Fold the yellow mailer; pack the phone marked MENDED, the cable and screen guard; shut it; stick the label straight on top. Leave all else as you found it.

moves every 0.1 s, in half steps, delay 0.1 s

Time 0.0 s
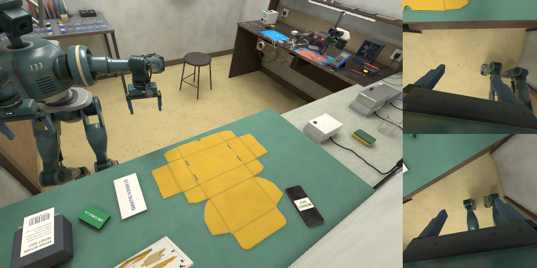C545 R359633365500600501404500471110e286590361 L444643420501600499404501471110e445620488

hold
R500496500 L500496500
R500486500e500486500 L500486500e500486500
R500474500e500472500 L500474500e500472500
R500462500e500462500 L500462500e500462500
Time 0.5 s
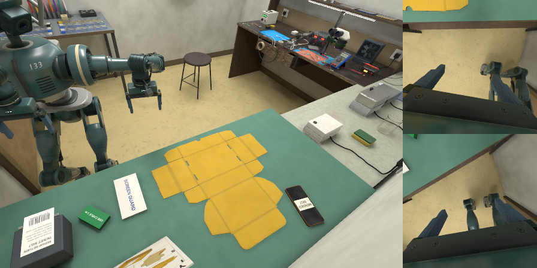C545 R360630365500600501404500471110e286589361 L444640420501600499404500471110e445619488

R500454500e501458502 L500452500e501458497
R500452500e501456502 L500450500e501456497
R500454500e501458502 L500454500e501458497
R500460500e500460500 L500462500e500462500
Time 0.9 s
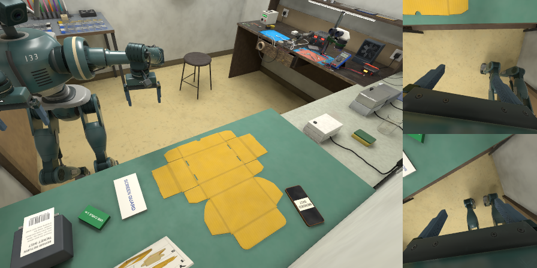C545 R359621365500600501404500471110e286580361 L444630420501600499404500471110e445611488

R500460500e500460500 L500462500e500460500
R500464500e499462498 L500464500e498462501
R500458500e500458500 L500458500e500458500
R500458500e500458500 L500458500e500458500
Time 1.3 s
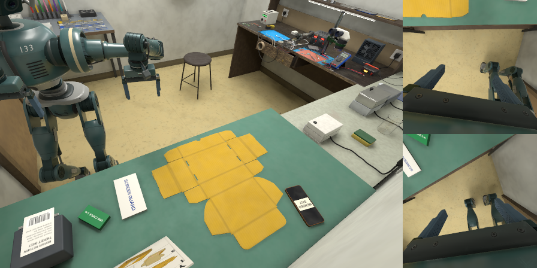C545 R359612365500600501404500471110e286571361 L444622420501600499404500471110e445602488

R500460500e500460500 L500460500e500458500
R500460500e500460500 L500460500e500460500
R500460500e500460500 L500460500e500460500
R500460500e500460500 L500460500e500460500
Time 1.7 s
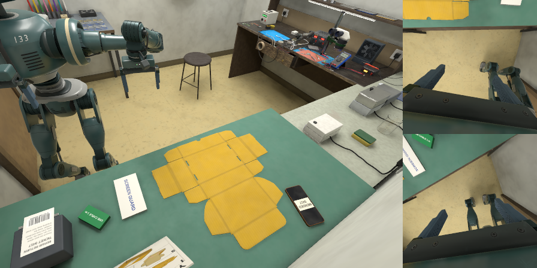C545 R359603365500600501404500471110e286562361 L444613420501600499404500471110e445593488

R500462500e500462500 L500462500e500460500
R500468500e499464498 L500468500e499464503
R500478500e501470497 L500480500e498470504
L500490500
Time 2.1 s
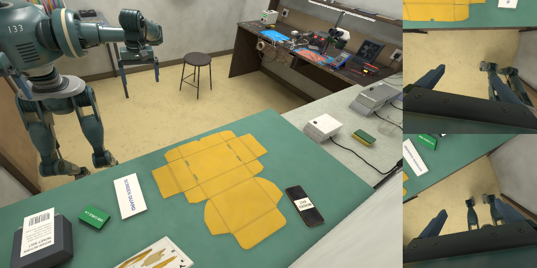C545 R359595365500600501404500471110e286554361 L444605420501600499404500471110e445585488

hold
L500500500
hold
hold
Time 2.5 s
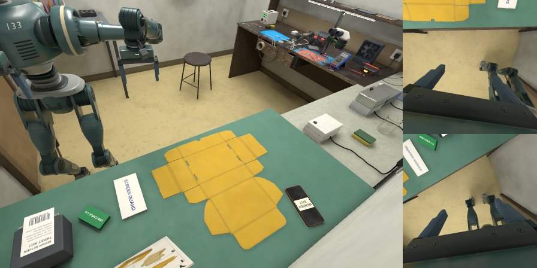C545 R359595365500600501404500471110e286552361 L444605420501600499404501471110e445583488

hold
B500502500
B500504500
B501507500
B501510500
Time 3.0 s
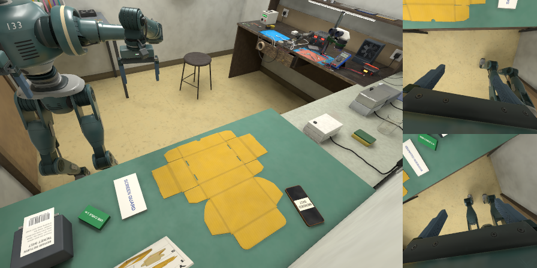C545 R360595366500600501404500471110e287552361 L445605420501600499404501471110e445583488

B501513500
B501515500
B502518500
B502520499
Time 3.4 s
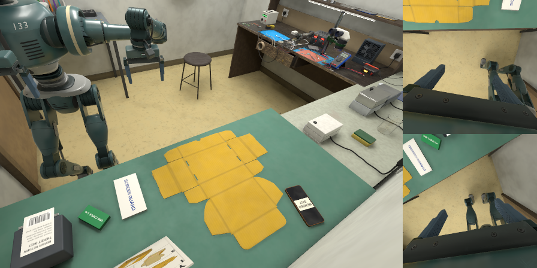C545 R365595367500600501404500471110e292552362 L450605421501600499404501471110e450583489

B502523499
B502525500
B503527500
B503529500
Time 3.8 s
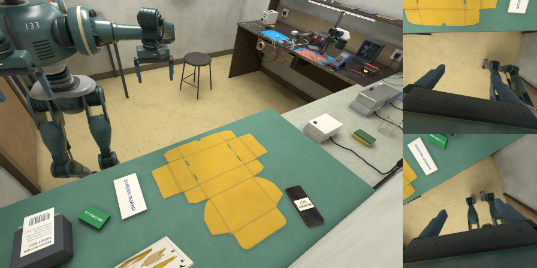C545 R374595369500600501404500471110e301552364 L459605423501600499404501471110e460583491

B503531500
B503533500
B503534499
B503535499
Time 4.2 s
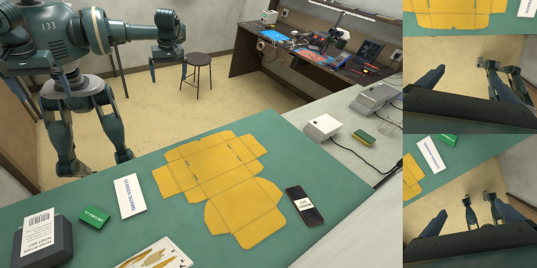C545 R388595371500600501404500471110e314552367 L472605426501600499404501471110e473583494

B503537499
B504538500
B504539500
B504539500
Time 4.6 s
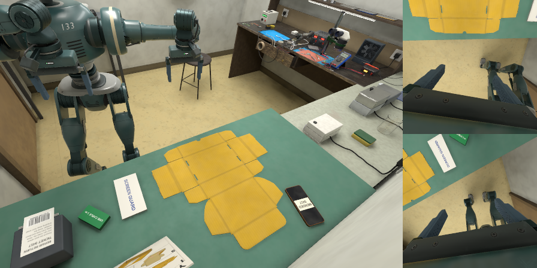C545 R403595374500600501404500471110e329552370 L488605429501600499404501471110e489583497

B504540499
B504540499
B503540499
B503540500
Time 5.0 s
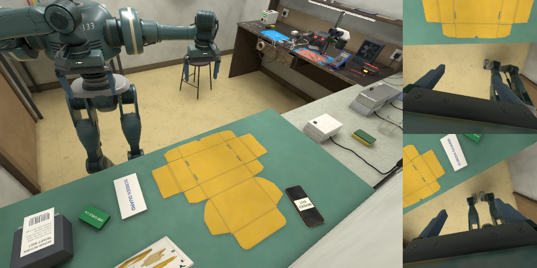C545 R420595378500600501404500471110e346552373 L505605432501600499404501471110e506583500

B504540500
B504540500
B504539499
B503538499
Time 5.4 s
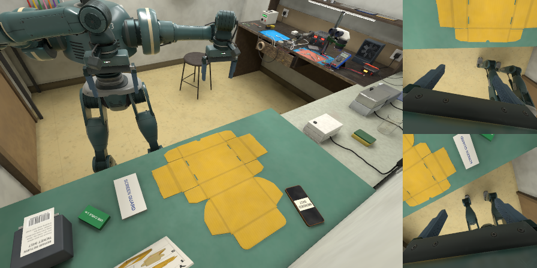C545 R437595381500600501404500472110e363552377 L522605435501600499404501471110e523583503

B503536500
B503535500
B503534500
B503532499
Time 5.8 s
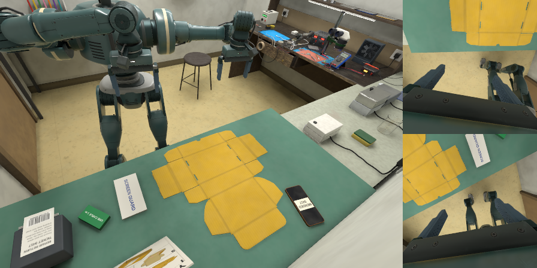C545 R452595385500600501404500472110e378552380 L537605439501600499404500471110e538583507

B503530499
B503528500
B503527500
B502525500
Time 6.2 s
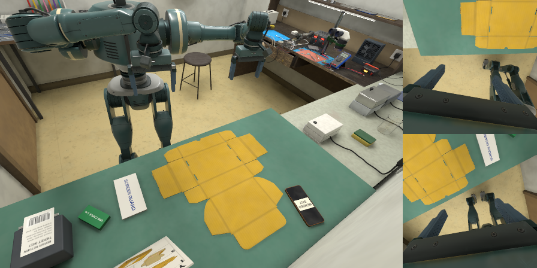C545 R465595387500600501404500472110e391552383 L550605441501600499404501472110e551583509

B502522499
B502519500
B502517500
B501514500
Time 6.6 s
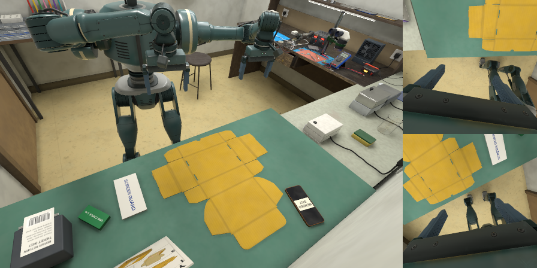C545 R475595389500600501404500472110e401552385 L560605443501600499404500472110e561583511

B501512500
B501509500
B500506500
B500503500
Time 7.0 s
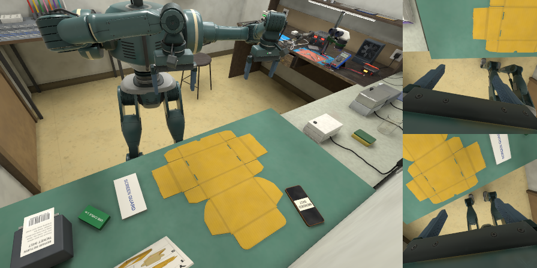C545 R480595390500600501404500472110e406552386 L565605444501600499404500472110e566583512

hold
hold
hold
hold
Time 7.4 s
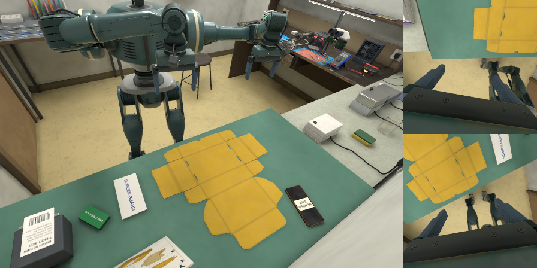C545 R481595390500600501404500472110e407552386 L566605444501600499404500472110e567583512

hold
L502502499
L507506500499496498500
L514514500497492499500
L520522501494488499500
L526530499493484497500e493528515
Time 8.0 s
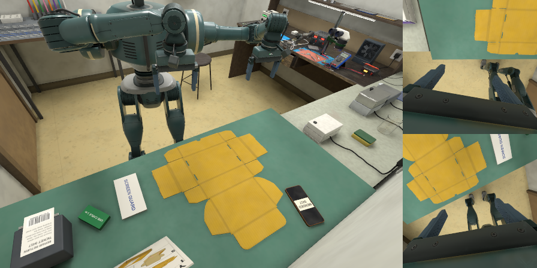C545 R481595390500600501404500472110e407552386 L567606444501600498405501469110e567584513

L532538497493482497500e493538507
L535546495493480497500e491542508
L536554492491478497500e488546508
L535564488491478497500e487550506
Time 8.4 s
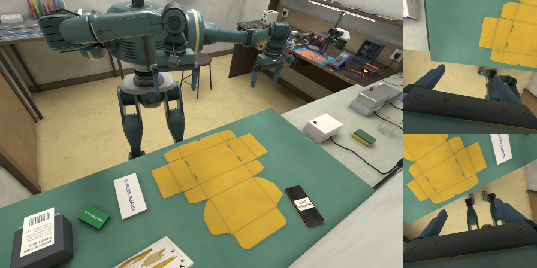C545 R481595390500600501404500472110e407552386 L574614443503600494410500457110e565591515

L531572481489480495500e486556500
L525576473489482495500e484562491
L516580463489484495500e483566482
L506582452489488495500e482568474
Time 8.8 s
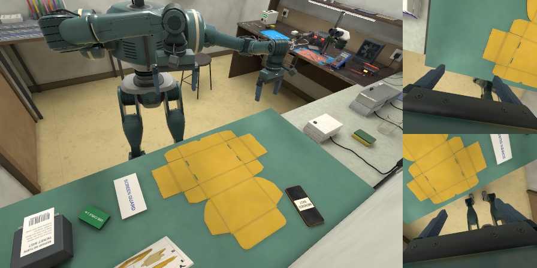C545 R481595390500600501404500472110e407552386 L581629440508599487418499443110e562602515

L497578442489492495500e482566466
L487572431488496493500e481564458
L477566421487500492500e479558451
L467556413487504492500e480552446
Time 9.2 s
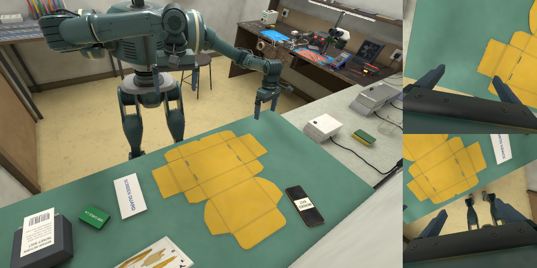C545 R481595390500600501404500472110e407552386 L581646427512597481421498438110e558616508

L461544411486506490500e480546443
L455534410488508489500e482540445
L453522413488510489500
L455512420486512490500
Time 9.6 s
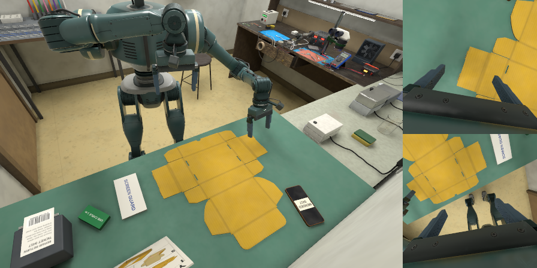C545 R481595390500600501404500472110e407552386 L573656408518594471419498442110e554626496

L459506429487510492500
L464502440490508492500
L470500453493508493500e492506471
L479498469494506495500e498500482
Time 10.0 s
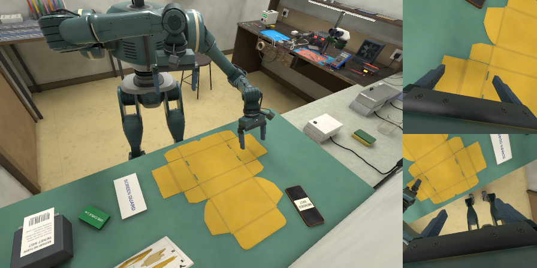C545 R481595390500600501404500472110e407552386 L564658392522590462415499448110e551631485

L490498485
hold
L500500500
hold
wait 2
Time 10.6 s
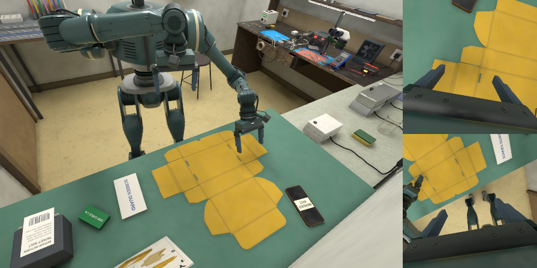C545 R481595390500600501404500472110e407552386 L561658388523588459413500450110e550631483

R502502503502502499500
R508504509505504497500
R516508516509506492500
R524510525514510488500e501508497
R533510533520514484500e499512496
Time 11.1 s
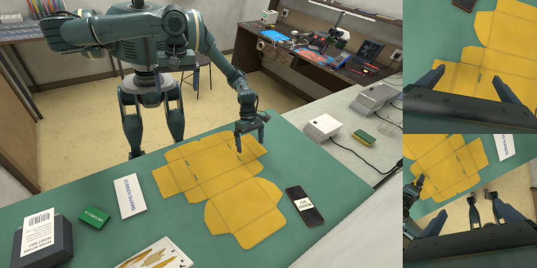C545 R482596392503600504403504474110e407554386 L561658388523588459413500450110e550631483

R538510542526516482500e501518494
R543510548531520481500e500524493
R550504555537526480500e500526493
R555498562544532479500e499530491
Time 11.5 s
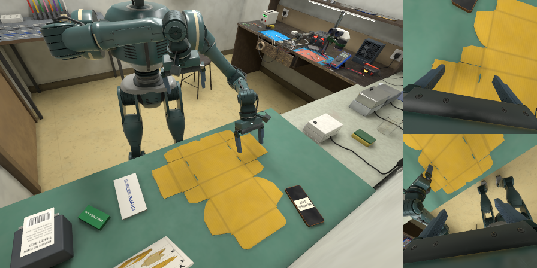C545 R490598400516596521402519489110e407557385 L561658388523588459413500450110e550631483

R557490565551536479500e499532491
R560480566559540479500e498538489
R563468564565542482500e499540491
R563454556573546486500e500540493
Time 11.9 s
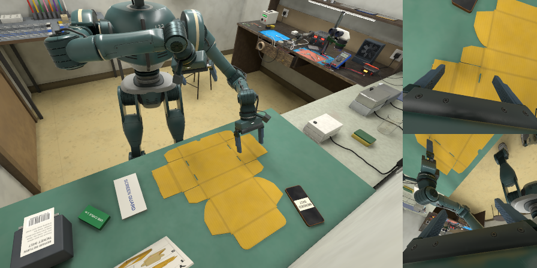C545 R503596414539580546408531524110e407564383 L561658388523588459413500450110e550631483

R562444545581548491500e498544494
R559434530589550495500e495550493
R557430512597550499500e494552495
R553430493603548505500e497550495
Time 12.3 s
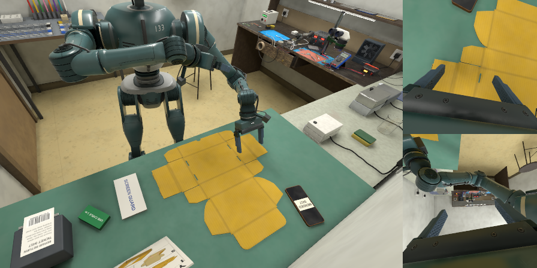C545 R516584424564542564427508567110e407573382 L561658388523588459413500450110e550632482

R551436468608548509500
R544444448612548511500
R538462428616546513500
R531480411619542515500
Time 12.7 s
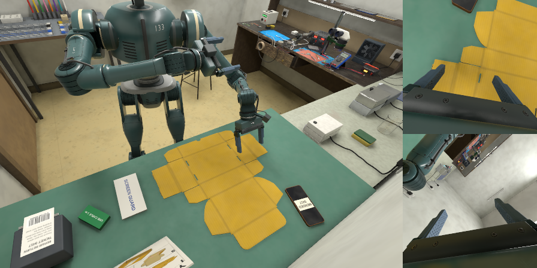C545 R527571419585499552455445571110e407584381 L561658388523588459413500450110e550631483

R523504399622540516500
R514530393622540516500
R505556395621540517500e493554512
R494580400619540518500e493548512
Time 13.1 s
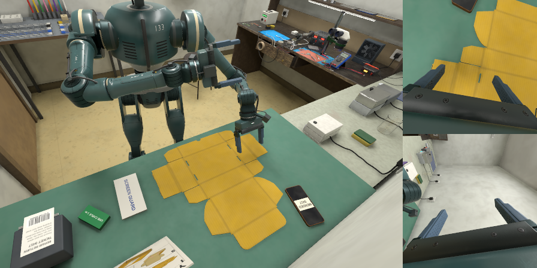C545 R532571398597480512479403507110e405596383 L561658388523588459413500450110e550631483

R486600408615542516500e493550515
R477620424611542516500e494550516
R467628440605542518500e494544516
R456634450596544519500e491540516
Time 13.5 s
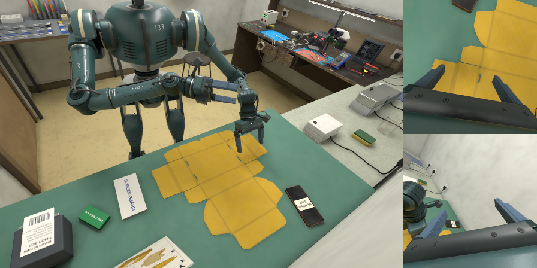C545 R529592379596501471481427434110e404607386 L561658388523588459413500450110e550631483

R445636455587548521500e492534513
R436634456575552521500e490526510
R428626462565552524500e491520508
R425614472556550525500e493516507
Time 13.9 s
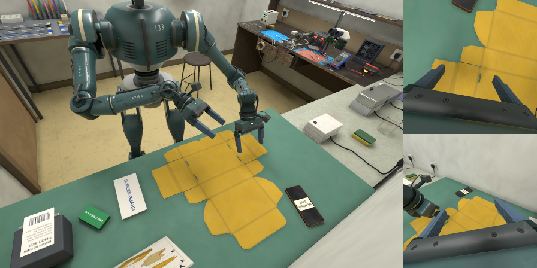C545 R518621369579540453459476412110e401615389 L561658388523588459413500450110e550631483

R424602481549546525500e493516507
R427588492542544522500e492514506
R430576500536540521500e493512505
R435566504531536520500e493510505
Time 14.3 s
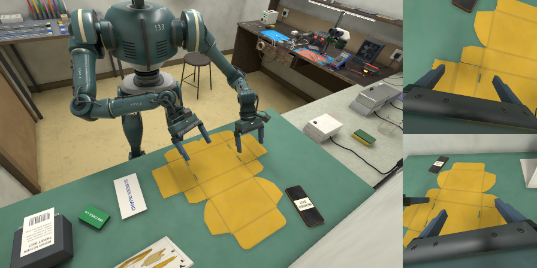C545 R502643365552570450432498426110e400618390 L561658388523588459413500450110e550631483

R443554505526530516500e493508505
R452542508520524515500
R462530509516520513500
R474520508511514509500
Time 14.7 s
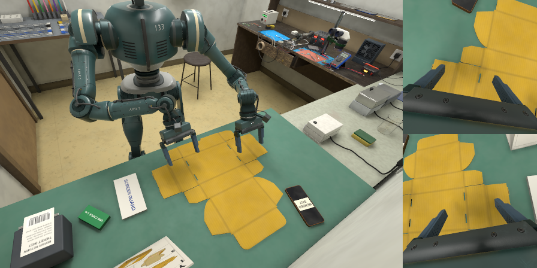C545 R489656366531585456417501444110e398620391 L561658388523588459413500450110e550631483

R483514504506508505500
R491508501504504502500
hold
hold
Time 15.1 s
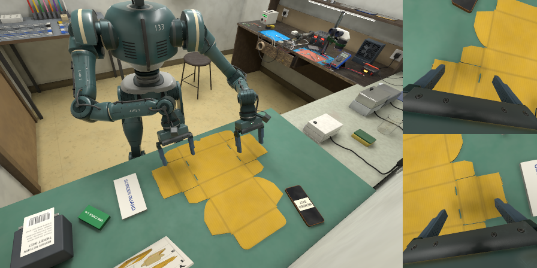C545 R485659367523588459413500450110e398621392 L561658388523588459413500450110e550631483

R500498500498500501460 L500500500500500500460
R500498500498500501460 L500500500500500500460
R501500502500500500460 L500500500500500500460
R500500500500500500460 L500500500500500500460
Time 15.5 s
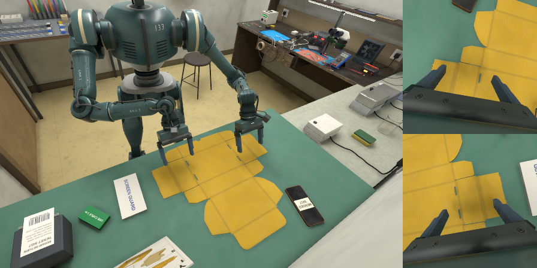C545 R485659367523588459413500451099e398621392 L561658388523588459413500450101e550631483

R500500500500500500460 L500500500500500500460
R500500500500500500460 L500500500500500500460
R500500500500500500460 L500500500500500500460
R500500500500500500460 L500500500500500500460
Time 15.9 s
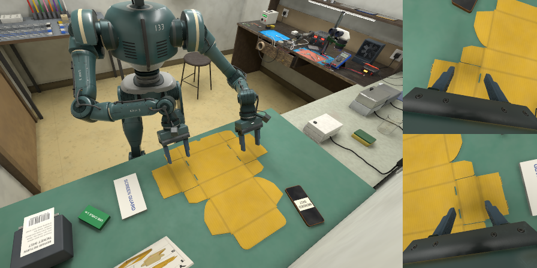C545 R485659367523588459413500451063e398621392 L561658388523588459413500450065e550631483

R500500500500500500460 L500500500500500500460
R500500500500500500460 L500500500500500500460
R500500500500500500464 L500500500500500500462
hold
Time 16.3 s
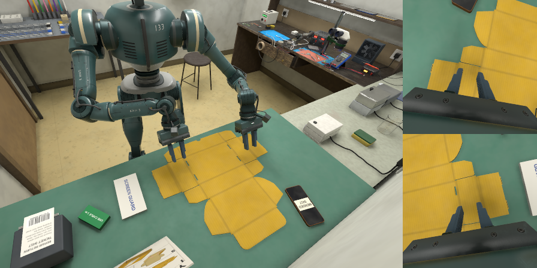C545 R485659367523588459413500451027e398621392 L561658388523588459413500450029e550631483

hold
hold
hold
hold
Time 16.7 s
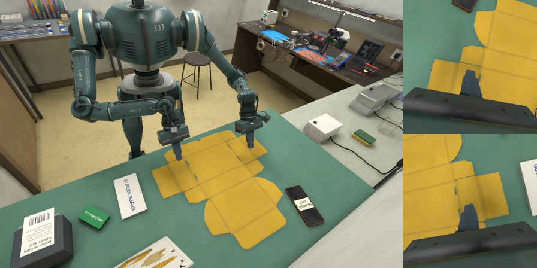C545 R485659367523588459413500451000e398621392 L561658388523588459413500450000e550631483

hold
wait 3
R500512500 L500510500
R500526500 L498524501
R500544500 L498544501
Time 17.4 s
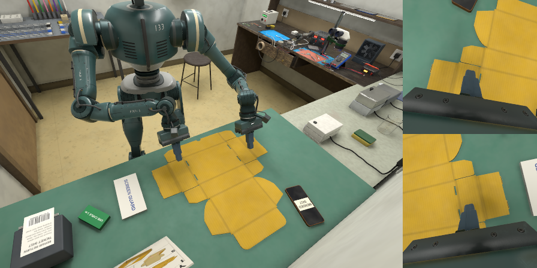C545 R485660367523588459413500451000e398622392 L561659388523588459413500450000e550631483

R501556497e497514509 L501556502
R502558499 L501556502
R501548497 L499546503
R500536500 L498534501
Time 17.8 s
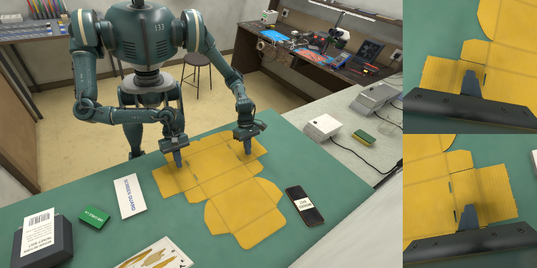C545 R485672367523588459413500451000e398625394 L561670389523588459413500450000e548634485

R498526504500498500500 L496524505
R493520512500496500500 L490518517500498500500
R486520519501492502500 L482518534503494501500
R480520531504490502500 L473520552505490504500
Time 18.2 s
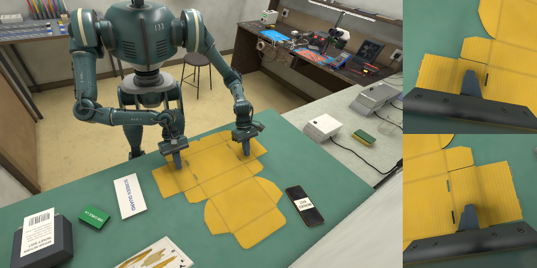C545 R484674368525587458414500449000e397627396 L560672390525587458414500449000e547635487

R474522537505488504500 L468520563505488504500
R471522539505486504500 L466520567507488503500
R473522538503486505500 L466520567507488503500
R473522535505488507500 L466518567508488504500
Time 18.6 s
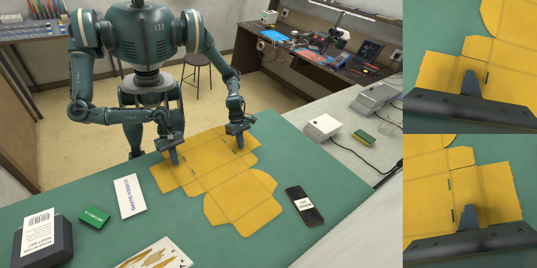C545 R480674374530587460419500441000e390628396 L555672401529587459418500442000e545636496

R475522531506488505500 L468518566508488504500
R483522521506492505500e484500499 L475518551508490504500
R491522508 L483518536505492504500
R497522502 L491518518505496504500
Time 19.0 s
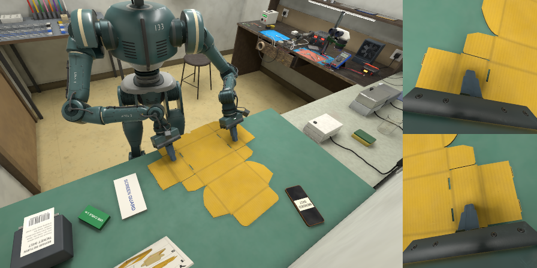C545 R478674378532587462423500436000e386628396 L549672411531587462423500437000e543636505

hold
R497522499 L496518505
hold
hold
R499516498 L498510501
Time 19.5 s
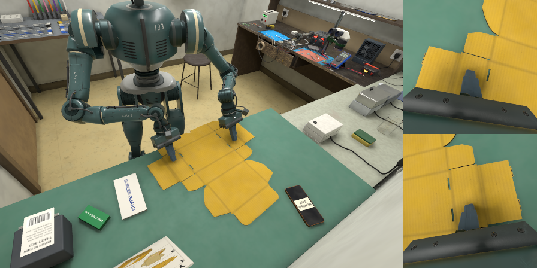C545 R478674378531587463424500436000e386628395 L549672412531587462423500436000e543636506

R499510498 L502502496505502504500
R501496497502504503500 L510486486505502507500
R503482498501506502540 L517470476502498511500
R508470504500504500540 L522470473500488522500
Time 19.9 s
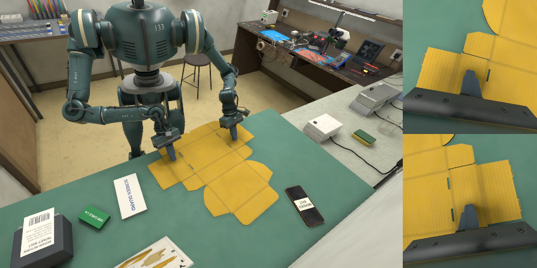C545 R478674378530588463423499436000e387628395 L550671411529589464423499436000e544636504

R512472518500504500540 L526480475499476534500
R520482532500502500540 L528490474499466544500
R526492545499502498532 L528494474499460552500
R527498554 L529494475499458552500
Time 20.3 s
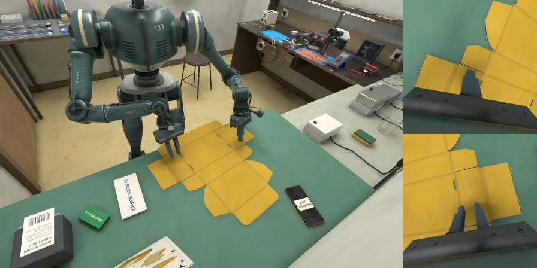C545 R480668381529588462421499438027e390627395 L555667405513593467436482425000e544637496

R528498556 L529494475499458552500
R528498556e535506512 L530494472499460552500
R528500556 L530494472499460552500
R528498556499500498500 L531494471501458550500
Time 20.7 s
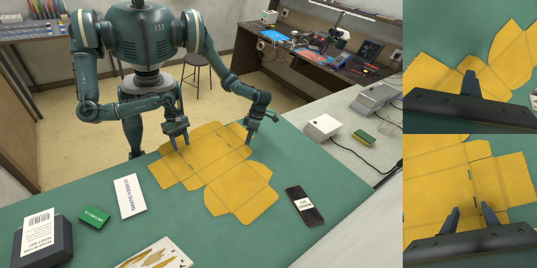C545 R486668393529588462421500439050e398630398 L561665400486593466473463411000e543639485

R528498558 L531496471501458550500
R530498557 L531498471501458550500
R528498556 L532502469498458550500
R528500556 L535504469498460550500
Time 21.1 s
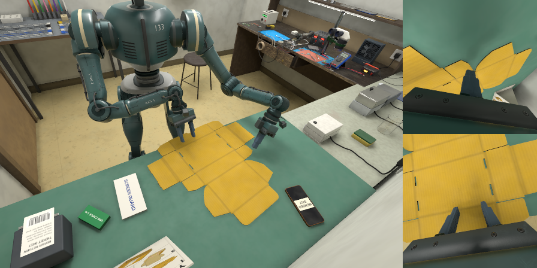C545 R493667405530587461421500439050e406632403 L568664394463583458517461409000e543637474

R528498556497500499500 L535504469501460550500
R528498556 L535502469501458550500
R528498556e539498524 L536502471499458549500
R527500554 L536504471499460549500
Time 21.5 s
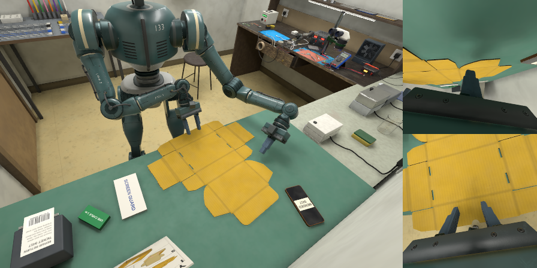C545 R499666417530587460421499439050e415633409 L575665387449565443556475421000e544633465

R526498548 L534502472499464544500
R518498536 L527502479500472532500
R511500524499498498500 L518502488499482520500
R505500511 L508502494500492510500
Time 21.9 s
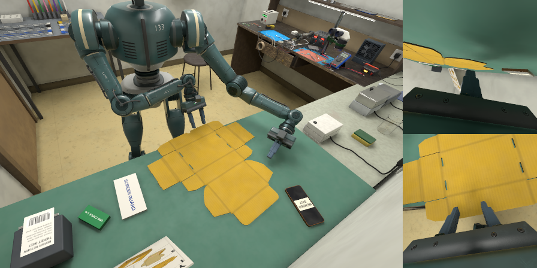C545 R504666427530587460421499439050e423632415 L582665381448548429579496439000e547627459

R502500503
hold
L500502500502500499500
hold
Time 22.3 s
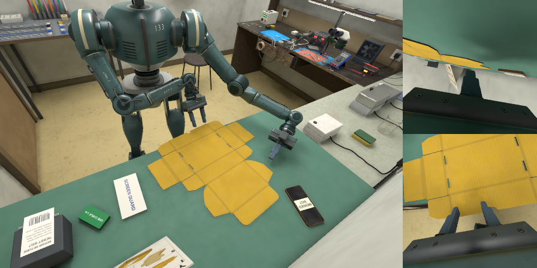C545 R505666429531586460421499438050e423633415 L583665380448545427581500442000e548625458

L500500500
Le505500511
Le510498518
Le512496518
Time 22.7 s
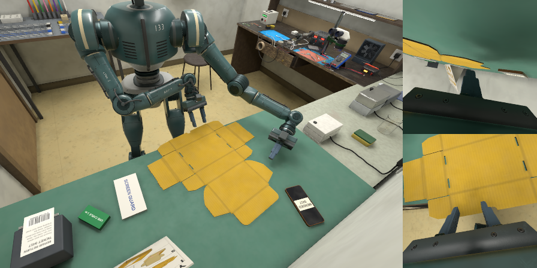C545 R505666429531586460421500438050e423633415 L583665380448546428581500442000e549625459

Le514494517
Le514492517
Le513492515
Le512490514
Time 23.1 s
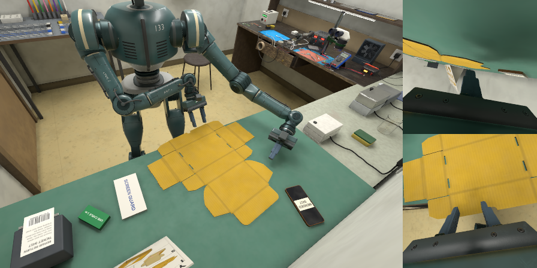C545 R505666429531586460421500438050e423633415 L583665380448546428581500442000e551624463

Le513488513
hold
L500500500e507494507
hold
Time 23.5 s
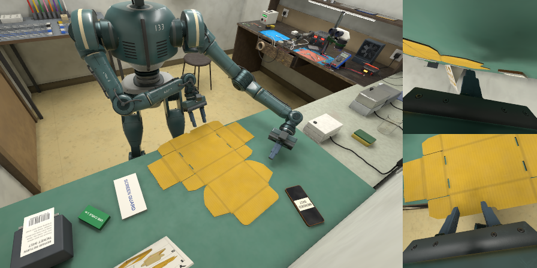C545 R505666429531586460421500438050e423633415 L583665381448546428581500442000e554622465

hold
hold
hold
R502510503
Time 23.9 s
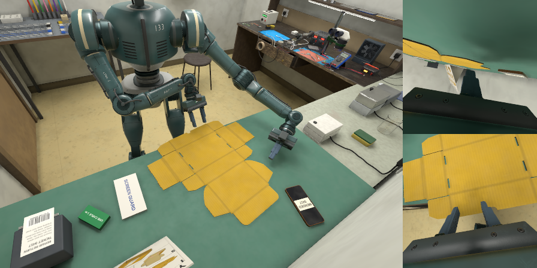C545 R505666429531586460421500438050e423633415 L583665381449546428581500442000e554621466

R502520506 L499502498
R502530506 L499504498
R502536503 L497506499
R503532501 L498506501
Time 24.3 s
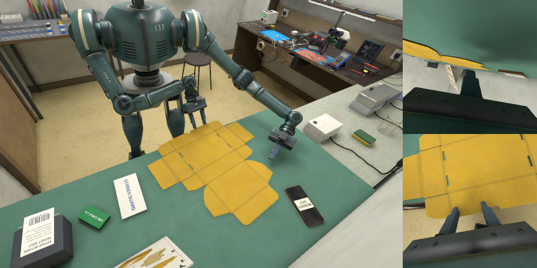C545 R505671430531586460421500439050e423634417 L583666380448546428581500442000e554621465

R502524499 L500506500
R501520497 L499504498
R501520497 L499506498
R501518497 L500506500
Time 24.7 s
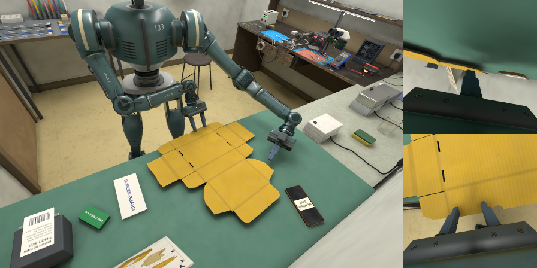C545 R505675430531586460421499438050e422635418 L583667380448546428581500442000e554621465

R499514498
hold
hold
hold
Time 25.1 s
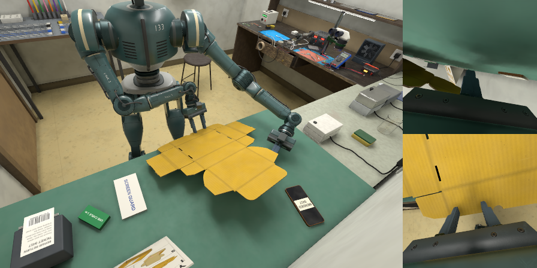C545 R506677430531586460421499438050e422636418 L583668380448546428581500442000e554621464

R500504500503502501500 L491502494
L480502485
L466500475
L456498467
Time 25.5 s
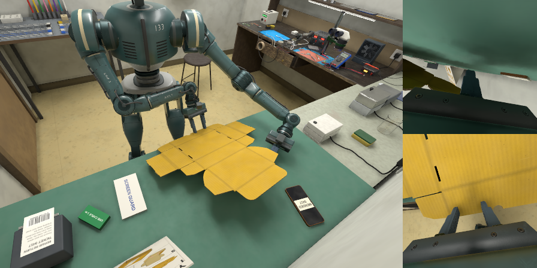C545 R506677430530586460421499439050e422636418 L580668378449546428581500442000e553623465

R500502500 L455500466
R498500501 L462500470
R498494501 L478502481
R498488501 L490502492
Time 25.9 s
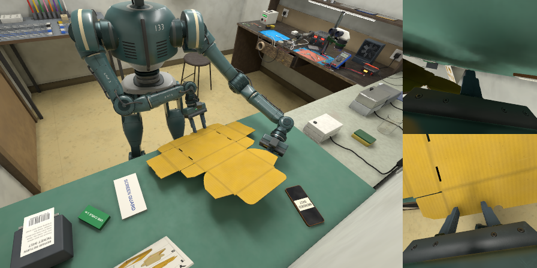C545 R506677430530586460421500439050e422636418 L571667371448546428581500442000e550627466

R498486501
R500482500500500500540
R503476493500500500540e507488488 L500498500
R503472483501500502540
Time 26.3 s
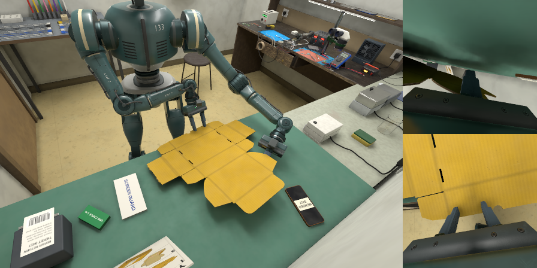C545 R505673430530587460421500439054e422635418 L570668371449546428581500442000e550628466

R499474460506500505540
R495480436511500509540
R489488413515500511533
R487494403518500512500
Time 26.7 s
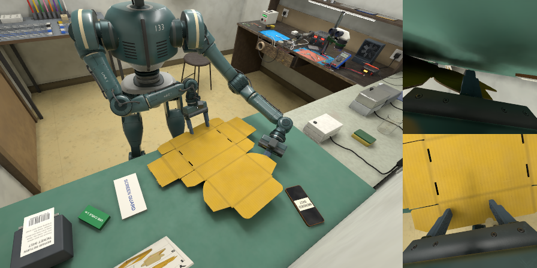C545 R505668419526590465421499439090e422632413 L570668371449546427581500442000e550628466

R485496404518500512500e485472460
R485498411516500513500
R489508435511500509500
R494518463506500505500
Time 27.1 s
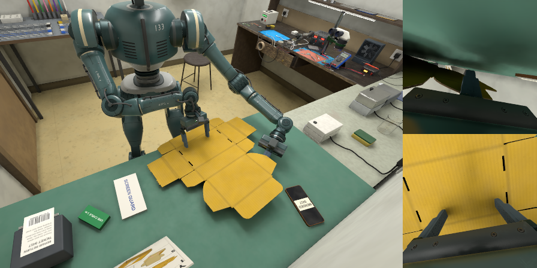C545 R502668399517596477421500439110e419626405 L570668371449546427581500442000e550627466

R496524483
R498528494
R500534500500500500500
R500534500
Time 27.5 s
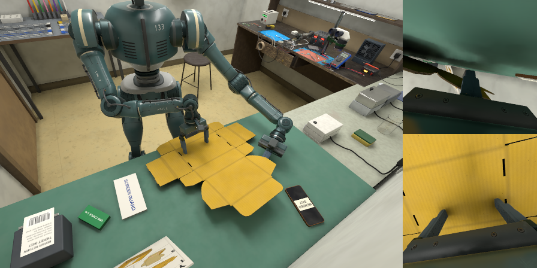C545 R501673396516596479421500439110e418626405 L570668371449546428581500442000e550627466

R498530501
R498532501
hold
hold
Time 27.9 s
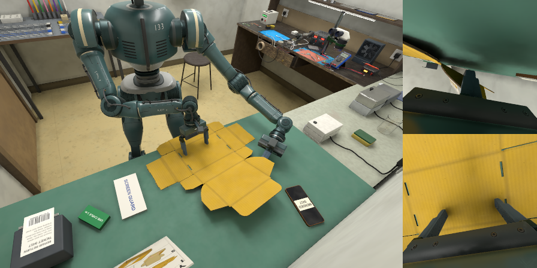C545 R501674396517596478421500439109e418627405 L570667371449546427581499442000e550627466

hold
R498532501 L497492495497506495500
L490480492490514485500
L480466489483522475500
R498534501498500501500 L475460488479528469500
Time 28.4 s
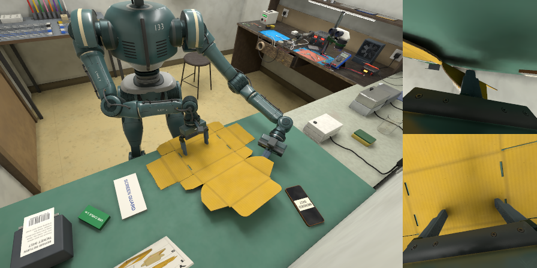C545 R501674396517596478421500439109e418627405 L569665370448546428578493438000e550627466

R498534504491498494500 L468458493475534464500
R498534504482498488500 L466458499473536460500
R498534504478498486500 L468460507473536460500
R498534504477496484500 L466462511471538462500
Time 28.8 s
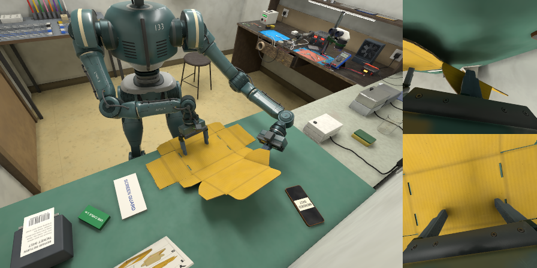C545 R502674396522593471420500440109e415629405 L564656370445549432557462427000e551627469

R498536504477496484500 L464464518471540462500
R496536505477496484500 L459464525470542463500e511496531
R496536505477496484500 L457466532469542465500e511496534
R496534505478496486500 L457468537469544468500e509498535
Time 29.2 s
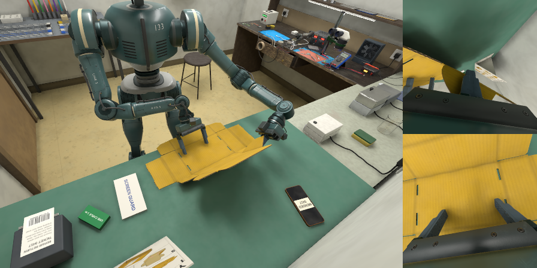C545 R501674396535581453420500441109e409633406 L558647374442552437520435427000e554626474

R496534505479496487500e477516506 L454472543467544469500
R496534505479496487500e478514507 L452476550465544470500
R493532505479496487500e478514510 L449480559466544472500
R491532504482498488500e481516511 L448488565469542475500
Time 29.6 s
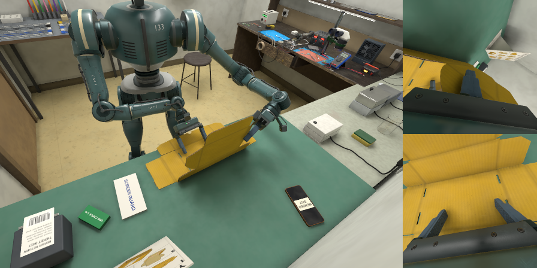C545 R502673397547564439420500440110e405636407 L549641384436553444481419445000e555625483

R491532501487500492500 L450500568476532483500
R494532502493500497500 L449512571485520489500
L449524571492510496500
R491532501 L453534569
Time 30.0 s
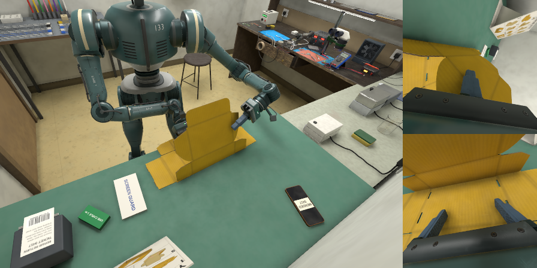C545 R502673397554548431421500439110e402638409 L537640398432553450458415468000e554626497

L457546561
R493532500 L461552553
L471552542
L478546532
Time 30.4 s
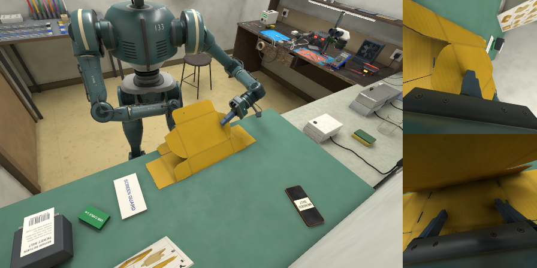C545 R501673397554548431421500438110e402638409 L528648412432553450457415469000e548629512

R493532500508502509500 L492522510
R493534497513502513500 L505496489
R495534496522502519500 L528464459
R495536496527500522500 L549440430
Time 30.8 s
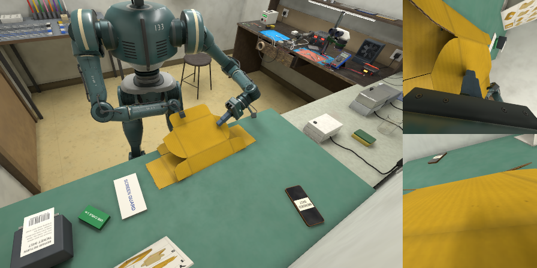C545 R501673397553549431421500439110e402638409 L526652415431552450457415470000e545630515

R496536498529500524500 L565440414503500501500
R494536499529500524500 L574454413507494503500
R493538497529502524500 L585476425515482511500
R493538497529502524500 L595498444523472516500
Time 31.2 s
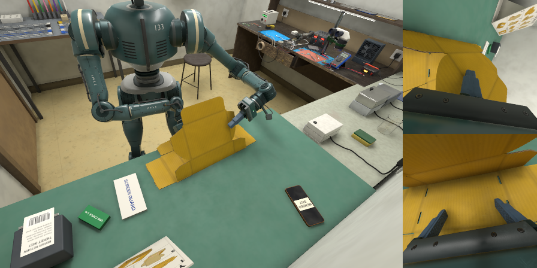C545 R502673397547565440421500438110e405636407 L538640399431553450458415467000e555626497

R493538500529500524500e518486495 L598530469517474503500
R493538500529500524500 L594556492504486485500
R493538500527500522500 L587582513491500465500
R491536501527500522500 L583594526481510455500
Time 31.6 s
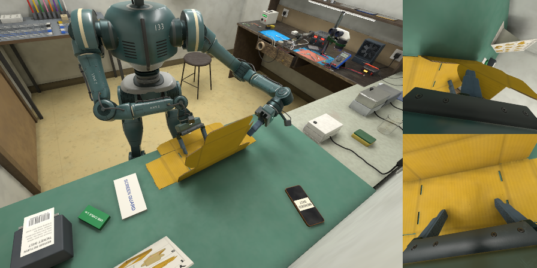C545 R502673396537580453421500439110e409633405 L558644392438557446466419453000e557623488

R491536501522500519500 L566582525482512456500
R491536501517500515500 L546560517487508467500
L523532509493504483500
R491534501507500507500
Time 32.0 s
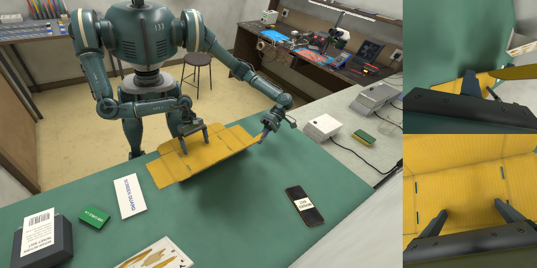C545 R502674396529589463421500439110e413630405 L572660397453566442440428466000e556624492

L503502498
hold
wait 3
L501504497
L501504494
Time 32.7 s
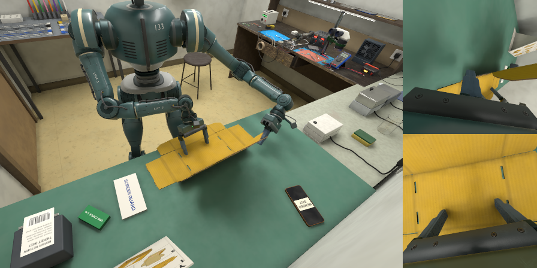C545 R502674396528589465421500439110e413630405 L573662398454567442439429467000e556624492

hold
hold
hold
L493508490
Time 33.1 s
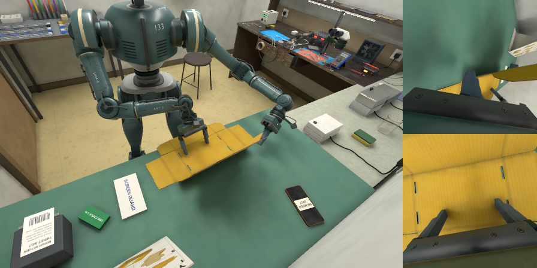C545 R502674396528589465421500439110e413630405 L573662397454567442439429467000e556624491

L484512477500502500500
L473520460500504500500
L463522457500506500500
L462516483
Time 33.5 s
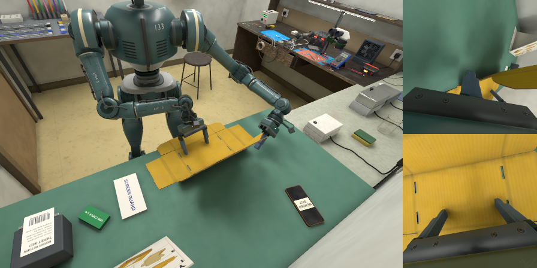C545 R502674396528589465421500439110e413630405 L568665391453567443438428468000e555626488

L463504513
L464496539
L459490550
L452488547
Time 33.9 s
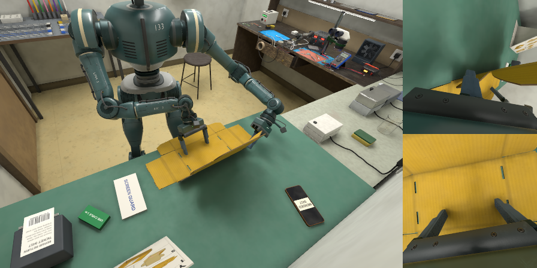C545 R502674396528589465421500439110e413630405 L560665395452567443437429469000e553628492

L445488533
L437490511
L436492491
L442498469501502502500
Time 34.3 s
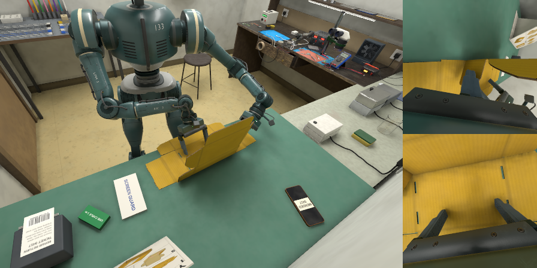C545 R502674396528589465421500439110e413630405 L548662401453567443437429469000e552627504

L451504453
L466510453
L478508464
L488492489
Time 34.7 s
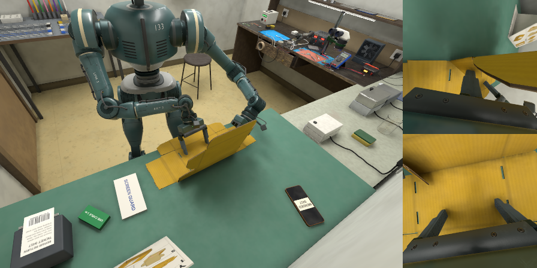C545 R502674396528589465421500439110e413630405 L538663392452567444437429469000e551630498

L492470513
R492528503506500505500 L495448535501498497500
R492518503508500509500 L493436551501498494500
R492494503513500513500 L496444558501496484500
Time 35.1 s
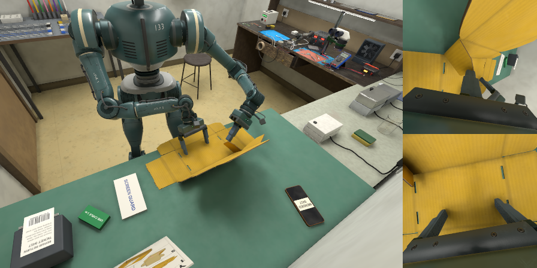C545 R502674396527590466421500439110e413630405 L536654397453568443436430468000e552628500

R492470503517500515500 L498460557501492477500
R498456501515500511500 L498474547500494478500
R498464501510500508500 L500486532500496486500
R500482500505500504500 L500496514500498493500
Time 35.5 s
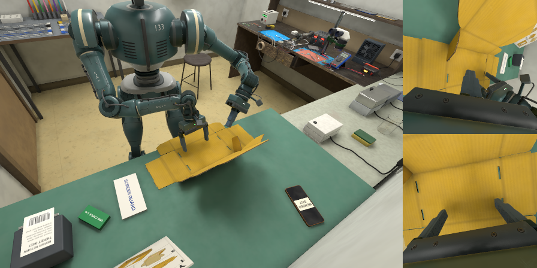C545 R501668396519595475421500439110e417627404 L536646408466574441428439465000e555619513

hold
hold
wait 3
R500502500 L499500503
hold
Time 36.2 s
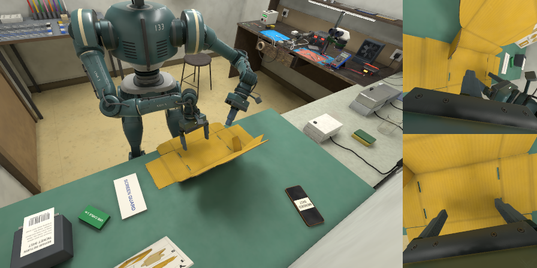C545 R501666396518596477421500439110e418626404 L536646409468574441428441465000e554618515

R500502500
hold
hold
B500500501
B499499509
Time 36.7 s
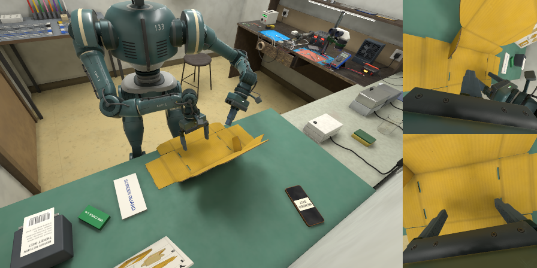C545 R501667396518596477421500439110e418626404 L536646409468574441428441465000e554618516

B497497523
B495494539
B493492553
B492490563
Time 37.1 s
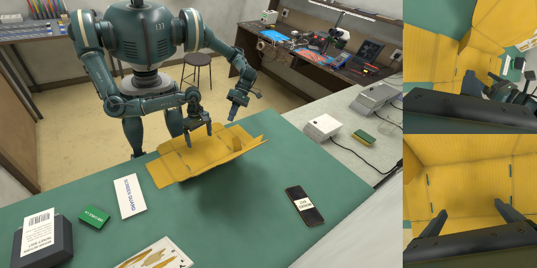C545 R506667403520596478426500433110e421626403 L539646419473574439431441459000e550618524

B491490569
B491490570
B491490566
B492491559
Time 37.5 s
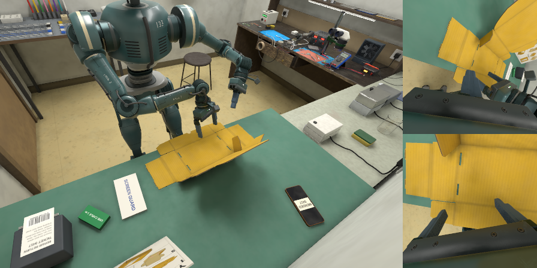C545 R516667421524596483441500419110e432626405 L545646443486574435441441446000e535618548

B494493547
B496495532
B498498516
hold
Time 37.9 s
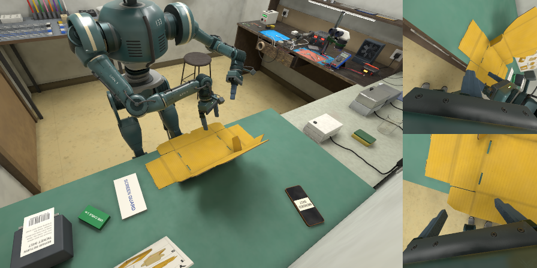C545 R519667434526596486452500412110e440626407 L546646459494574433448441439000e521618563

hold
hold
hold
R497500488501504502500 L494504495502504499500
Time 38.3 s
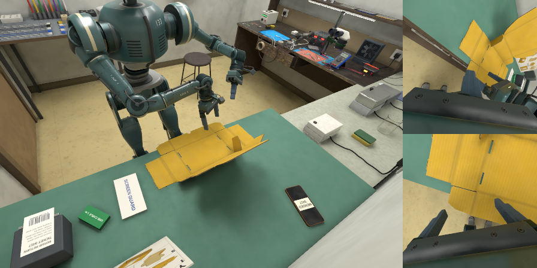C545 R520667434526596486452500412110e440626407 L546646459494574433448441438000e520618564

R492498471502508503500 L488512489504506495500
R486498444506514505500 L478522479509512492500
R479496423507522507500 L469530468512518489500
R473498407508526509500 L465534463513522487500
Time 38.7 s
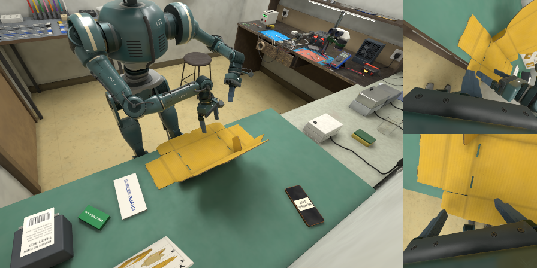C545 R517666425522597487445501416110e439626404 L542649456493578437441446440000e523618562

R472498403510526510500 L461536461514524485500
R474496402510526510500 L460538462514524485500
R474496402510528510500 L460538462513524487500
R473496404510528510500 L455536466513520487500
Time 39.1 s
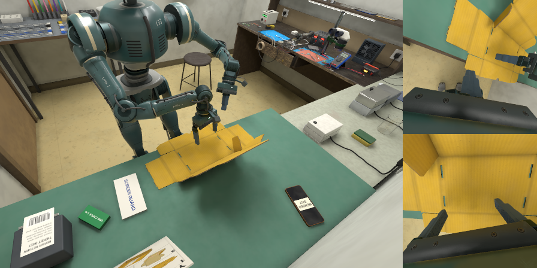C545 R512665404512599490430502429110e433625397 L534657448492584447426459446000e528621552

R472500410510526510500 L448534470510516486500
R476512429510520510500 L435532479505508487500
R481528455508514509500 L426530488499502488500
R488540482507508507500e496500498 L427532492497500488500
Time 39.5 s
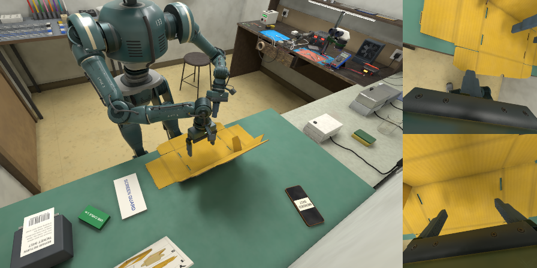C545 R506667387503600496419500442110e431622391 L522665442496588453418470451000e527629542

R492544498506504505500 L437534492495498489500
R497540502 L454542490493498493500
R499534503 L472544490492498496500
R501522502 L488536493493498497500
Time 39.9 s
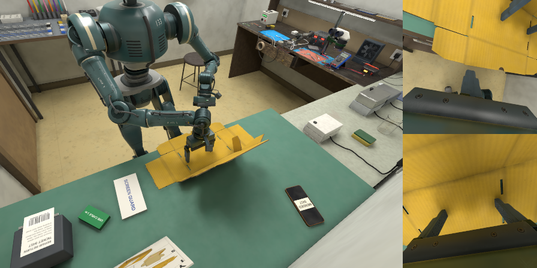C545 R505675386500600500417500445110e430623392 L510673440502586449417474452000e520637541

R500526500 L497524495
L501514497
L501506497500500500500
L503502498
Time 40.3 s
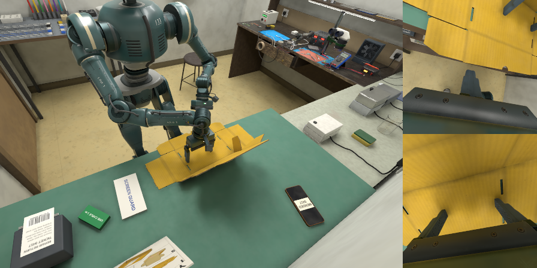C545 R505675386500600500417500445110e430623392 L509677439504585447417474452000e516639542

hold
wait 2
L505500497
hold
L505500497
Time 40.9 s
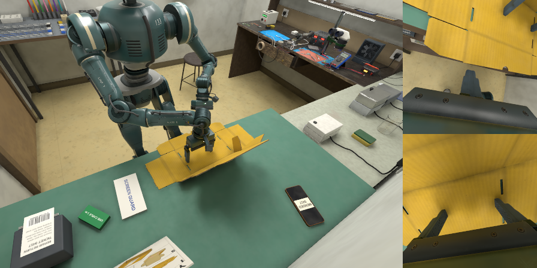C545 R505675386500600500417500445110e430623392 L509677439504585447417474452000e516639542

hold
hold
hold
R501528502 L503508493
L505514487
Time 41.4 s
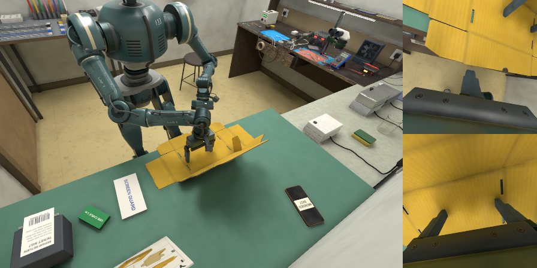C545 R505675386500600500417500445110e430623392 L509677439504585447417474452000e516639542

R500530500 L513516479
L516512474
L516490477
L514466481
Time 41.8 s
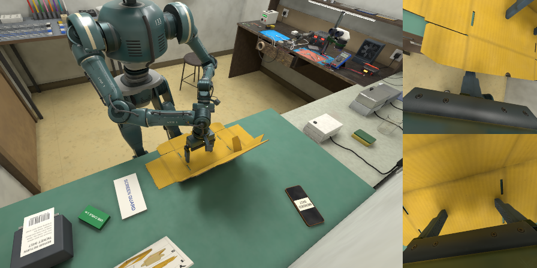C545 R505675386500600500417500445110e431623392 L511679435504585447416474452000e516640539

L518446473
L526440463
L532442451
L538452445
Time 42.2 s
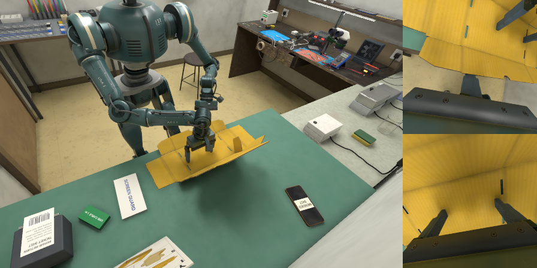C545 R505675386500600499416500445109e431623392 L514670431504585448417474451000e520640533

L540470438
R497530502 L542488437
L540508441
L537524451
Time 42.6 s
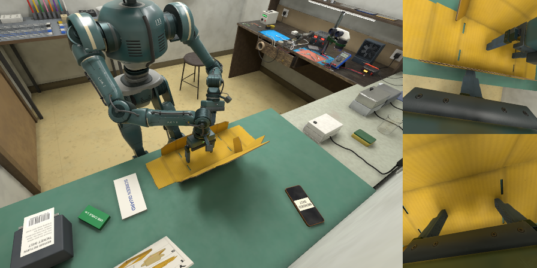C545 R505675386500600499416500445109e431623392 L521663420503585448417474451000e524639520

L525526469
L514514488499500498500
L502496518
L494484548
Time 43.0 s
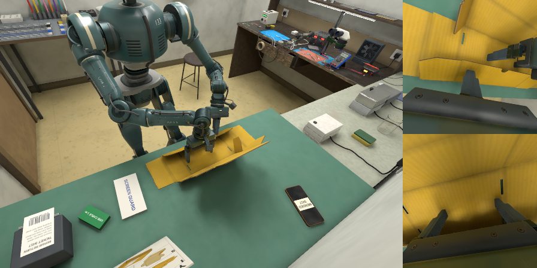C545 R505675386500600499416500446109e431623392 L525667414503585447416473452000e524640515

L486492572
L489508580
L509516574
L532514561
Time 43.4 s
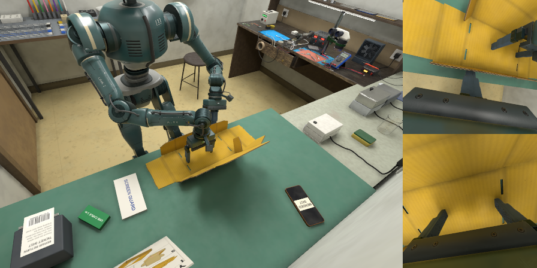C545 R505675386500600499416500446109e431623392 L523665427504585447416474452000e524638529

L549504532
L554494502
L550488471
L537486451
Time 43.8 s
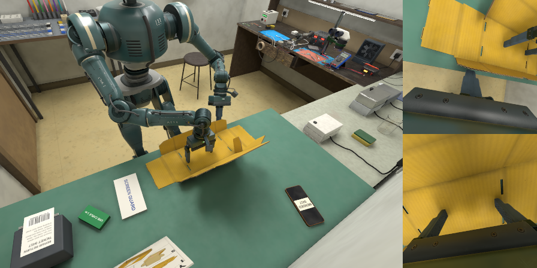C545 R505675386500600499416500446109e431623392 L531665435504585447416474452000e526632538

L513486438
L494486434
L471490440
L456496450
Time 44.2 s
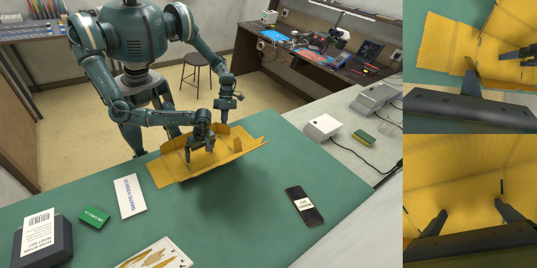C545 R505675386500600499416500446109e431623392 L535662424504585447416474452000e528635525

L449506465
L448510477
L465506488501504502500
L488492493503508501500
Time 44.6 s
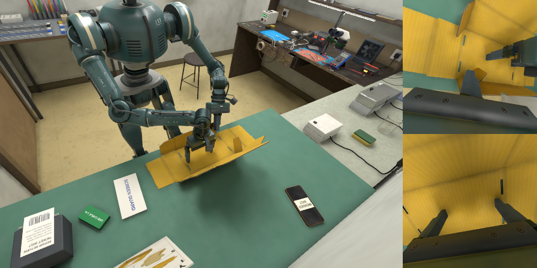C545 R505675386500600499416500446109e431623392 L525662416504585447416474452000e525638516

L512464497509516499500
L529440497518524498500
L547436502521534495500
L557450509521544495500
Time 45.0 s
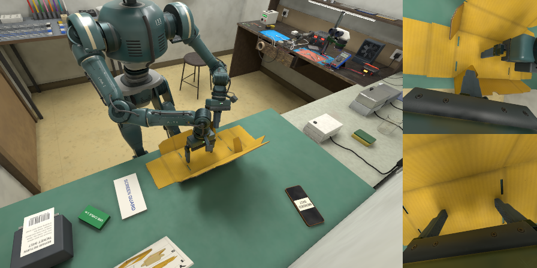C545 R505675386500600499416500446109e431623392 L525655415500588453411478460000e530634511

L572476521520554494500
L582500528519560492500
L587512532517562493500
L589514534516562491500
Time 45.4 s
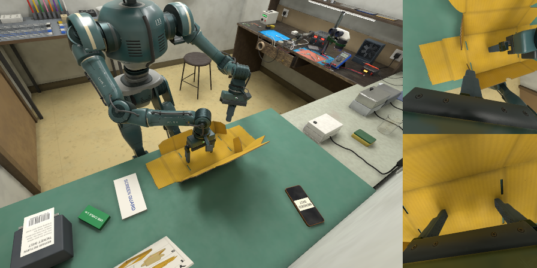C545 R505675386500600499416500446109e431623392 L540648419489594469401487493000e539623506

L584522530515562490500
L574530527513562487500
L561542521509562484500
L553550517508562483500
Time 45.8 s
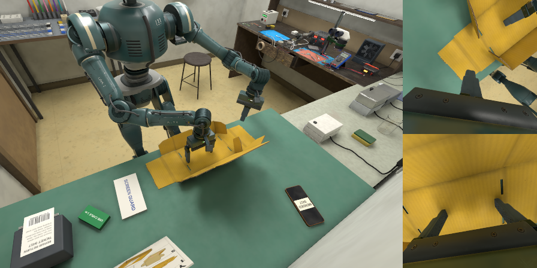C545 R505675386500600499416500446109e431623392 L557652426486598486407492536000e543615504

L549556515506562484500
L545556513506560484500
L537556511506548484500
L525556505505534487500
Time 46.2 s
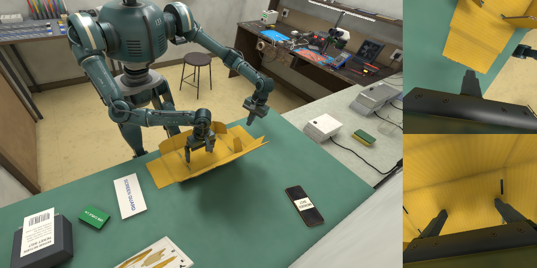C545 R505675386500600499416500446109e431623392 L567663431493600496432498573000e544614502

L514552503504518492500
L506544498
L501532497501500497500
L501520497
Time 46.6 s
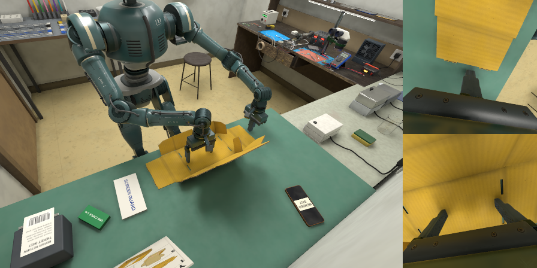C545 R505675386500600499416500446109e431623392 L571673432499600500445500583000e542616501

hold
hold
R497532502 L502512496
R498532501503498501500 L504510492
R499532498503500501500 L504506485499502503500
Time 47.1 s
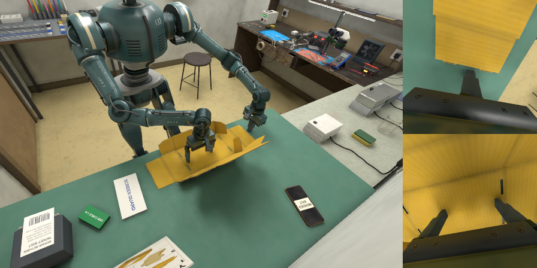C545 R505675386500600499416500446109e431623393 L571674431501600500445501583000e542616500

R499534498 L504504478
L497502478498502501500
L490502482
L493502490
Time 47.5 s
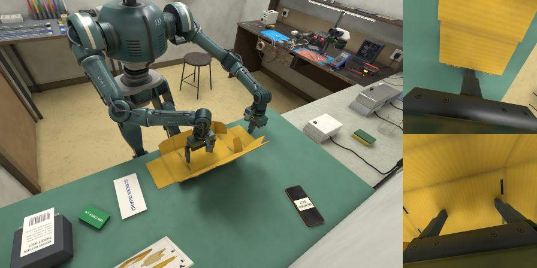C545 R505675386500600500416500446109e431623393 L571674429500600500446500584000e541616497

hold
R501534497
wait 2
L494502492
L493498490
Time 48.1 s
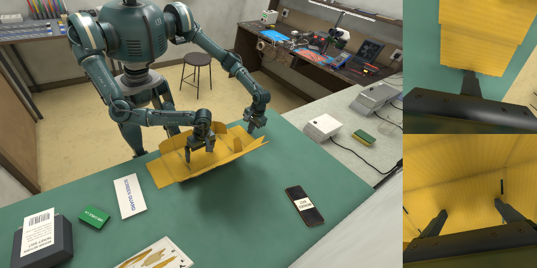C545 R505675386500600500416500446109e431622393 L570674428501600500446501584000e541616497

L492490491
L490484490497500507500
L487476487491502516500
L481472484483502528500
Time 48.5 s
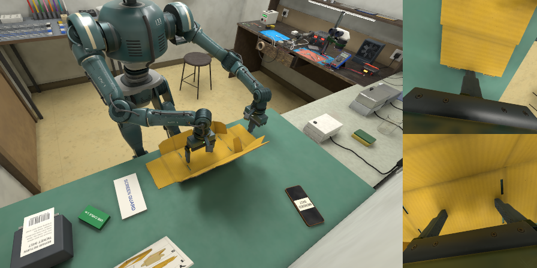C545 R505675386500600500416500446109e431622393 L570671428499600499446500584000e542615497

L485472486476500539500
L483478485471498546500
L478492481472500548500
L473510478474500544500
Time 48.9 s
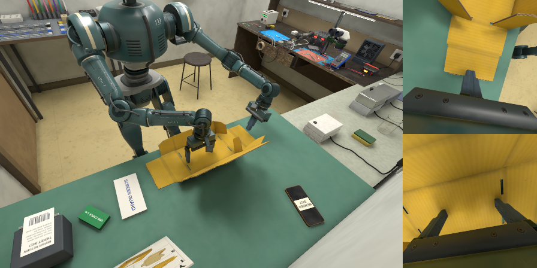C545 R505675386500600500416500446109e431622393 L565665425471594480446501584000e542615499

L473528478481500530500
L475532481490500517500
L478512481
L478488481500500500500
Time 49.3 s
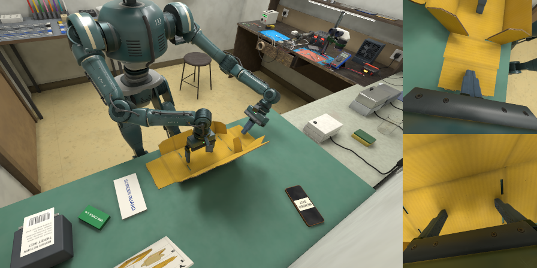C545 R505675386500600500416500446109e431622393 L559669421453583470446500584000e539619497

L474464479505500494500
L469450475509500489500
L460450469511500485500
L454462468510500483500
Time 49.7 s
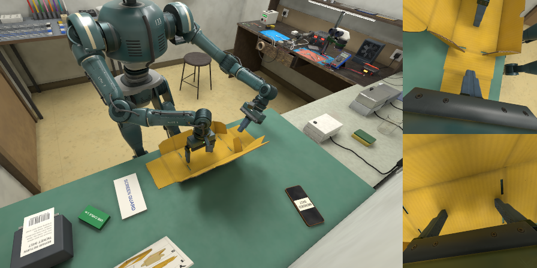C545 R505675386500600500416500446109e431622393 L552660416459587473446501584000e540619497

L456476467510500486500
L464484472509500489500
L480486482507500493500
L503482498505500494500e509482496
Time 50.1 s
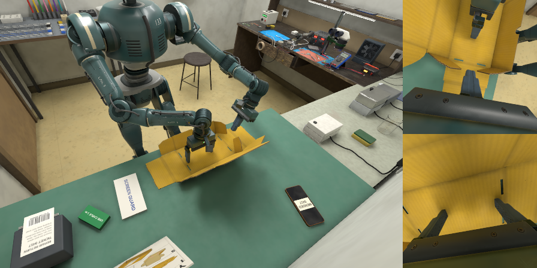C545 R505675386500600500416500446109e431622393 L543654410468592479446500584000e539617493

L532462515508500490500
R499532496 L551442528511500485540
R497520495499502498500 L546436524513492484540
R495500493498502497471 L529446514513478484540
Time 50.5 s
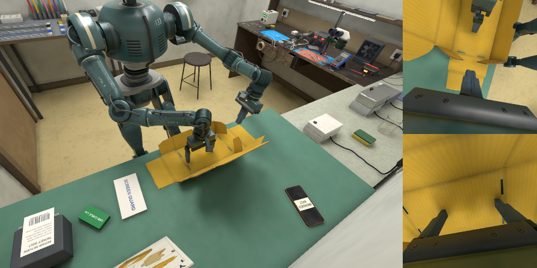C545 R505675386500600500416500446109e431622393 L549644415477596485445500584004e542611493

R490462490496502498500 L498466497513460487540
R486424490494500495460 L469482483510446490533
R475408495492500491460 L453494474508438494500e495494482
R460420501491500487460 L452498472508434497500e494492477
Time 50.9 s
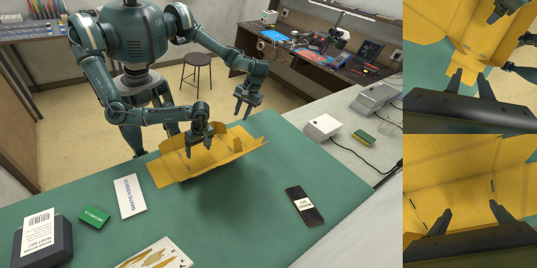C545 R503664384502600496416500446083e429622389 L547637413490599487421500562040e543608491

R442434511489500483462e430510465 L455500473508432497500e494492473
R426448519486500480500e413504458 L452504472508432497534e490492468
R420466528487500477500e403508465 L455516470508434497500e483500461
R416484536490498478460 L457530466509434499540
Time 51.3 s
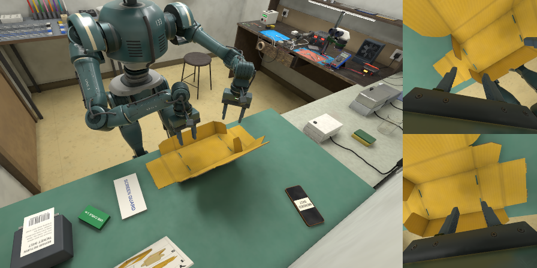C545 R490651387516598487416507446047e414623382 L537637407498599490401500517063e542606485

R417500542493498478460 L459540465511432502537
R417512545494500480467 L459542465509434503533
R420520545494500480500 L462548466508438502500
R427526542494498480500 L467554469508444502500
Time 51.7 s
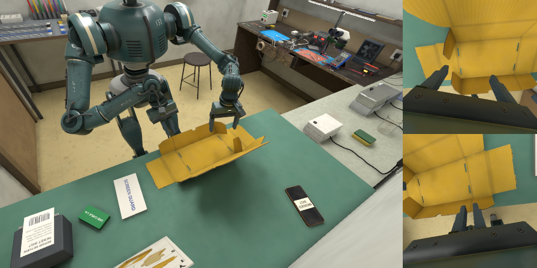C545 R472651396532593481418517445011e393628380 L528646399501600497405499468099e535609475

R445538530495498482500 L475572478504462502500
R462550516494500485500 L484590487501480502500
R481554504494500487500 L491596494500492500500
R489552495496500491500 L495586496
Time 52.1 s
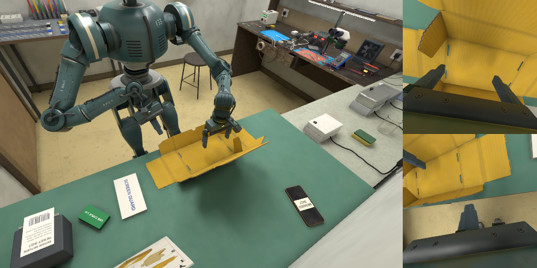C545 R461659401544587477422525443000e372630384 L524662395500600500416500446110e527615470

R498542482497500495500 L499566498
R505530475 L500548500
R509520477e494492492 L500530500
R506514484 L500526500
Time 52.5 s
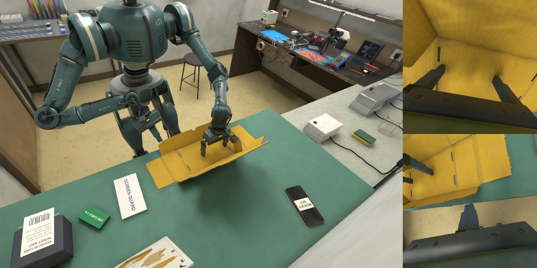C545 R461667398547585475423526442000e365630387 L523674395501600500416501446110e524620470

R505508489 L500528500
hold
hold
hold
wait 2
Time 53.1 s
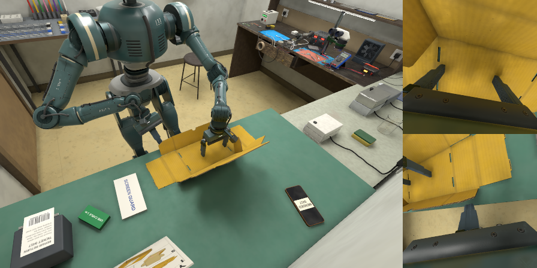C545 R461668396547585475423526442000e365629386 L523674395501600500416501446110e523620470

R504502495
hold
hold
hold
R508498487
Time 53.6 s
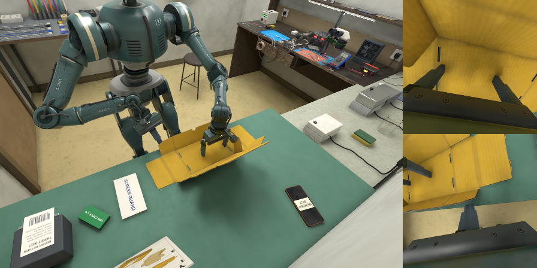C545 R461668396547585475423526442000e365629386 L523674395501600500416501446110e524620470

R515496475
R523490460 L502528499
R532486447
R543484446
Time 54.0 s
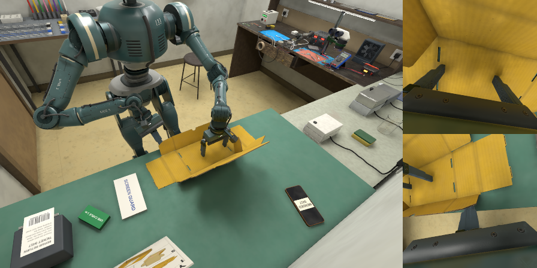C545 R464667391547585475423526442000e367628384 L523674395501600500416501446110e523620470

R552484455 L502530499
R561484473
R565490492
R563498515e564512502
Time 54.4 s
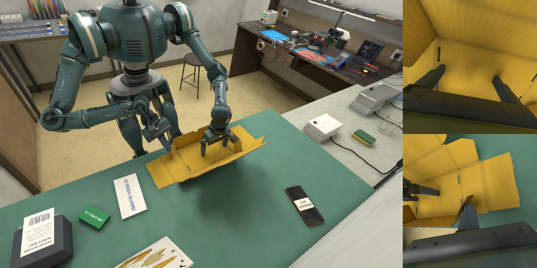C545 R474663383547585475423526442000e376628381 L523674395501600500416501446110e523620470

R558504531e562514509
R547510540e552518515
R535514541e538520517
R519506528502500499500
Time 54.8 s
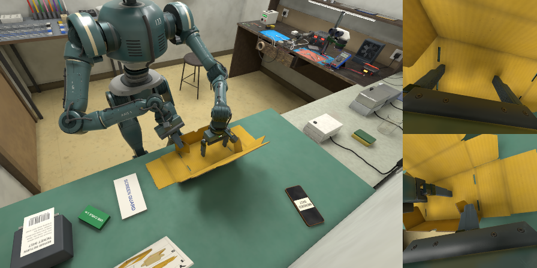C545 R486663389547585475422526442000e390631383 L523674395501600500416501446110e523620470

R506492508
R493462486
R483436468
R476434451505498497500
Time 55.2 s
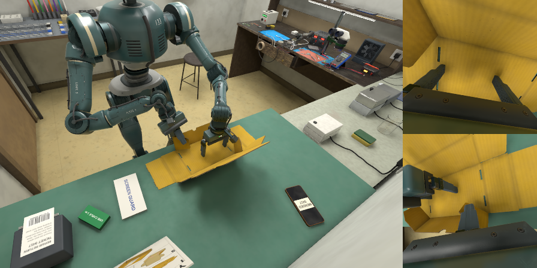C545 R487660391547585475423527443000e392632384 L523674395501600500416501446110e523620470

R472450434509496492500
R467482413514494485500
R464510398518492480500
R466524390523492477500
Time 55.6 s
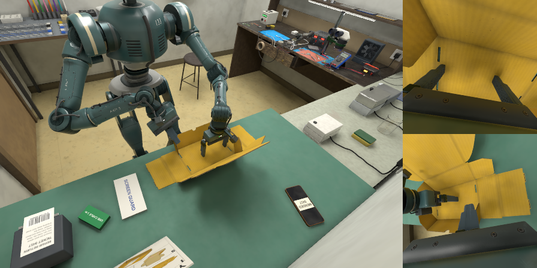C545 R481649378553583482426535442000e381625378 L523674395501600500416501446110e523620470

R473528390524490479500
R497534393525490480500
R522542400528490484500
R539546415528490488500
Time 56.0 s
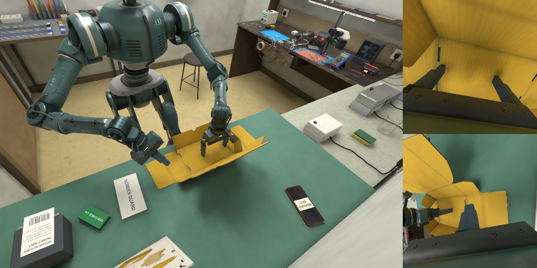C545 R476655355566575500437555446000e369621378 L523674395501600500416501446110e523620470

R545546428526490492500
R554540448521490495500
R567536474515494497500
R565528499507496500500
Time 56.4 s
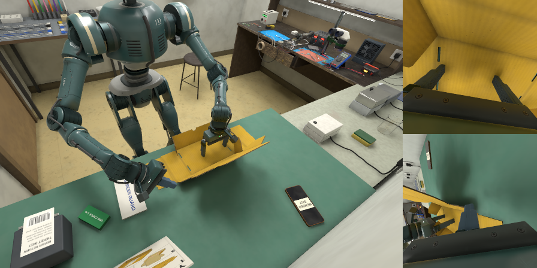C545 R484663340571568518445570454000e387623376 L523674395501600500416501446110e523620470

R548520520
R519508535
R488498547
R472490555e430512504
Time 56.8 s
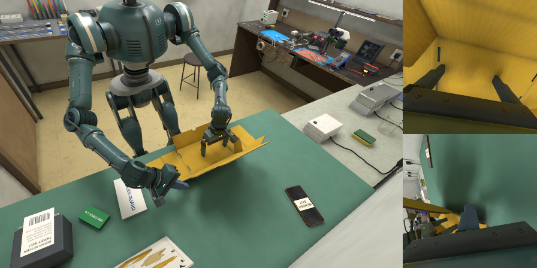C545 R494666343571567521446571455000e397624378 L523674395501600500416501446110e523620470

R474490561
R491490564
R510490564
R530494557
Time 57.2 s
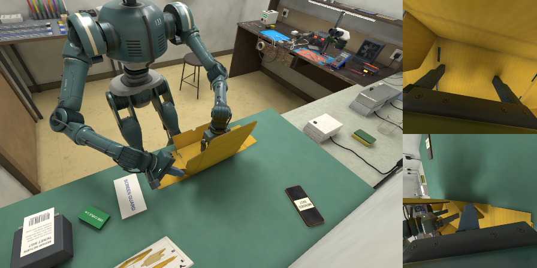C545 R489663356571567521446571455000e384626379 L523674395501600500416501446110e523620470

R546500546
R559506530
R566514515
R558518504
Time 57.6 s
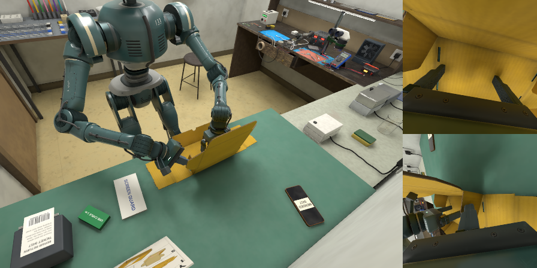C545 R497662366571567521446571455000e388628380 L523674395501600500416501446110e523620470

R543518499
R527514496
hold
hold
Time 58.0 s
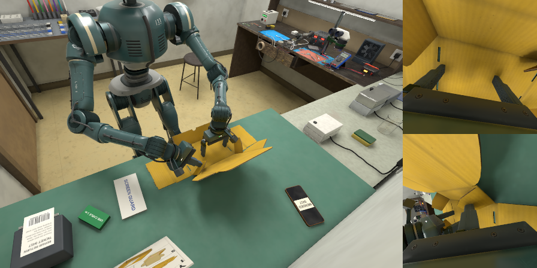C545 R506665367571567521446571455000e398629381 L523674395501600500416501446110e523620470

hold
hold
hold
R504506495
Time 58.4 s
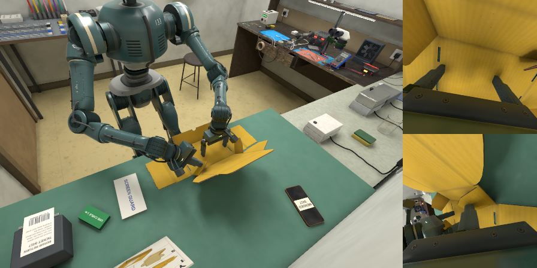C545 R506665367571567521446571455000e398629382 L523674395501600500416501446110e523620470

hold
R502506496
hold
hold
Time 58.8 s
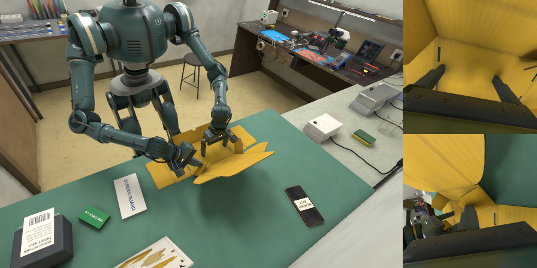C545 R506665367571567521446571455000e398629382 L523674395501600500416501446110e523620470

hold
R501504497
R493494497498498501500
R484478499497496502500
R473450499493492505500
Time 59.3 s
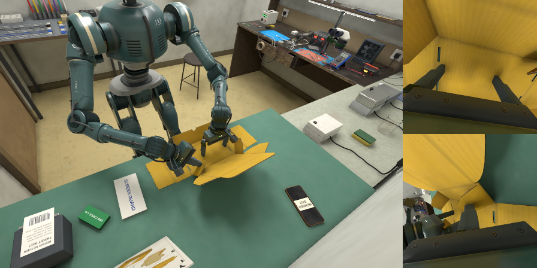C545 R505664367571568521446570453000e397629381 L523674395501600500416501446110e523620470

R460430501489486505500
R448434499486480507500
R442452496481472511500
R438482487476462514500
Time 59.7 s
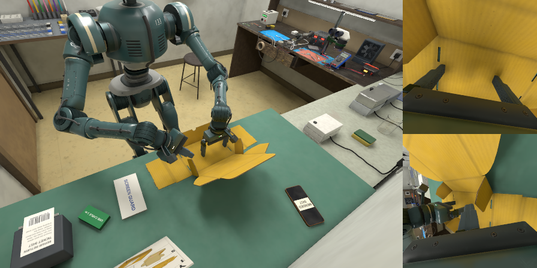C545 R495650367565573522450563441000e390623376 L523674395501600500416501446110e523620470

R433506480470454516500
R431516477468452517500e475466481
R433518476466450518500
R433520476468450520500
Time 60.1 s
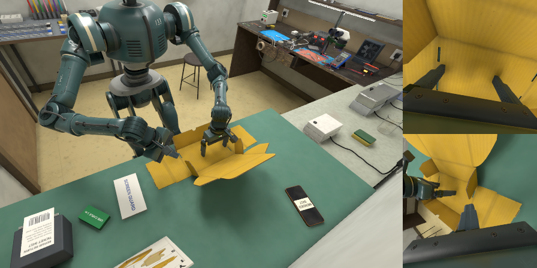C545 R480650364548584523468542415000e384616372 L523674395501600500416501446110e523620470

R434524475468450520500
R441530475469448519500
R451538478474446518500
R458544478476444519500
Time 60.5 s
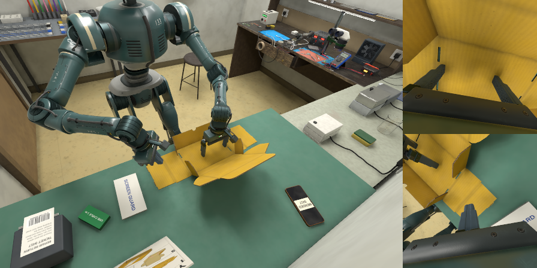C545 R466655359528594517500517402000e380611370 L523674395501600500416501446110e523620470

R460546477478444520500
R460546477478446520500
R464546479478448520500
R472550483482460517500
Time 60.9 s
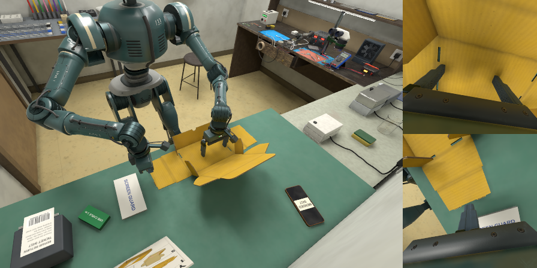C545 R457664355509599508539504408000e380610369 L523674395501600500416501446110e523620470

R484552487487474513500
R493548493491486508500
R499542496
R502530496
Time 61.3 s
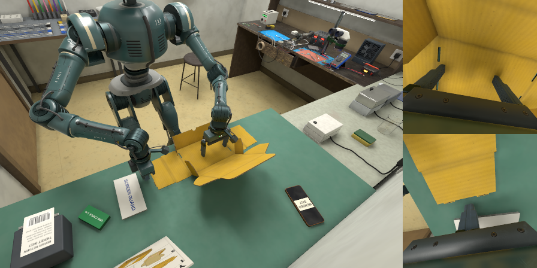C545 R453674353500600500554500416000e381612370 L523674395501600500416501446110e523620470

R503518498
R503512498
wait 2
R506510498
R510510500 L502530499
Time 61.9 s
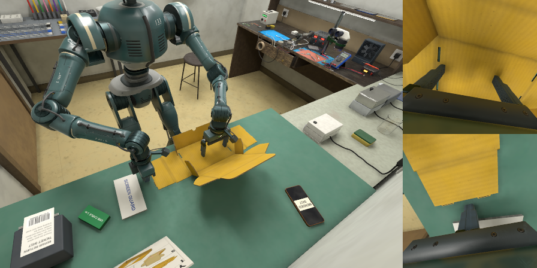C545 R453676353500600500554500416000e381613371 L523674395501600500416501446110e523620470

R518510505
R524510507 L501530497
R528510512
R525512512502500499500
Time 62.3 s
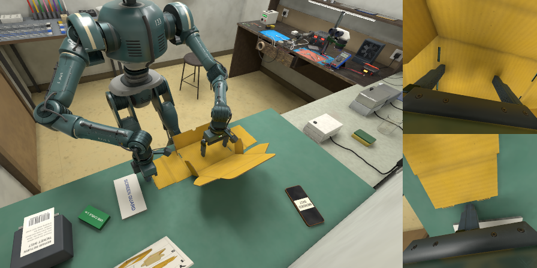C545 R455676354499600499554500416000e383613371 L523674395501600500416501446110e523620469

R520512511
hold
R515512507
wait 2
R515508507
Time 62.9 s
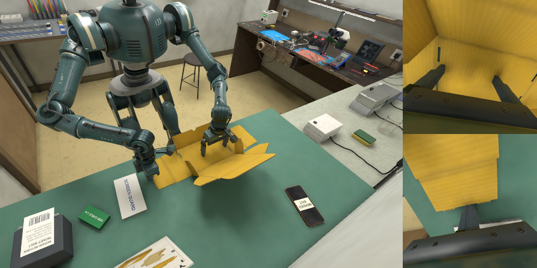C545 R456676354499600499554500416000e385613371 L523674395501600500416501446110e523620469

R515502507
R516492509504500495500
R518480509508500490500
R522470511513498479500
R526468514520498469500e466490499
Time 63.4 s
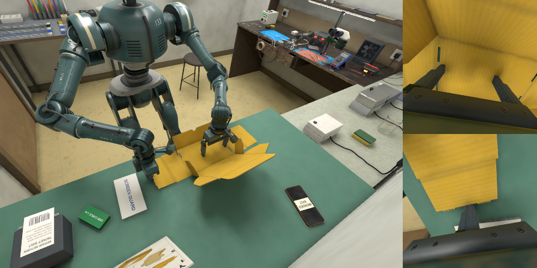C545 R456674354500600500554500416000e384613370 L523674395501600500416501446109e523620469

R528470517528500459500
R532476519530500452500
R536494521530498452500
R536512521528498459500
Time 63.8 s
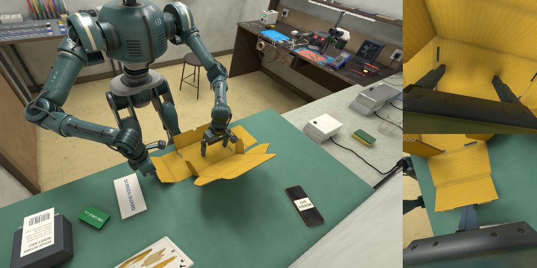C545 R461667357526595516554500416000e376612371 L523674394501600500416501446109e523620469

R534526518520500472500
R534530518512500482500
R531512517
R535500522503500501500
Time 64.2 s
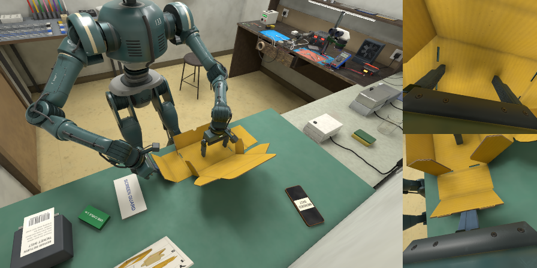C545 R466669361546584529554499416000e373617374 L524674394501600499416501446109e523620469

R544480528498500508500
R558458538495498511500
R558452535491500516500
R559454533490500517500
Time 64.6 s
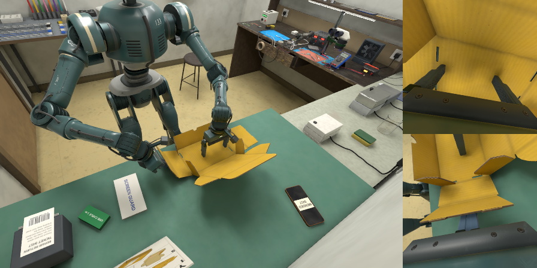C545 R473664366542586527554500416000e379616373 L524674394501600500416501446109e523620469

R561470536491500516500
R561484536493500512500
R546494524496500508500
R524496510498500504500
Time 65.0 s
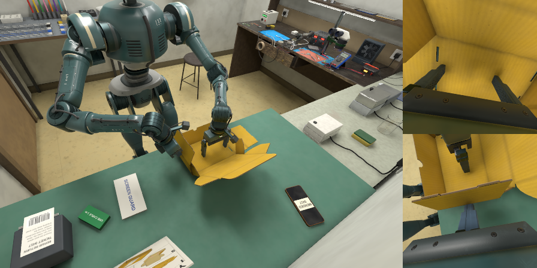C545 R485657373533592521554500416000e394614371 L524674394501600500416501446109e523620469

R489484488498502504500
R460466469496500508500
R440446459492500513500
R437438458490500517500e471452479
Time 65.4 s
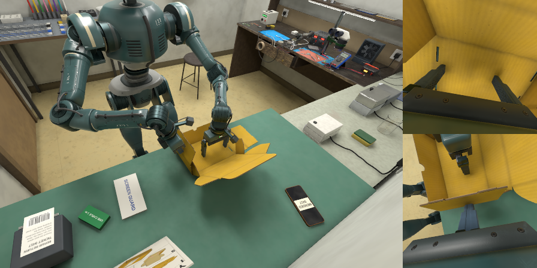C545 R484652372529594518554500416000e395611370 L524674394501600500416501446109e523620469

R452446465491500516500e483456482
R471462476495500513500
R487482487
R498498494499500503500
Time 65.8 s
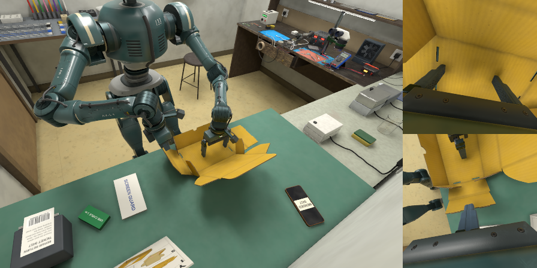C545 R473640366519598512554500416000e391603366 L524674394501600500416501446109e523620469

hold
R503504498
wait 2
R508502502501508502540 L499512503501500502488
R515502507499520503540 L499490503501500502482
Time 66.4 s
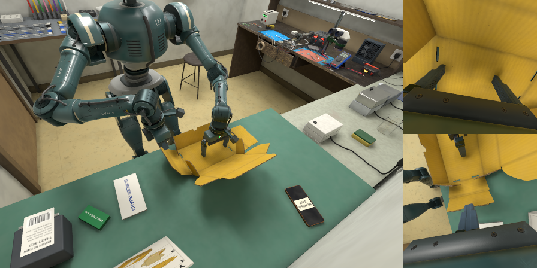C545 R473639365518598511554500416000e391602366 L524674394501600500416501446109e523620469

R526500516498534504540 L505450504e521480505
R530498526499544506540 L512408507498506501462
R535498530499550506532 L524398517497520502500
R535500530499552506500 L535408527496534505460
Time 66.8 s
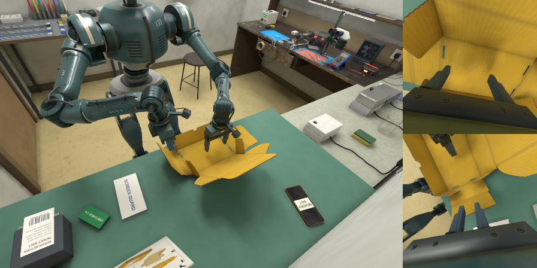C545 R478639368517598507534501406027e396603367 L525664395500600500415500447082e527616470

R535498530500552507500 L548418538495548506467
R535498530500552507518 L557426544493560507500
R535502527499552506500 L560444546492566506500
R535506527499552506520 L562466545491566504460
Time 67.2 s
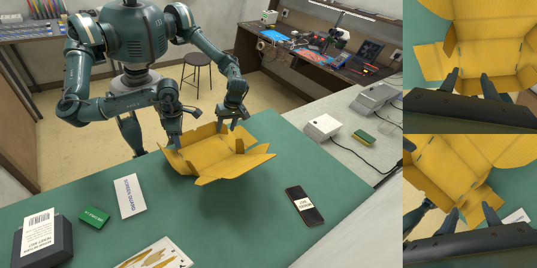C545 R485639375513599500496501400059e406604369 L534645403496600496403495478046e537609478

R536514524502552506500 L563490542491566501460
R538524520505552507523 L564508541491566501500
R537532516505552507500 L564518541491566501500
R539534515505552504523 L563518539490566500500
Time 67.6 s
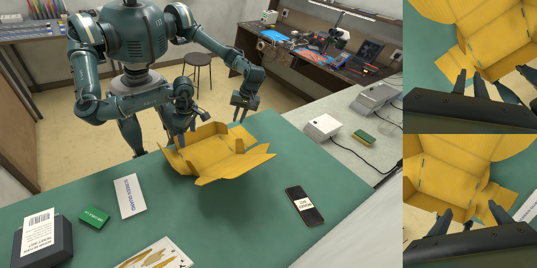C545 R493642380507600497458500409087e417605373 L548641412491599493404493527014e543606488

R540536516505552504500e542508527 L563518539489566498500
R538536517505550504500 L563518539490564500500
R535542515503544505500 L560528539493558497500
R528554512503536505500 L555544535495548493500
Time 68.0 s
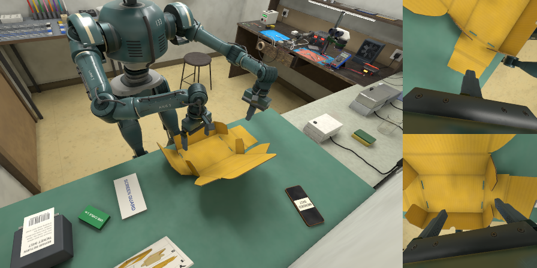C545 R501649383502600499427501432110e427607379 L561645421487599491428497569000e546605496

R520574508501522502500 L545570530502530489500
R511590505500510500500 L537588523507512485500
R504588502 L527592515509502484500
R503574501 L518584512510500486500e489518495
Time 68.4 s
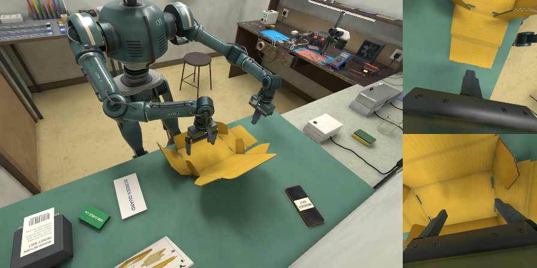C545 R506664385499600500416499446110e431613385 L572659427492600495446500584000e546607499

R503556501 L509566506506500491500
R502540499 L504548502503500493500
R500528500 L500530500
R499534498 L502518499
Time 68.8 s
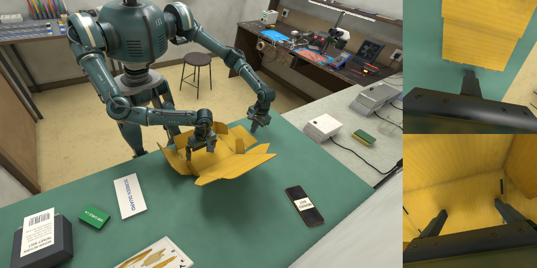C545 R506675386500600500416500446110e432617388 L574673429500600500446500584000e544611497

L503512498
hold
hold
L501510497
R500532500 L498508494
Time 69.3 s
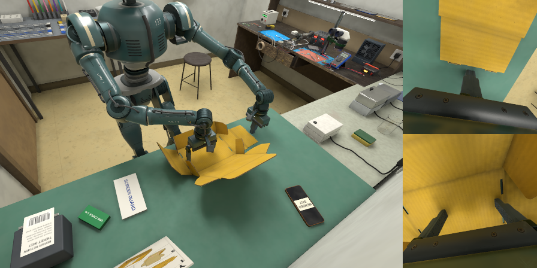C545 R506675386500600499416500446110e432617389 L574674429501600500446501584000e544611497

L493508490
R502532499 L485506486
L481508484
L485508486
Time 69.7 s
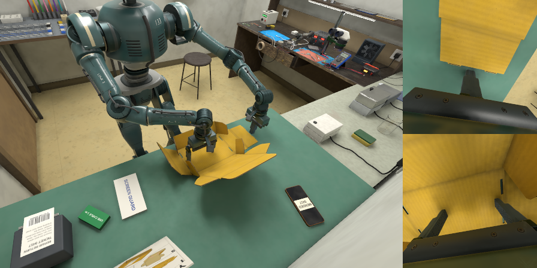C545 R506675386500600500416500446110e432617389 L573674428501600500446501584000e543612497

L488510489
L492510491
hold
L492510491
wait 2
L490508490
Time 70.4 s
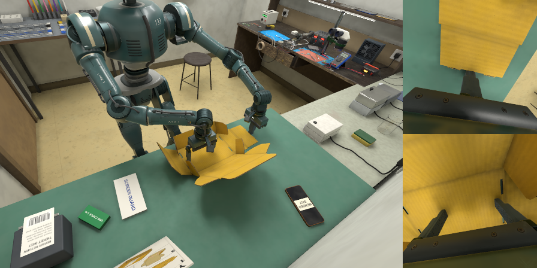C545 R506675386500600500416500446110e432617389 L572674428502600500446501584000e543612496

L490504490
L488496489
L487486487497502507500
L483476485493502515500
L481472484489502522500
L476470480479502534500
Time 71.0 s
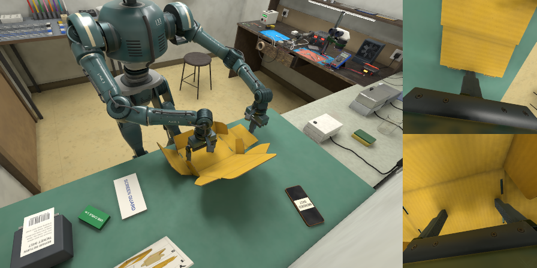C545 R506675386500600500416500446110e432617388 L571671427499600499446501584000e544611497

L473472478472500544500
L469484475469500550500
L470500477469502550500
L470518477476502539500
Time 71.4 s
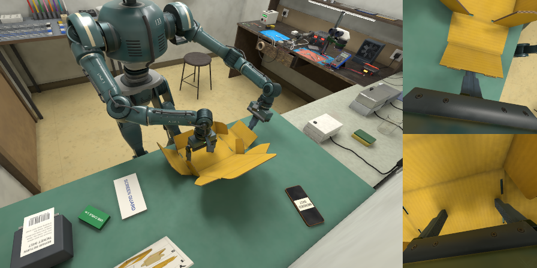C545 R506675386500600500416500446110e432617389 L567665425472594482446501584000e544611499

L473528478484500526500
L473524478491500516500
L474512479
L469494475504500499500
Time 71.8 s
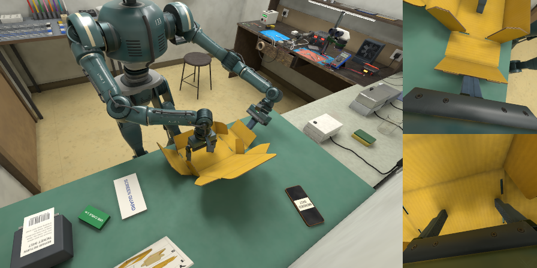C545 R506675386500600500416500446110e432617389 L562667422454583469446501584000e542615497

L458474471507502495500
L446458464508502490500
L457452469510500486500e509482499
L457460469510500486500
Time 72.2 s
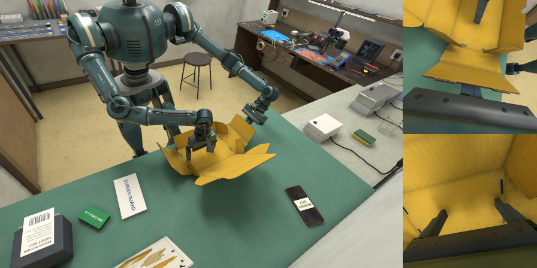C545 R506675386500600500416500446110e432617389 L554662417458587473446500584000e542615497

L456474467508500487500
L464486472508500490500
L476490480507500493500
L501482497505502494500
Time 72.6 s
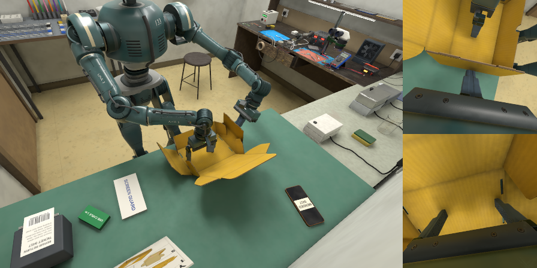C545 R506675386500600500416500446110e432617389 L545655411467592478446501584000e542612494

L528468512506500491500
L549448525508500487500
L555436530510500483500
L546444524511500485500
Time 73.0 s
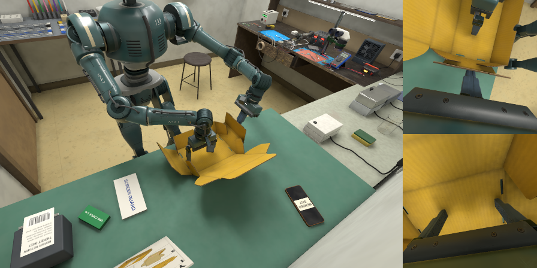C545 R506675386500600500416500446110e432617389 L549647413474595483446501584000e544608494

L532464515509500489500
L518486505
hold
hold
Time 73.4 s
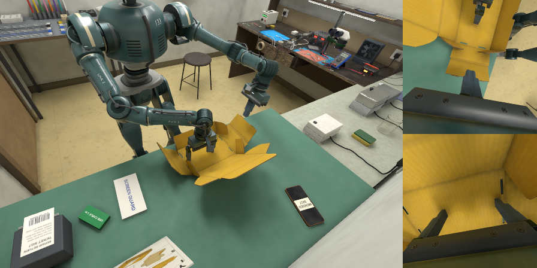C545 R506675386500600500416500446110e432617389 L555637417483598488446501584000e547602494

hold
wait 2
L502508496
hold
hold
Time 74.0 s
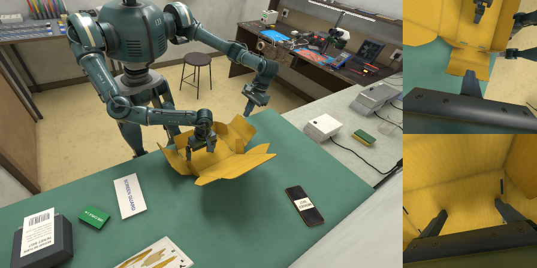C545 R506675386500600500416500446110e432617389 L555638417483598488446501584000e547602494

L505506497
hold
R502530499500500500488
R502520499 L504504499501496502500
R499502498500500500481 L508506502504488502500
R496468498 L513506505505478504500
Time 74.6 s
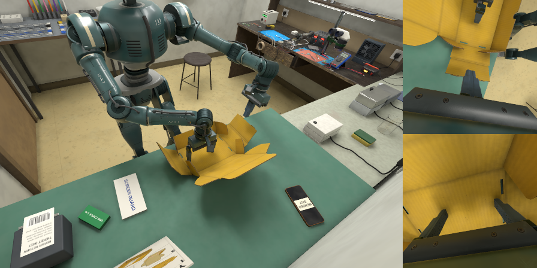C545 R506675386500600500416500446101e432617389 L555638417483598488445500584000e547602494

R495426496500498500504e490470475 L517506510506466505500
R492404496499488498500 L517504515506460505500
R487412495500476500504 L520506515507458507500
R484428494500460500500 L522508514507458507500
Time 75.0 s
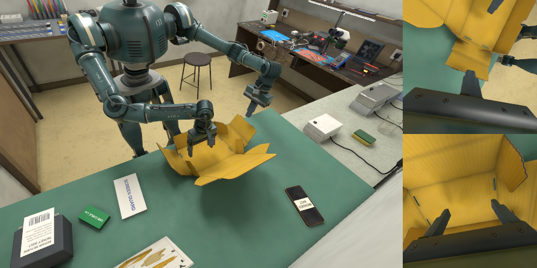C545 R505662385500600500418500443095e431612384 L559639419482598488428495569000e547603496

R481438494500446500500 L519508514507458507500
R477446494500438500500 L519508514509456506500
R476448493501436502500 L520508515509456506500
R473456489499436503500 L518514512507458507500
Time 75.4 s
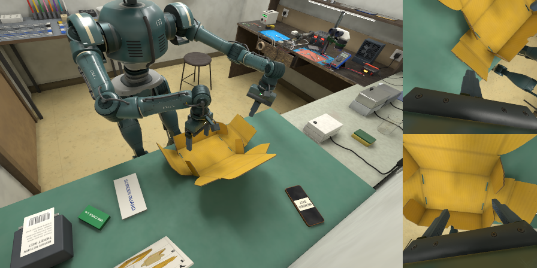C545 R501648384501600500443500418099e427606379 L563641422480597488410487542000e547603497

R472468488498438501500 L514520510507460510500
R469484483500438500500 L509526506506460513500
R466494479500436500500 L504532502507460514500
R465500478500436500500e464486479 L503536501507460514500e497510499
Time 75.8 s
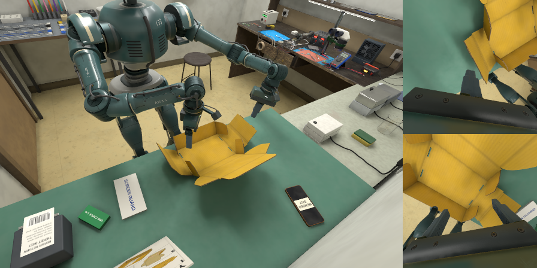C545 R495641381500600500487500401099e422602374 L566645425477596486403479512000e547605499

R467500477501436502500 L504536499507460514500
R468502478500438500500 L504538499507458514500
R472508480501442494512 L503538498507460514500
R483526482505454482500 L504536499507460514500
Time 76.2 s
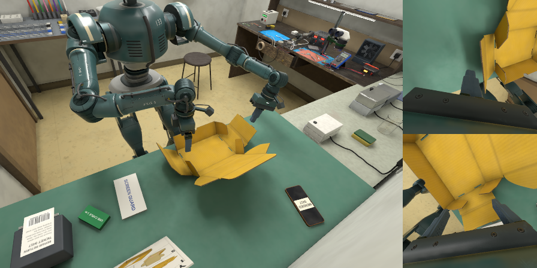C545 R488640376500600500534500406099e415600370 L567652425471594483407468481000e546608499

R497546485513470469500 L503534501506462515500
R506550491516484467500 L503528501505468511500
R510540493515492473500 L502520499503478508500
R508522497508496483500 L502510499502488506500
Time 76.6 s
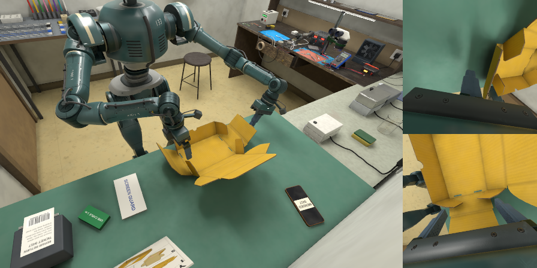C545 R486648373518598510556498417110e403606369 L568659425467592479420461455000e544611499

R502508499503500493500 L501504502501496502500
R500502500
hold
R501500502500500500500
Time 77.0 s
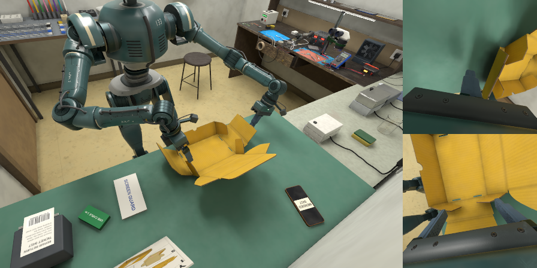C545 R487651373525596514557497418110e399609369 L568661425466591478423459451000e544612499

R500500500
hold
L498498501
L497496502
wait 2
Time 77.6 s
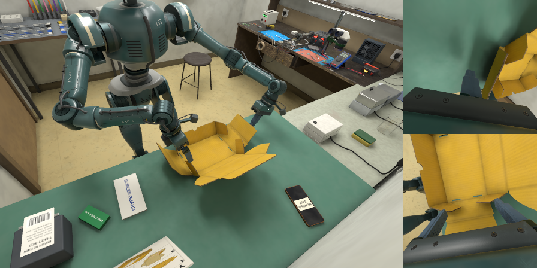C545 R487651373525596514557497418110e399609369 L568660425466591478423460451000e544612499

hold
R501508502 L497504495499500503500
R501516502500502500500 L495508489496500505500
R499524503 L490514478494500509500
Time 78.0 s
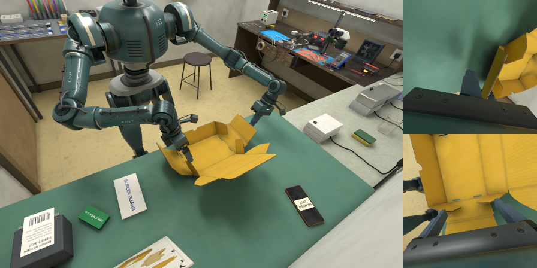C545 R487652373525596514557497418110e399609369 L567661424465591478423458451000e544612499

R499526503500502500500 L482518471493500512500
R501522502500502500500 L475510464494500509500
R501518504500502500471 L470500463495500506500
R502518506500500500500 L465486463
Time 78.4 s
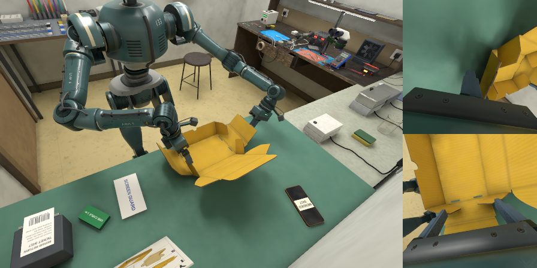C545 R488655373526596513555496417109e399611370 L563663418459587474426451453000e542613494

R502520511498500501460 L465478466500500500525
R501520509498500501468 L466470472498496494500
R501520509500500500473 L469470475495494489500
R503520508500500500500 L472472480490492482500e508506533
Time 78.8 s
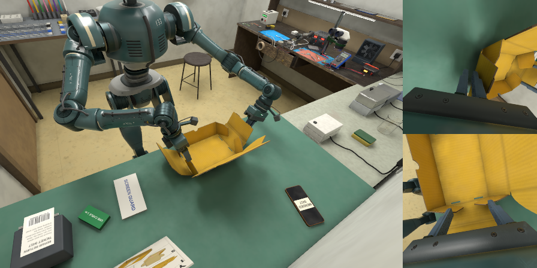C545 R488656374527596511555494417076e399611370 L555658411461588471426452453014e541614492

R503520508498500501468 L472476480489490481513
R503518508 L475482485490492485500
R503518508500500500470 L482490488492494488504
R503518508500502500500 L486494490494496492500
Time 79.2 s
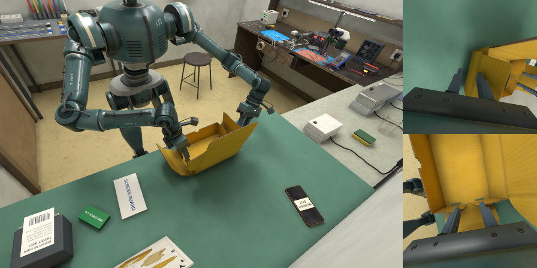C545 R489659375528596510555493417040e399612371 L550653408475589463423458451035e542616499

R503516508501502502479 L486498490495496493500
R505516507 L487500492497498495500
R505516507504502502500 L490498492495498496500
R502516506 L492498496496498498500
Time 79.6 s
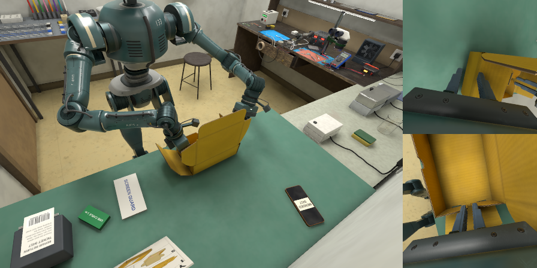C545 R490661377528596510554493416014e400614372 L547653406480589459423460451035e541617500

R501516504502500503500 L495500496498498497503
R498516504502500503500
hold
hold
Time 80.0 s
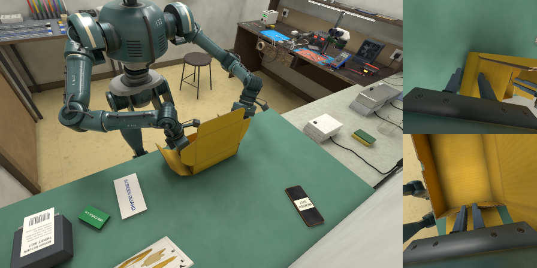C545 R490661377528595511554494416013e401614372 L547652405483589457422461450038e541618501

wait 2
L494502495498498497512
L486506490494496492520
L476516483489492483500
L467524477485490479500
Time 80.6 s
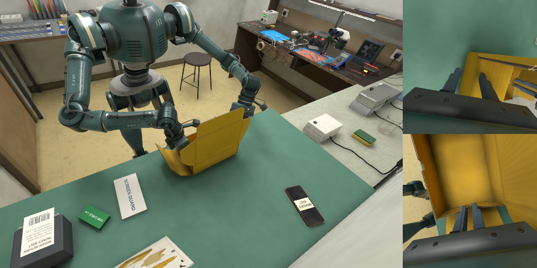C545 R490661377528595511554494416013e401614372 L546653405486588456422463450048e541618502

L463534474481490476500
R498514501 L471540479482490474500
L482548488487494470500
L494554495493496468484
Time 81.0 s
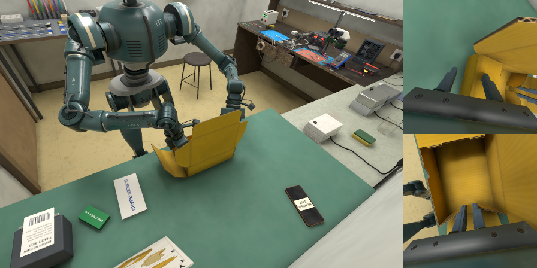C545 R490661378527595512554495416014e401614372 L540657400505582444420470448058e538624505

L504560502505496468500
L515542504510496469500
L517526508512498472500
L523524513516498477500
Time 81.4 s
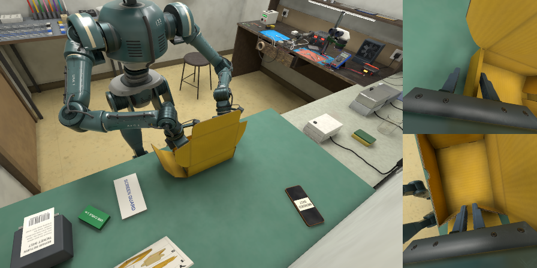C545 R490661378527595512554495416013e401614372 L539665399524578442416486448044e534629505

L522524514514498485500
L520522511510498490460
L518522512508496494460
L517520510507496495460
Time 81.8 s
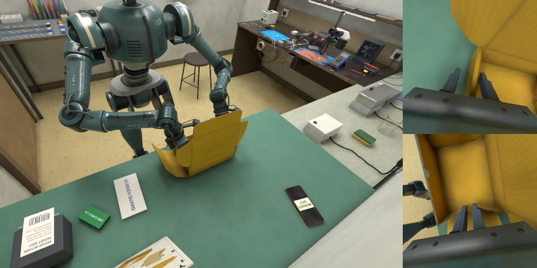C545 R490661378528595512554495416012e401614372 L539665399531577445415497448042e534629504

L517520510508496497467
hold
hold
hold
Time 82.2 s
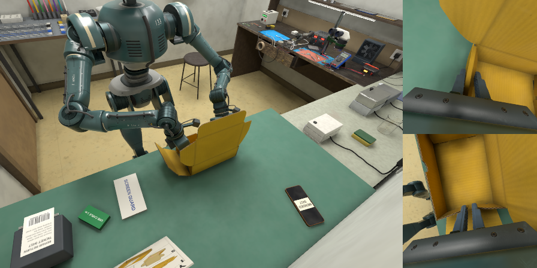C545 R490661378528595512554494416012e401614372 L539665399531577445415497447021e534629504

hold
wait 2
L516516509507500495500
L516514509508502494500
L513512508
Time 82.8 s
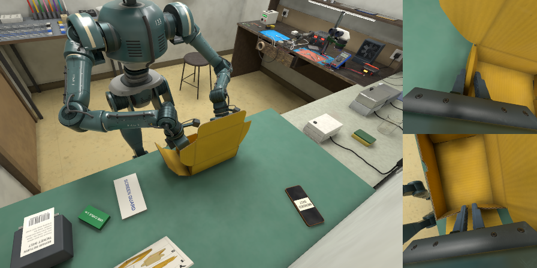C545 R490661378528595512554494416012e401614372 L540665399531577445415497448021e534629504

L513510508508502497500
hold
hold
hold
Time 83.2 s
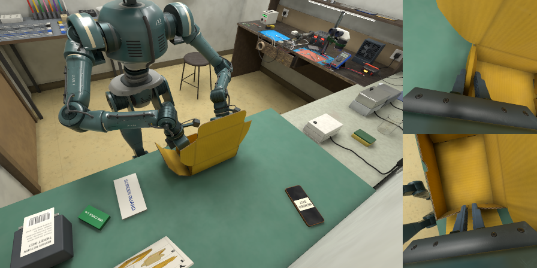C545 R490661378528595512554495416012e401614372 L540665400530578445414497449020e534628504

L512510507505500497526
L511508505
L508506504
L502502499
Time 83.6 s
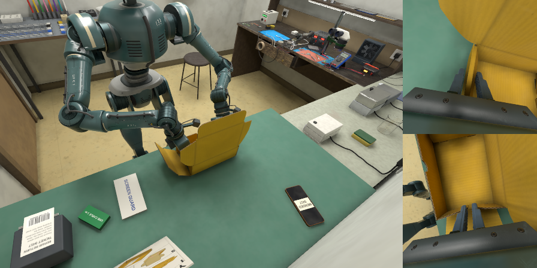C545 R490661378528595512554495416012e401614372 L540665400530578446414498449031e534628504

L499502498504500499500
L499506498506500501500
L502512499507500503500
L503518501507500503500
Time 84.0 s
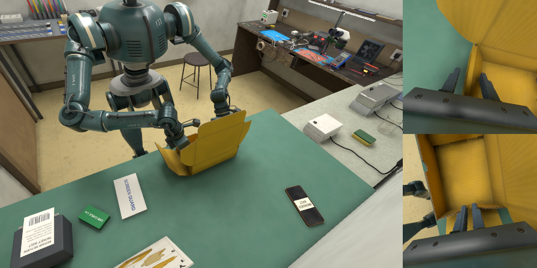C545 R490661378528595512554495416012e401614372 L540666400530579447414499449046e534628503

L503516501506500501500
L503510501
hold
L503502501
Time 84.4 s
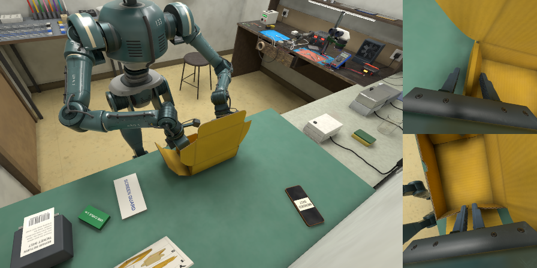C545 R490661378528595512554495416012e401614372 L540668400529582450414500449046e534628502

L503502501501500502460
L503502501501500502460
L504500499500500500460
L507500500501500497464
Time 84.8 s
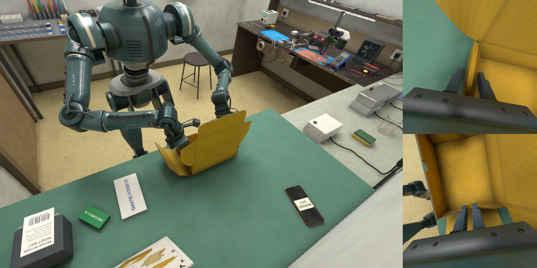C545 R490661378528595512554495416012e401614372 L540668400528582450414499450032e534628502

hold
hold
hold
hold
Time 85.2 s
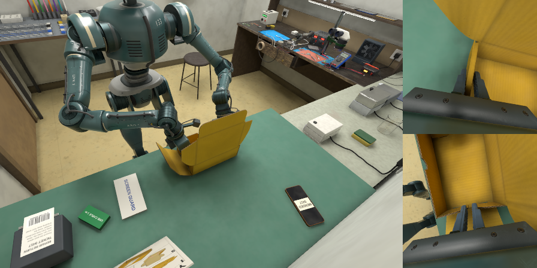C545 R490661378528595512554495416012e401614372 L541668400528582450414499449015e534628502

L499504498
hold
hold
L495508496
L496514498
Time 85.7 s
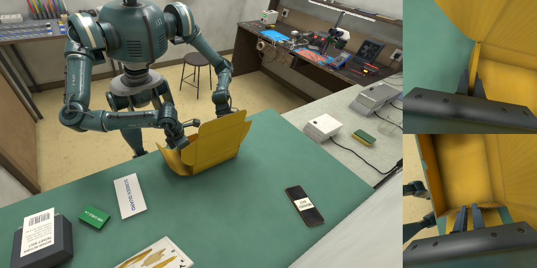C545 R491661378528595512554495416012e401614372 L542668401530582451414501449009e534628502

L498524497
L499534498
L499540498e496506505
L499542498
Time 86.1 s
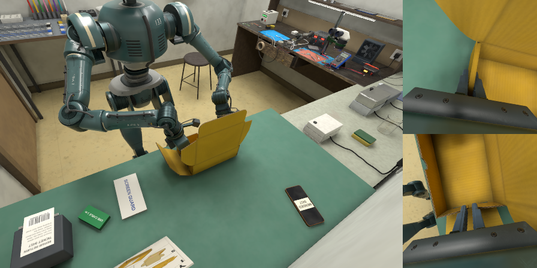C545 R490661378528595511554494416013e401614372 L542668401530581450414501449010e534628502

L498542501
hold
L498540501
hold
R499514498502500503508 L498538501503500505510
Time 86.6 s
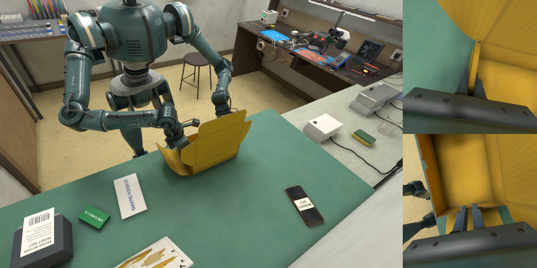C545 R490661378528595511554494416012e401614372 L542668400531580449414501449009e535628502

R499508498 L498536501503500505506
R497498499
R492484498503506508500 L502514496
R484468499507514514500 L504508495
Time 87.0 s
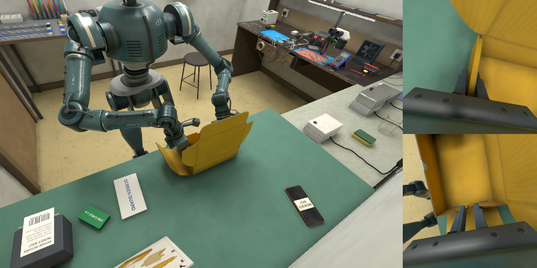C545 R490660378527596512553496415020e401614372 L541671401529582451414500449015e534628502

R477458499512526521497 L504506495
R468458500516536528496 L503506498
R463462499519540531500
R461464500519542531500 L502506499499500498500
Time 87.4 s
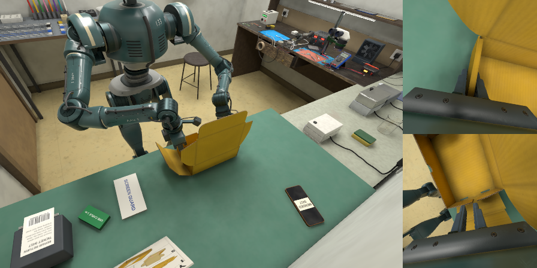C545 R484651377513598517534512407016e403610370 L541671401529582451414500449015e534628502

R462468497519544528500e499480491
R462478490517546522500
R460490481513550513500
R461500476511552505484
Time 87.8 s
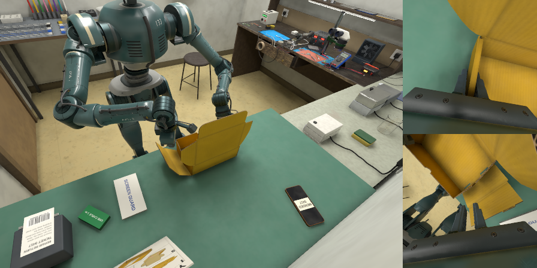C545 R476645376503596527497527404016e402606369 L541671401529582451414500449015e534628502

R462506470509554499500
R463508467507556495500 L502506499497500499485
R462510466507556495500
R462510466507556495500 L502506499
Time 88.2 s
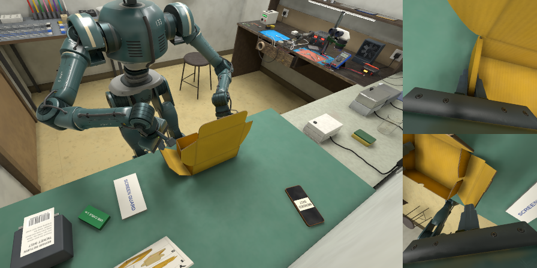C545 R467646370516594529460533415000e389608368 L541670401529582451414500449010e534628502

R462508466508556497500
R462510466508554497500
R470518470507548495500
R479530473505542497500
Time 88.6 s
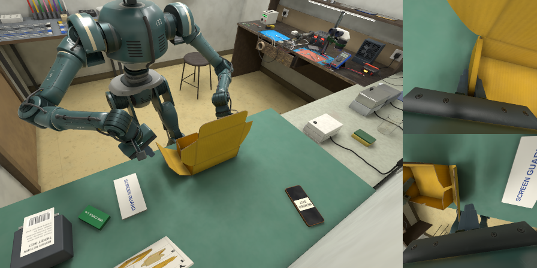C545 R459648362530592524430538439000e374609370 L541670401529582451414500449009e534628502

R498548482503528498500
R512560492502514499500
R516554499
R513538501
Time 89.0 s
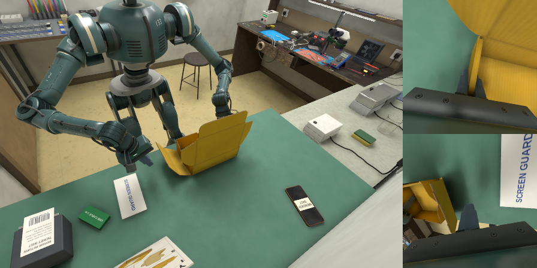C545 R459658359535591521421541454000e369612373 L541670401529582451414500449009e534628502

R507520500500500500500
hold
hold
R500500500
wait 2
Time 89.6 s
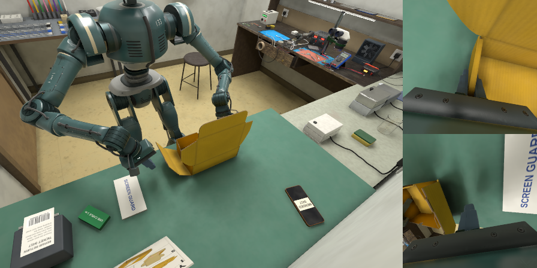C545 R460662360535591521421541454000e370614373 L541670401529582451414500449009e534628502

R501500502
R499498503e496492498
hold
hold
hold
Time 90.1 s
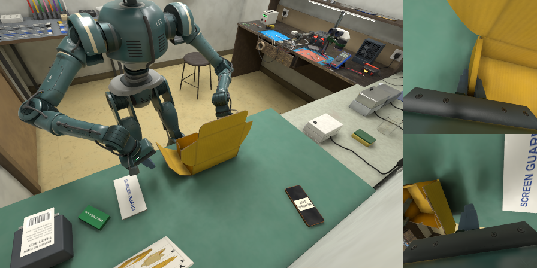C545 R460661360535591520421541454000e370613373 L541670401529582451414500449009e534628502

R512504497504500495500
R527506494506500491500
R547504494507500488500
R563496500507502488500
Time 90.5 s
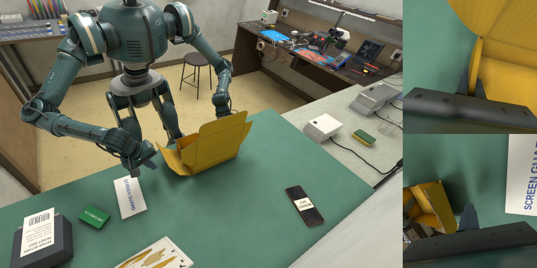C545 R462662359538590523423544455000e371614373 L541670401529582451414500449009e534628502

R566486511503502493500
R560476517496502498525
R551470521484506499500
R545468523476512500540
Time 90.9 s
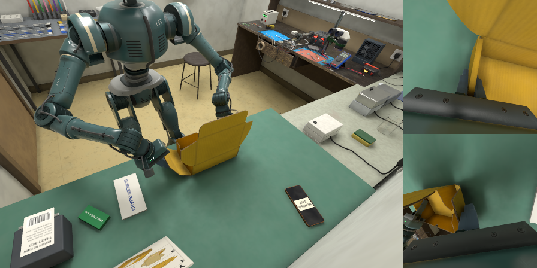C545 R475659361543587524425549456000e381617373 L541670401529582451414500449009e534628502

R543476524470514499540
R546484524467514498540
R549498525466514497500
R549508525465514495523
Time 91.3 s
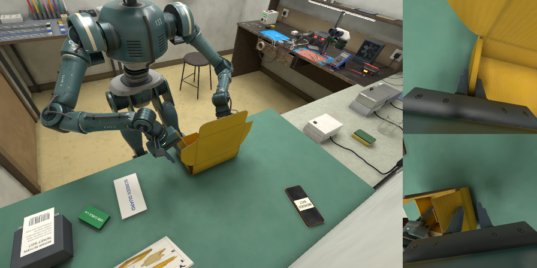C545 R485654366545589500421540454035e387616372 L541670401529582451414500449009e534628502

R545522523467512494500
R539532522467510494500
R526544514466510499500
R512548504466508504484 L498506497498502501500
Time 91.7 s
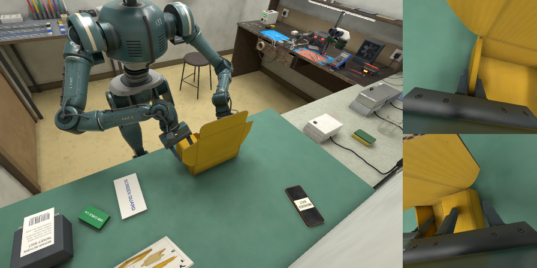C545 R494657371547584473418531452058e394621375 L542670401530582451414501449009e534628502

R498548494470504513500
R489542491474502523500e527504508
R488530489482502527500e533494502
R492520491492500527500
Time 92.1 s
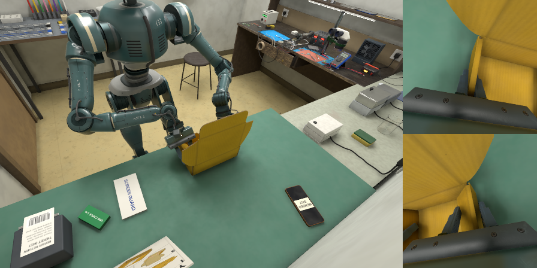C545 R495666371540579453414514450042e400625379 L542670401530582451414501449009e534628502

R493514493499500520500
R495508496
R496506498499500503500
R498504497
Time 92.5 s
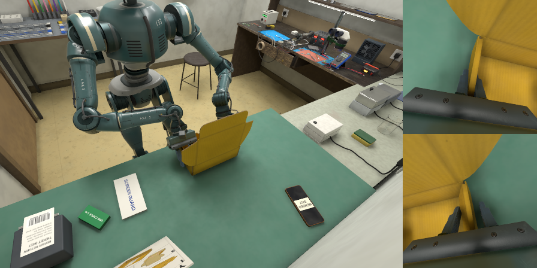C545 R494668370530582451414501450042e405624379 L542670401529582451414501449009e534628502

hold
R499502498501500502460
R499502498501500502460
R499500498500500500460
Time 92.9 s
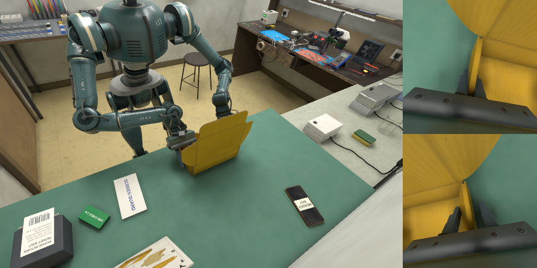C545 R493669370529582451414500449041e405624379 L542670401529582451414501449009e534628502

R498500494498502501500
hold
hold
R497504495
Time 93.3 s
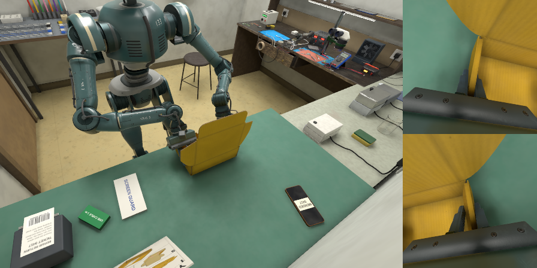C545 R494668370530582451414502449022e405624379 L541670400529582451414500450009e534628502

hold
hold
hold
L500506500
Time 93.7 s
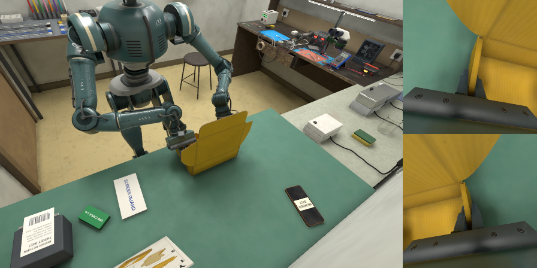C545 R493668369529582450413500450009e404623379 L541670400529582451414501449009e534628502

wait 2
R503508501
R501514502
R500524500
R500534500
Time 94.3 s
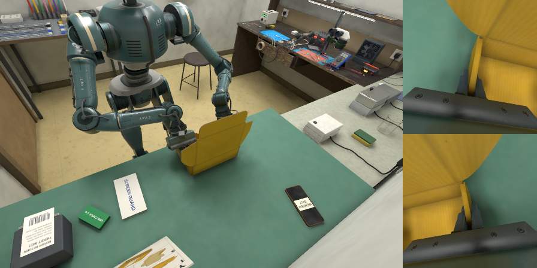C545 R493668369529582450413500450009e405623379 L541670400529582451414501449009e534628502

R499540498
R499542498
hold
R497538499
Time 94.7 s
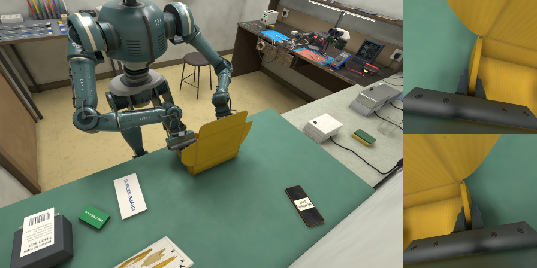C545 R493669369529581450414500449010e404624379 L541670401529582451414501449009e534628502

hold
hold
R503502498500500500500 L503504498500500500500
hold
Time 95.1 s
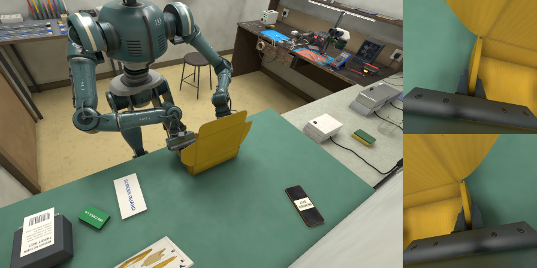C545 R493670369530581449414500450009e404624379 L541670401530582451414501449009e534628502

hold
R500502500 L500504500
hold
L500500500
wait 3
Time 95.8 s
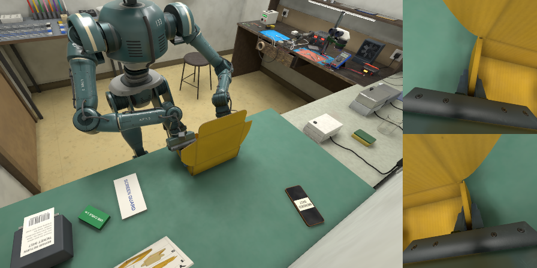C545 R493670369530581450414500450009e404624379 L542670400530582451414501449009e534628502

R500500500
hold
hold
hold
R500500500500500500521 L500500500500500500521
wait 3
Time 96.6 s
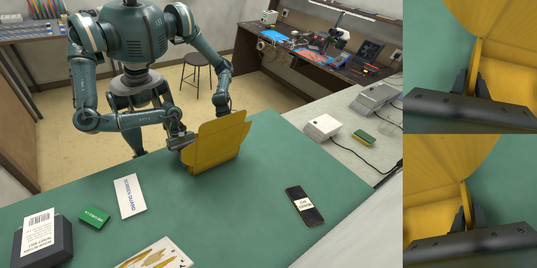C545 R493670369530581450414500450024e404624379 L542670400529582451414501449027e534628502

R500500500500500500504
R498506501
R497514502501500502503 L500502500497500499500
R495500503500500500500 L499498498
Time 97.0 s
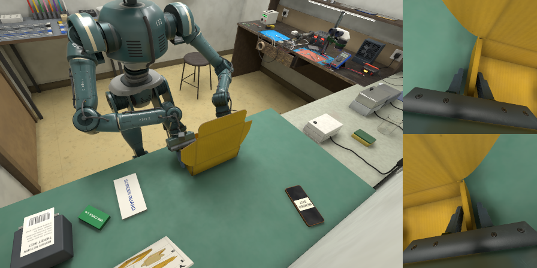C545 R493671369530581450414500450036e404624379 L542670400530582451414501449030e534628502

R496468505497500499505 L500494500497500499504
R494440509 L502486499
R490424514500500500500 L503480498497500499500
R478422517507502503500 L502478496497502499500
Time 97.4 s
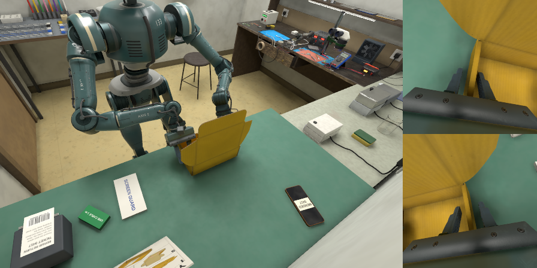C545 R492662371530581449414500450041e404623378 L542668400530581450414500449034e535628502

R465424517512504507524e495470479 L501478497496502498500
R453436506515508507500 L502478499
R440454487515514507532 L503478498499500498503
R429476464515522507500 L501478497499500498500
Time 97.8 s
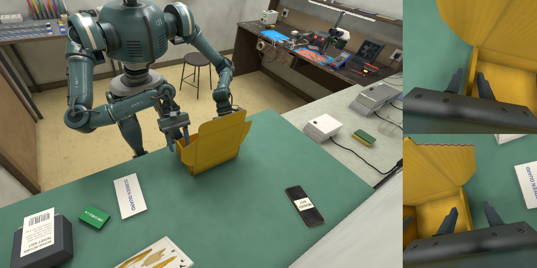C545 R484647373525586455412501453063e402618374 L542664400530580448413500450035e536626503

R424490443511530505531 L500478500
R422498432509534503500 L501478504
R420502429509534503517e437484490 L500476507501500502500
R420504426509532503500 L498474508504500502500
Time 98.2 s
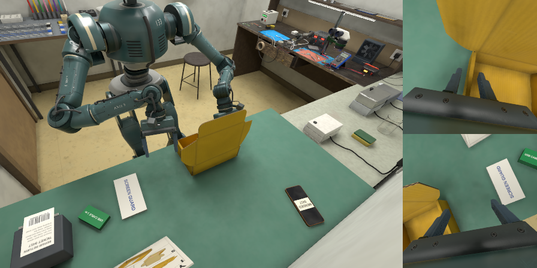C545 R467645360512590458403501474099e391616372 L542659400531579447413500450037e537625503

R421506428508532502500 L498474511504500502503
R423514429508534502500 L496474512504500502500
R423520429510534500500 L499474513507500503500
R424526431510532500500 L498474511
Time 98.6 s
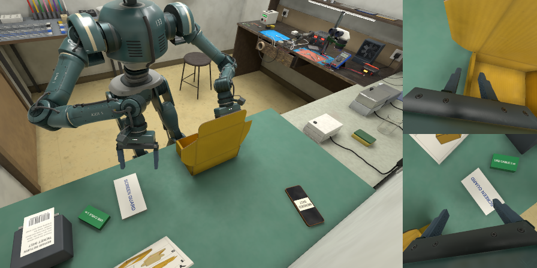C545 R450647345501593463400501498102e378613371 L542653403529581450414500450040e538623503

R425528430509532499500 L497476514505500504500
R427532432508532497500e459486504 L497478517505500504500
R427532432509532499500 L498478518507500503500
R432528440507528500500 L497480517507500503500
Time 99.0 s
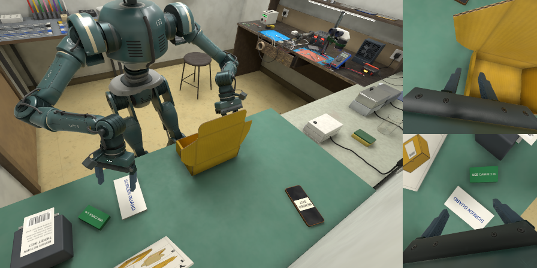C545 R434654330494595470403501522102e369611372 L541648406527584453414500450040e540620503

R442524447506524498500 L496484515505500504500
R458518461504518499500 L496488512504500502500
R473512475503512501500 L498494508504500502500
R487506487 L501498504
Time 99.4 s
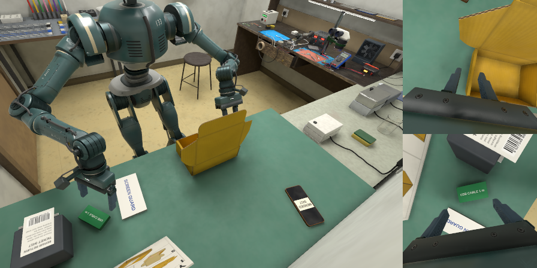C545 R423658320490597476408500538102e365610373 L540644409526586456414500450040e541619503

R495502496500502500500
hold
hold
hold
R496508498
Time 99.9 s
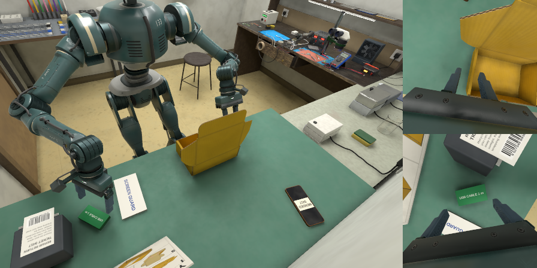C545 R422659319490597476408500540102e365610373 L541644409525587457414500450040e541618503

R493518493
R487534487
R484546484
R485548486
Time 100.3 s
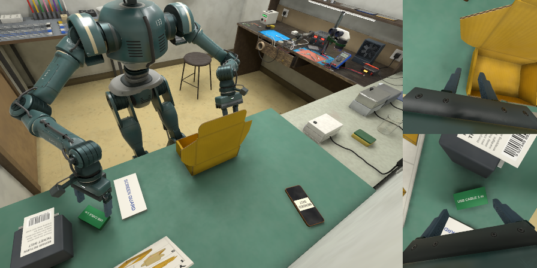C545 R420664317489597476408500540102e365611373 L541644409525587457414500450040e541618503

R490546490
R495536493
R499528498
R500518500
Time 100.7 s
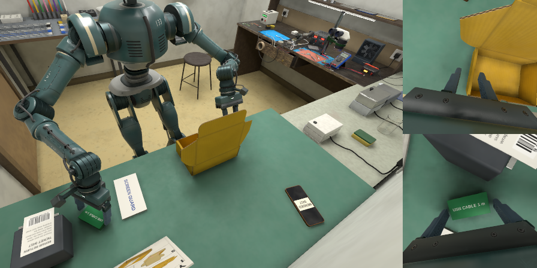C545 R418673315489597476408500540102e365613374 L541644409525587457414500450040e541618503

R500512500
hold
hold
R502504499
R502506499
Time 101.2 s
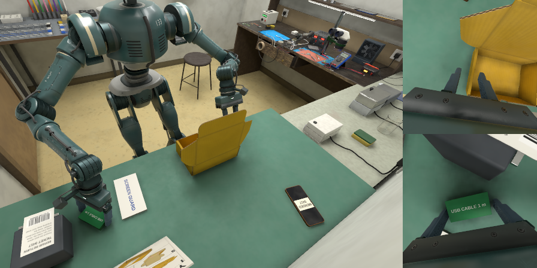C545 R418675315489597476408500540102e366614375 L541644409525587457414500450040e541618503

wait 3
R500504500
hold
hold
R500502500
R502500499499500498497
hold
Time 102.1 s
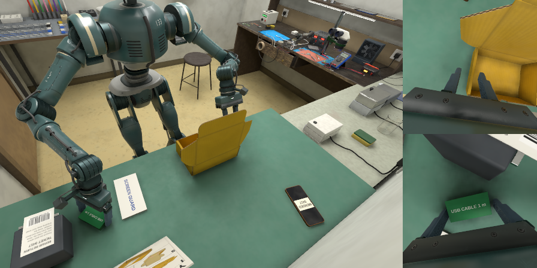C545 R418675315489597476408499540102e366614375 L541644409525587457414500450040e541618503

R502500499499500498497
hold
R500502500500500500497
hold
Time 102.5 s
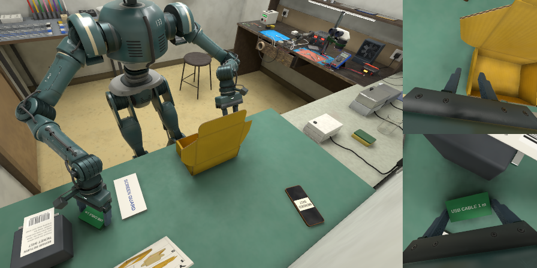C545 R418675315489596476408500540096e366614375 L541644409525587457414500450040e541618503

R500502500500500500497
hold
R502500499501500497497
hold
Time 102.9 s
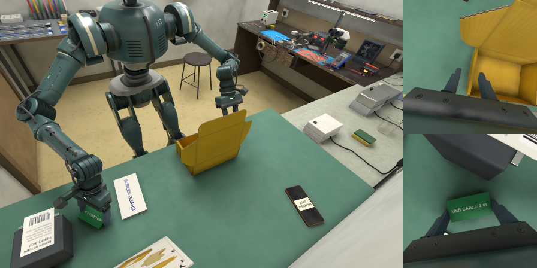C545 R418675315489596476408499540091e366614375 L541644409525587457414500450040e541618503

R500500500500500500497
R500496500 L501498509
R500486500 L502496521
R500466500499500498497 L503494539
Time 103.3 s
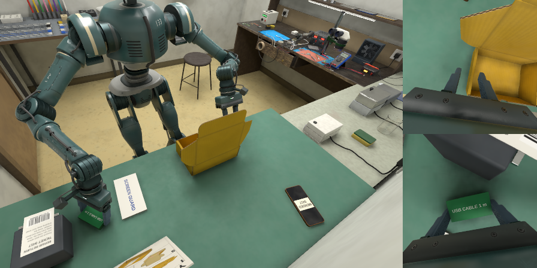C545 R418675315489597477408500540089e366614375 L541644410525587457414500450040e541618504

R498448501 L505492557
R495428506500500500500 L508490575
R489414515e476464493 L508492586e512472589
R479410526e462458497 L506492590
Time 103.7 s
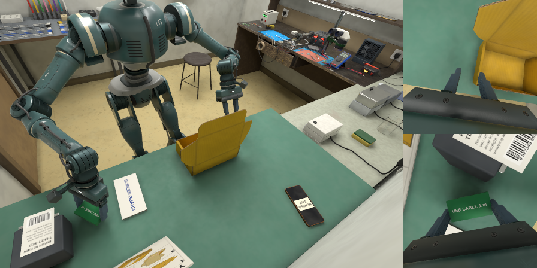C545 R418664316490597476408500540089e363611374 L542642421525587457414500450040e543617516

R469416540 L506492590
R460428552 L506496590
R454444560 L508500589
R452464562 L507500580
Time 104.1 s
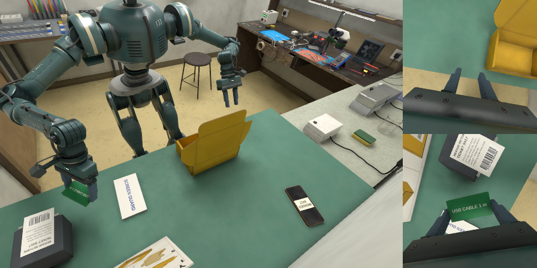C545 R412646323490596476408500540089e353602375 L543641441525586456414500450040e544608537

R456480557 L506500566
R468494541 L504500545
R482500527 L503500529
R492502513
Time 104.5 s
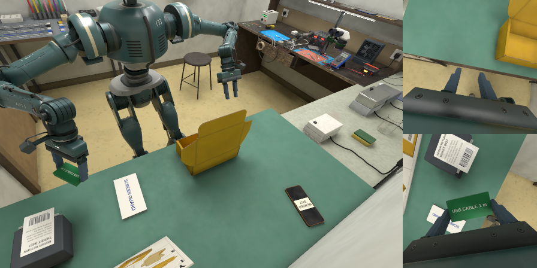C545 R403641335490596476408500540089e341592380 L544641455525586456413500450040e541594554

hold
hold
hold
hold
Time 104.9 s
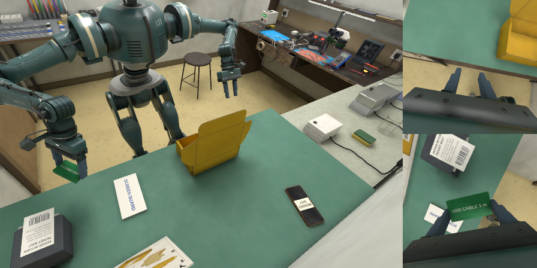C545 R402641337490597476408500540089e339591381 L544641457525587457413500450040e540591555

B501502497
B502506492
B503511485
B504515479
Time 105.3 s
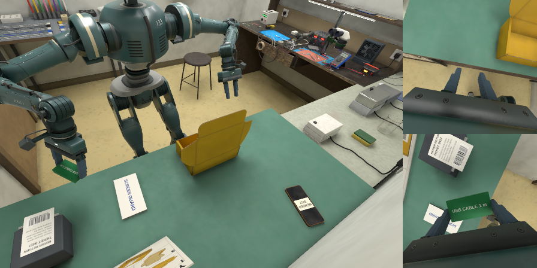C545 R401641338489597476409500541089e339591382 L545641456524587456413500451040e542591554

L501500502 B506519474
B507522469
B508526463
B509529459
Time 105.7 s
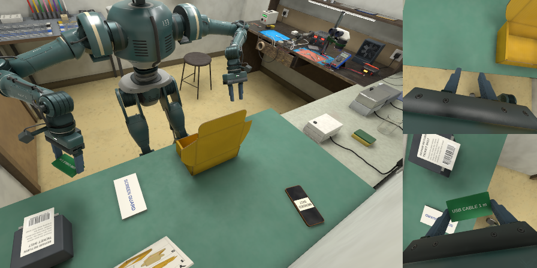C545 R397641343488597477413500549089e339591392 L551641449521587454409500459040e554591549

B510532455
B511533452
B512535450
B512537448
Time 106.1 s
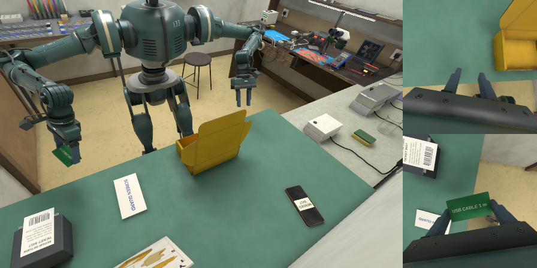C545 R391641354485597479420500560089e340591409 L558641437514587452404500472040e574591536

B512538447
B512538446
B513537447
B513536448
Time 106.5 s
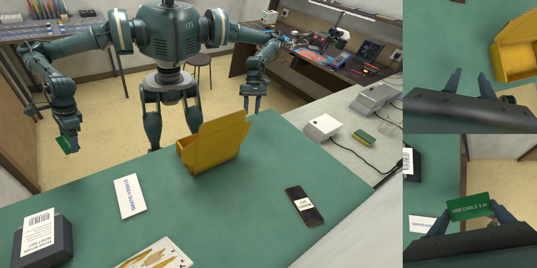C545 R386641367481597482431500572089e345591430 L564641423506587450401500487040e596591517

B512535449
B511534451
B510532455
B509530459
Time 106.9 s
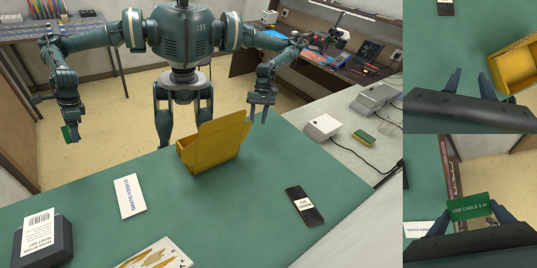C545 R383641379479597485442500582089e352591448 L568641408499587450400500502040e614591496

B508526463
B507523467
B506519472
B505516478
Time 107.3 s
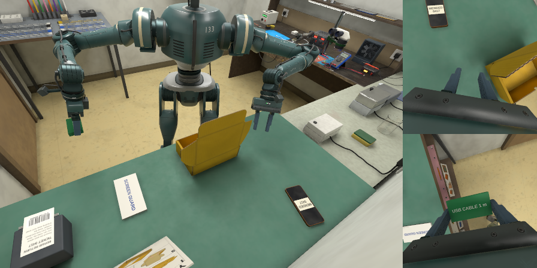C545 R383641389477597487451500587089e360591461 L569641397493587450401500513040e625591479

B504511484
B502507490
hold
hold
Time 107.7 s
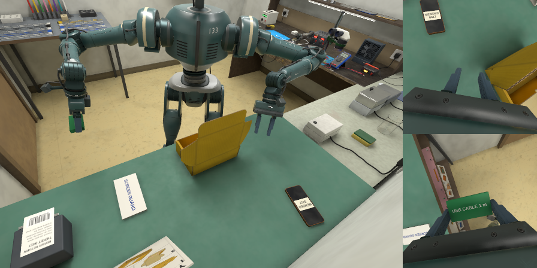C545 R383641392477597488455500589089e363591466 L569641392491587451402500518040e629591470

hold
hold
hold
L506500491500498500513
L514500478500494500528
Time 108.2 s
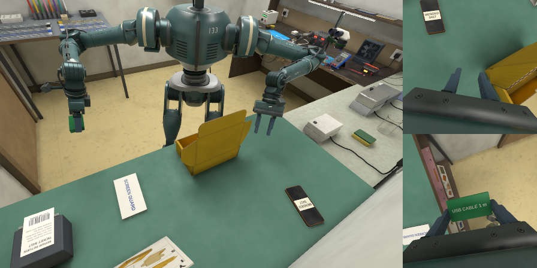C545 R383641392477597488455500589089e363591466 L569641393491587451402500517040e629591470

L526500460502490499500
L539500444503486501534
L551500426503482501500
L556502416503480501500
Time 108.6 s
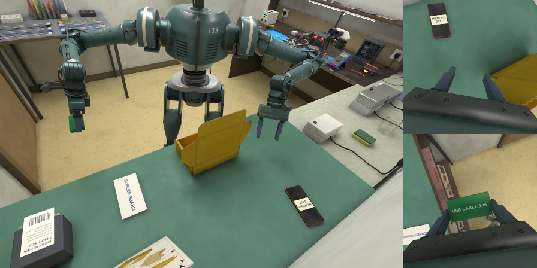C545 R383641392477597488455500589089e363591466 L575641385495587451401500510068e628595467

L558508412502478499500
L559516413503478498500
L559528416504478499500
L556536418503480501500
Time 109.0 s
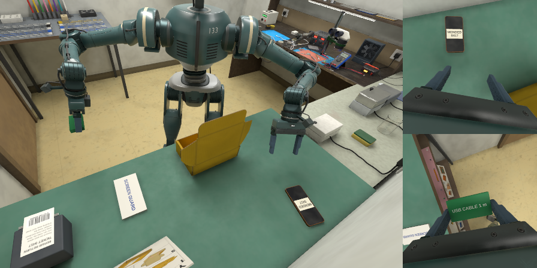C545 R383641392477597488455500589089e363591466 L587643367502588453400500495084e623604457

L555544421502480499500
L553548422502480499500
L548544428502482499500
L540538441500484500500
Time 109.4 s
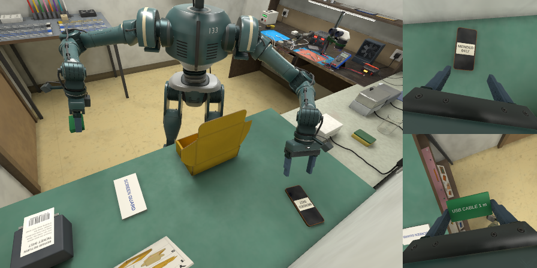C545 R383641392477597488455500589089e363591466 L599652350508590457402499480084e615610445

L528526459499490498500
L517516476499494498500
L508506487
hold
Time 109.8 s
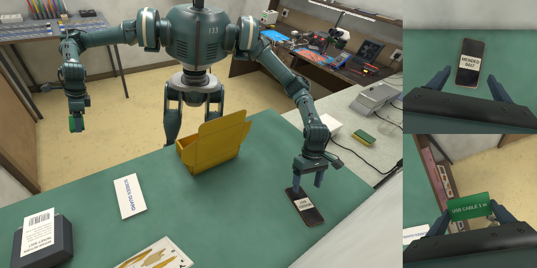C545 R383641392477597488455500589089e363591466 L606658340512590458404500472084e609612438

hold
hold
L502508496
L504518488500498500500
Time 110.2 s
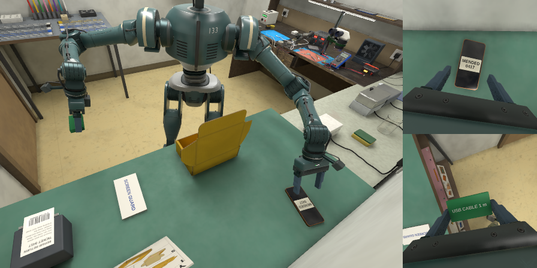C545 R383641392477597488455500589089e363591466 L606658340512590458404500472084e608612437

L504534478
L505544472
L504548478
L503544483
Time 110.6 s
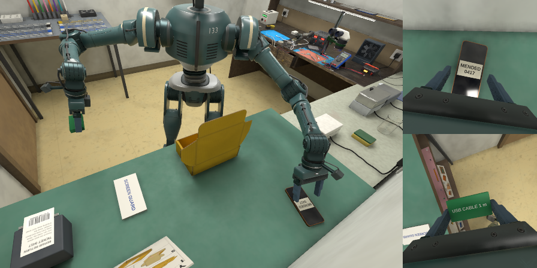C545 R383641392477597488455500589089e363591466 L607666335512590458404500471084e604614434

L502538492
L501528497
L500518500
L500510500
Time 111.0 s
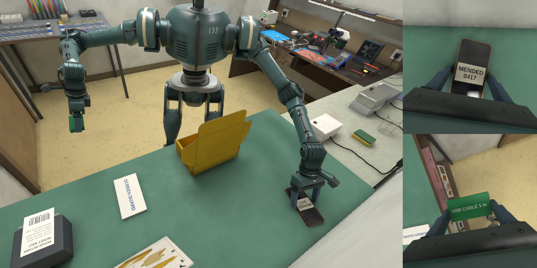C545 R383641392477597488455500589089e363591466 L607673333513590458404500471084e600616431

L500510500
hold
hold
L500508500
L500506500
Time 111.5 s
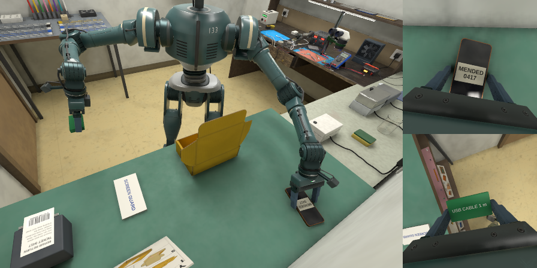C545 R383641392477597488455500589089e363591466 L607673333514590458404501471084e600616431

hold
L500504500
L500502500
L500500500499500503496
hold
L499500498501500502496
hold
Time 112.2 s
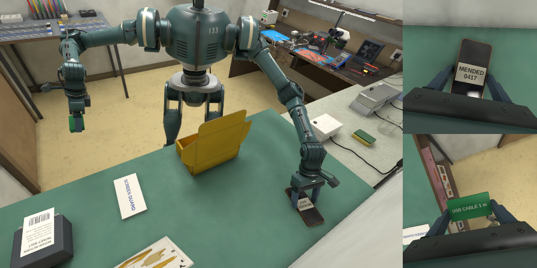C545 R383641392477597488455500589089e363591466 L608673334513590458404500471078e600616431

L499502498500500500496
hold
L501500502500500500496
hold
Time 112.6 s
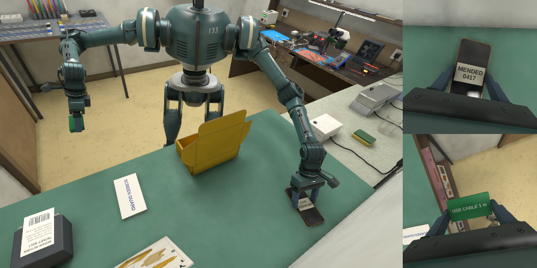C545 R383641392477597488455500589089e363591466 L607673333513590458404500471073e600616431

L501500502500500500496
L500496500
L500488500
L500470500
L500450500e518480505
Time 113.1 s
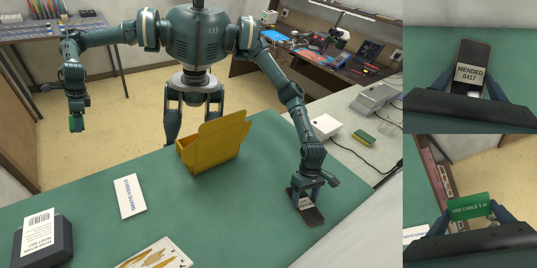C545 R383641392477597488455500589089e363591466 L607671334513590459404500471073e600616431

L498434508e526476509
L499426520e532478519
L500428539e543480534
L501436558
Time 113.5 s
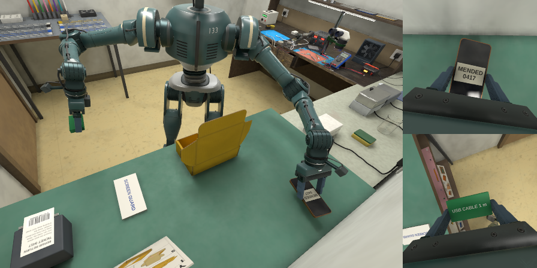C545 R383641392477597488455500589089e363591466 L607657336513590458404500471073e605612433

L499446576
L498454586
L497460592
L498466596501500502500
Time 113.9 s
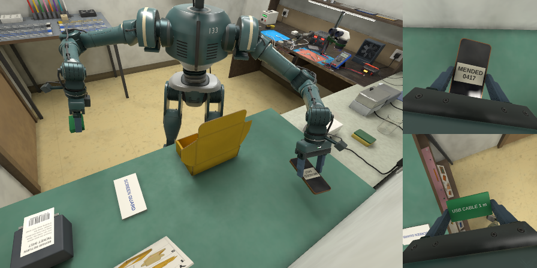C545 R383641392477597488455500589089e363591466 L607646353513590458404500471073e617607446

L499476598
L500484599
L498490600
L497496599
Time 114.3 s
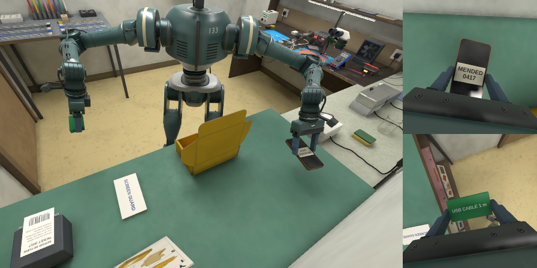C545 R383641392477597488455500589089e363591466 L607641374513590458404500471073e627597464

L498500589
L498500574
L499500552
L500500532
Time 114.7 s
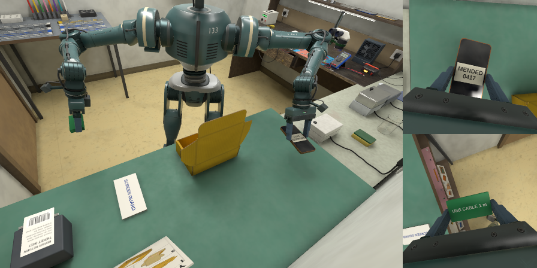C545 R383641392477597488455500589089e363591466 L606641391513590458404500471073e631575479

L500500514
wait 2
L500500500
hold
B499497506
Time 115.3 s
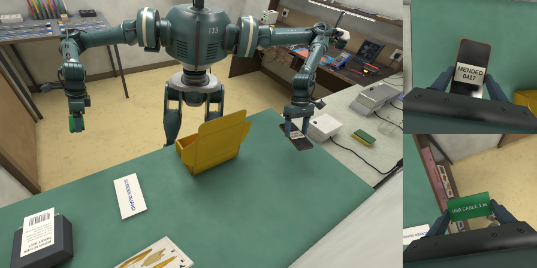C545 R383641392477597488455500589089e363591466 L606641394513590458404500471073e630569481

B496492516
B494486527
B492481537
B490476547
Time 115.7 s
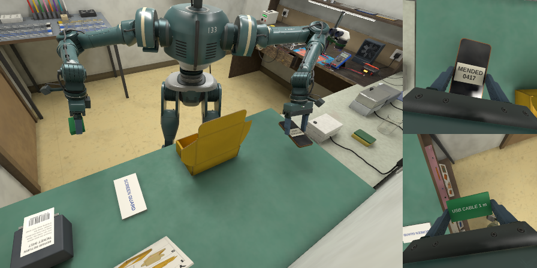C545 R384641389477597487451500587089e362591462 L607641400514590459406500467073e628569488

B488472555
B487468562
L498498501500498500500 B486465567
B485463571
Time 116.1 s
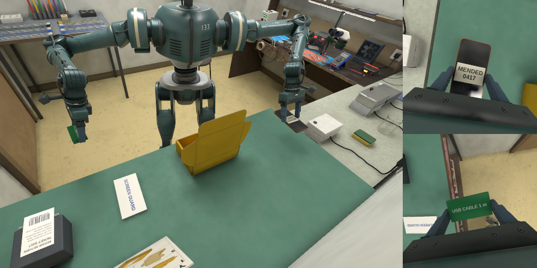C545 R390641377480597484438500579089e356591445 L609641423521590461412500452073e615569514

L500498500 B485462572
B486462573
B486464571
B486466568
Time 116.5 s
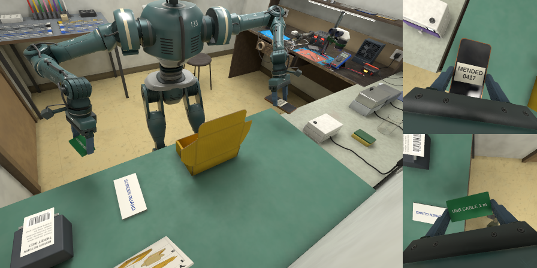C545 R401641362484597480423500564089e353591422 L604641455529590467425500434073e591569544

B487468562
B489471556
B490475548
B492481538
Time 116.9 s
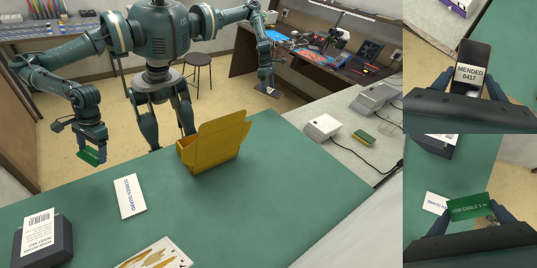C545 R413641352488597477412500548089e355591401 L595641481534590473439500421073e566569566

B494486527
B496492517
hold
hold
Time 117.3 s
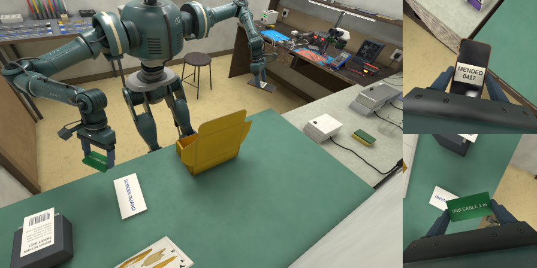C545 R420641347490597476408500540089e357591392 L589641492537590476446500416073e552569575

hold
hold
hold
L494498492500504500500
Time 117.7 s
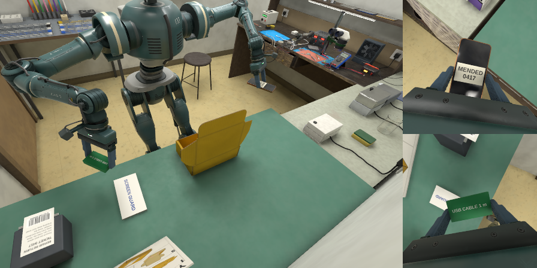C545 R420641347490597476408500540089e357591392 L590641493537590476446500416073e552569575

L486498480500512500500
L471498462501522497500
L459498443501532497500
L449500429501540497500
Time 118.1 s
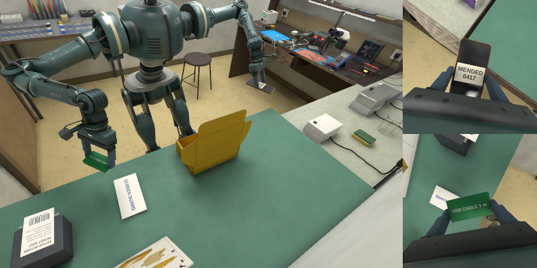C545 R420641347490597476408500540089e357591392 L587641488535590473439500421073e553573574

L441500417501548497500
L437498412501550497500
L435496411501550497500
L435498411501550497500
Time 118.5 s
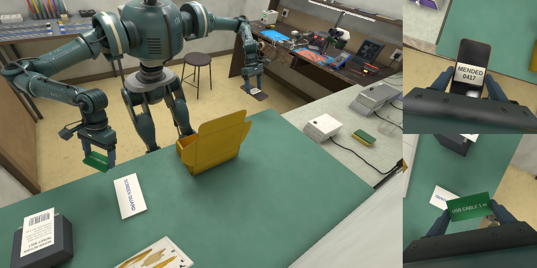C545 R420641347490597476408500540089e357591392 L574641471526590464416502445073e558592566

L434500414501550497500
L434500414499550496500
L434500414499550496500
L435500416501550497500
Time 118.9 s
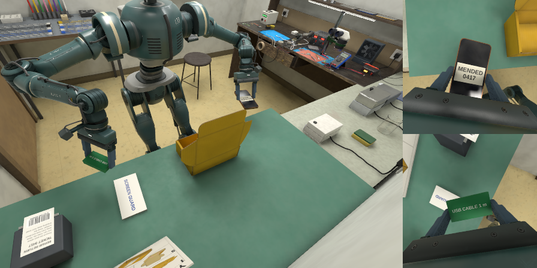C545 R420641347490597476408500540089e357591392 L560641452514589458402505480073e561609548

L435502416499550498500
L435506416498550497500
L435508416498550497500
L434508417498550497500
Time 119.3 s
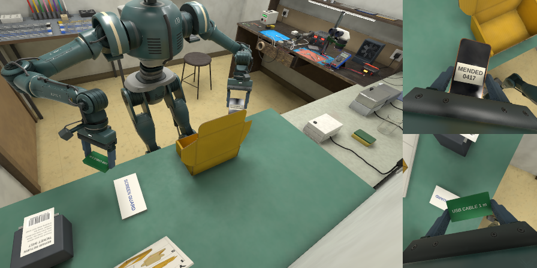C545 R420641347490597476408500540089e357591392 L546642434499589455402508517073e561617528

L435508419496548498500
L435508419496548498500
L435508419496550498500
L435508419495550496500
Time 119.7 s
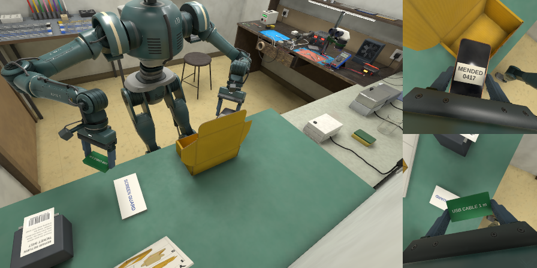C545 R420641347490597476408500540089e357591392 L532644416485589457415510551073e558619509

L439510421495548496500
L445508431498542497500
L455506441499536498500
L467504459497526499500
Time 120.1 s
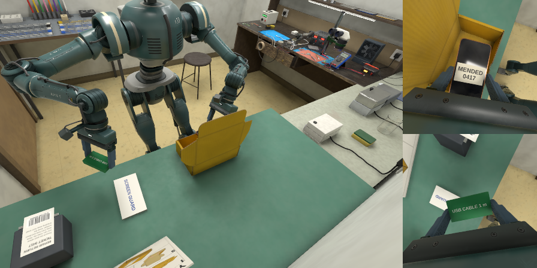C545 R420641347490597476408500540089e357591392 L519647399473589463438513578073e551617490

L481502476497514499500
L492498491499506498500
L498498497
hold
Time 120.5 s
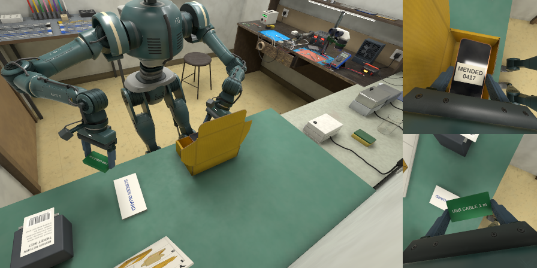C545 R420641347490597476408500540089e357591392 L514647393469589467449514585073e547616483

hold
L503506498501500502500
L505516494
L505530489504500502500
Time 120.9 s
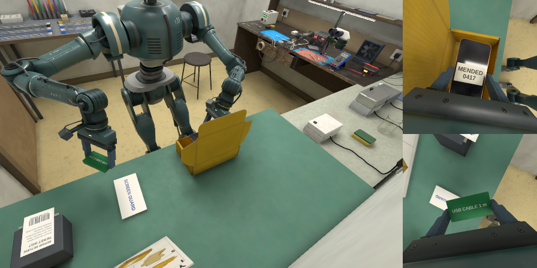C545 R420641347490597476408500540089e357591392 L514648392469589467450514585073e546616482

L507544488505500504500
L505554489505500504500
L504560492504500502500
L502560496504500502500
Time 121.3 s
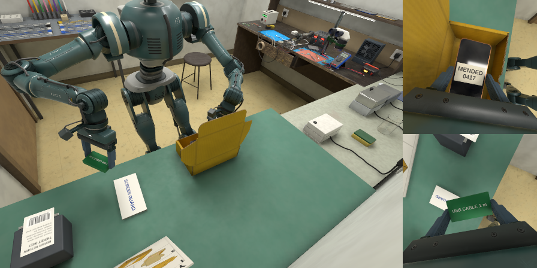C545 R420641347490597476408500540089e357591392 L515657390466589470450509586073e543618480

L502554499
L500540500
L500528500500498500500
L500516500
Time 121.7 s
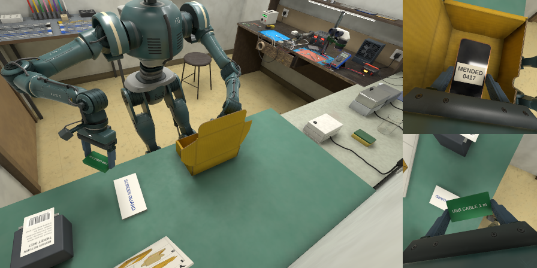C545 R420641347490597476408500540089e357591392 L516668390465589472450507586073e540621480

L500510500500500500513
L500504500
hold
hold
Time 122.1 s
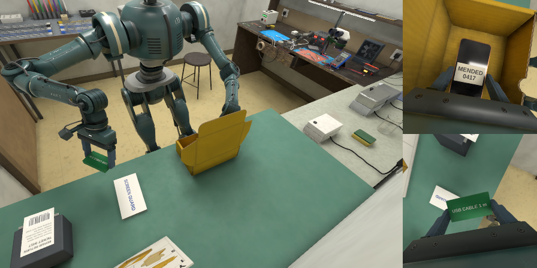C545 R420641347490597476408500540089e357591392 L516671389465590472449507586073e539622480

hold
L500500500
hold
hold
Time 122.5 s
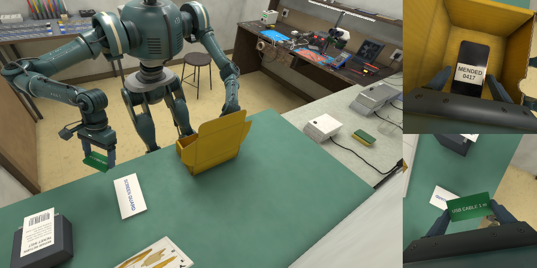C545 R420641347490597476408500540089e357591392 L516671389465589472449507586086e539622480

hold
hold
L500492500
L500480500
L499458503e517482500
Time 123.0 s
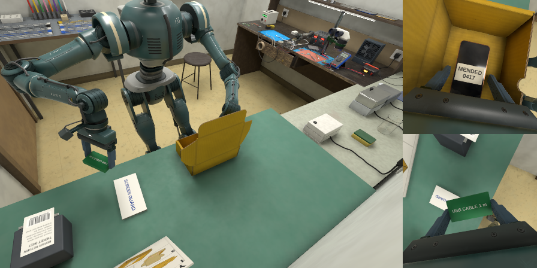C545 R420641347490597476408500540089e357591392 L516670389465590472449507586086e539622480

L498436504499500498500
L500418510495500496500
L497410521493500497500
L499420542495500496500
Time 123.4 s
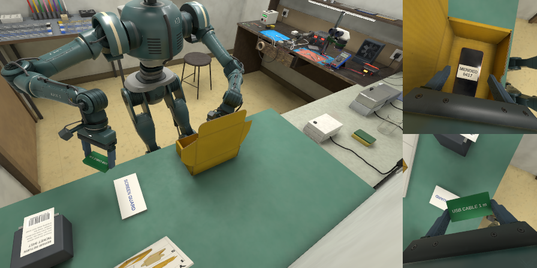C545 R420641347490597476408500540089e357591392 L515655391467589469449510585086e544618481

L501436562495500496500
L509456584
L513470600
L516478605
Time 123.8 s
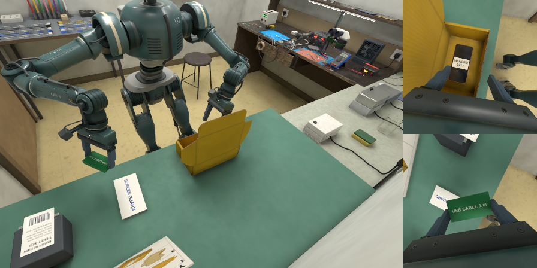C545 R420641347490597476408500540089e357591392 L516643406469589466449514585086e552616491

L519482606
L530490603
L541496598
R504500502 L552504590
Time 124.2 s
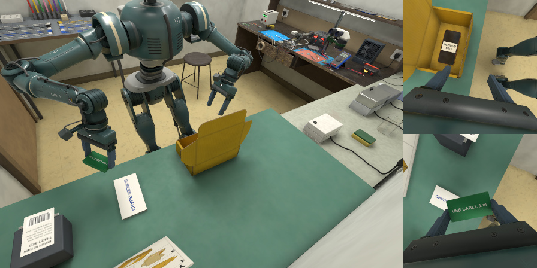C545 R420641347490597476408500540089e357591392 L522639428469589466449515585086e560616511

R511500505500498500500 L557508580
R528500512500492500500 L550510563
R546500522500486500500 L539508546
R570500532500478500500 L523504526
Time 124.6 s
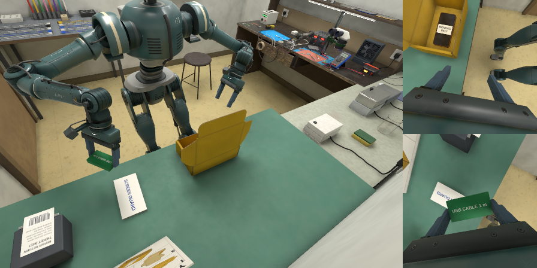C545 R424641349491597476407500536089e359593391 L532641444469589467449514585086e563613531

R589500541500474500500 L510502510
R598500547498472501500
R600498548498470501500
R603498548500470500500e584528474
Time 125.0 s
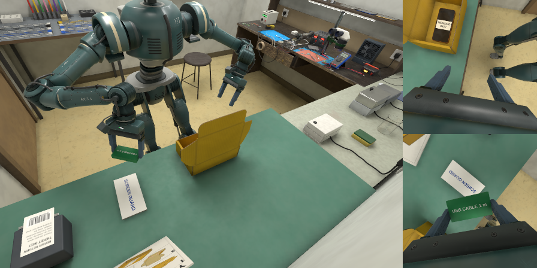C545 R443641358495596474401500517089e371603386 L534641446469589467449514585086e563612536

R603500548500470500500e582502471
R600504548500472500500e581496473
R600508548502472499500e583496480
R600510548502470499500e585498486
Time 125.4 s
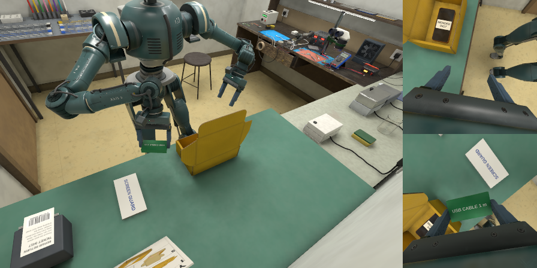C545 R465641369501597474400499496089e390606380 L534641446469589467449514585086e563612536

R600514548500470500500e588506493
R599518549499470498500e590514504
R600518548499472498500e589514509
R599518549500472500500e589510514
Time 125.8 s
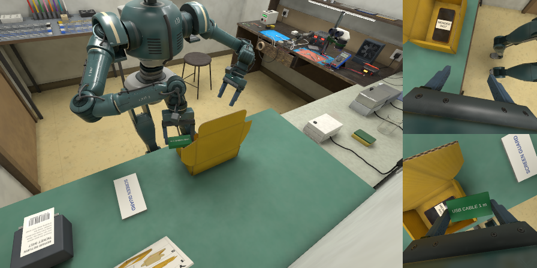C545 R487645379507597475404500473089e409607379 L534641446469589467449514585086e563612536

R599518549500470500500e586508519
R591516544501472497500e578504522
R576514537499478498500
R553510524500486500500
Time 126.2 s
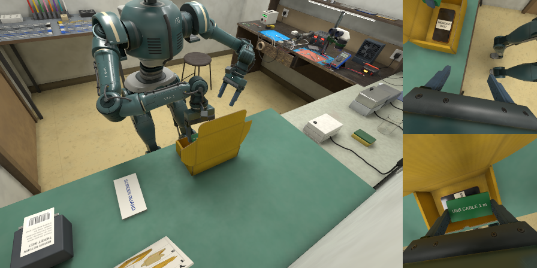C545 R507649389512597477411500454089e428609383 L534641446469589467449514585086e563611536

R533506516500490500500
R515502507
hold
hold
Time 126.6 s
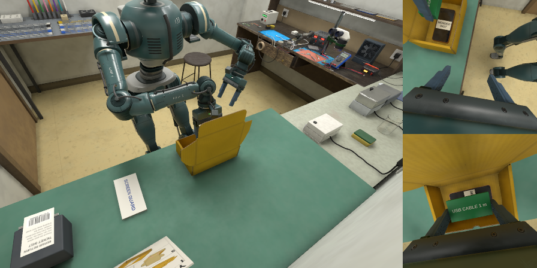C545 R513650392513597477414499449089e435609385 L534641446469589467449514585086e563612536

R501510497
R504522495
R507540495
R508556494
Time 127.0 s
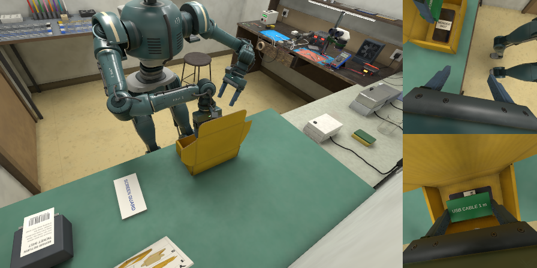C545 R514653391513597477414500449089e435610386 L534641446469589467449514585086e563612536

R505566494
R502564496
R502554499
R500538500
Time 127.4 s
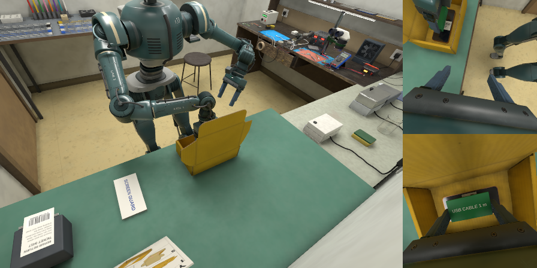C545 R515667390513597477414499449089e434615388 L534641446469589467449514585086e563612536

R500524500
R500514500502500499514
hold
R500502500500500500500
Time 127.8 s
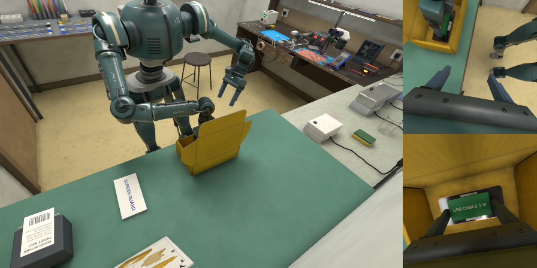C545 R515671390513597478414500449098e434618390 L534641446469589467449514585086e563612536

R500500500
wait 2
R500492500
R500480500e502486492
R498458501
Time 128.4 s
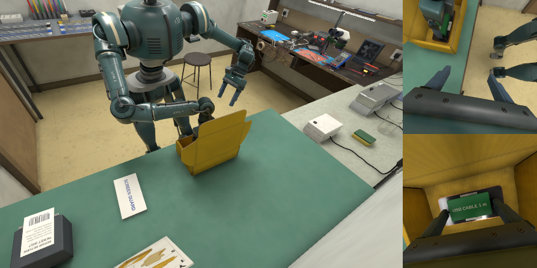C545 R515671390513597478414500449103e434618389 L534641446469589467449514585086e563612536

R497440502
R491424504
R481420501
R463434489504500502500
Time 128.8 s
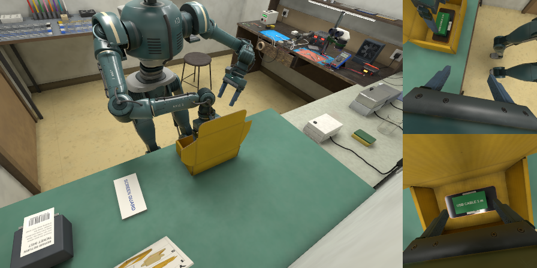C545 R514659391513597478414500449103e434613387 L534641446469589467449514585086e563612536

R446454474505502504496
R429476456505502504500
R417492446508502504500e417486474
R412500439509502506500
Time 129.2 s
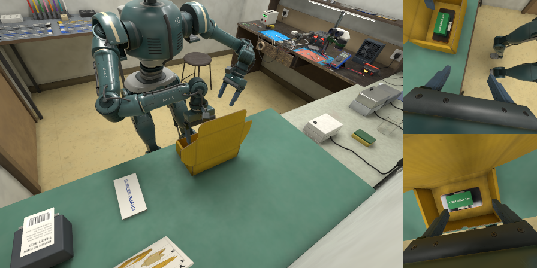C545 R503648386512597480413500450099e425609382 L534641446469589467449514585086e563612536

R410502436509502506500
R411506437508502504500
R411508437508502504500
R412514439508502504500
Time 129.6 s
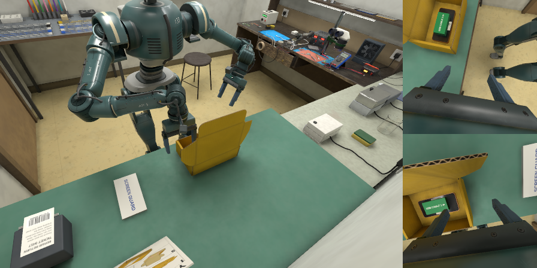C545 R484648372508599486413500451099e406606378 L534641446469589467449514585086e563611536

R414518438508502504500
R415524439508502504500
R414528438506502505500e438482509
R414530438506502505500e448482509
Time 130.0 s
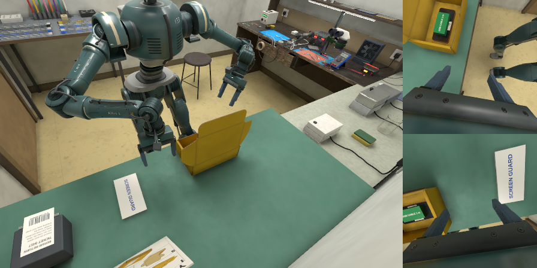C545 R465652359505600492412501452099e389604379 L534641446469589467449514585086e563611536

R418528440508502504500e458488509
R425526447508502504500e467490508
R435522455505502504500
R455514466504502502500
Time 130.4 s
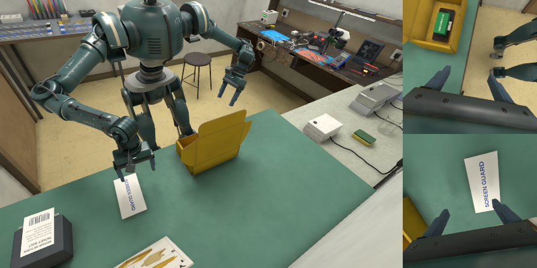C545 R447658347501600498411500453099e380601381 L534641446469589467449514585086e563612536

R472508480
R487504492
hold
hold
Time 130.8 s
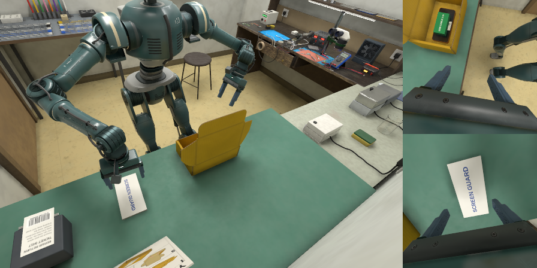C545 R440660342501600500411501454099e377600382 L534641446469589467449514585086e563612536

hold
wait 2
R503500501
hold
hold
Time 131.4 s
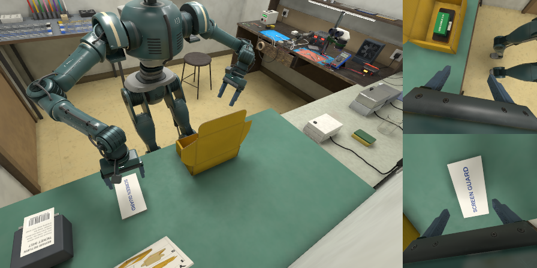C545 R441660342501600500411500454099e377600382 L534641446469589467449514585086e563612536

hold
R501508494
R502518489
R503534483
R504544478
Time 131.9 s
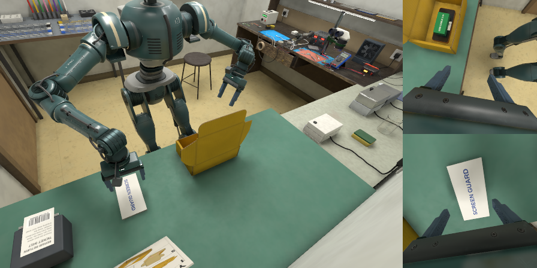C545 R441663340501600500411500454099e378601382 L534641446469589467449514585086e563612536

R505548479
R504546485
R503538493
R501528497
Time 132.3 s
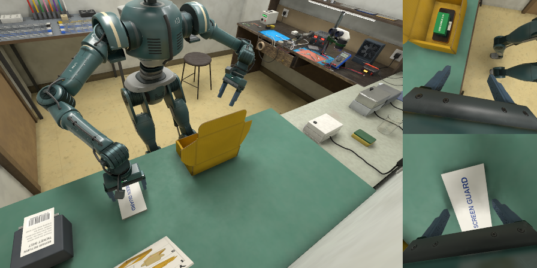C545 R442673336500600500411500454099e383605382 L534641446469589467449514585086e563612536

R501518497
R500510500
R500508500500500500500
hold
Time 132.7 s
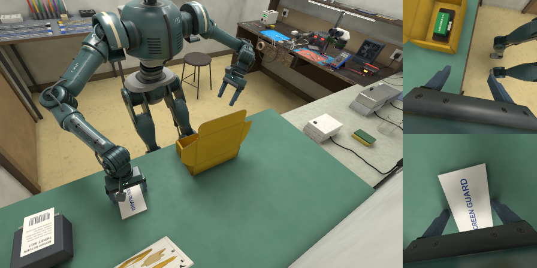C545 R442676336500600499411500454099e384607382 L534641446469589467449514585086e563612536

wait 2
R500506500
R500504500
R500502500
hold
R500500500500500500497
hold
R500500500500500500497
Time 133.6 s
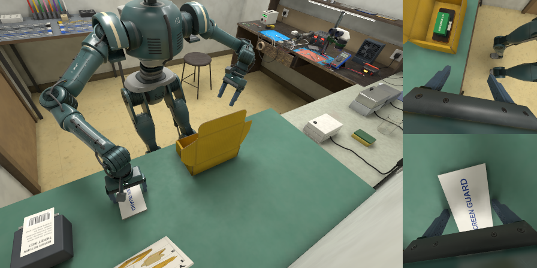C545 R442676336500600500411500454096e384607382 L534641446469589467449514585086e563612536

hold
R500500500500500500497
hold
R500500500500500500497
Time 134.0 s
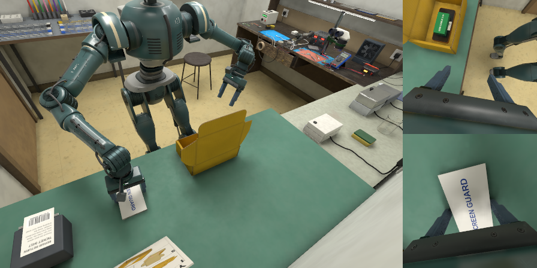C545 R442676336500600500411500454090e384607382 L534641446469589467449514585086e563612536

hold
R500500500500500500497
hold
R500500500500500500497
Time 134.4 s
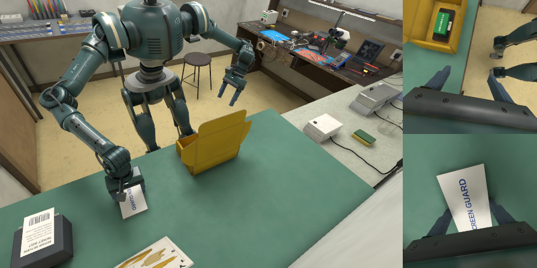C545 R442676336500600500411500454085e384607382 L534641446469589467449514585086e563612536

hold
R500498500
R500494500500500500497
R500486500
R500470500
R501452502
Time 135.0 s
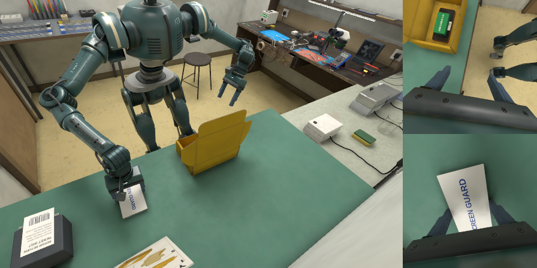C545 R442674336500600500411500454084e384606382 L534641446469589467449514585086e563612536

R504436509500496500500
R509428523500488500500
R518430541498480501500
R525440558499474503500
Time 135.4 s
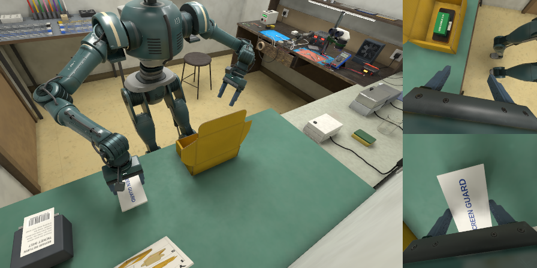C545 R443662338500600499413500451084e381602381 L534641446469589467449514585086e563612536

R532450572499466503500e499484496
R538460581498460504500e504486495
R546468582498456504500
R556476578498454501500
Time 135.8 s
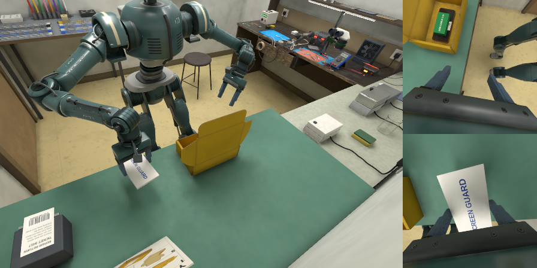C545 R449650353498600497427497431084e380599380 L534641446469589467449514585086e563612536

R567486573497452502500
R573492568497450502500
R578496565497448502500
R581500566497448502500
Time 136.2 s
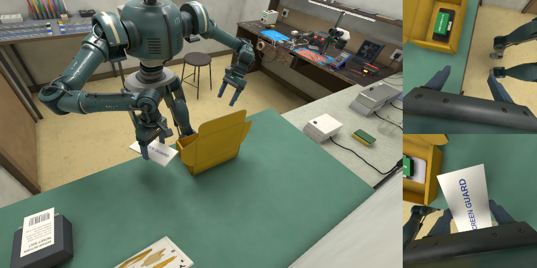C545 R463646369498600494456494410084e390601378 L534641446469589467449514585086e563612536

R583500564496448501500
R583500562496446501500
R585504553496448501500
R589506546496448501500e587496506
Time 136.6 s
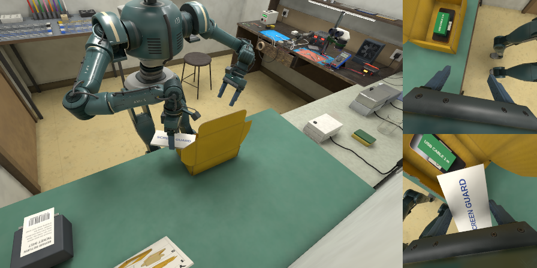C545 R481646383500600491495491401084e408604377 L534641446469589467449514585086e563612536

R595508537497450499500
R596510527496452498500
R587512518496456498500
R576510511496464498500
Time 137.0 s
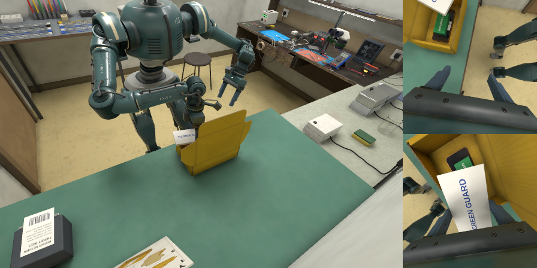C545 R501648391504599489532488406084e427603380 L534641446469589467449514585086e563612536

R553506507498476497500
R532504505499486498500
L500500500
R504500499500498500500
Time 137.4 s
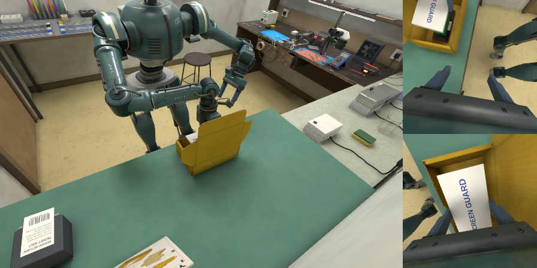C545 R513650393507599488550486414084e436603383 L534641446469589467449514585086e563612536

hold
R500500500
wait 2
R497500499
hold
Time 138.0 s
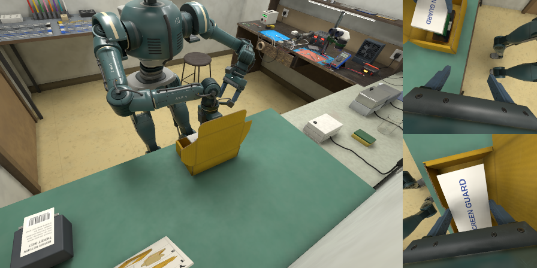C545 R514650393507599488550486415084e437602383 L534641446469589467449514585086e563612536

hold
hold
R502508499
R501518497501500502500
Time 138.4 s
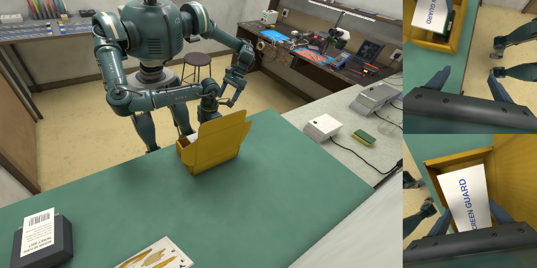C545 R513650393507599488550486415084e437603383 L534641446469589467449514585086e563612536

R502536496505500504500
R504550495507500503500
R504556495507500503500
R502552496505500504500
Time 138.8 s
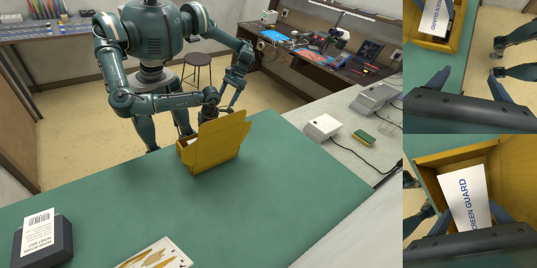C545 R514659392505600492551490414084e437605385 L534641446469589467449514585086e563612536

R502542499
R500530500
R500518500
R502510499500500500514
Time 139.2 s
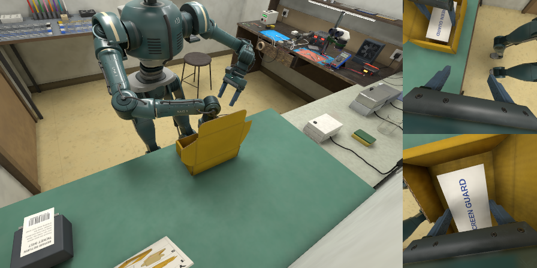C545 R514667391503600493551493414084e438609387 L534641446469589467449514585086e563612536

R500506500
hold
R500500500
hold
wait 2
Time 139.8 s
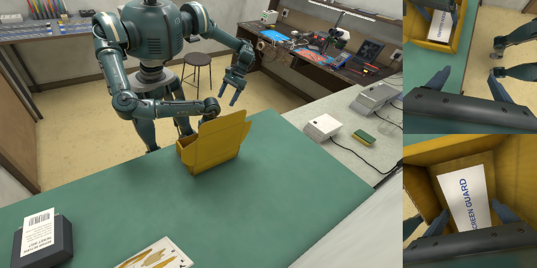C545 R514668391503600494551493414098e438610387 L534641446469589467449514585086e563612536

R500492500 L502496496500500500491
R500482500 L507490488500498500480
R498462501499500498500 L511482478501496502500
R495444503498500497500 L515474468503496501478
R489424505495500493500e484468480 L519466458503494501500
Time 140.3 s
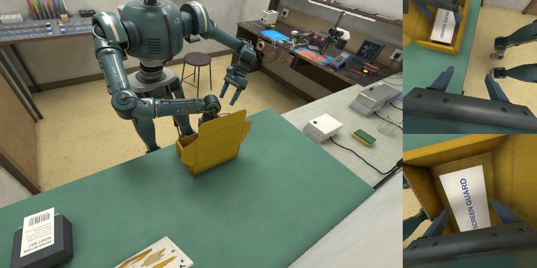C545 R514664392504600493551492414098e438608386 L536639444469589467448513584068e564611533

R481416504497500492500e476462475 L522462451503492501484
R469412494502500489500 L524460450503490501500
R459414487507498485460 L524460450503490501489
R451418478510498483460 L523460448504490502500
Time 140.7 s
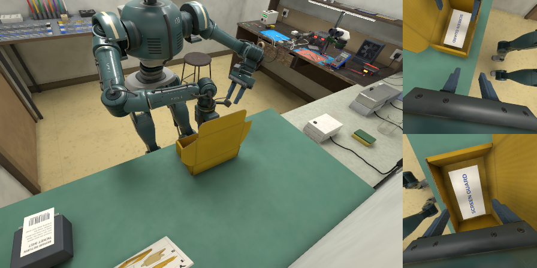C545 R510647392510599492550488414098e432601381 L541631434470589467443511582043e565609521

R447420468515498483460 L524462447504492502500
R448426463518498483460 L526470446503492501500
R451436456518498483460 L528480445503490501500
R456452446516498481465 L528488442503488501500
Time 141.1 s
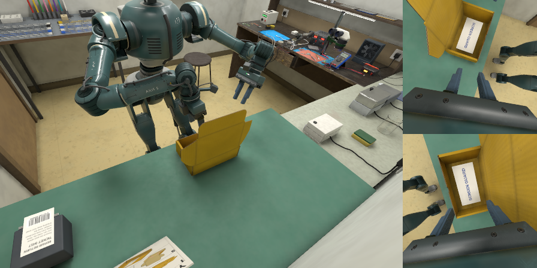C545 R499629385523597502550490414071e415597376 L546623423471590468438508578036e565605509

R461470432518498480500 L529496439503488501500
R467488416520498479500 L529500436504488502500
R472500410518498480500 L530500438504490502500
R475504418516498481500 L528500445503490501500
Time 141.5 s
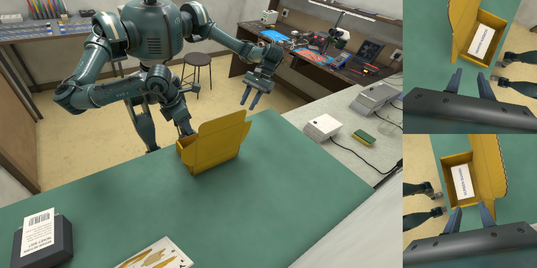C545 R491622371537592515550494414035e401597376 L552622410472590468431505573036e562601496

R479504430513498484500 L522500454502492499500
R485502450509500489500 L515500468502494499500
R491502470504500492500 L508500480500496500500
R497502488 L506500491
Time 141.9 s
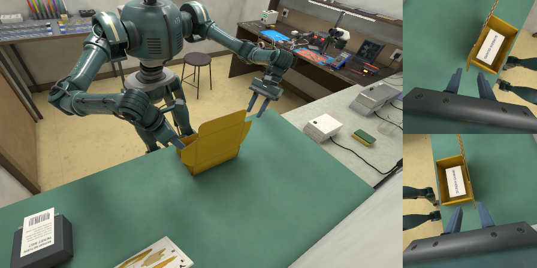C545 R486622356547585525550497414036e397598376 L557622400473591469427502569036e558597487

hold
hold
hold
R506506501501498502496 L498508497500500500495
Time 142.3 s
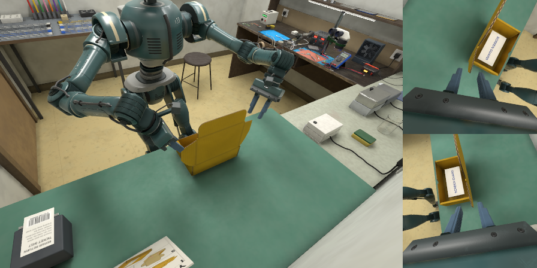C545 R485623354549584525550497414036e397598376 L557622399474591468427503568036e558596486

R508514502501496502487 L497516495
R517526503500494500500 L493530490501502502500
R521534505500492500497 L491538487500504500489
R523538509500492500500 L489542483
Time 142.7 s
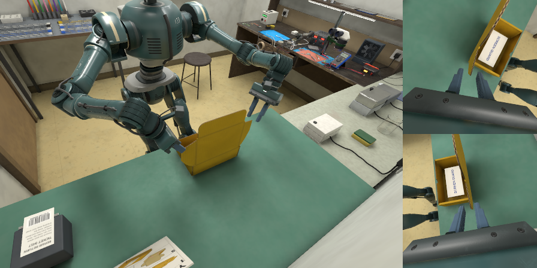C545 R488627355547584527553497415020e399600376 L556626397473591469427502569027e557598485

R520534508 L491540487500502500500
R515524507500498500500 L492530491
R508514504500500500480 L495516493500500500480
R504508502 L499506498
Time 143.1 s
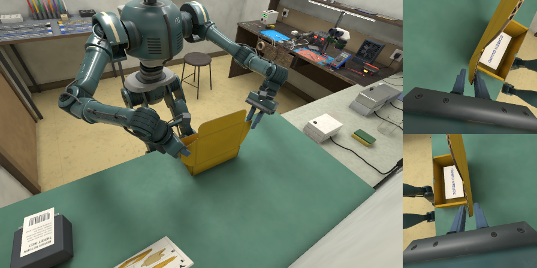C545 R492633356546584529556498417016e403602377 L554633395473591469429502570016e555601483

L500502500
hold
hold
R499500503500504500500e490496500 L500500500500494500500
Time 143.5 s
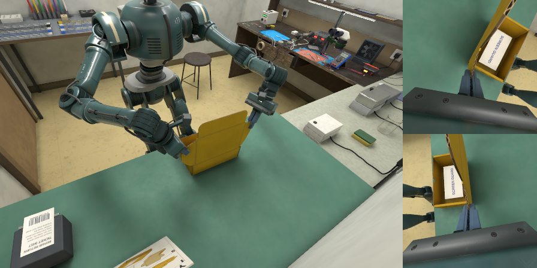C545 R492633357546584528555498417003e403603377 L554634394473591469429503570002e555601483

R499500506500512500500e480496499 L497500502500488500500e508500512
R497500509499526498500 L493500505501476502500
R496500512499538498500 L490502507501466502500
R495502518501550497500 L486502507501458502500
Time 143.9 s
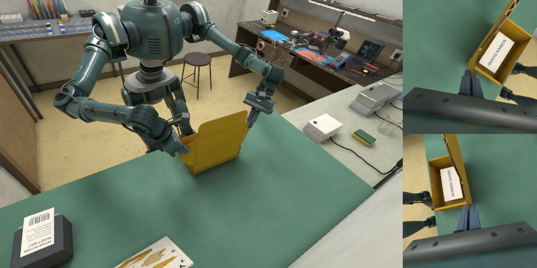C545 R491633358550584521543497410002e399602377 L554634395477591465420503560002e556602486

R496502522501558497500 L484502509498452501500
R497502524499560496500 L481502508498448501500
R500504524499560496500 L480504509498446501500
R501504526498560494500 L478504507496446501500
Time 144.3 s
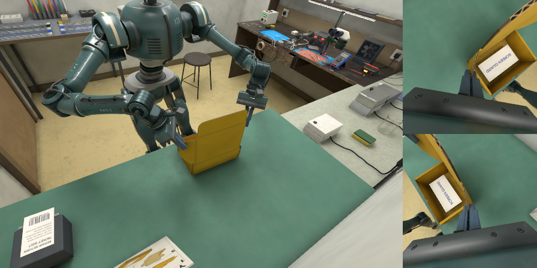C545 R490634362556583498502496400002e389603379 L550634397491590456404504527002e558607492

R503506525497562492500 L480504506494448502500
R505506525497562492500 L479504505494448502500
R507506524499560491500 L481506504494448502500
R509508523499560491500 L479506502492448503500
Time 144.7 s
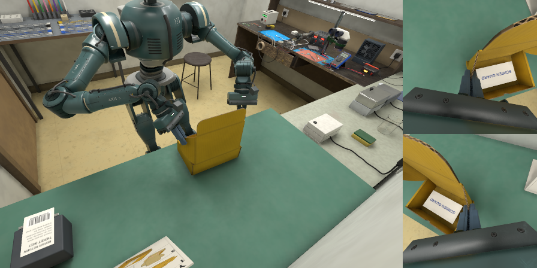C545 R491634368553579469457494410002e388606381 L546635398510587451401504488002e557611494

R509508523498560489500 L479508505489450502500
R510510525495558486500 L479510505483452500500
R509514523492556481500 L478514507476456497500
R505520525486548476500 L479522512469466494500
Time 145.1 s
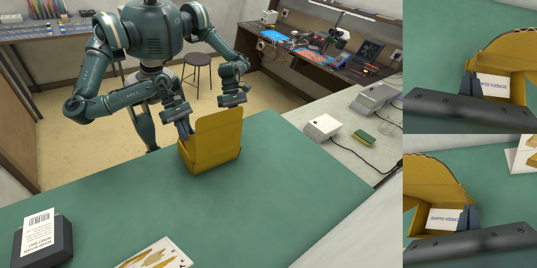C545 R492635373542572445422497437002e399614382 L541636399529581448412501453002e553616493

R499526527477536474500 L482528517465476488500
R492534527468522471500e500542529 L486534522460488481500e491544557
R486540526461512471500e480536528 L487538523458496478500e493542568
R485540525460504474500 L490536521463500477500
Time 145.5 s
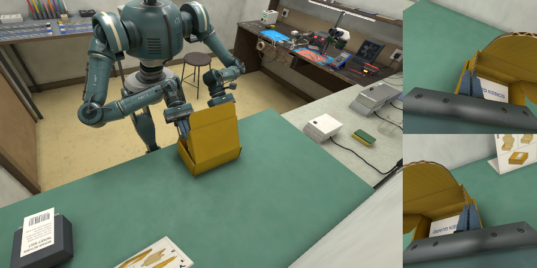C545 R492641379540549422410504457002e404625388 L538641403545559433419495441002e550626500

R486536519464498479500 L492530517470502481500
R489526512474496486500 L495520511481502486500
R493518507484498491500 L497512507489502491500
hold
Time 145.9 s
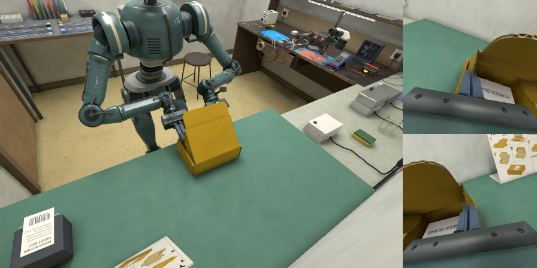C545 R489647383545523414411506455002e399630393 L536647406550537422418494444002e548633512

R498506501499500498500
L502502499
hold
R500504500 L502502499501498502516
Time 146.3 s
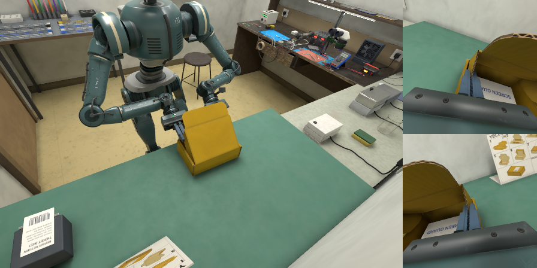C545 R489647383546521413411506455002e399631394 L536647406550535421417494444002e547634513

hold
hold
hold
L498498501
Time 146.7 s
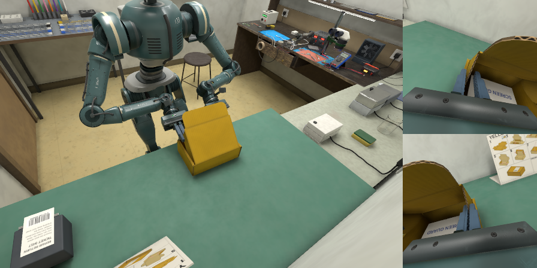C545 R489648383545520413411506455002e399631394 L536647406551535422418494444019e547634513

L494494509501502502500
L490488521502504499506
L489478534503508491500
L489470541503514479509e524478532
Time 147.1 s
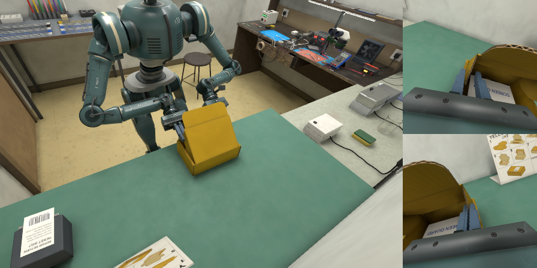C545 R489648383546520413411506455002e399631394 L534645409549536421416495445025e548633515

L494468538505518465500e530472533
L501468530506520452506e529468528
L504470524508522444500
L505470521507522439506
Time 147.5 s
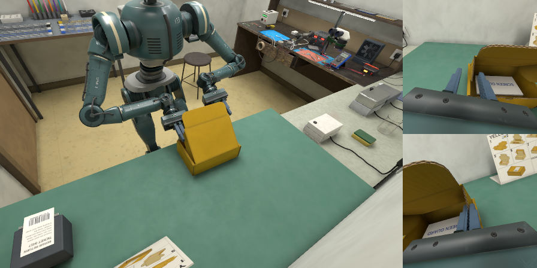C545 R489648383546520413411506454002e399631394 L534638417547525415412522458037e554628521

L505470521507524439500
L506470520508524441506
L504472517507522442500
L504472509505522441506e523458526
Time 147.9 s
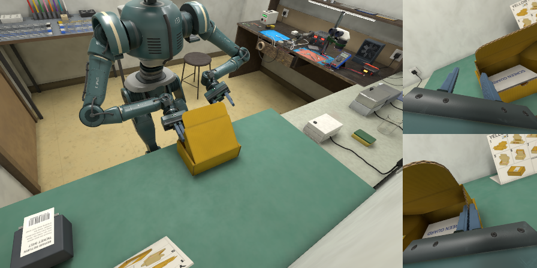C545 R489648383546520413411506455002e399631394 L535632422540511409425562475050e559620529

L503472498507524439500e524454517
L503474491508524441506e519458514
L504476485508522441500e517462510
L503476483507522442500e515462507
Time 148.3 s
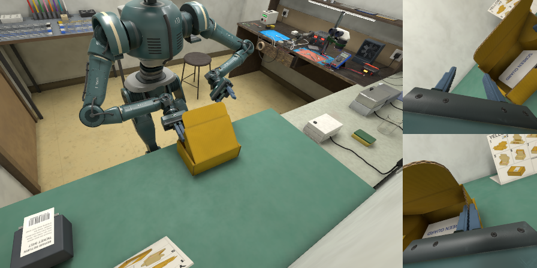C545 R489648383546520413411506454002e399631394 L535626421526501404457590489062e564611533

L500480483505520448500e514466503
L495484482505516458500
L474490472504512471500
L452496462502508482500
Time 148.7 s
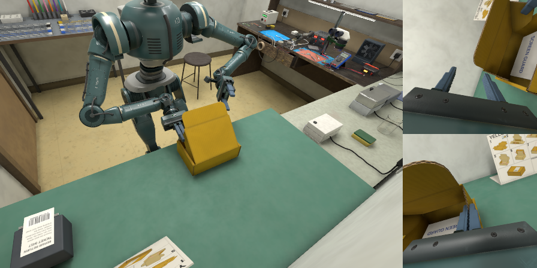C545 R489648383546520413411506455002e399631394 L535622417513498401491600497062e566604533

L436500452502506489500
L432500450502504492500e488520416
L444504461500502493500e489514430
L463510477499500496464e488516457
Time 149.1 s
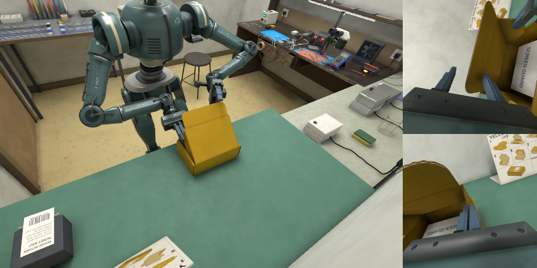C545 R489648383546520413411506454002e399631394 L521622407509498400500600498062e565608519

L476520490499500498500
L479530497499500498460
L479534505495500496460
L480532509492500496467
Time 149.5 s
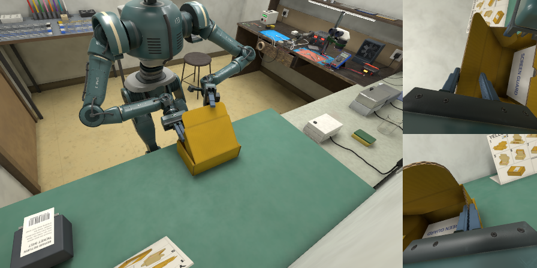C545 R489648383546520413411506455002e399631394 L516626405509496400502600496041e562612513

L485530506
L489524502497502499472
hold
L499508498500500500500
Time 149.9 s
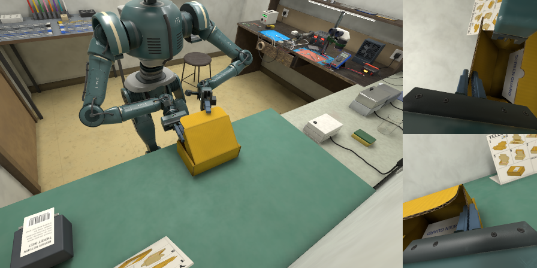C545 R489648383545520413411506455002e399631394 L513631407508492401504600492007e560617513

L499498498
hold
hold
R500502500500500500514
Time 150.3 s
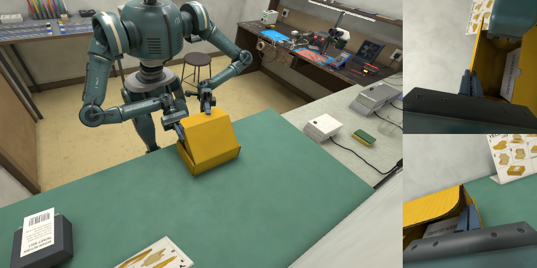C545 R489648383545521413411506455002e399631394 L513632407509493401504600494002e560618513

hold
hold
hold
R498498504500498500500
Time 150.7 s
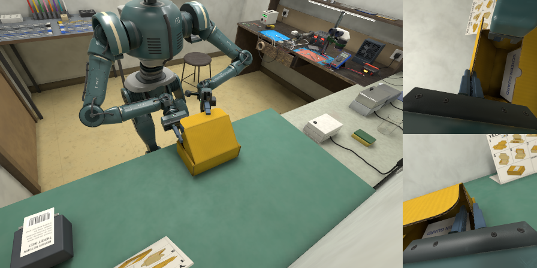C545 R489648383545521413411506455016e399631394 L513632407509493401504600494002e560618513

R493496512498498501500
R485496520501496504500
R475492527503496508500
R463490520512494514503e473482489
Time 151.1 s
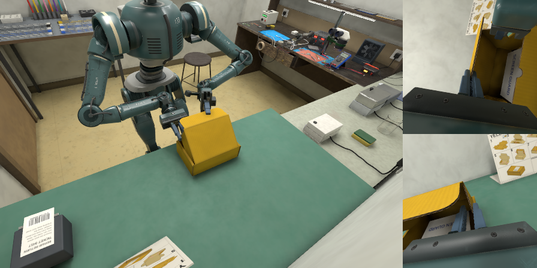C545 R487647386547522415412504453016e398631394 L512631407508493401504600493002e560618513

R452492508522494519500e461466478
R450494488534494525500
R459496468545494530500
R476500454550490531500 L500500500497500499500
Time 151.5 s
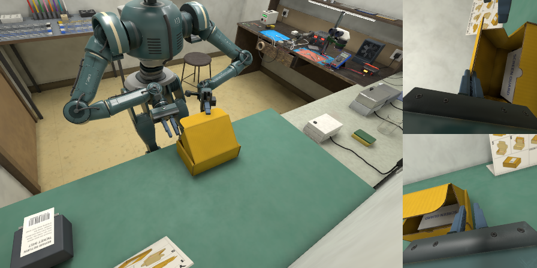C545 R477646386545546423414500449019e389625390 L512631407508493401504600493002e560618513

R491504448551486528500 L500500500494500499500
R505508443552486527481 L500502500491498497500
R517508443554484526500 L497504499484496494500
R528512442554484522500 L496508498478496489500e483522490
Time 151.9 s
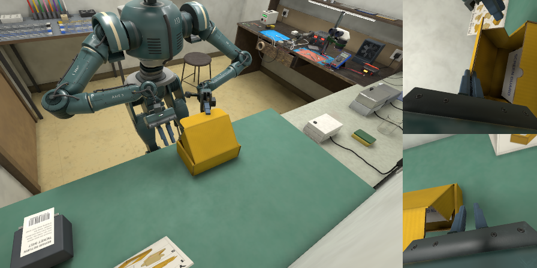C545 R476646374538578451419503442014e382611384 L512632407509489401507599489002e559619513

R537518441550484517500 L496510498474498486500e481524486
R546524440548486511500 L498510497471498486500e480524485
R555528438544488504500 L499510498472498488500
R559532440542492501500 L499506498478498489500
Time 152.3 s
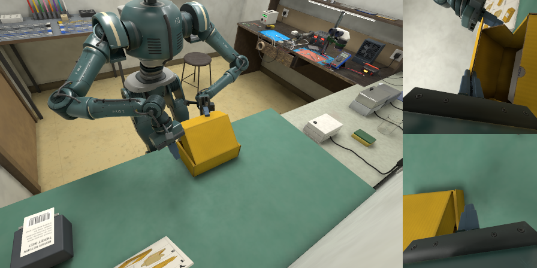C545 R485650361532594487424517437000e391607380 L512634406508470405517594472002e555623510

R562534448539494500500 L500504500484500494500
R564532463533496502500 L500502500491500497500
R570528489527500504500 L500502500494500499500
R575524514522502507500
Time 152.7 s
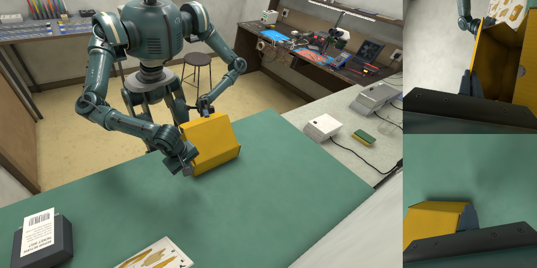C545 R499657351532594514427534441000e412608379 L512635406506461408523590463002e553626508

R579522538517504508500
R578518553513506508500
R570514556508506509500
R561510553505504507500e557492524
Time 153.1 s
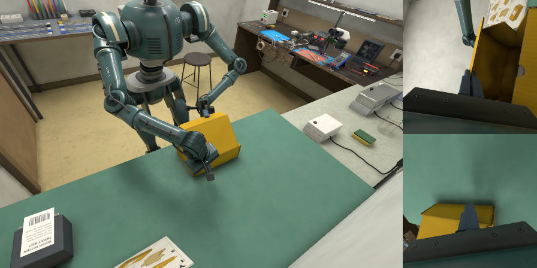C545 R515661360528593525423537448000e434607384 L512635406506461408523590463002e553626508

R548506549502502503500e537496518
R534504542e519504514
R518504534e503506505
R510502525
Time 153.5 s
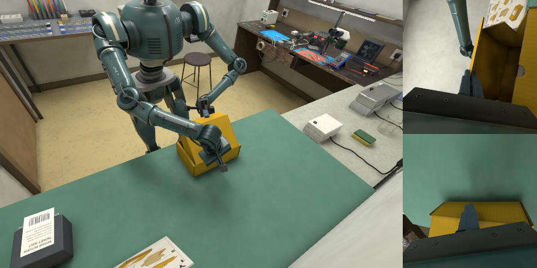C545 R525662370526593526422536449000e443607388 L512635406506461408523590463002e553626508

R503500515
L500498500
hold
R498500501
hold
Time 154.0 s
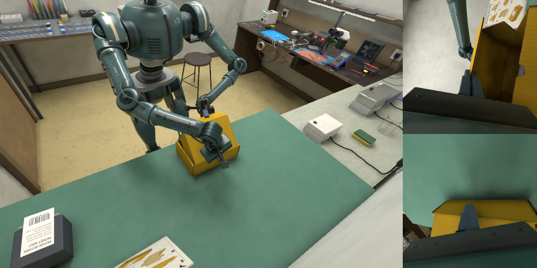C545 R525662372526593526422536449000e443607388 L512635406506461408523590463002e553626508

hold
hold
L500498500497500502511
hold
hold
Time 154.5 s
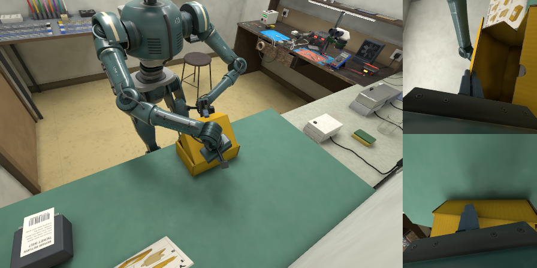C545 R525662373526593526422536449000e442608388 L512635406506461408522590463006e553626508

hold
L500504500
L501506497504498502500
L499508496511498505510
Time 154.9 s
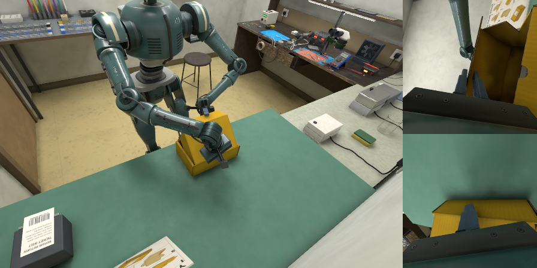C545 R525662372526593526422536449000e442608388 L512635406506460409522590462014e553626508

L500510493521498513500
L499514491532498519509
L500516493541498525500e516482509
L499516496548500528515e521472503
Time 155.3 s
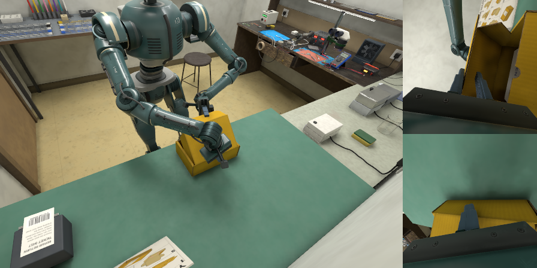C545 R525662373526593526422536449000e442608388 L512637405512478403512597479027e553626510

L501520494552502530500e522466497
L501518497552502530508e524460489
L500520500553500532500e525452480
L499522503553500532511e524444474
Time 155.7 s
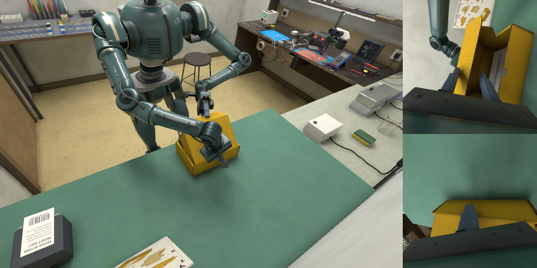C545 R525662372526593526422536449000e442607388 L511639405512516402491598515047e558619510

L498526504553500532500
R499502503503500501500 L497528507554500529500
L497536509551500528500
L495542511545500527500
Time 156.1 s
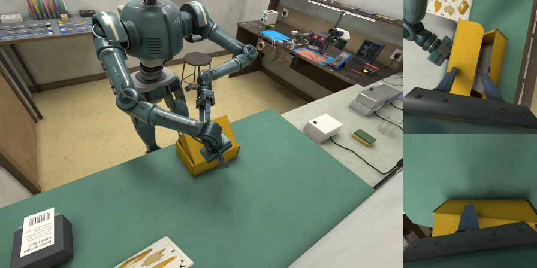C545 R525662372527593526422537450000e442607388 L510643407504552414470582548058e562608505

L497552509535498520500
L497556507525498512500
L497550509515500507500
L495544511508500504500
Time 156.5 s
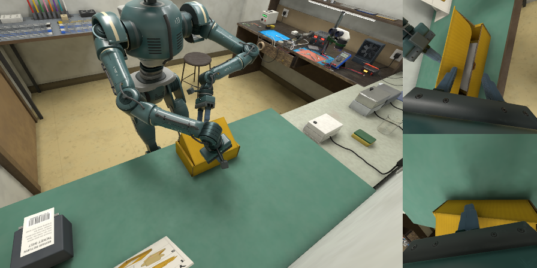C545 R525662372527593526422537450000e442607388 L508652410496568427461566564058e563604502

L497534507
L499522503
L501512502
hold
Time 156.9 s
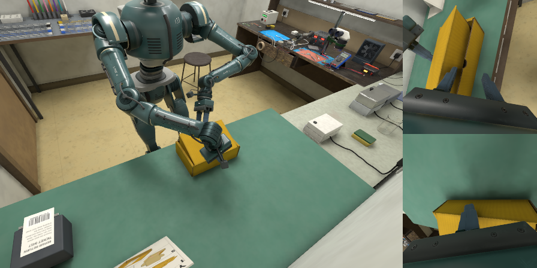C545 R525662372527593526422537450000e442607388 L507658412495570428460564565058e562607503

hold
L504504495
hold
L502500499e501492494
L498496504
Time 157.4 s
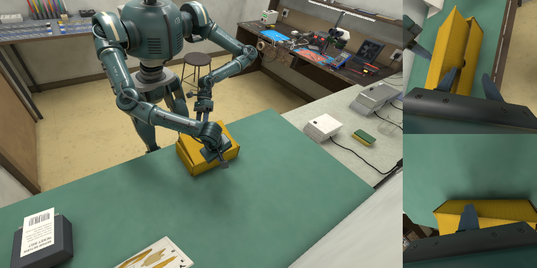C545 R525662372527593526422537450000e442607388 L507658412495570428460564565058e562607503

L494486509
L490476514
L489462512
L495452506
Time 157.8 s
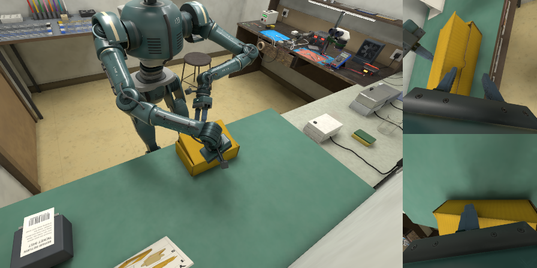C545 R525662373526593527422537450000e442608388 L505654415495570429460564565058e563606503

L504452492
L512460482502502499500
R497498492 L519476470
R494494480 L521490464
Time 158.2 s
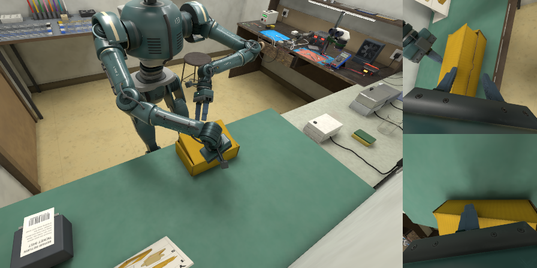C545 R525662373526593527422537450000e442608388 L506645412495570429461564566058e564600501

R482482464 L516508470
R467468452499500498500 L509522482
R449456450497500499500 L504532492
R438450460494500499500 L502534496
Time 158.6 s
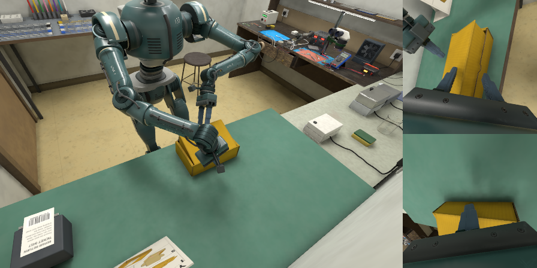C545 R520657364527593526422537450000e440605386 L509647407495570429461564566058e564599499

R438458472489500498500 L502536499
R441470485481498496500 L500538500e496516501
R446482496474498494500 L500536500e496514501
R448488502468498493500 L500532500e496514501
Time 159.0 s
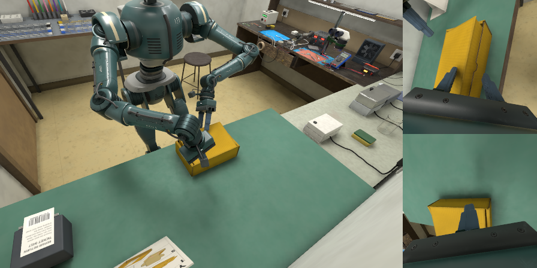C545 R507649359529594516423533445000e425605380 L509655407495570429461564566058e562603500

R452490504466496492500 L500526500
R453488506466496492500 L500520500
R455488504468498493500 L502514499
R457488505471498493500 L500512500
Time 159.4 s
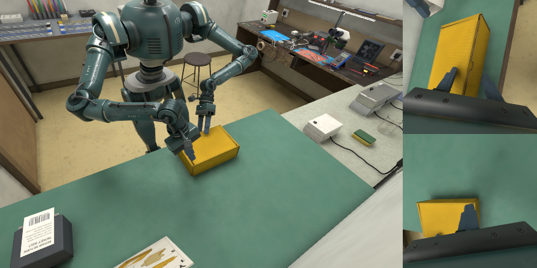C545 R496646360534594492426522437000e407606378 L509659407495570429461564566058e562606500

R468492503477498494500 L500512500
R479494502485498496500 L500510500
R489498502
hold
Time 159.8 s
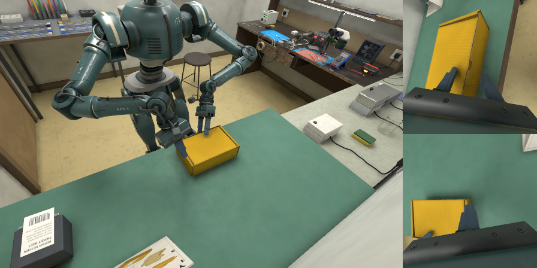C545 R490644361538590479427515433000e396606379 L509661407495570429461564566058e561607500

R500500500500500500500
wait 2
L501496502
L499488503
L496472505
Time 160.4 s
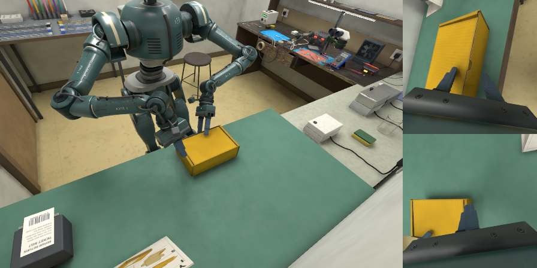C545 R490644361538590479427515433000e395605379 L509661407495570429461564566058e561607500

L492454510
L493444515
L491442518
L491452516
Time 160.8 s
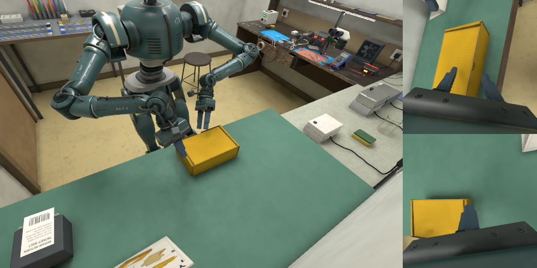C545 R490644361538590479427515433000e395605379 L508652409495570429461564566058e563603500

L492468513
L496484508
hold
hold
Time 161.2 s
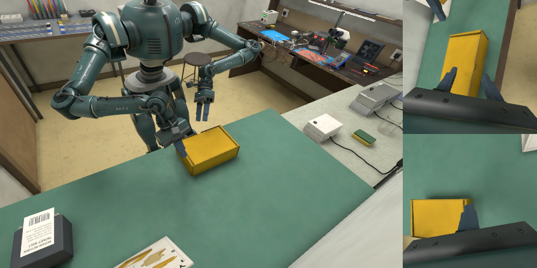C545 R490644361538590479427515433000e395605379 L506645412495570429461564566058e564600501

hold
B499499500
B496495499
B490488498
B484480497
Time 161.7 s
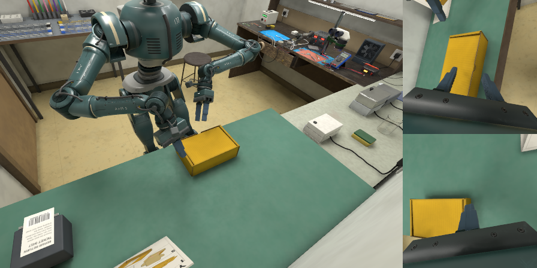C545 R488644361538590479427515433000e394605379 L505645412495570429461564566058e563599501

L497498499 B479474496
B475470496
R500500500 B473468496
B473467495
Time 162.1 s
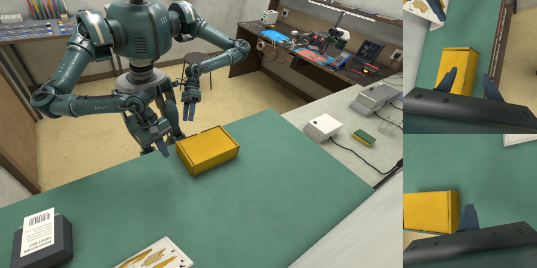C545 R472644360538590478427515434000e379605379 L489645411494570429461564567058e550599499

B474468495
B476471496
B480476497
B485482497
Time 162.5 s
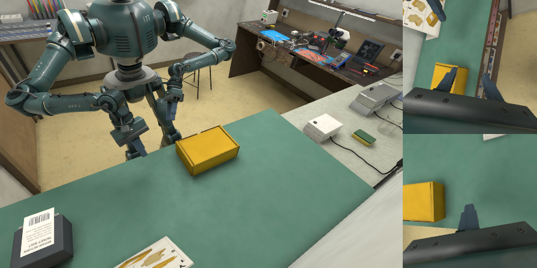C545 R452644359538590478426515435000e360605380 L470645410493570429462564567058e532599498

B491488498
hold
hold
hold
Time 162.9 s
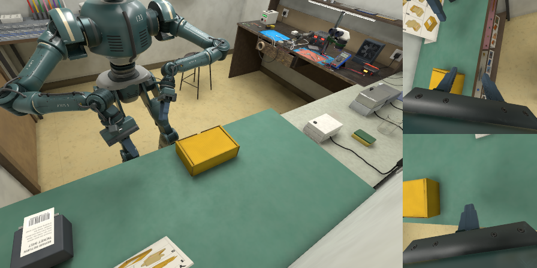C545 R446644359538590477425515435000e352605380 L464645409493570429463564567058e525599497

hold
hold
hold
hold
R492500496498496504530
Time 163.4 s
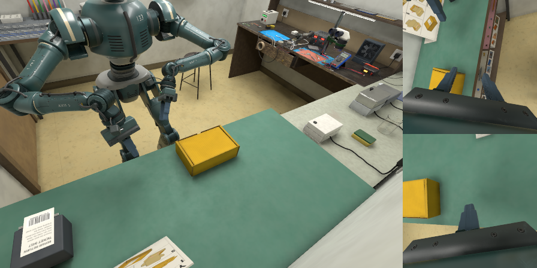C545 R447644359538590477425515435000e352605380 L465645409493570429463564567058e525599497

R480500489493492507500
R462500480486486515500
R446500471479478522500
R434500463473470528500
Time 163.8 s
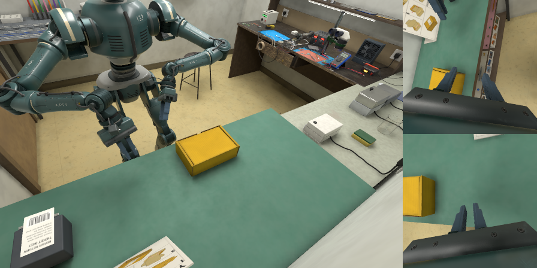C545 R442644357534591475429507430021e350604380 L465645409493570429463564567058e525599497

R422502457469466533500
R417500453469466536500
R417498453468466534500
R420500453467466533500
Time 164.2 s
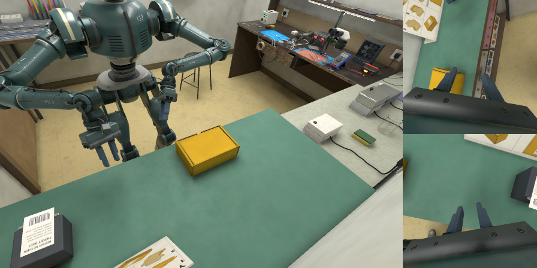C545 R426644348520590462449476417030e341599381 L465645409493570429463564567058e525599497

R420502453464466529500
R421502452460466523500
R423504451456466518500
R425504450455466512500
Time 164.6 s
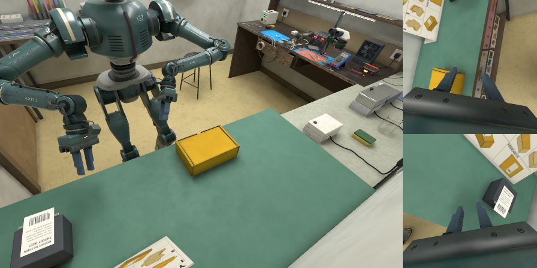C545 R409645337515581443479446419030e328594386 L465645409493570429463564567058e525599497

R427504450454466507500
R428504452453464506500
R431504455453466506500
R438502462458470507500
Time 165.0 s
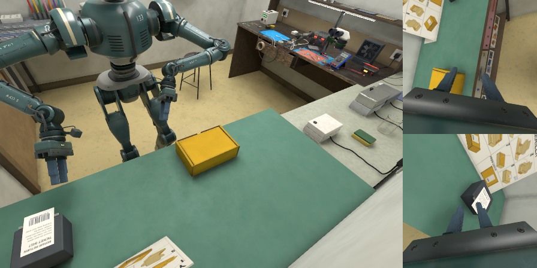C545 R393645327527559424503420440030e313587395 L465645409493570429463564567058e525599497

R448502470466474507500
R464502479476480504500
R479502487485488503500
R493498493491494501500
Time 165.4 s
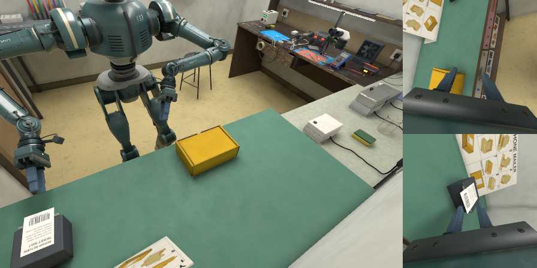C545 R382646320541540418516408463030e308582400 L465645409493570429463564567058e525599497

hold
R500500500
hold
hold
R502508496
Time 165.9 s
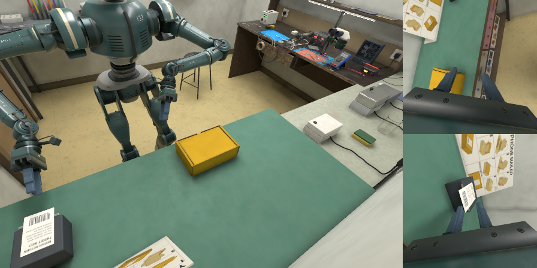C545 R380646319543537418517407467030e308582400 L465645409493570429463564567058e525599497

R503520491
R505536482
R506546474500502500488
R512540468
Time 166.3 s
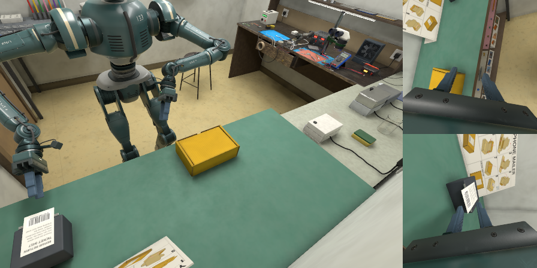C545 R381650317543537418517407467030e310585398 L465645409493570429463564567058e525599497

R517528464500500500487
R517514464
R515504468e522510483
R511500478e517504486
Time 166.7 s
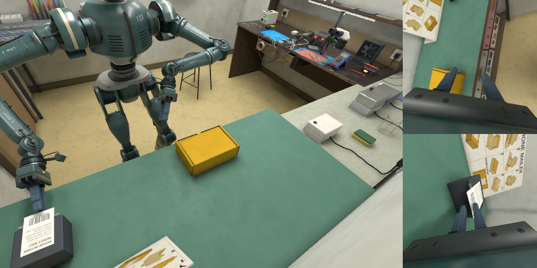C545 R384657310542537417517407467016e315592395 L465645409493570429463564567058e525599497

R508498487e508506494
R504502495
hold
hold
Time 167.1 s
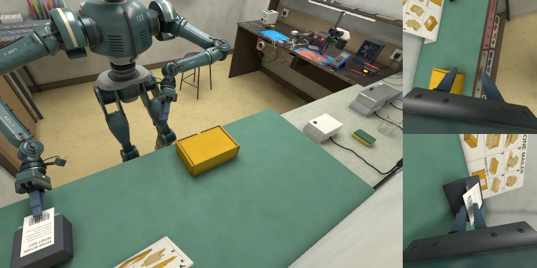C545 R386657307542537417517407467016e317593393 L465645409493570429463564567058e525599497

hold
R500500500500500500484
hold
hold
hold
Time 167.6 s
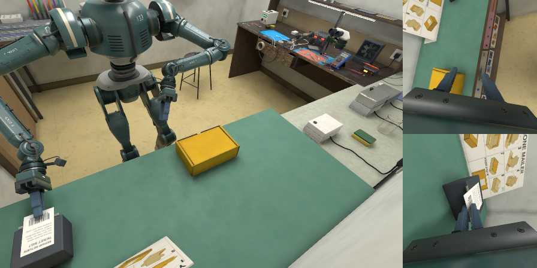C545 R386657306542537417517407467006e317593393 L465645409493570429463564567058e525599497

R498512501
hold
R496516505 L502500499
R494514509 L505500504
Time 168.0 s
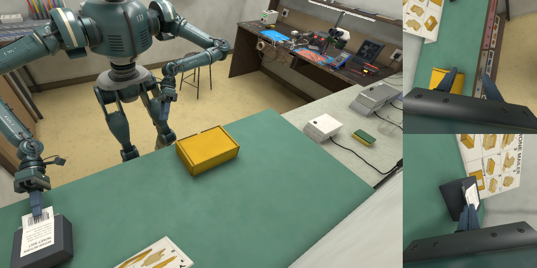C545 R386655306542535417516406469000e317593393 L465645410493570429463564567058e525599497

R491508518 L511498509
R483502531 L516498516
R477490545 L521496524
R475476549 L528496527
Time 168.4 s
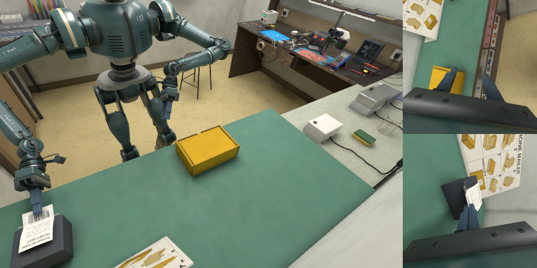C545 R385655309543536417517407468000e315591394 L467644411493570429463564567058e527599500

R473460550 L532496529
R471446554 L532496529
R482440551 L532496529
R501444543 L532496529
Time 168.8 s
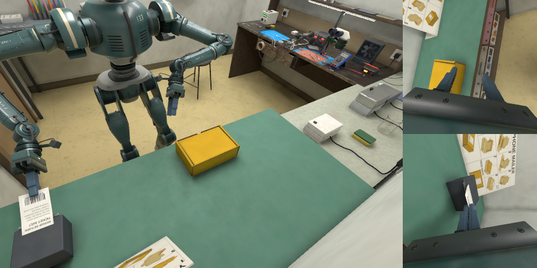C545 R379647320542537417517407467000e307581401 L473644418493570429463564567058e530597510

R530458526 L532498529
R561476511499500498500 L529496528
R586494502499498498500 L531496527
R600504494499498498500 L531496527
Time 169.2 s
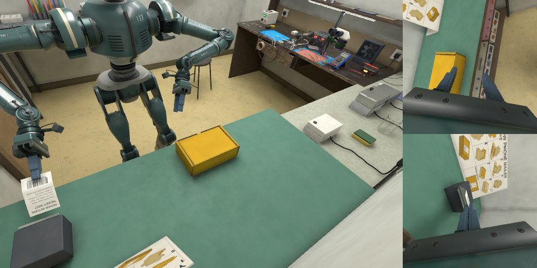C545 R385638326542537417517407467000e306578403 L480643424493570429463564567058e531594520

R607508490 L532498529
R610510490497500499500 L532498529
R607510500497498499500e569556455 L532496529
R603506512 L532496529
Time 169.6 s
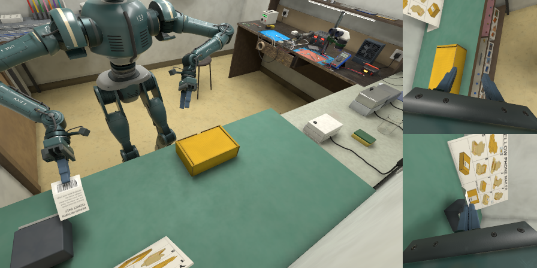C545 R407639325543536417517407468000e317592393 L487642430493570429463564567058e532591531

R596502531 L532496529
R590500550 L530498530
R585496563500498500500 L530498530
R582494570 L532500529
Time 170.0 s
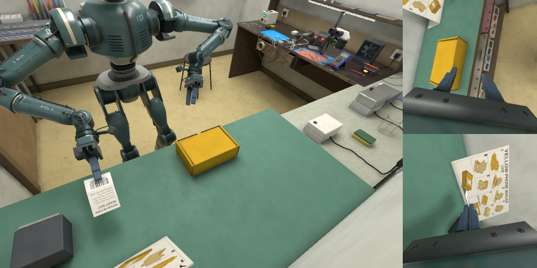C545 R428640331544535418517406469000e332602386 L494641437493570429463564567058e530587541

R580492574 L531500527
R581492576503498501500e579530487 L532500529
R581494576 L532500529
R581494573 L532500529
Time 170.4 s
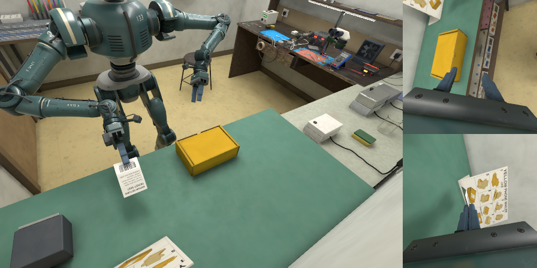C545 R446639347545536418517407468000e347610383 L500641443493570429463564567058e527585551

R581494573 L532500529
R582492574500498500500 L532500529
R581492576e597520514 L530500530
R581494573501498502500 L530502530
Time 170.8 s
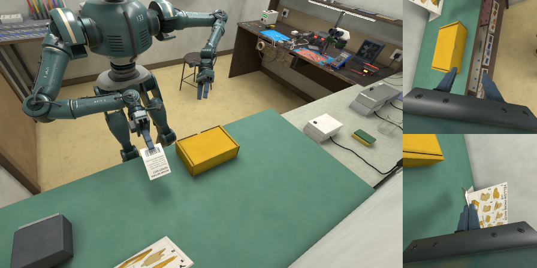C545 R463637363546536419518407468000e367617384 L507641449493570429463564567058e524583560

R585496571 L532502529
R587500567 L532500529
R589502563500498500500 L529500528
R591502562e593498543 L529500528498500501500
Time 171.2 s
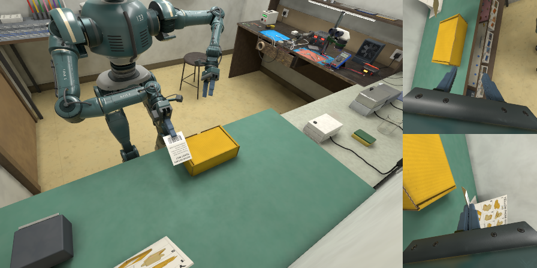C545 R482636378546537419519407468000e389621390 L514641456493571429463564567058e520581567

R587504557500496500500 L531500527
R579506548 L529500524
R561504536502498499500 L520500518
R541502525 L513500513
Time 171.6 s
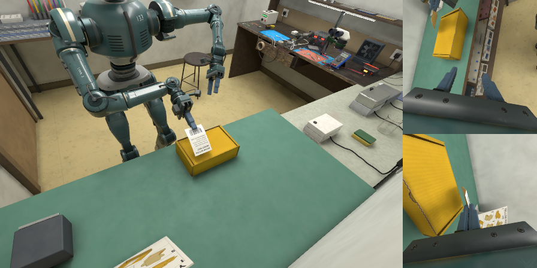C545 R500637390547537420520407468000e407620400 L520641462493570429463564567058e516580572

R522502514 L507500507
hold
R500500500
hold
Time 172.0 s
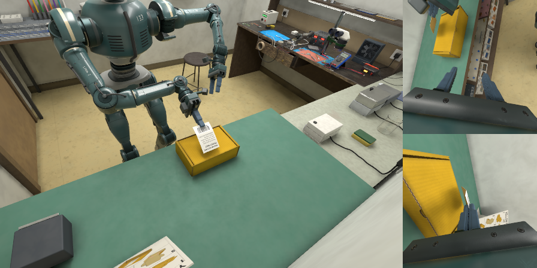C545 R506638393548537421519407468000e412620404 L522641464493570429463564567058e515580573

hold
R500504500
R501512502
R499520503
R501526504
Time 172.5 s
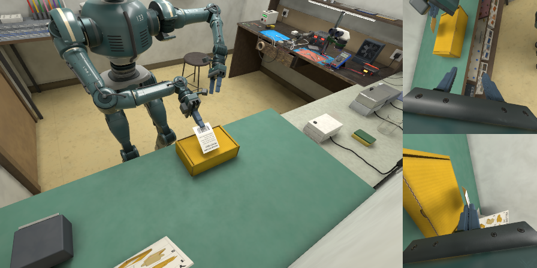C545 R506639393548537421519407468000e412620405 L522641464493570429463564567058e515580573

R499528503
R499528503
R499528506
R496530508
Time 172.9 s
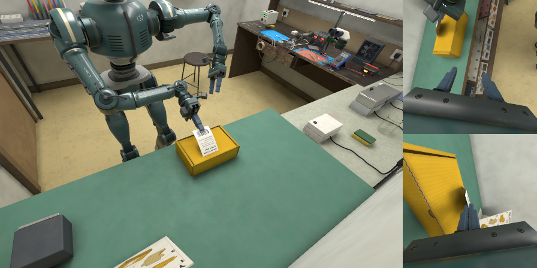C545 R506644394548537421519407468000e411622406 L522641464493570429463564567058e515580573

R494530509
R494528509
R495526511
R495522511
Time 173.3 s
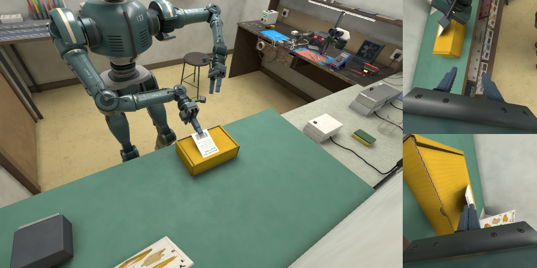C545 R505651396548537421519407468000e411625408 L522641464493570429463564567058e515580573

R497516507e500500500
R497510502500500500514
hold
R500502500
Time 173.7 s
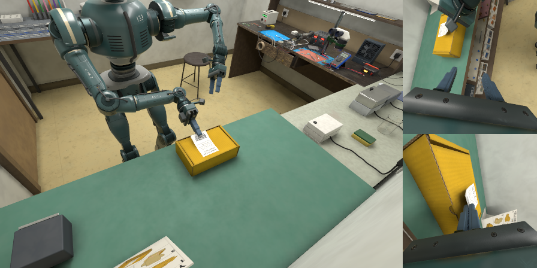C545 R504654397548537421519407468005e410626409 L522641464493570429463564567058e515580573

hold
R499500503
R497500507
R492498513
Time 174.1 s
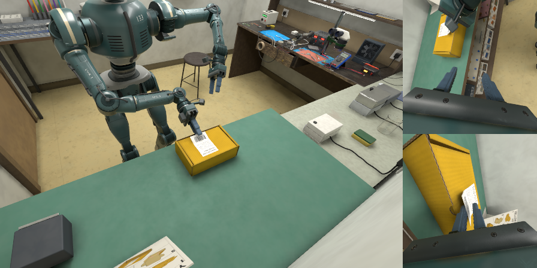C545 R504655397548537421519407468014e410626409 L522641464493570429463564567058e515580573

R486494522
R482494527
R485494525
R490496517
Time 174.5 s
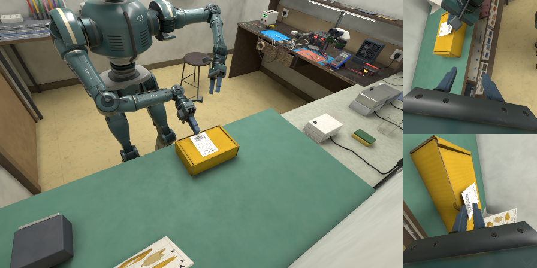C545 R501654402548537421519407468014e409627409 L522641464493570429463564567058e515580573

hold
hold
R500500500
hold
R500500500501500502500
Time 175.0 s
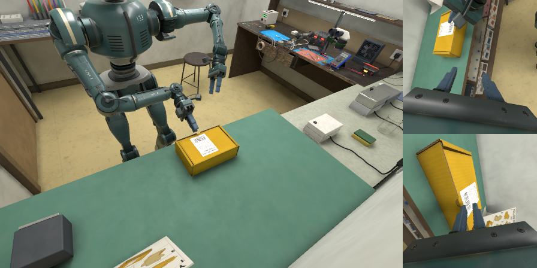C545 R500653404548537421519407468014e409628409 L522641464493570429463564567058e515580573

R505494494509500506500
R510486486520500511500
R513480479528500517500
R515482473534500521500
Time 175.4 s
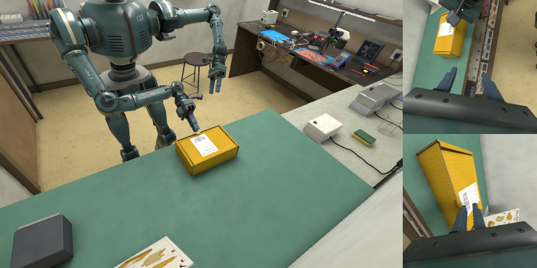C545 R501652403546545424523411461014e410627409 L522641464493570429463564567058e515580573

R520498469536498521500
R521516466532498519500
R515528475521500513500
R509532484512500507500
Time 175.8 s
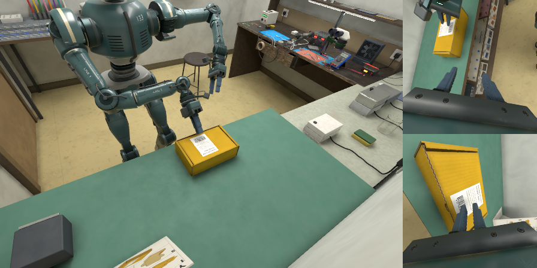C545 R505651396538569438536427441014e413622407 L522641464493570429463564567058e515580573

R504528495
R502520499
R500516500500500500503
R500514500501500502503
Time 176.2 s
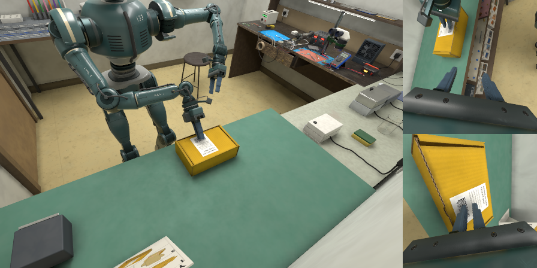C545 R506656394536573442538431438013e414622408 L522641464493570429463564567058e515580573

hold
hold
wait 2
R500502500
R502492496
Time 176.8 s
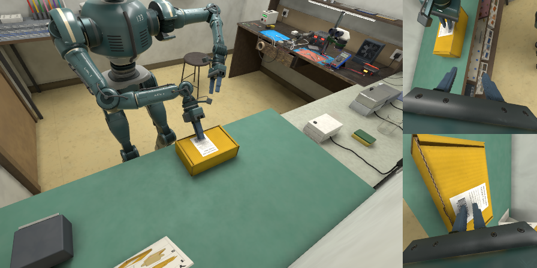C545 R506656394536573441538431438014e414622408 L522641464493570429463564567058e515580573

R513486479
R523486463
R523498463
R517510472
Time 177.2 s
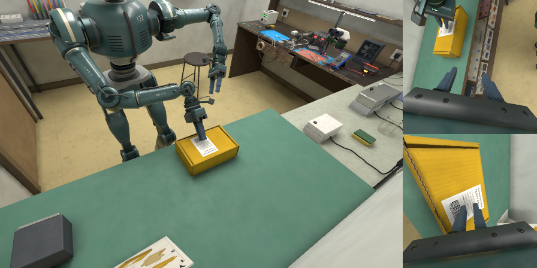C545 R509654390535573442538432437016e416619408 L522641464493570429463564567058e515580573

R509514484
R502512496
R500502500
R502494496
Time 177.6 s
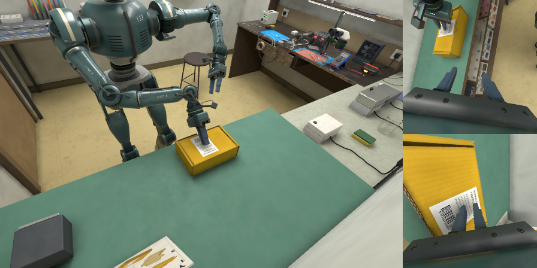C545 R511655386536573442538432437016e417618408 L522641464493570429463564567058e515580573

R509486482
R519484468
R523496463
R520508469
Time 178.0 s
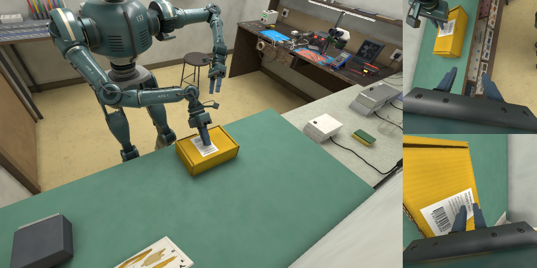C545 R513653382535573442538432437016e419616408 L522641464493570429463564567058e515580573

R511514480
R504514492
R500512500
hold
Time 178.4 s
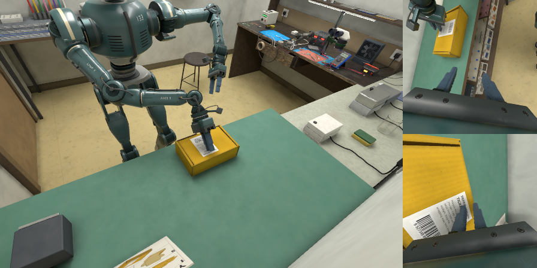C545 R516655378535573442538432437016e421614410 L522641464493570429463564567058e515580573

hold
R499500503
R498488504500500500525
R494462509e496486483
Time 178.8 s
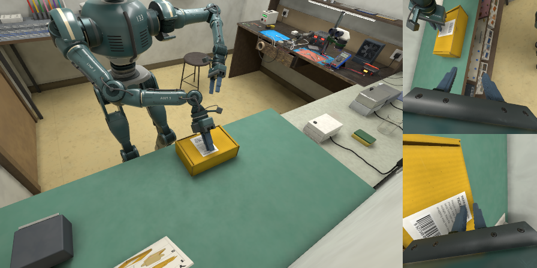C545 R516655378535573442538432437016e421614410 L522641464493570429463564567058e515580573

R490436517500500500540
R481426532
R470428548500500500537
R462436562
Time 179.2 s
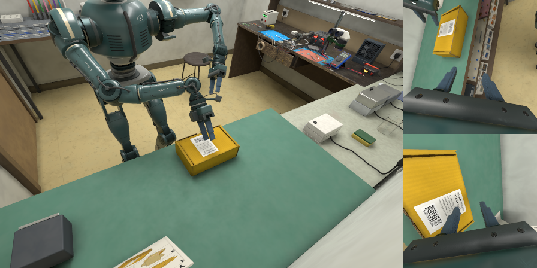C545 R513642383536573442538432438051e420611406 L522641464493570429463564567058e515579573

R456444571500502500525
R455448572
R459454567
R469466550501500502500
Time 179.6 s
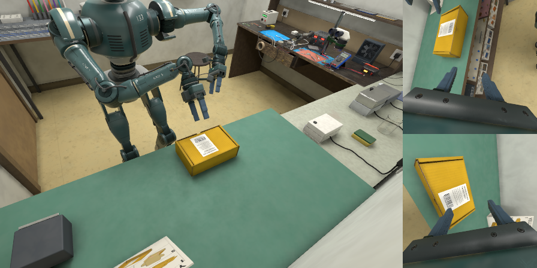C545 R504629398536573441537431438080e418612404 L522641464493570429463564567058e515579573

R481480532
R490490514
R496498505
hold
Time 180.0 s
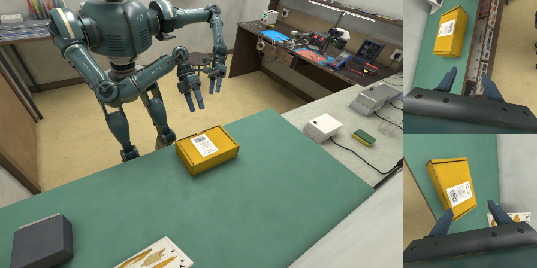C545 R500625404536573442538432437080e418612404 L522641464493570429463564567058e515579573

hold
hold
hold
hold
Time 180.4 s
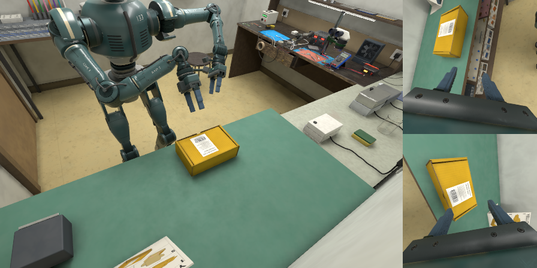C545 R500625404535573442538432437080e418612404 L522641464493570429463564567058e515579573

hold
hold
hold
hold
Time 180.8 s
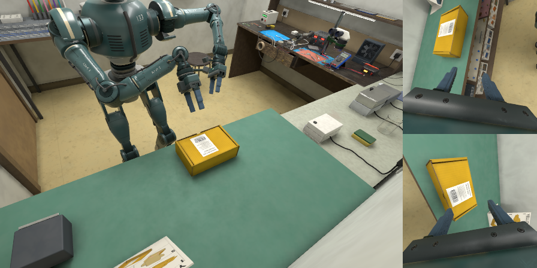C545 R500625404535573442538432437080e418612405 L522641464493570429463564567058e515579573

done
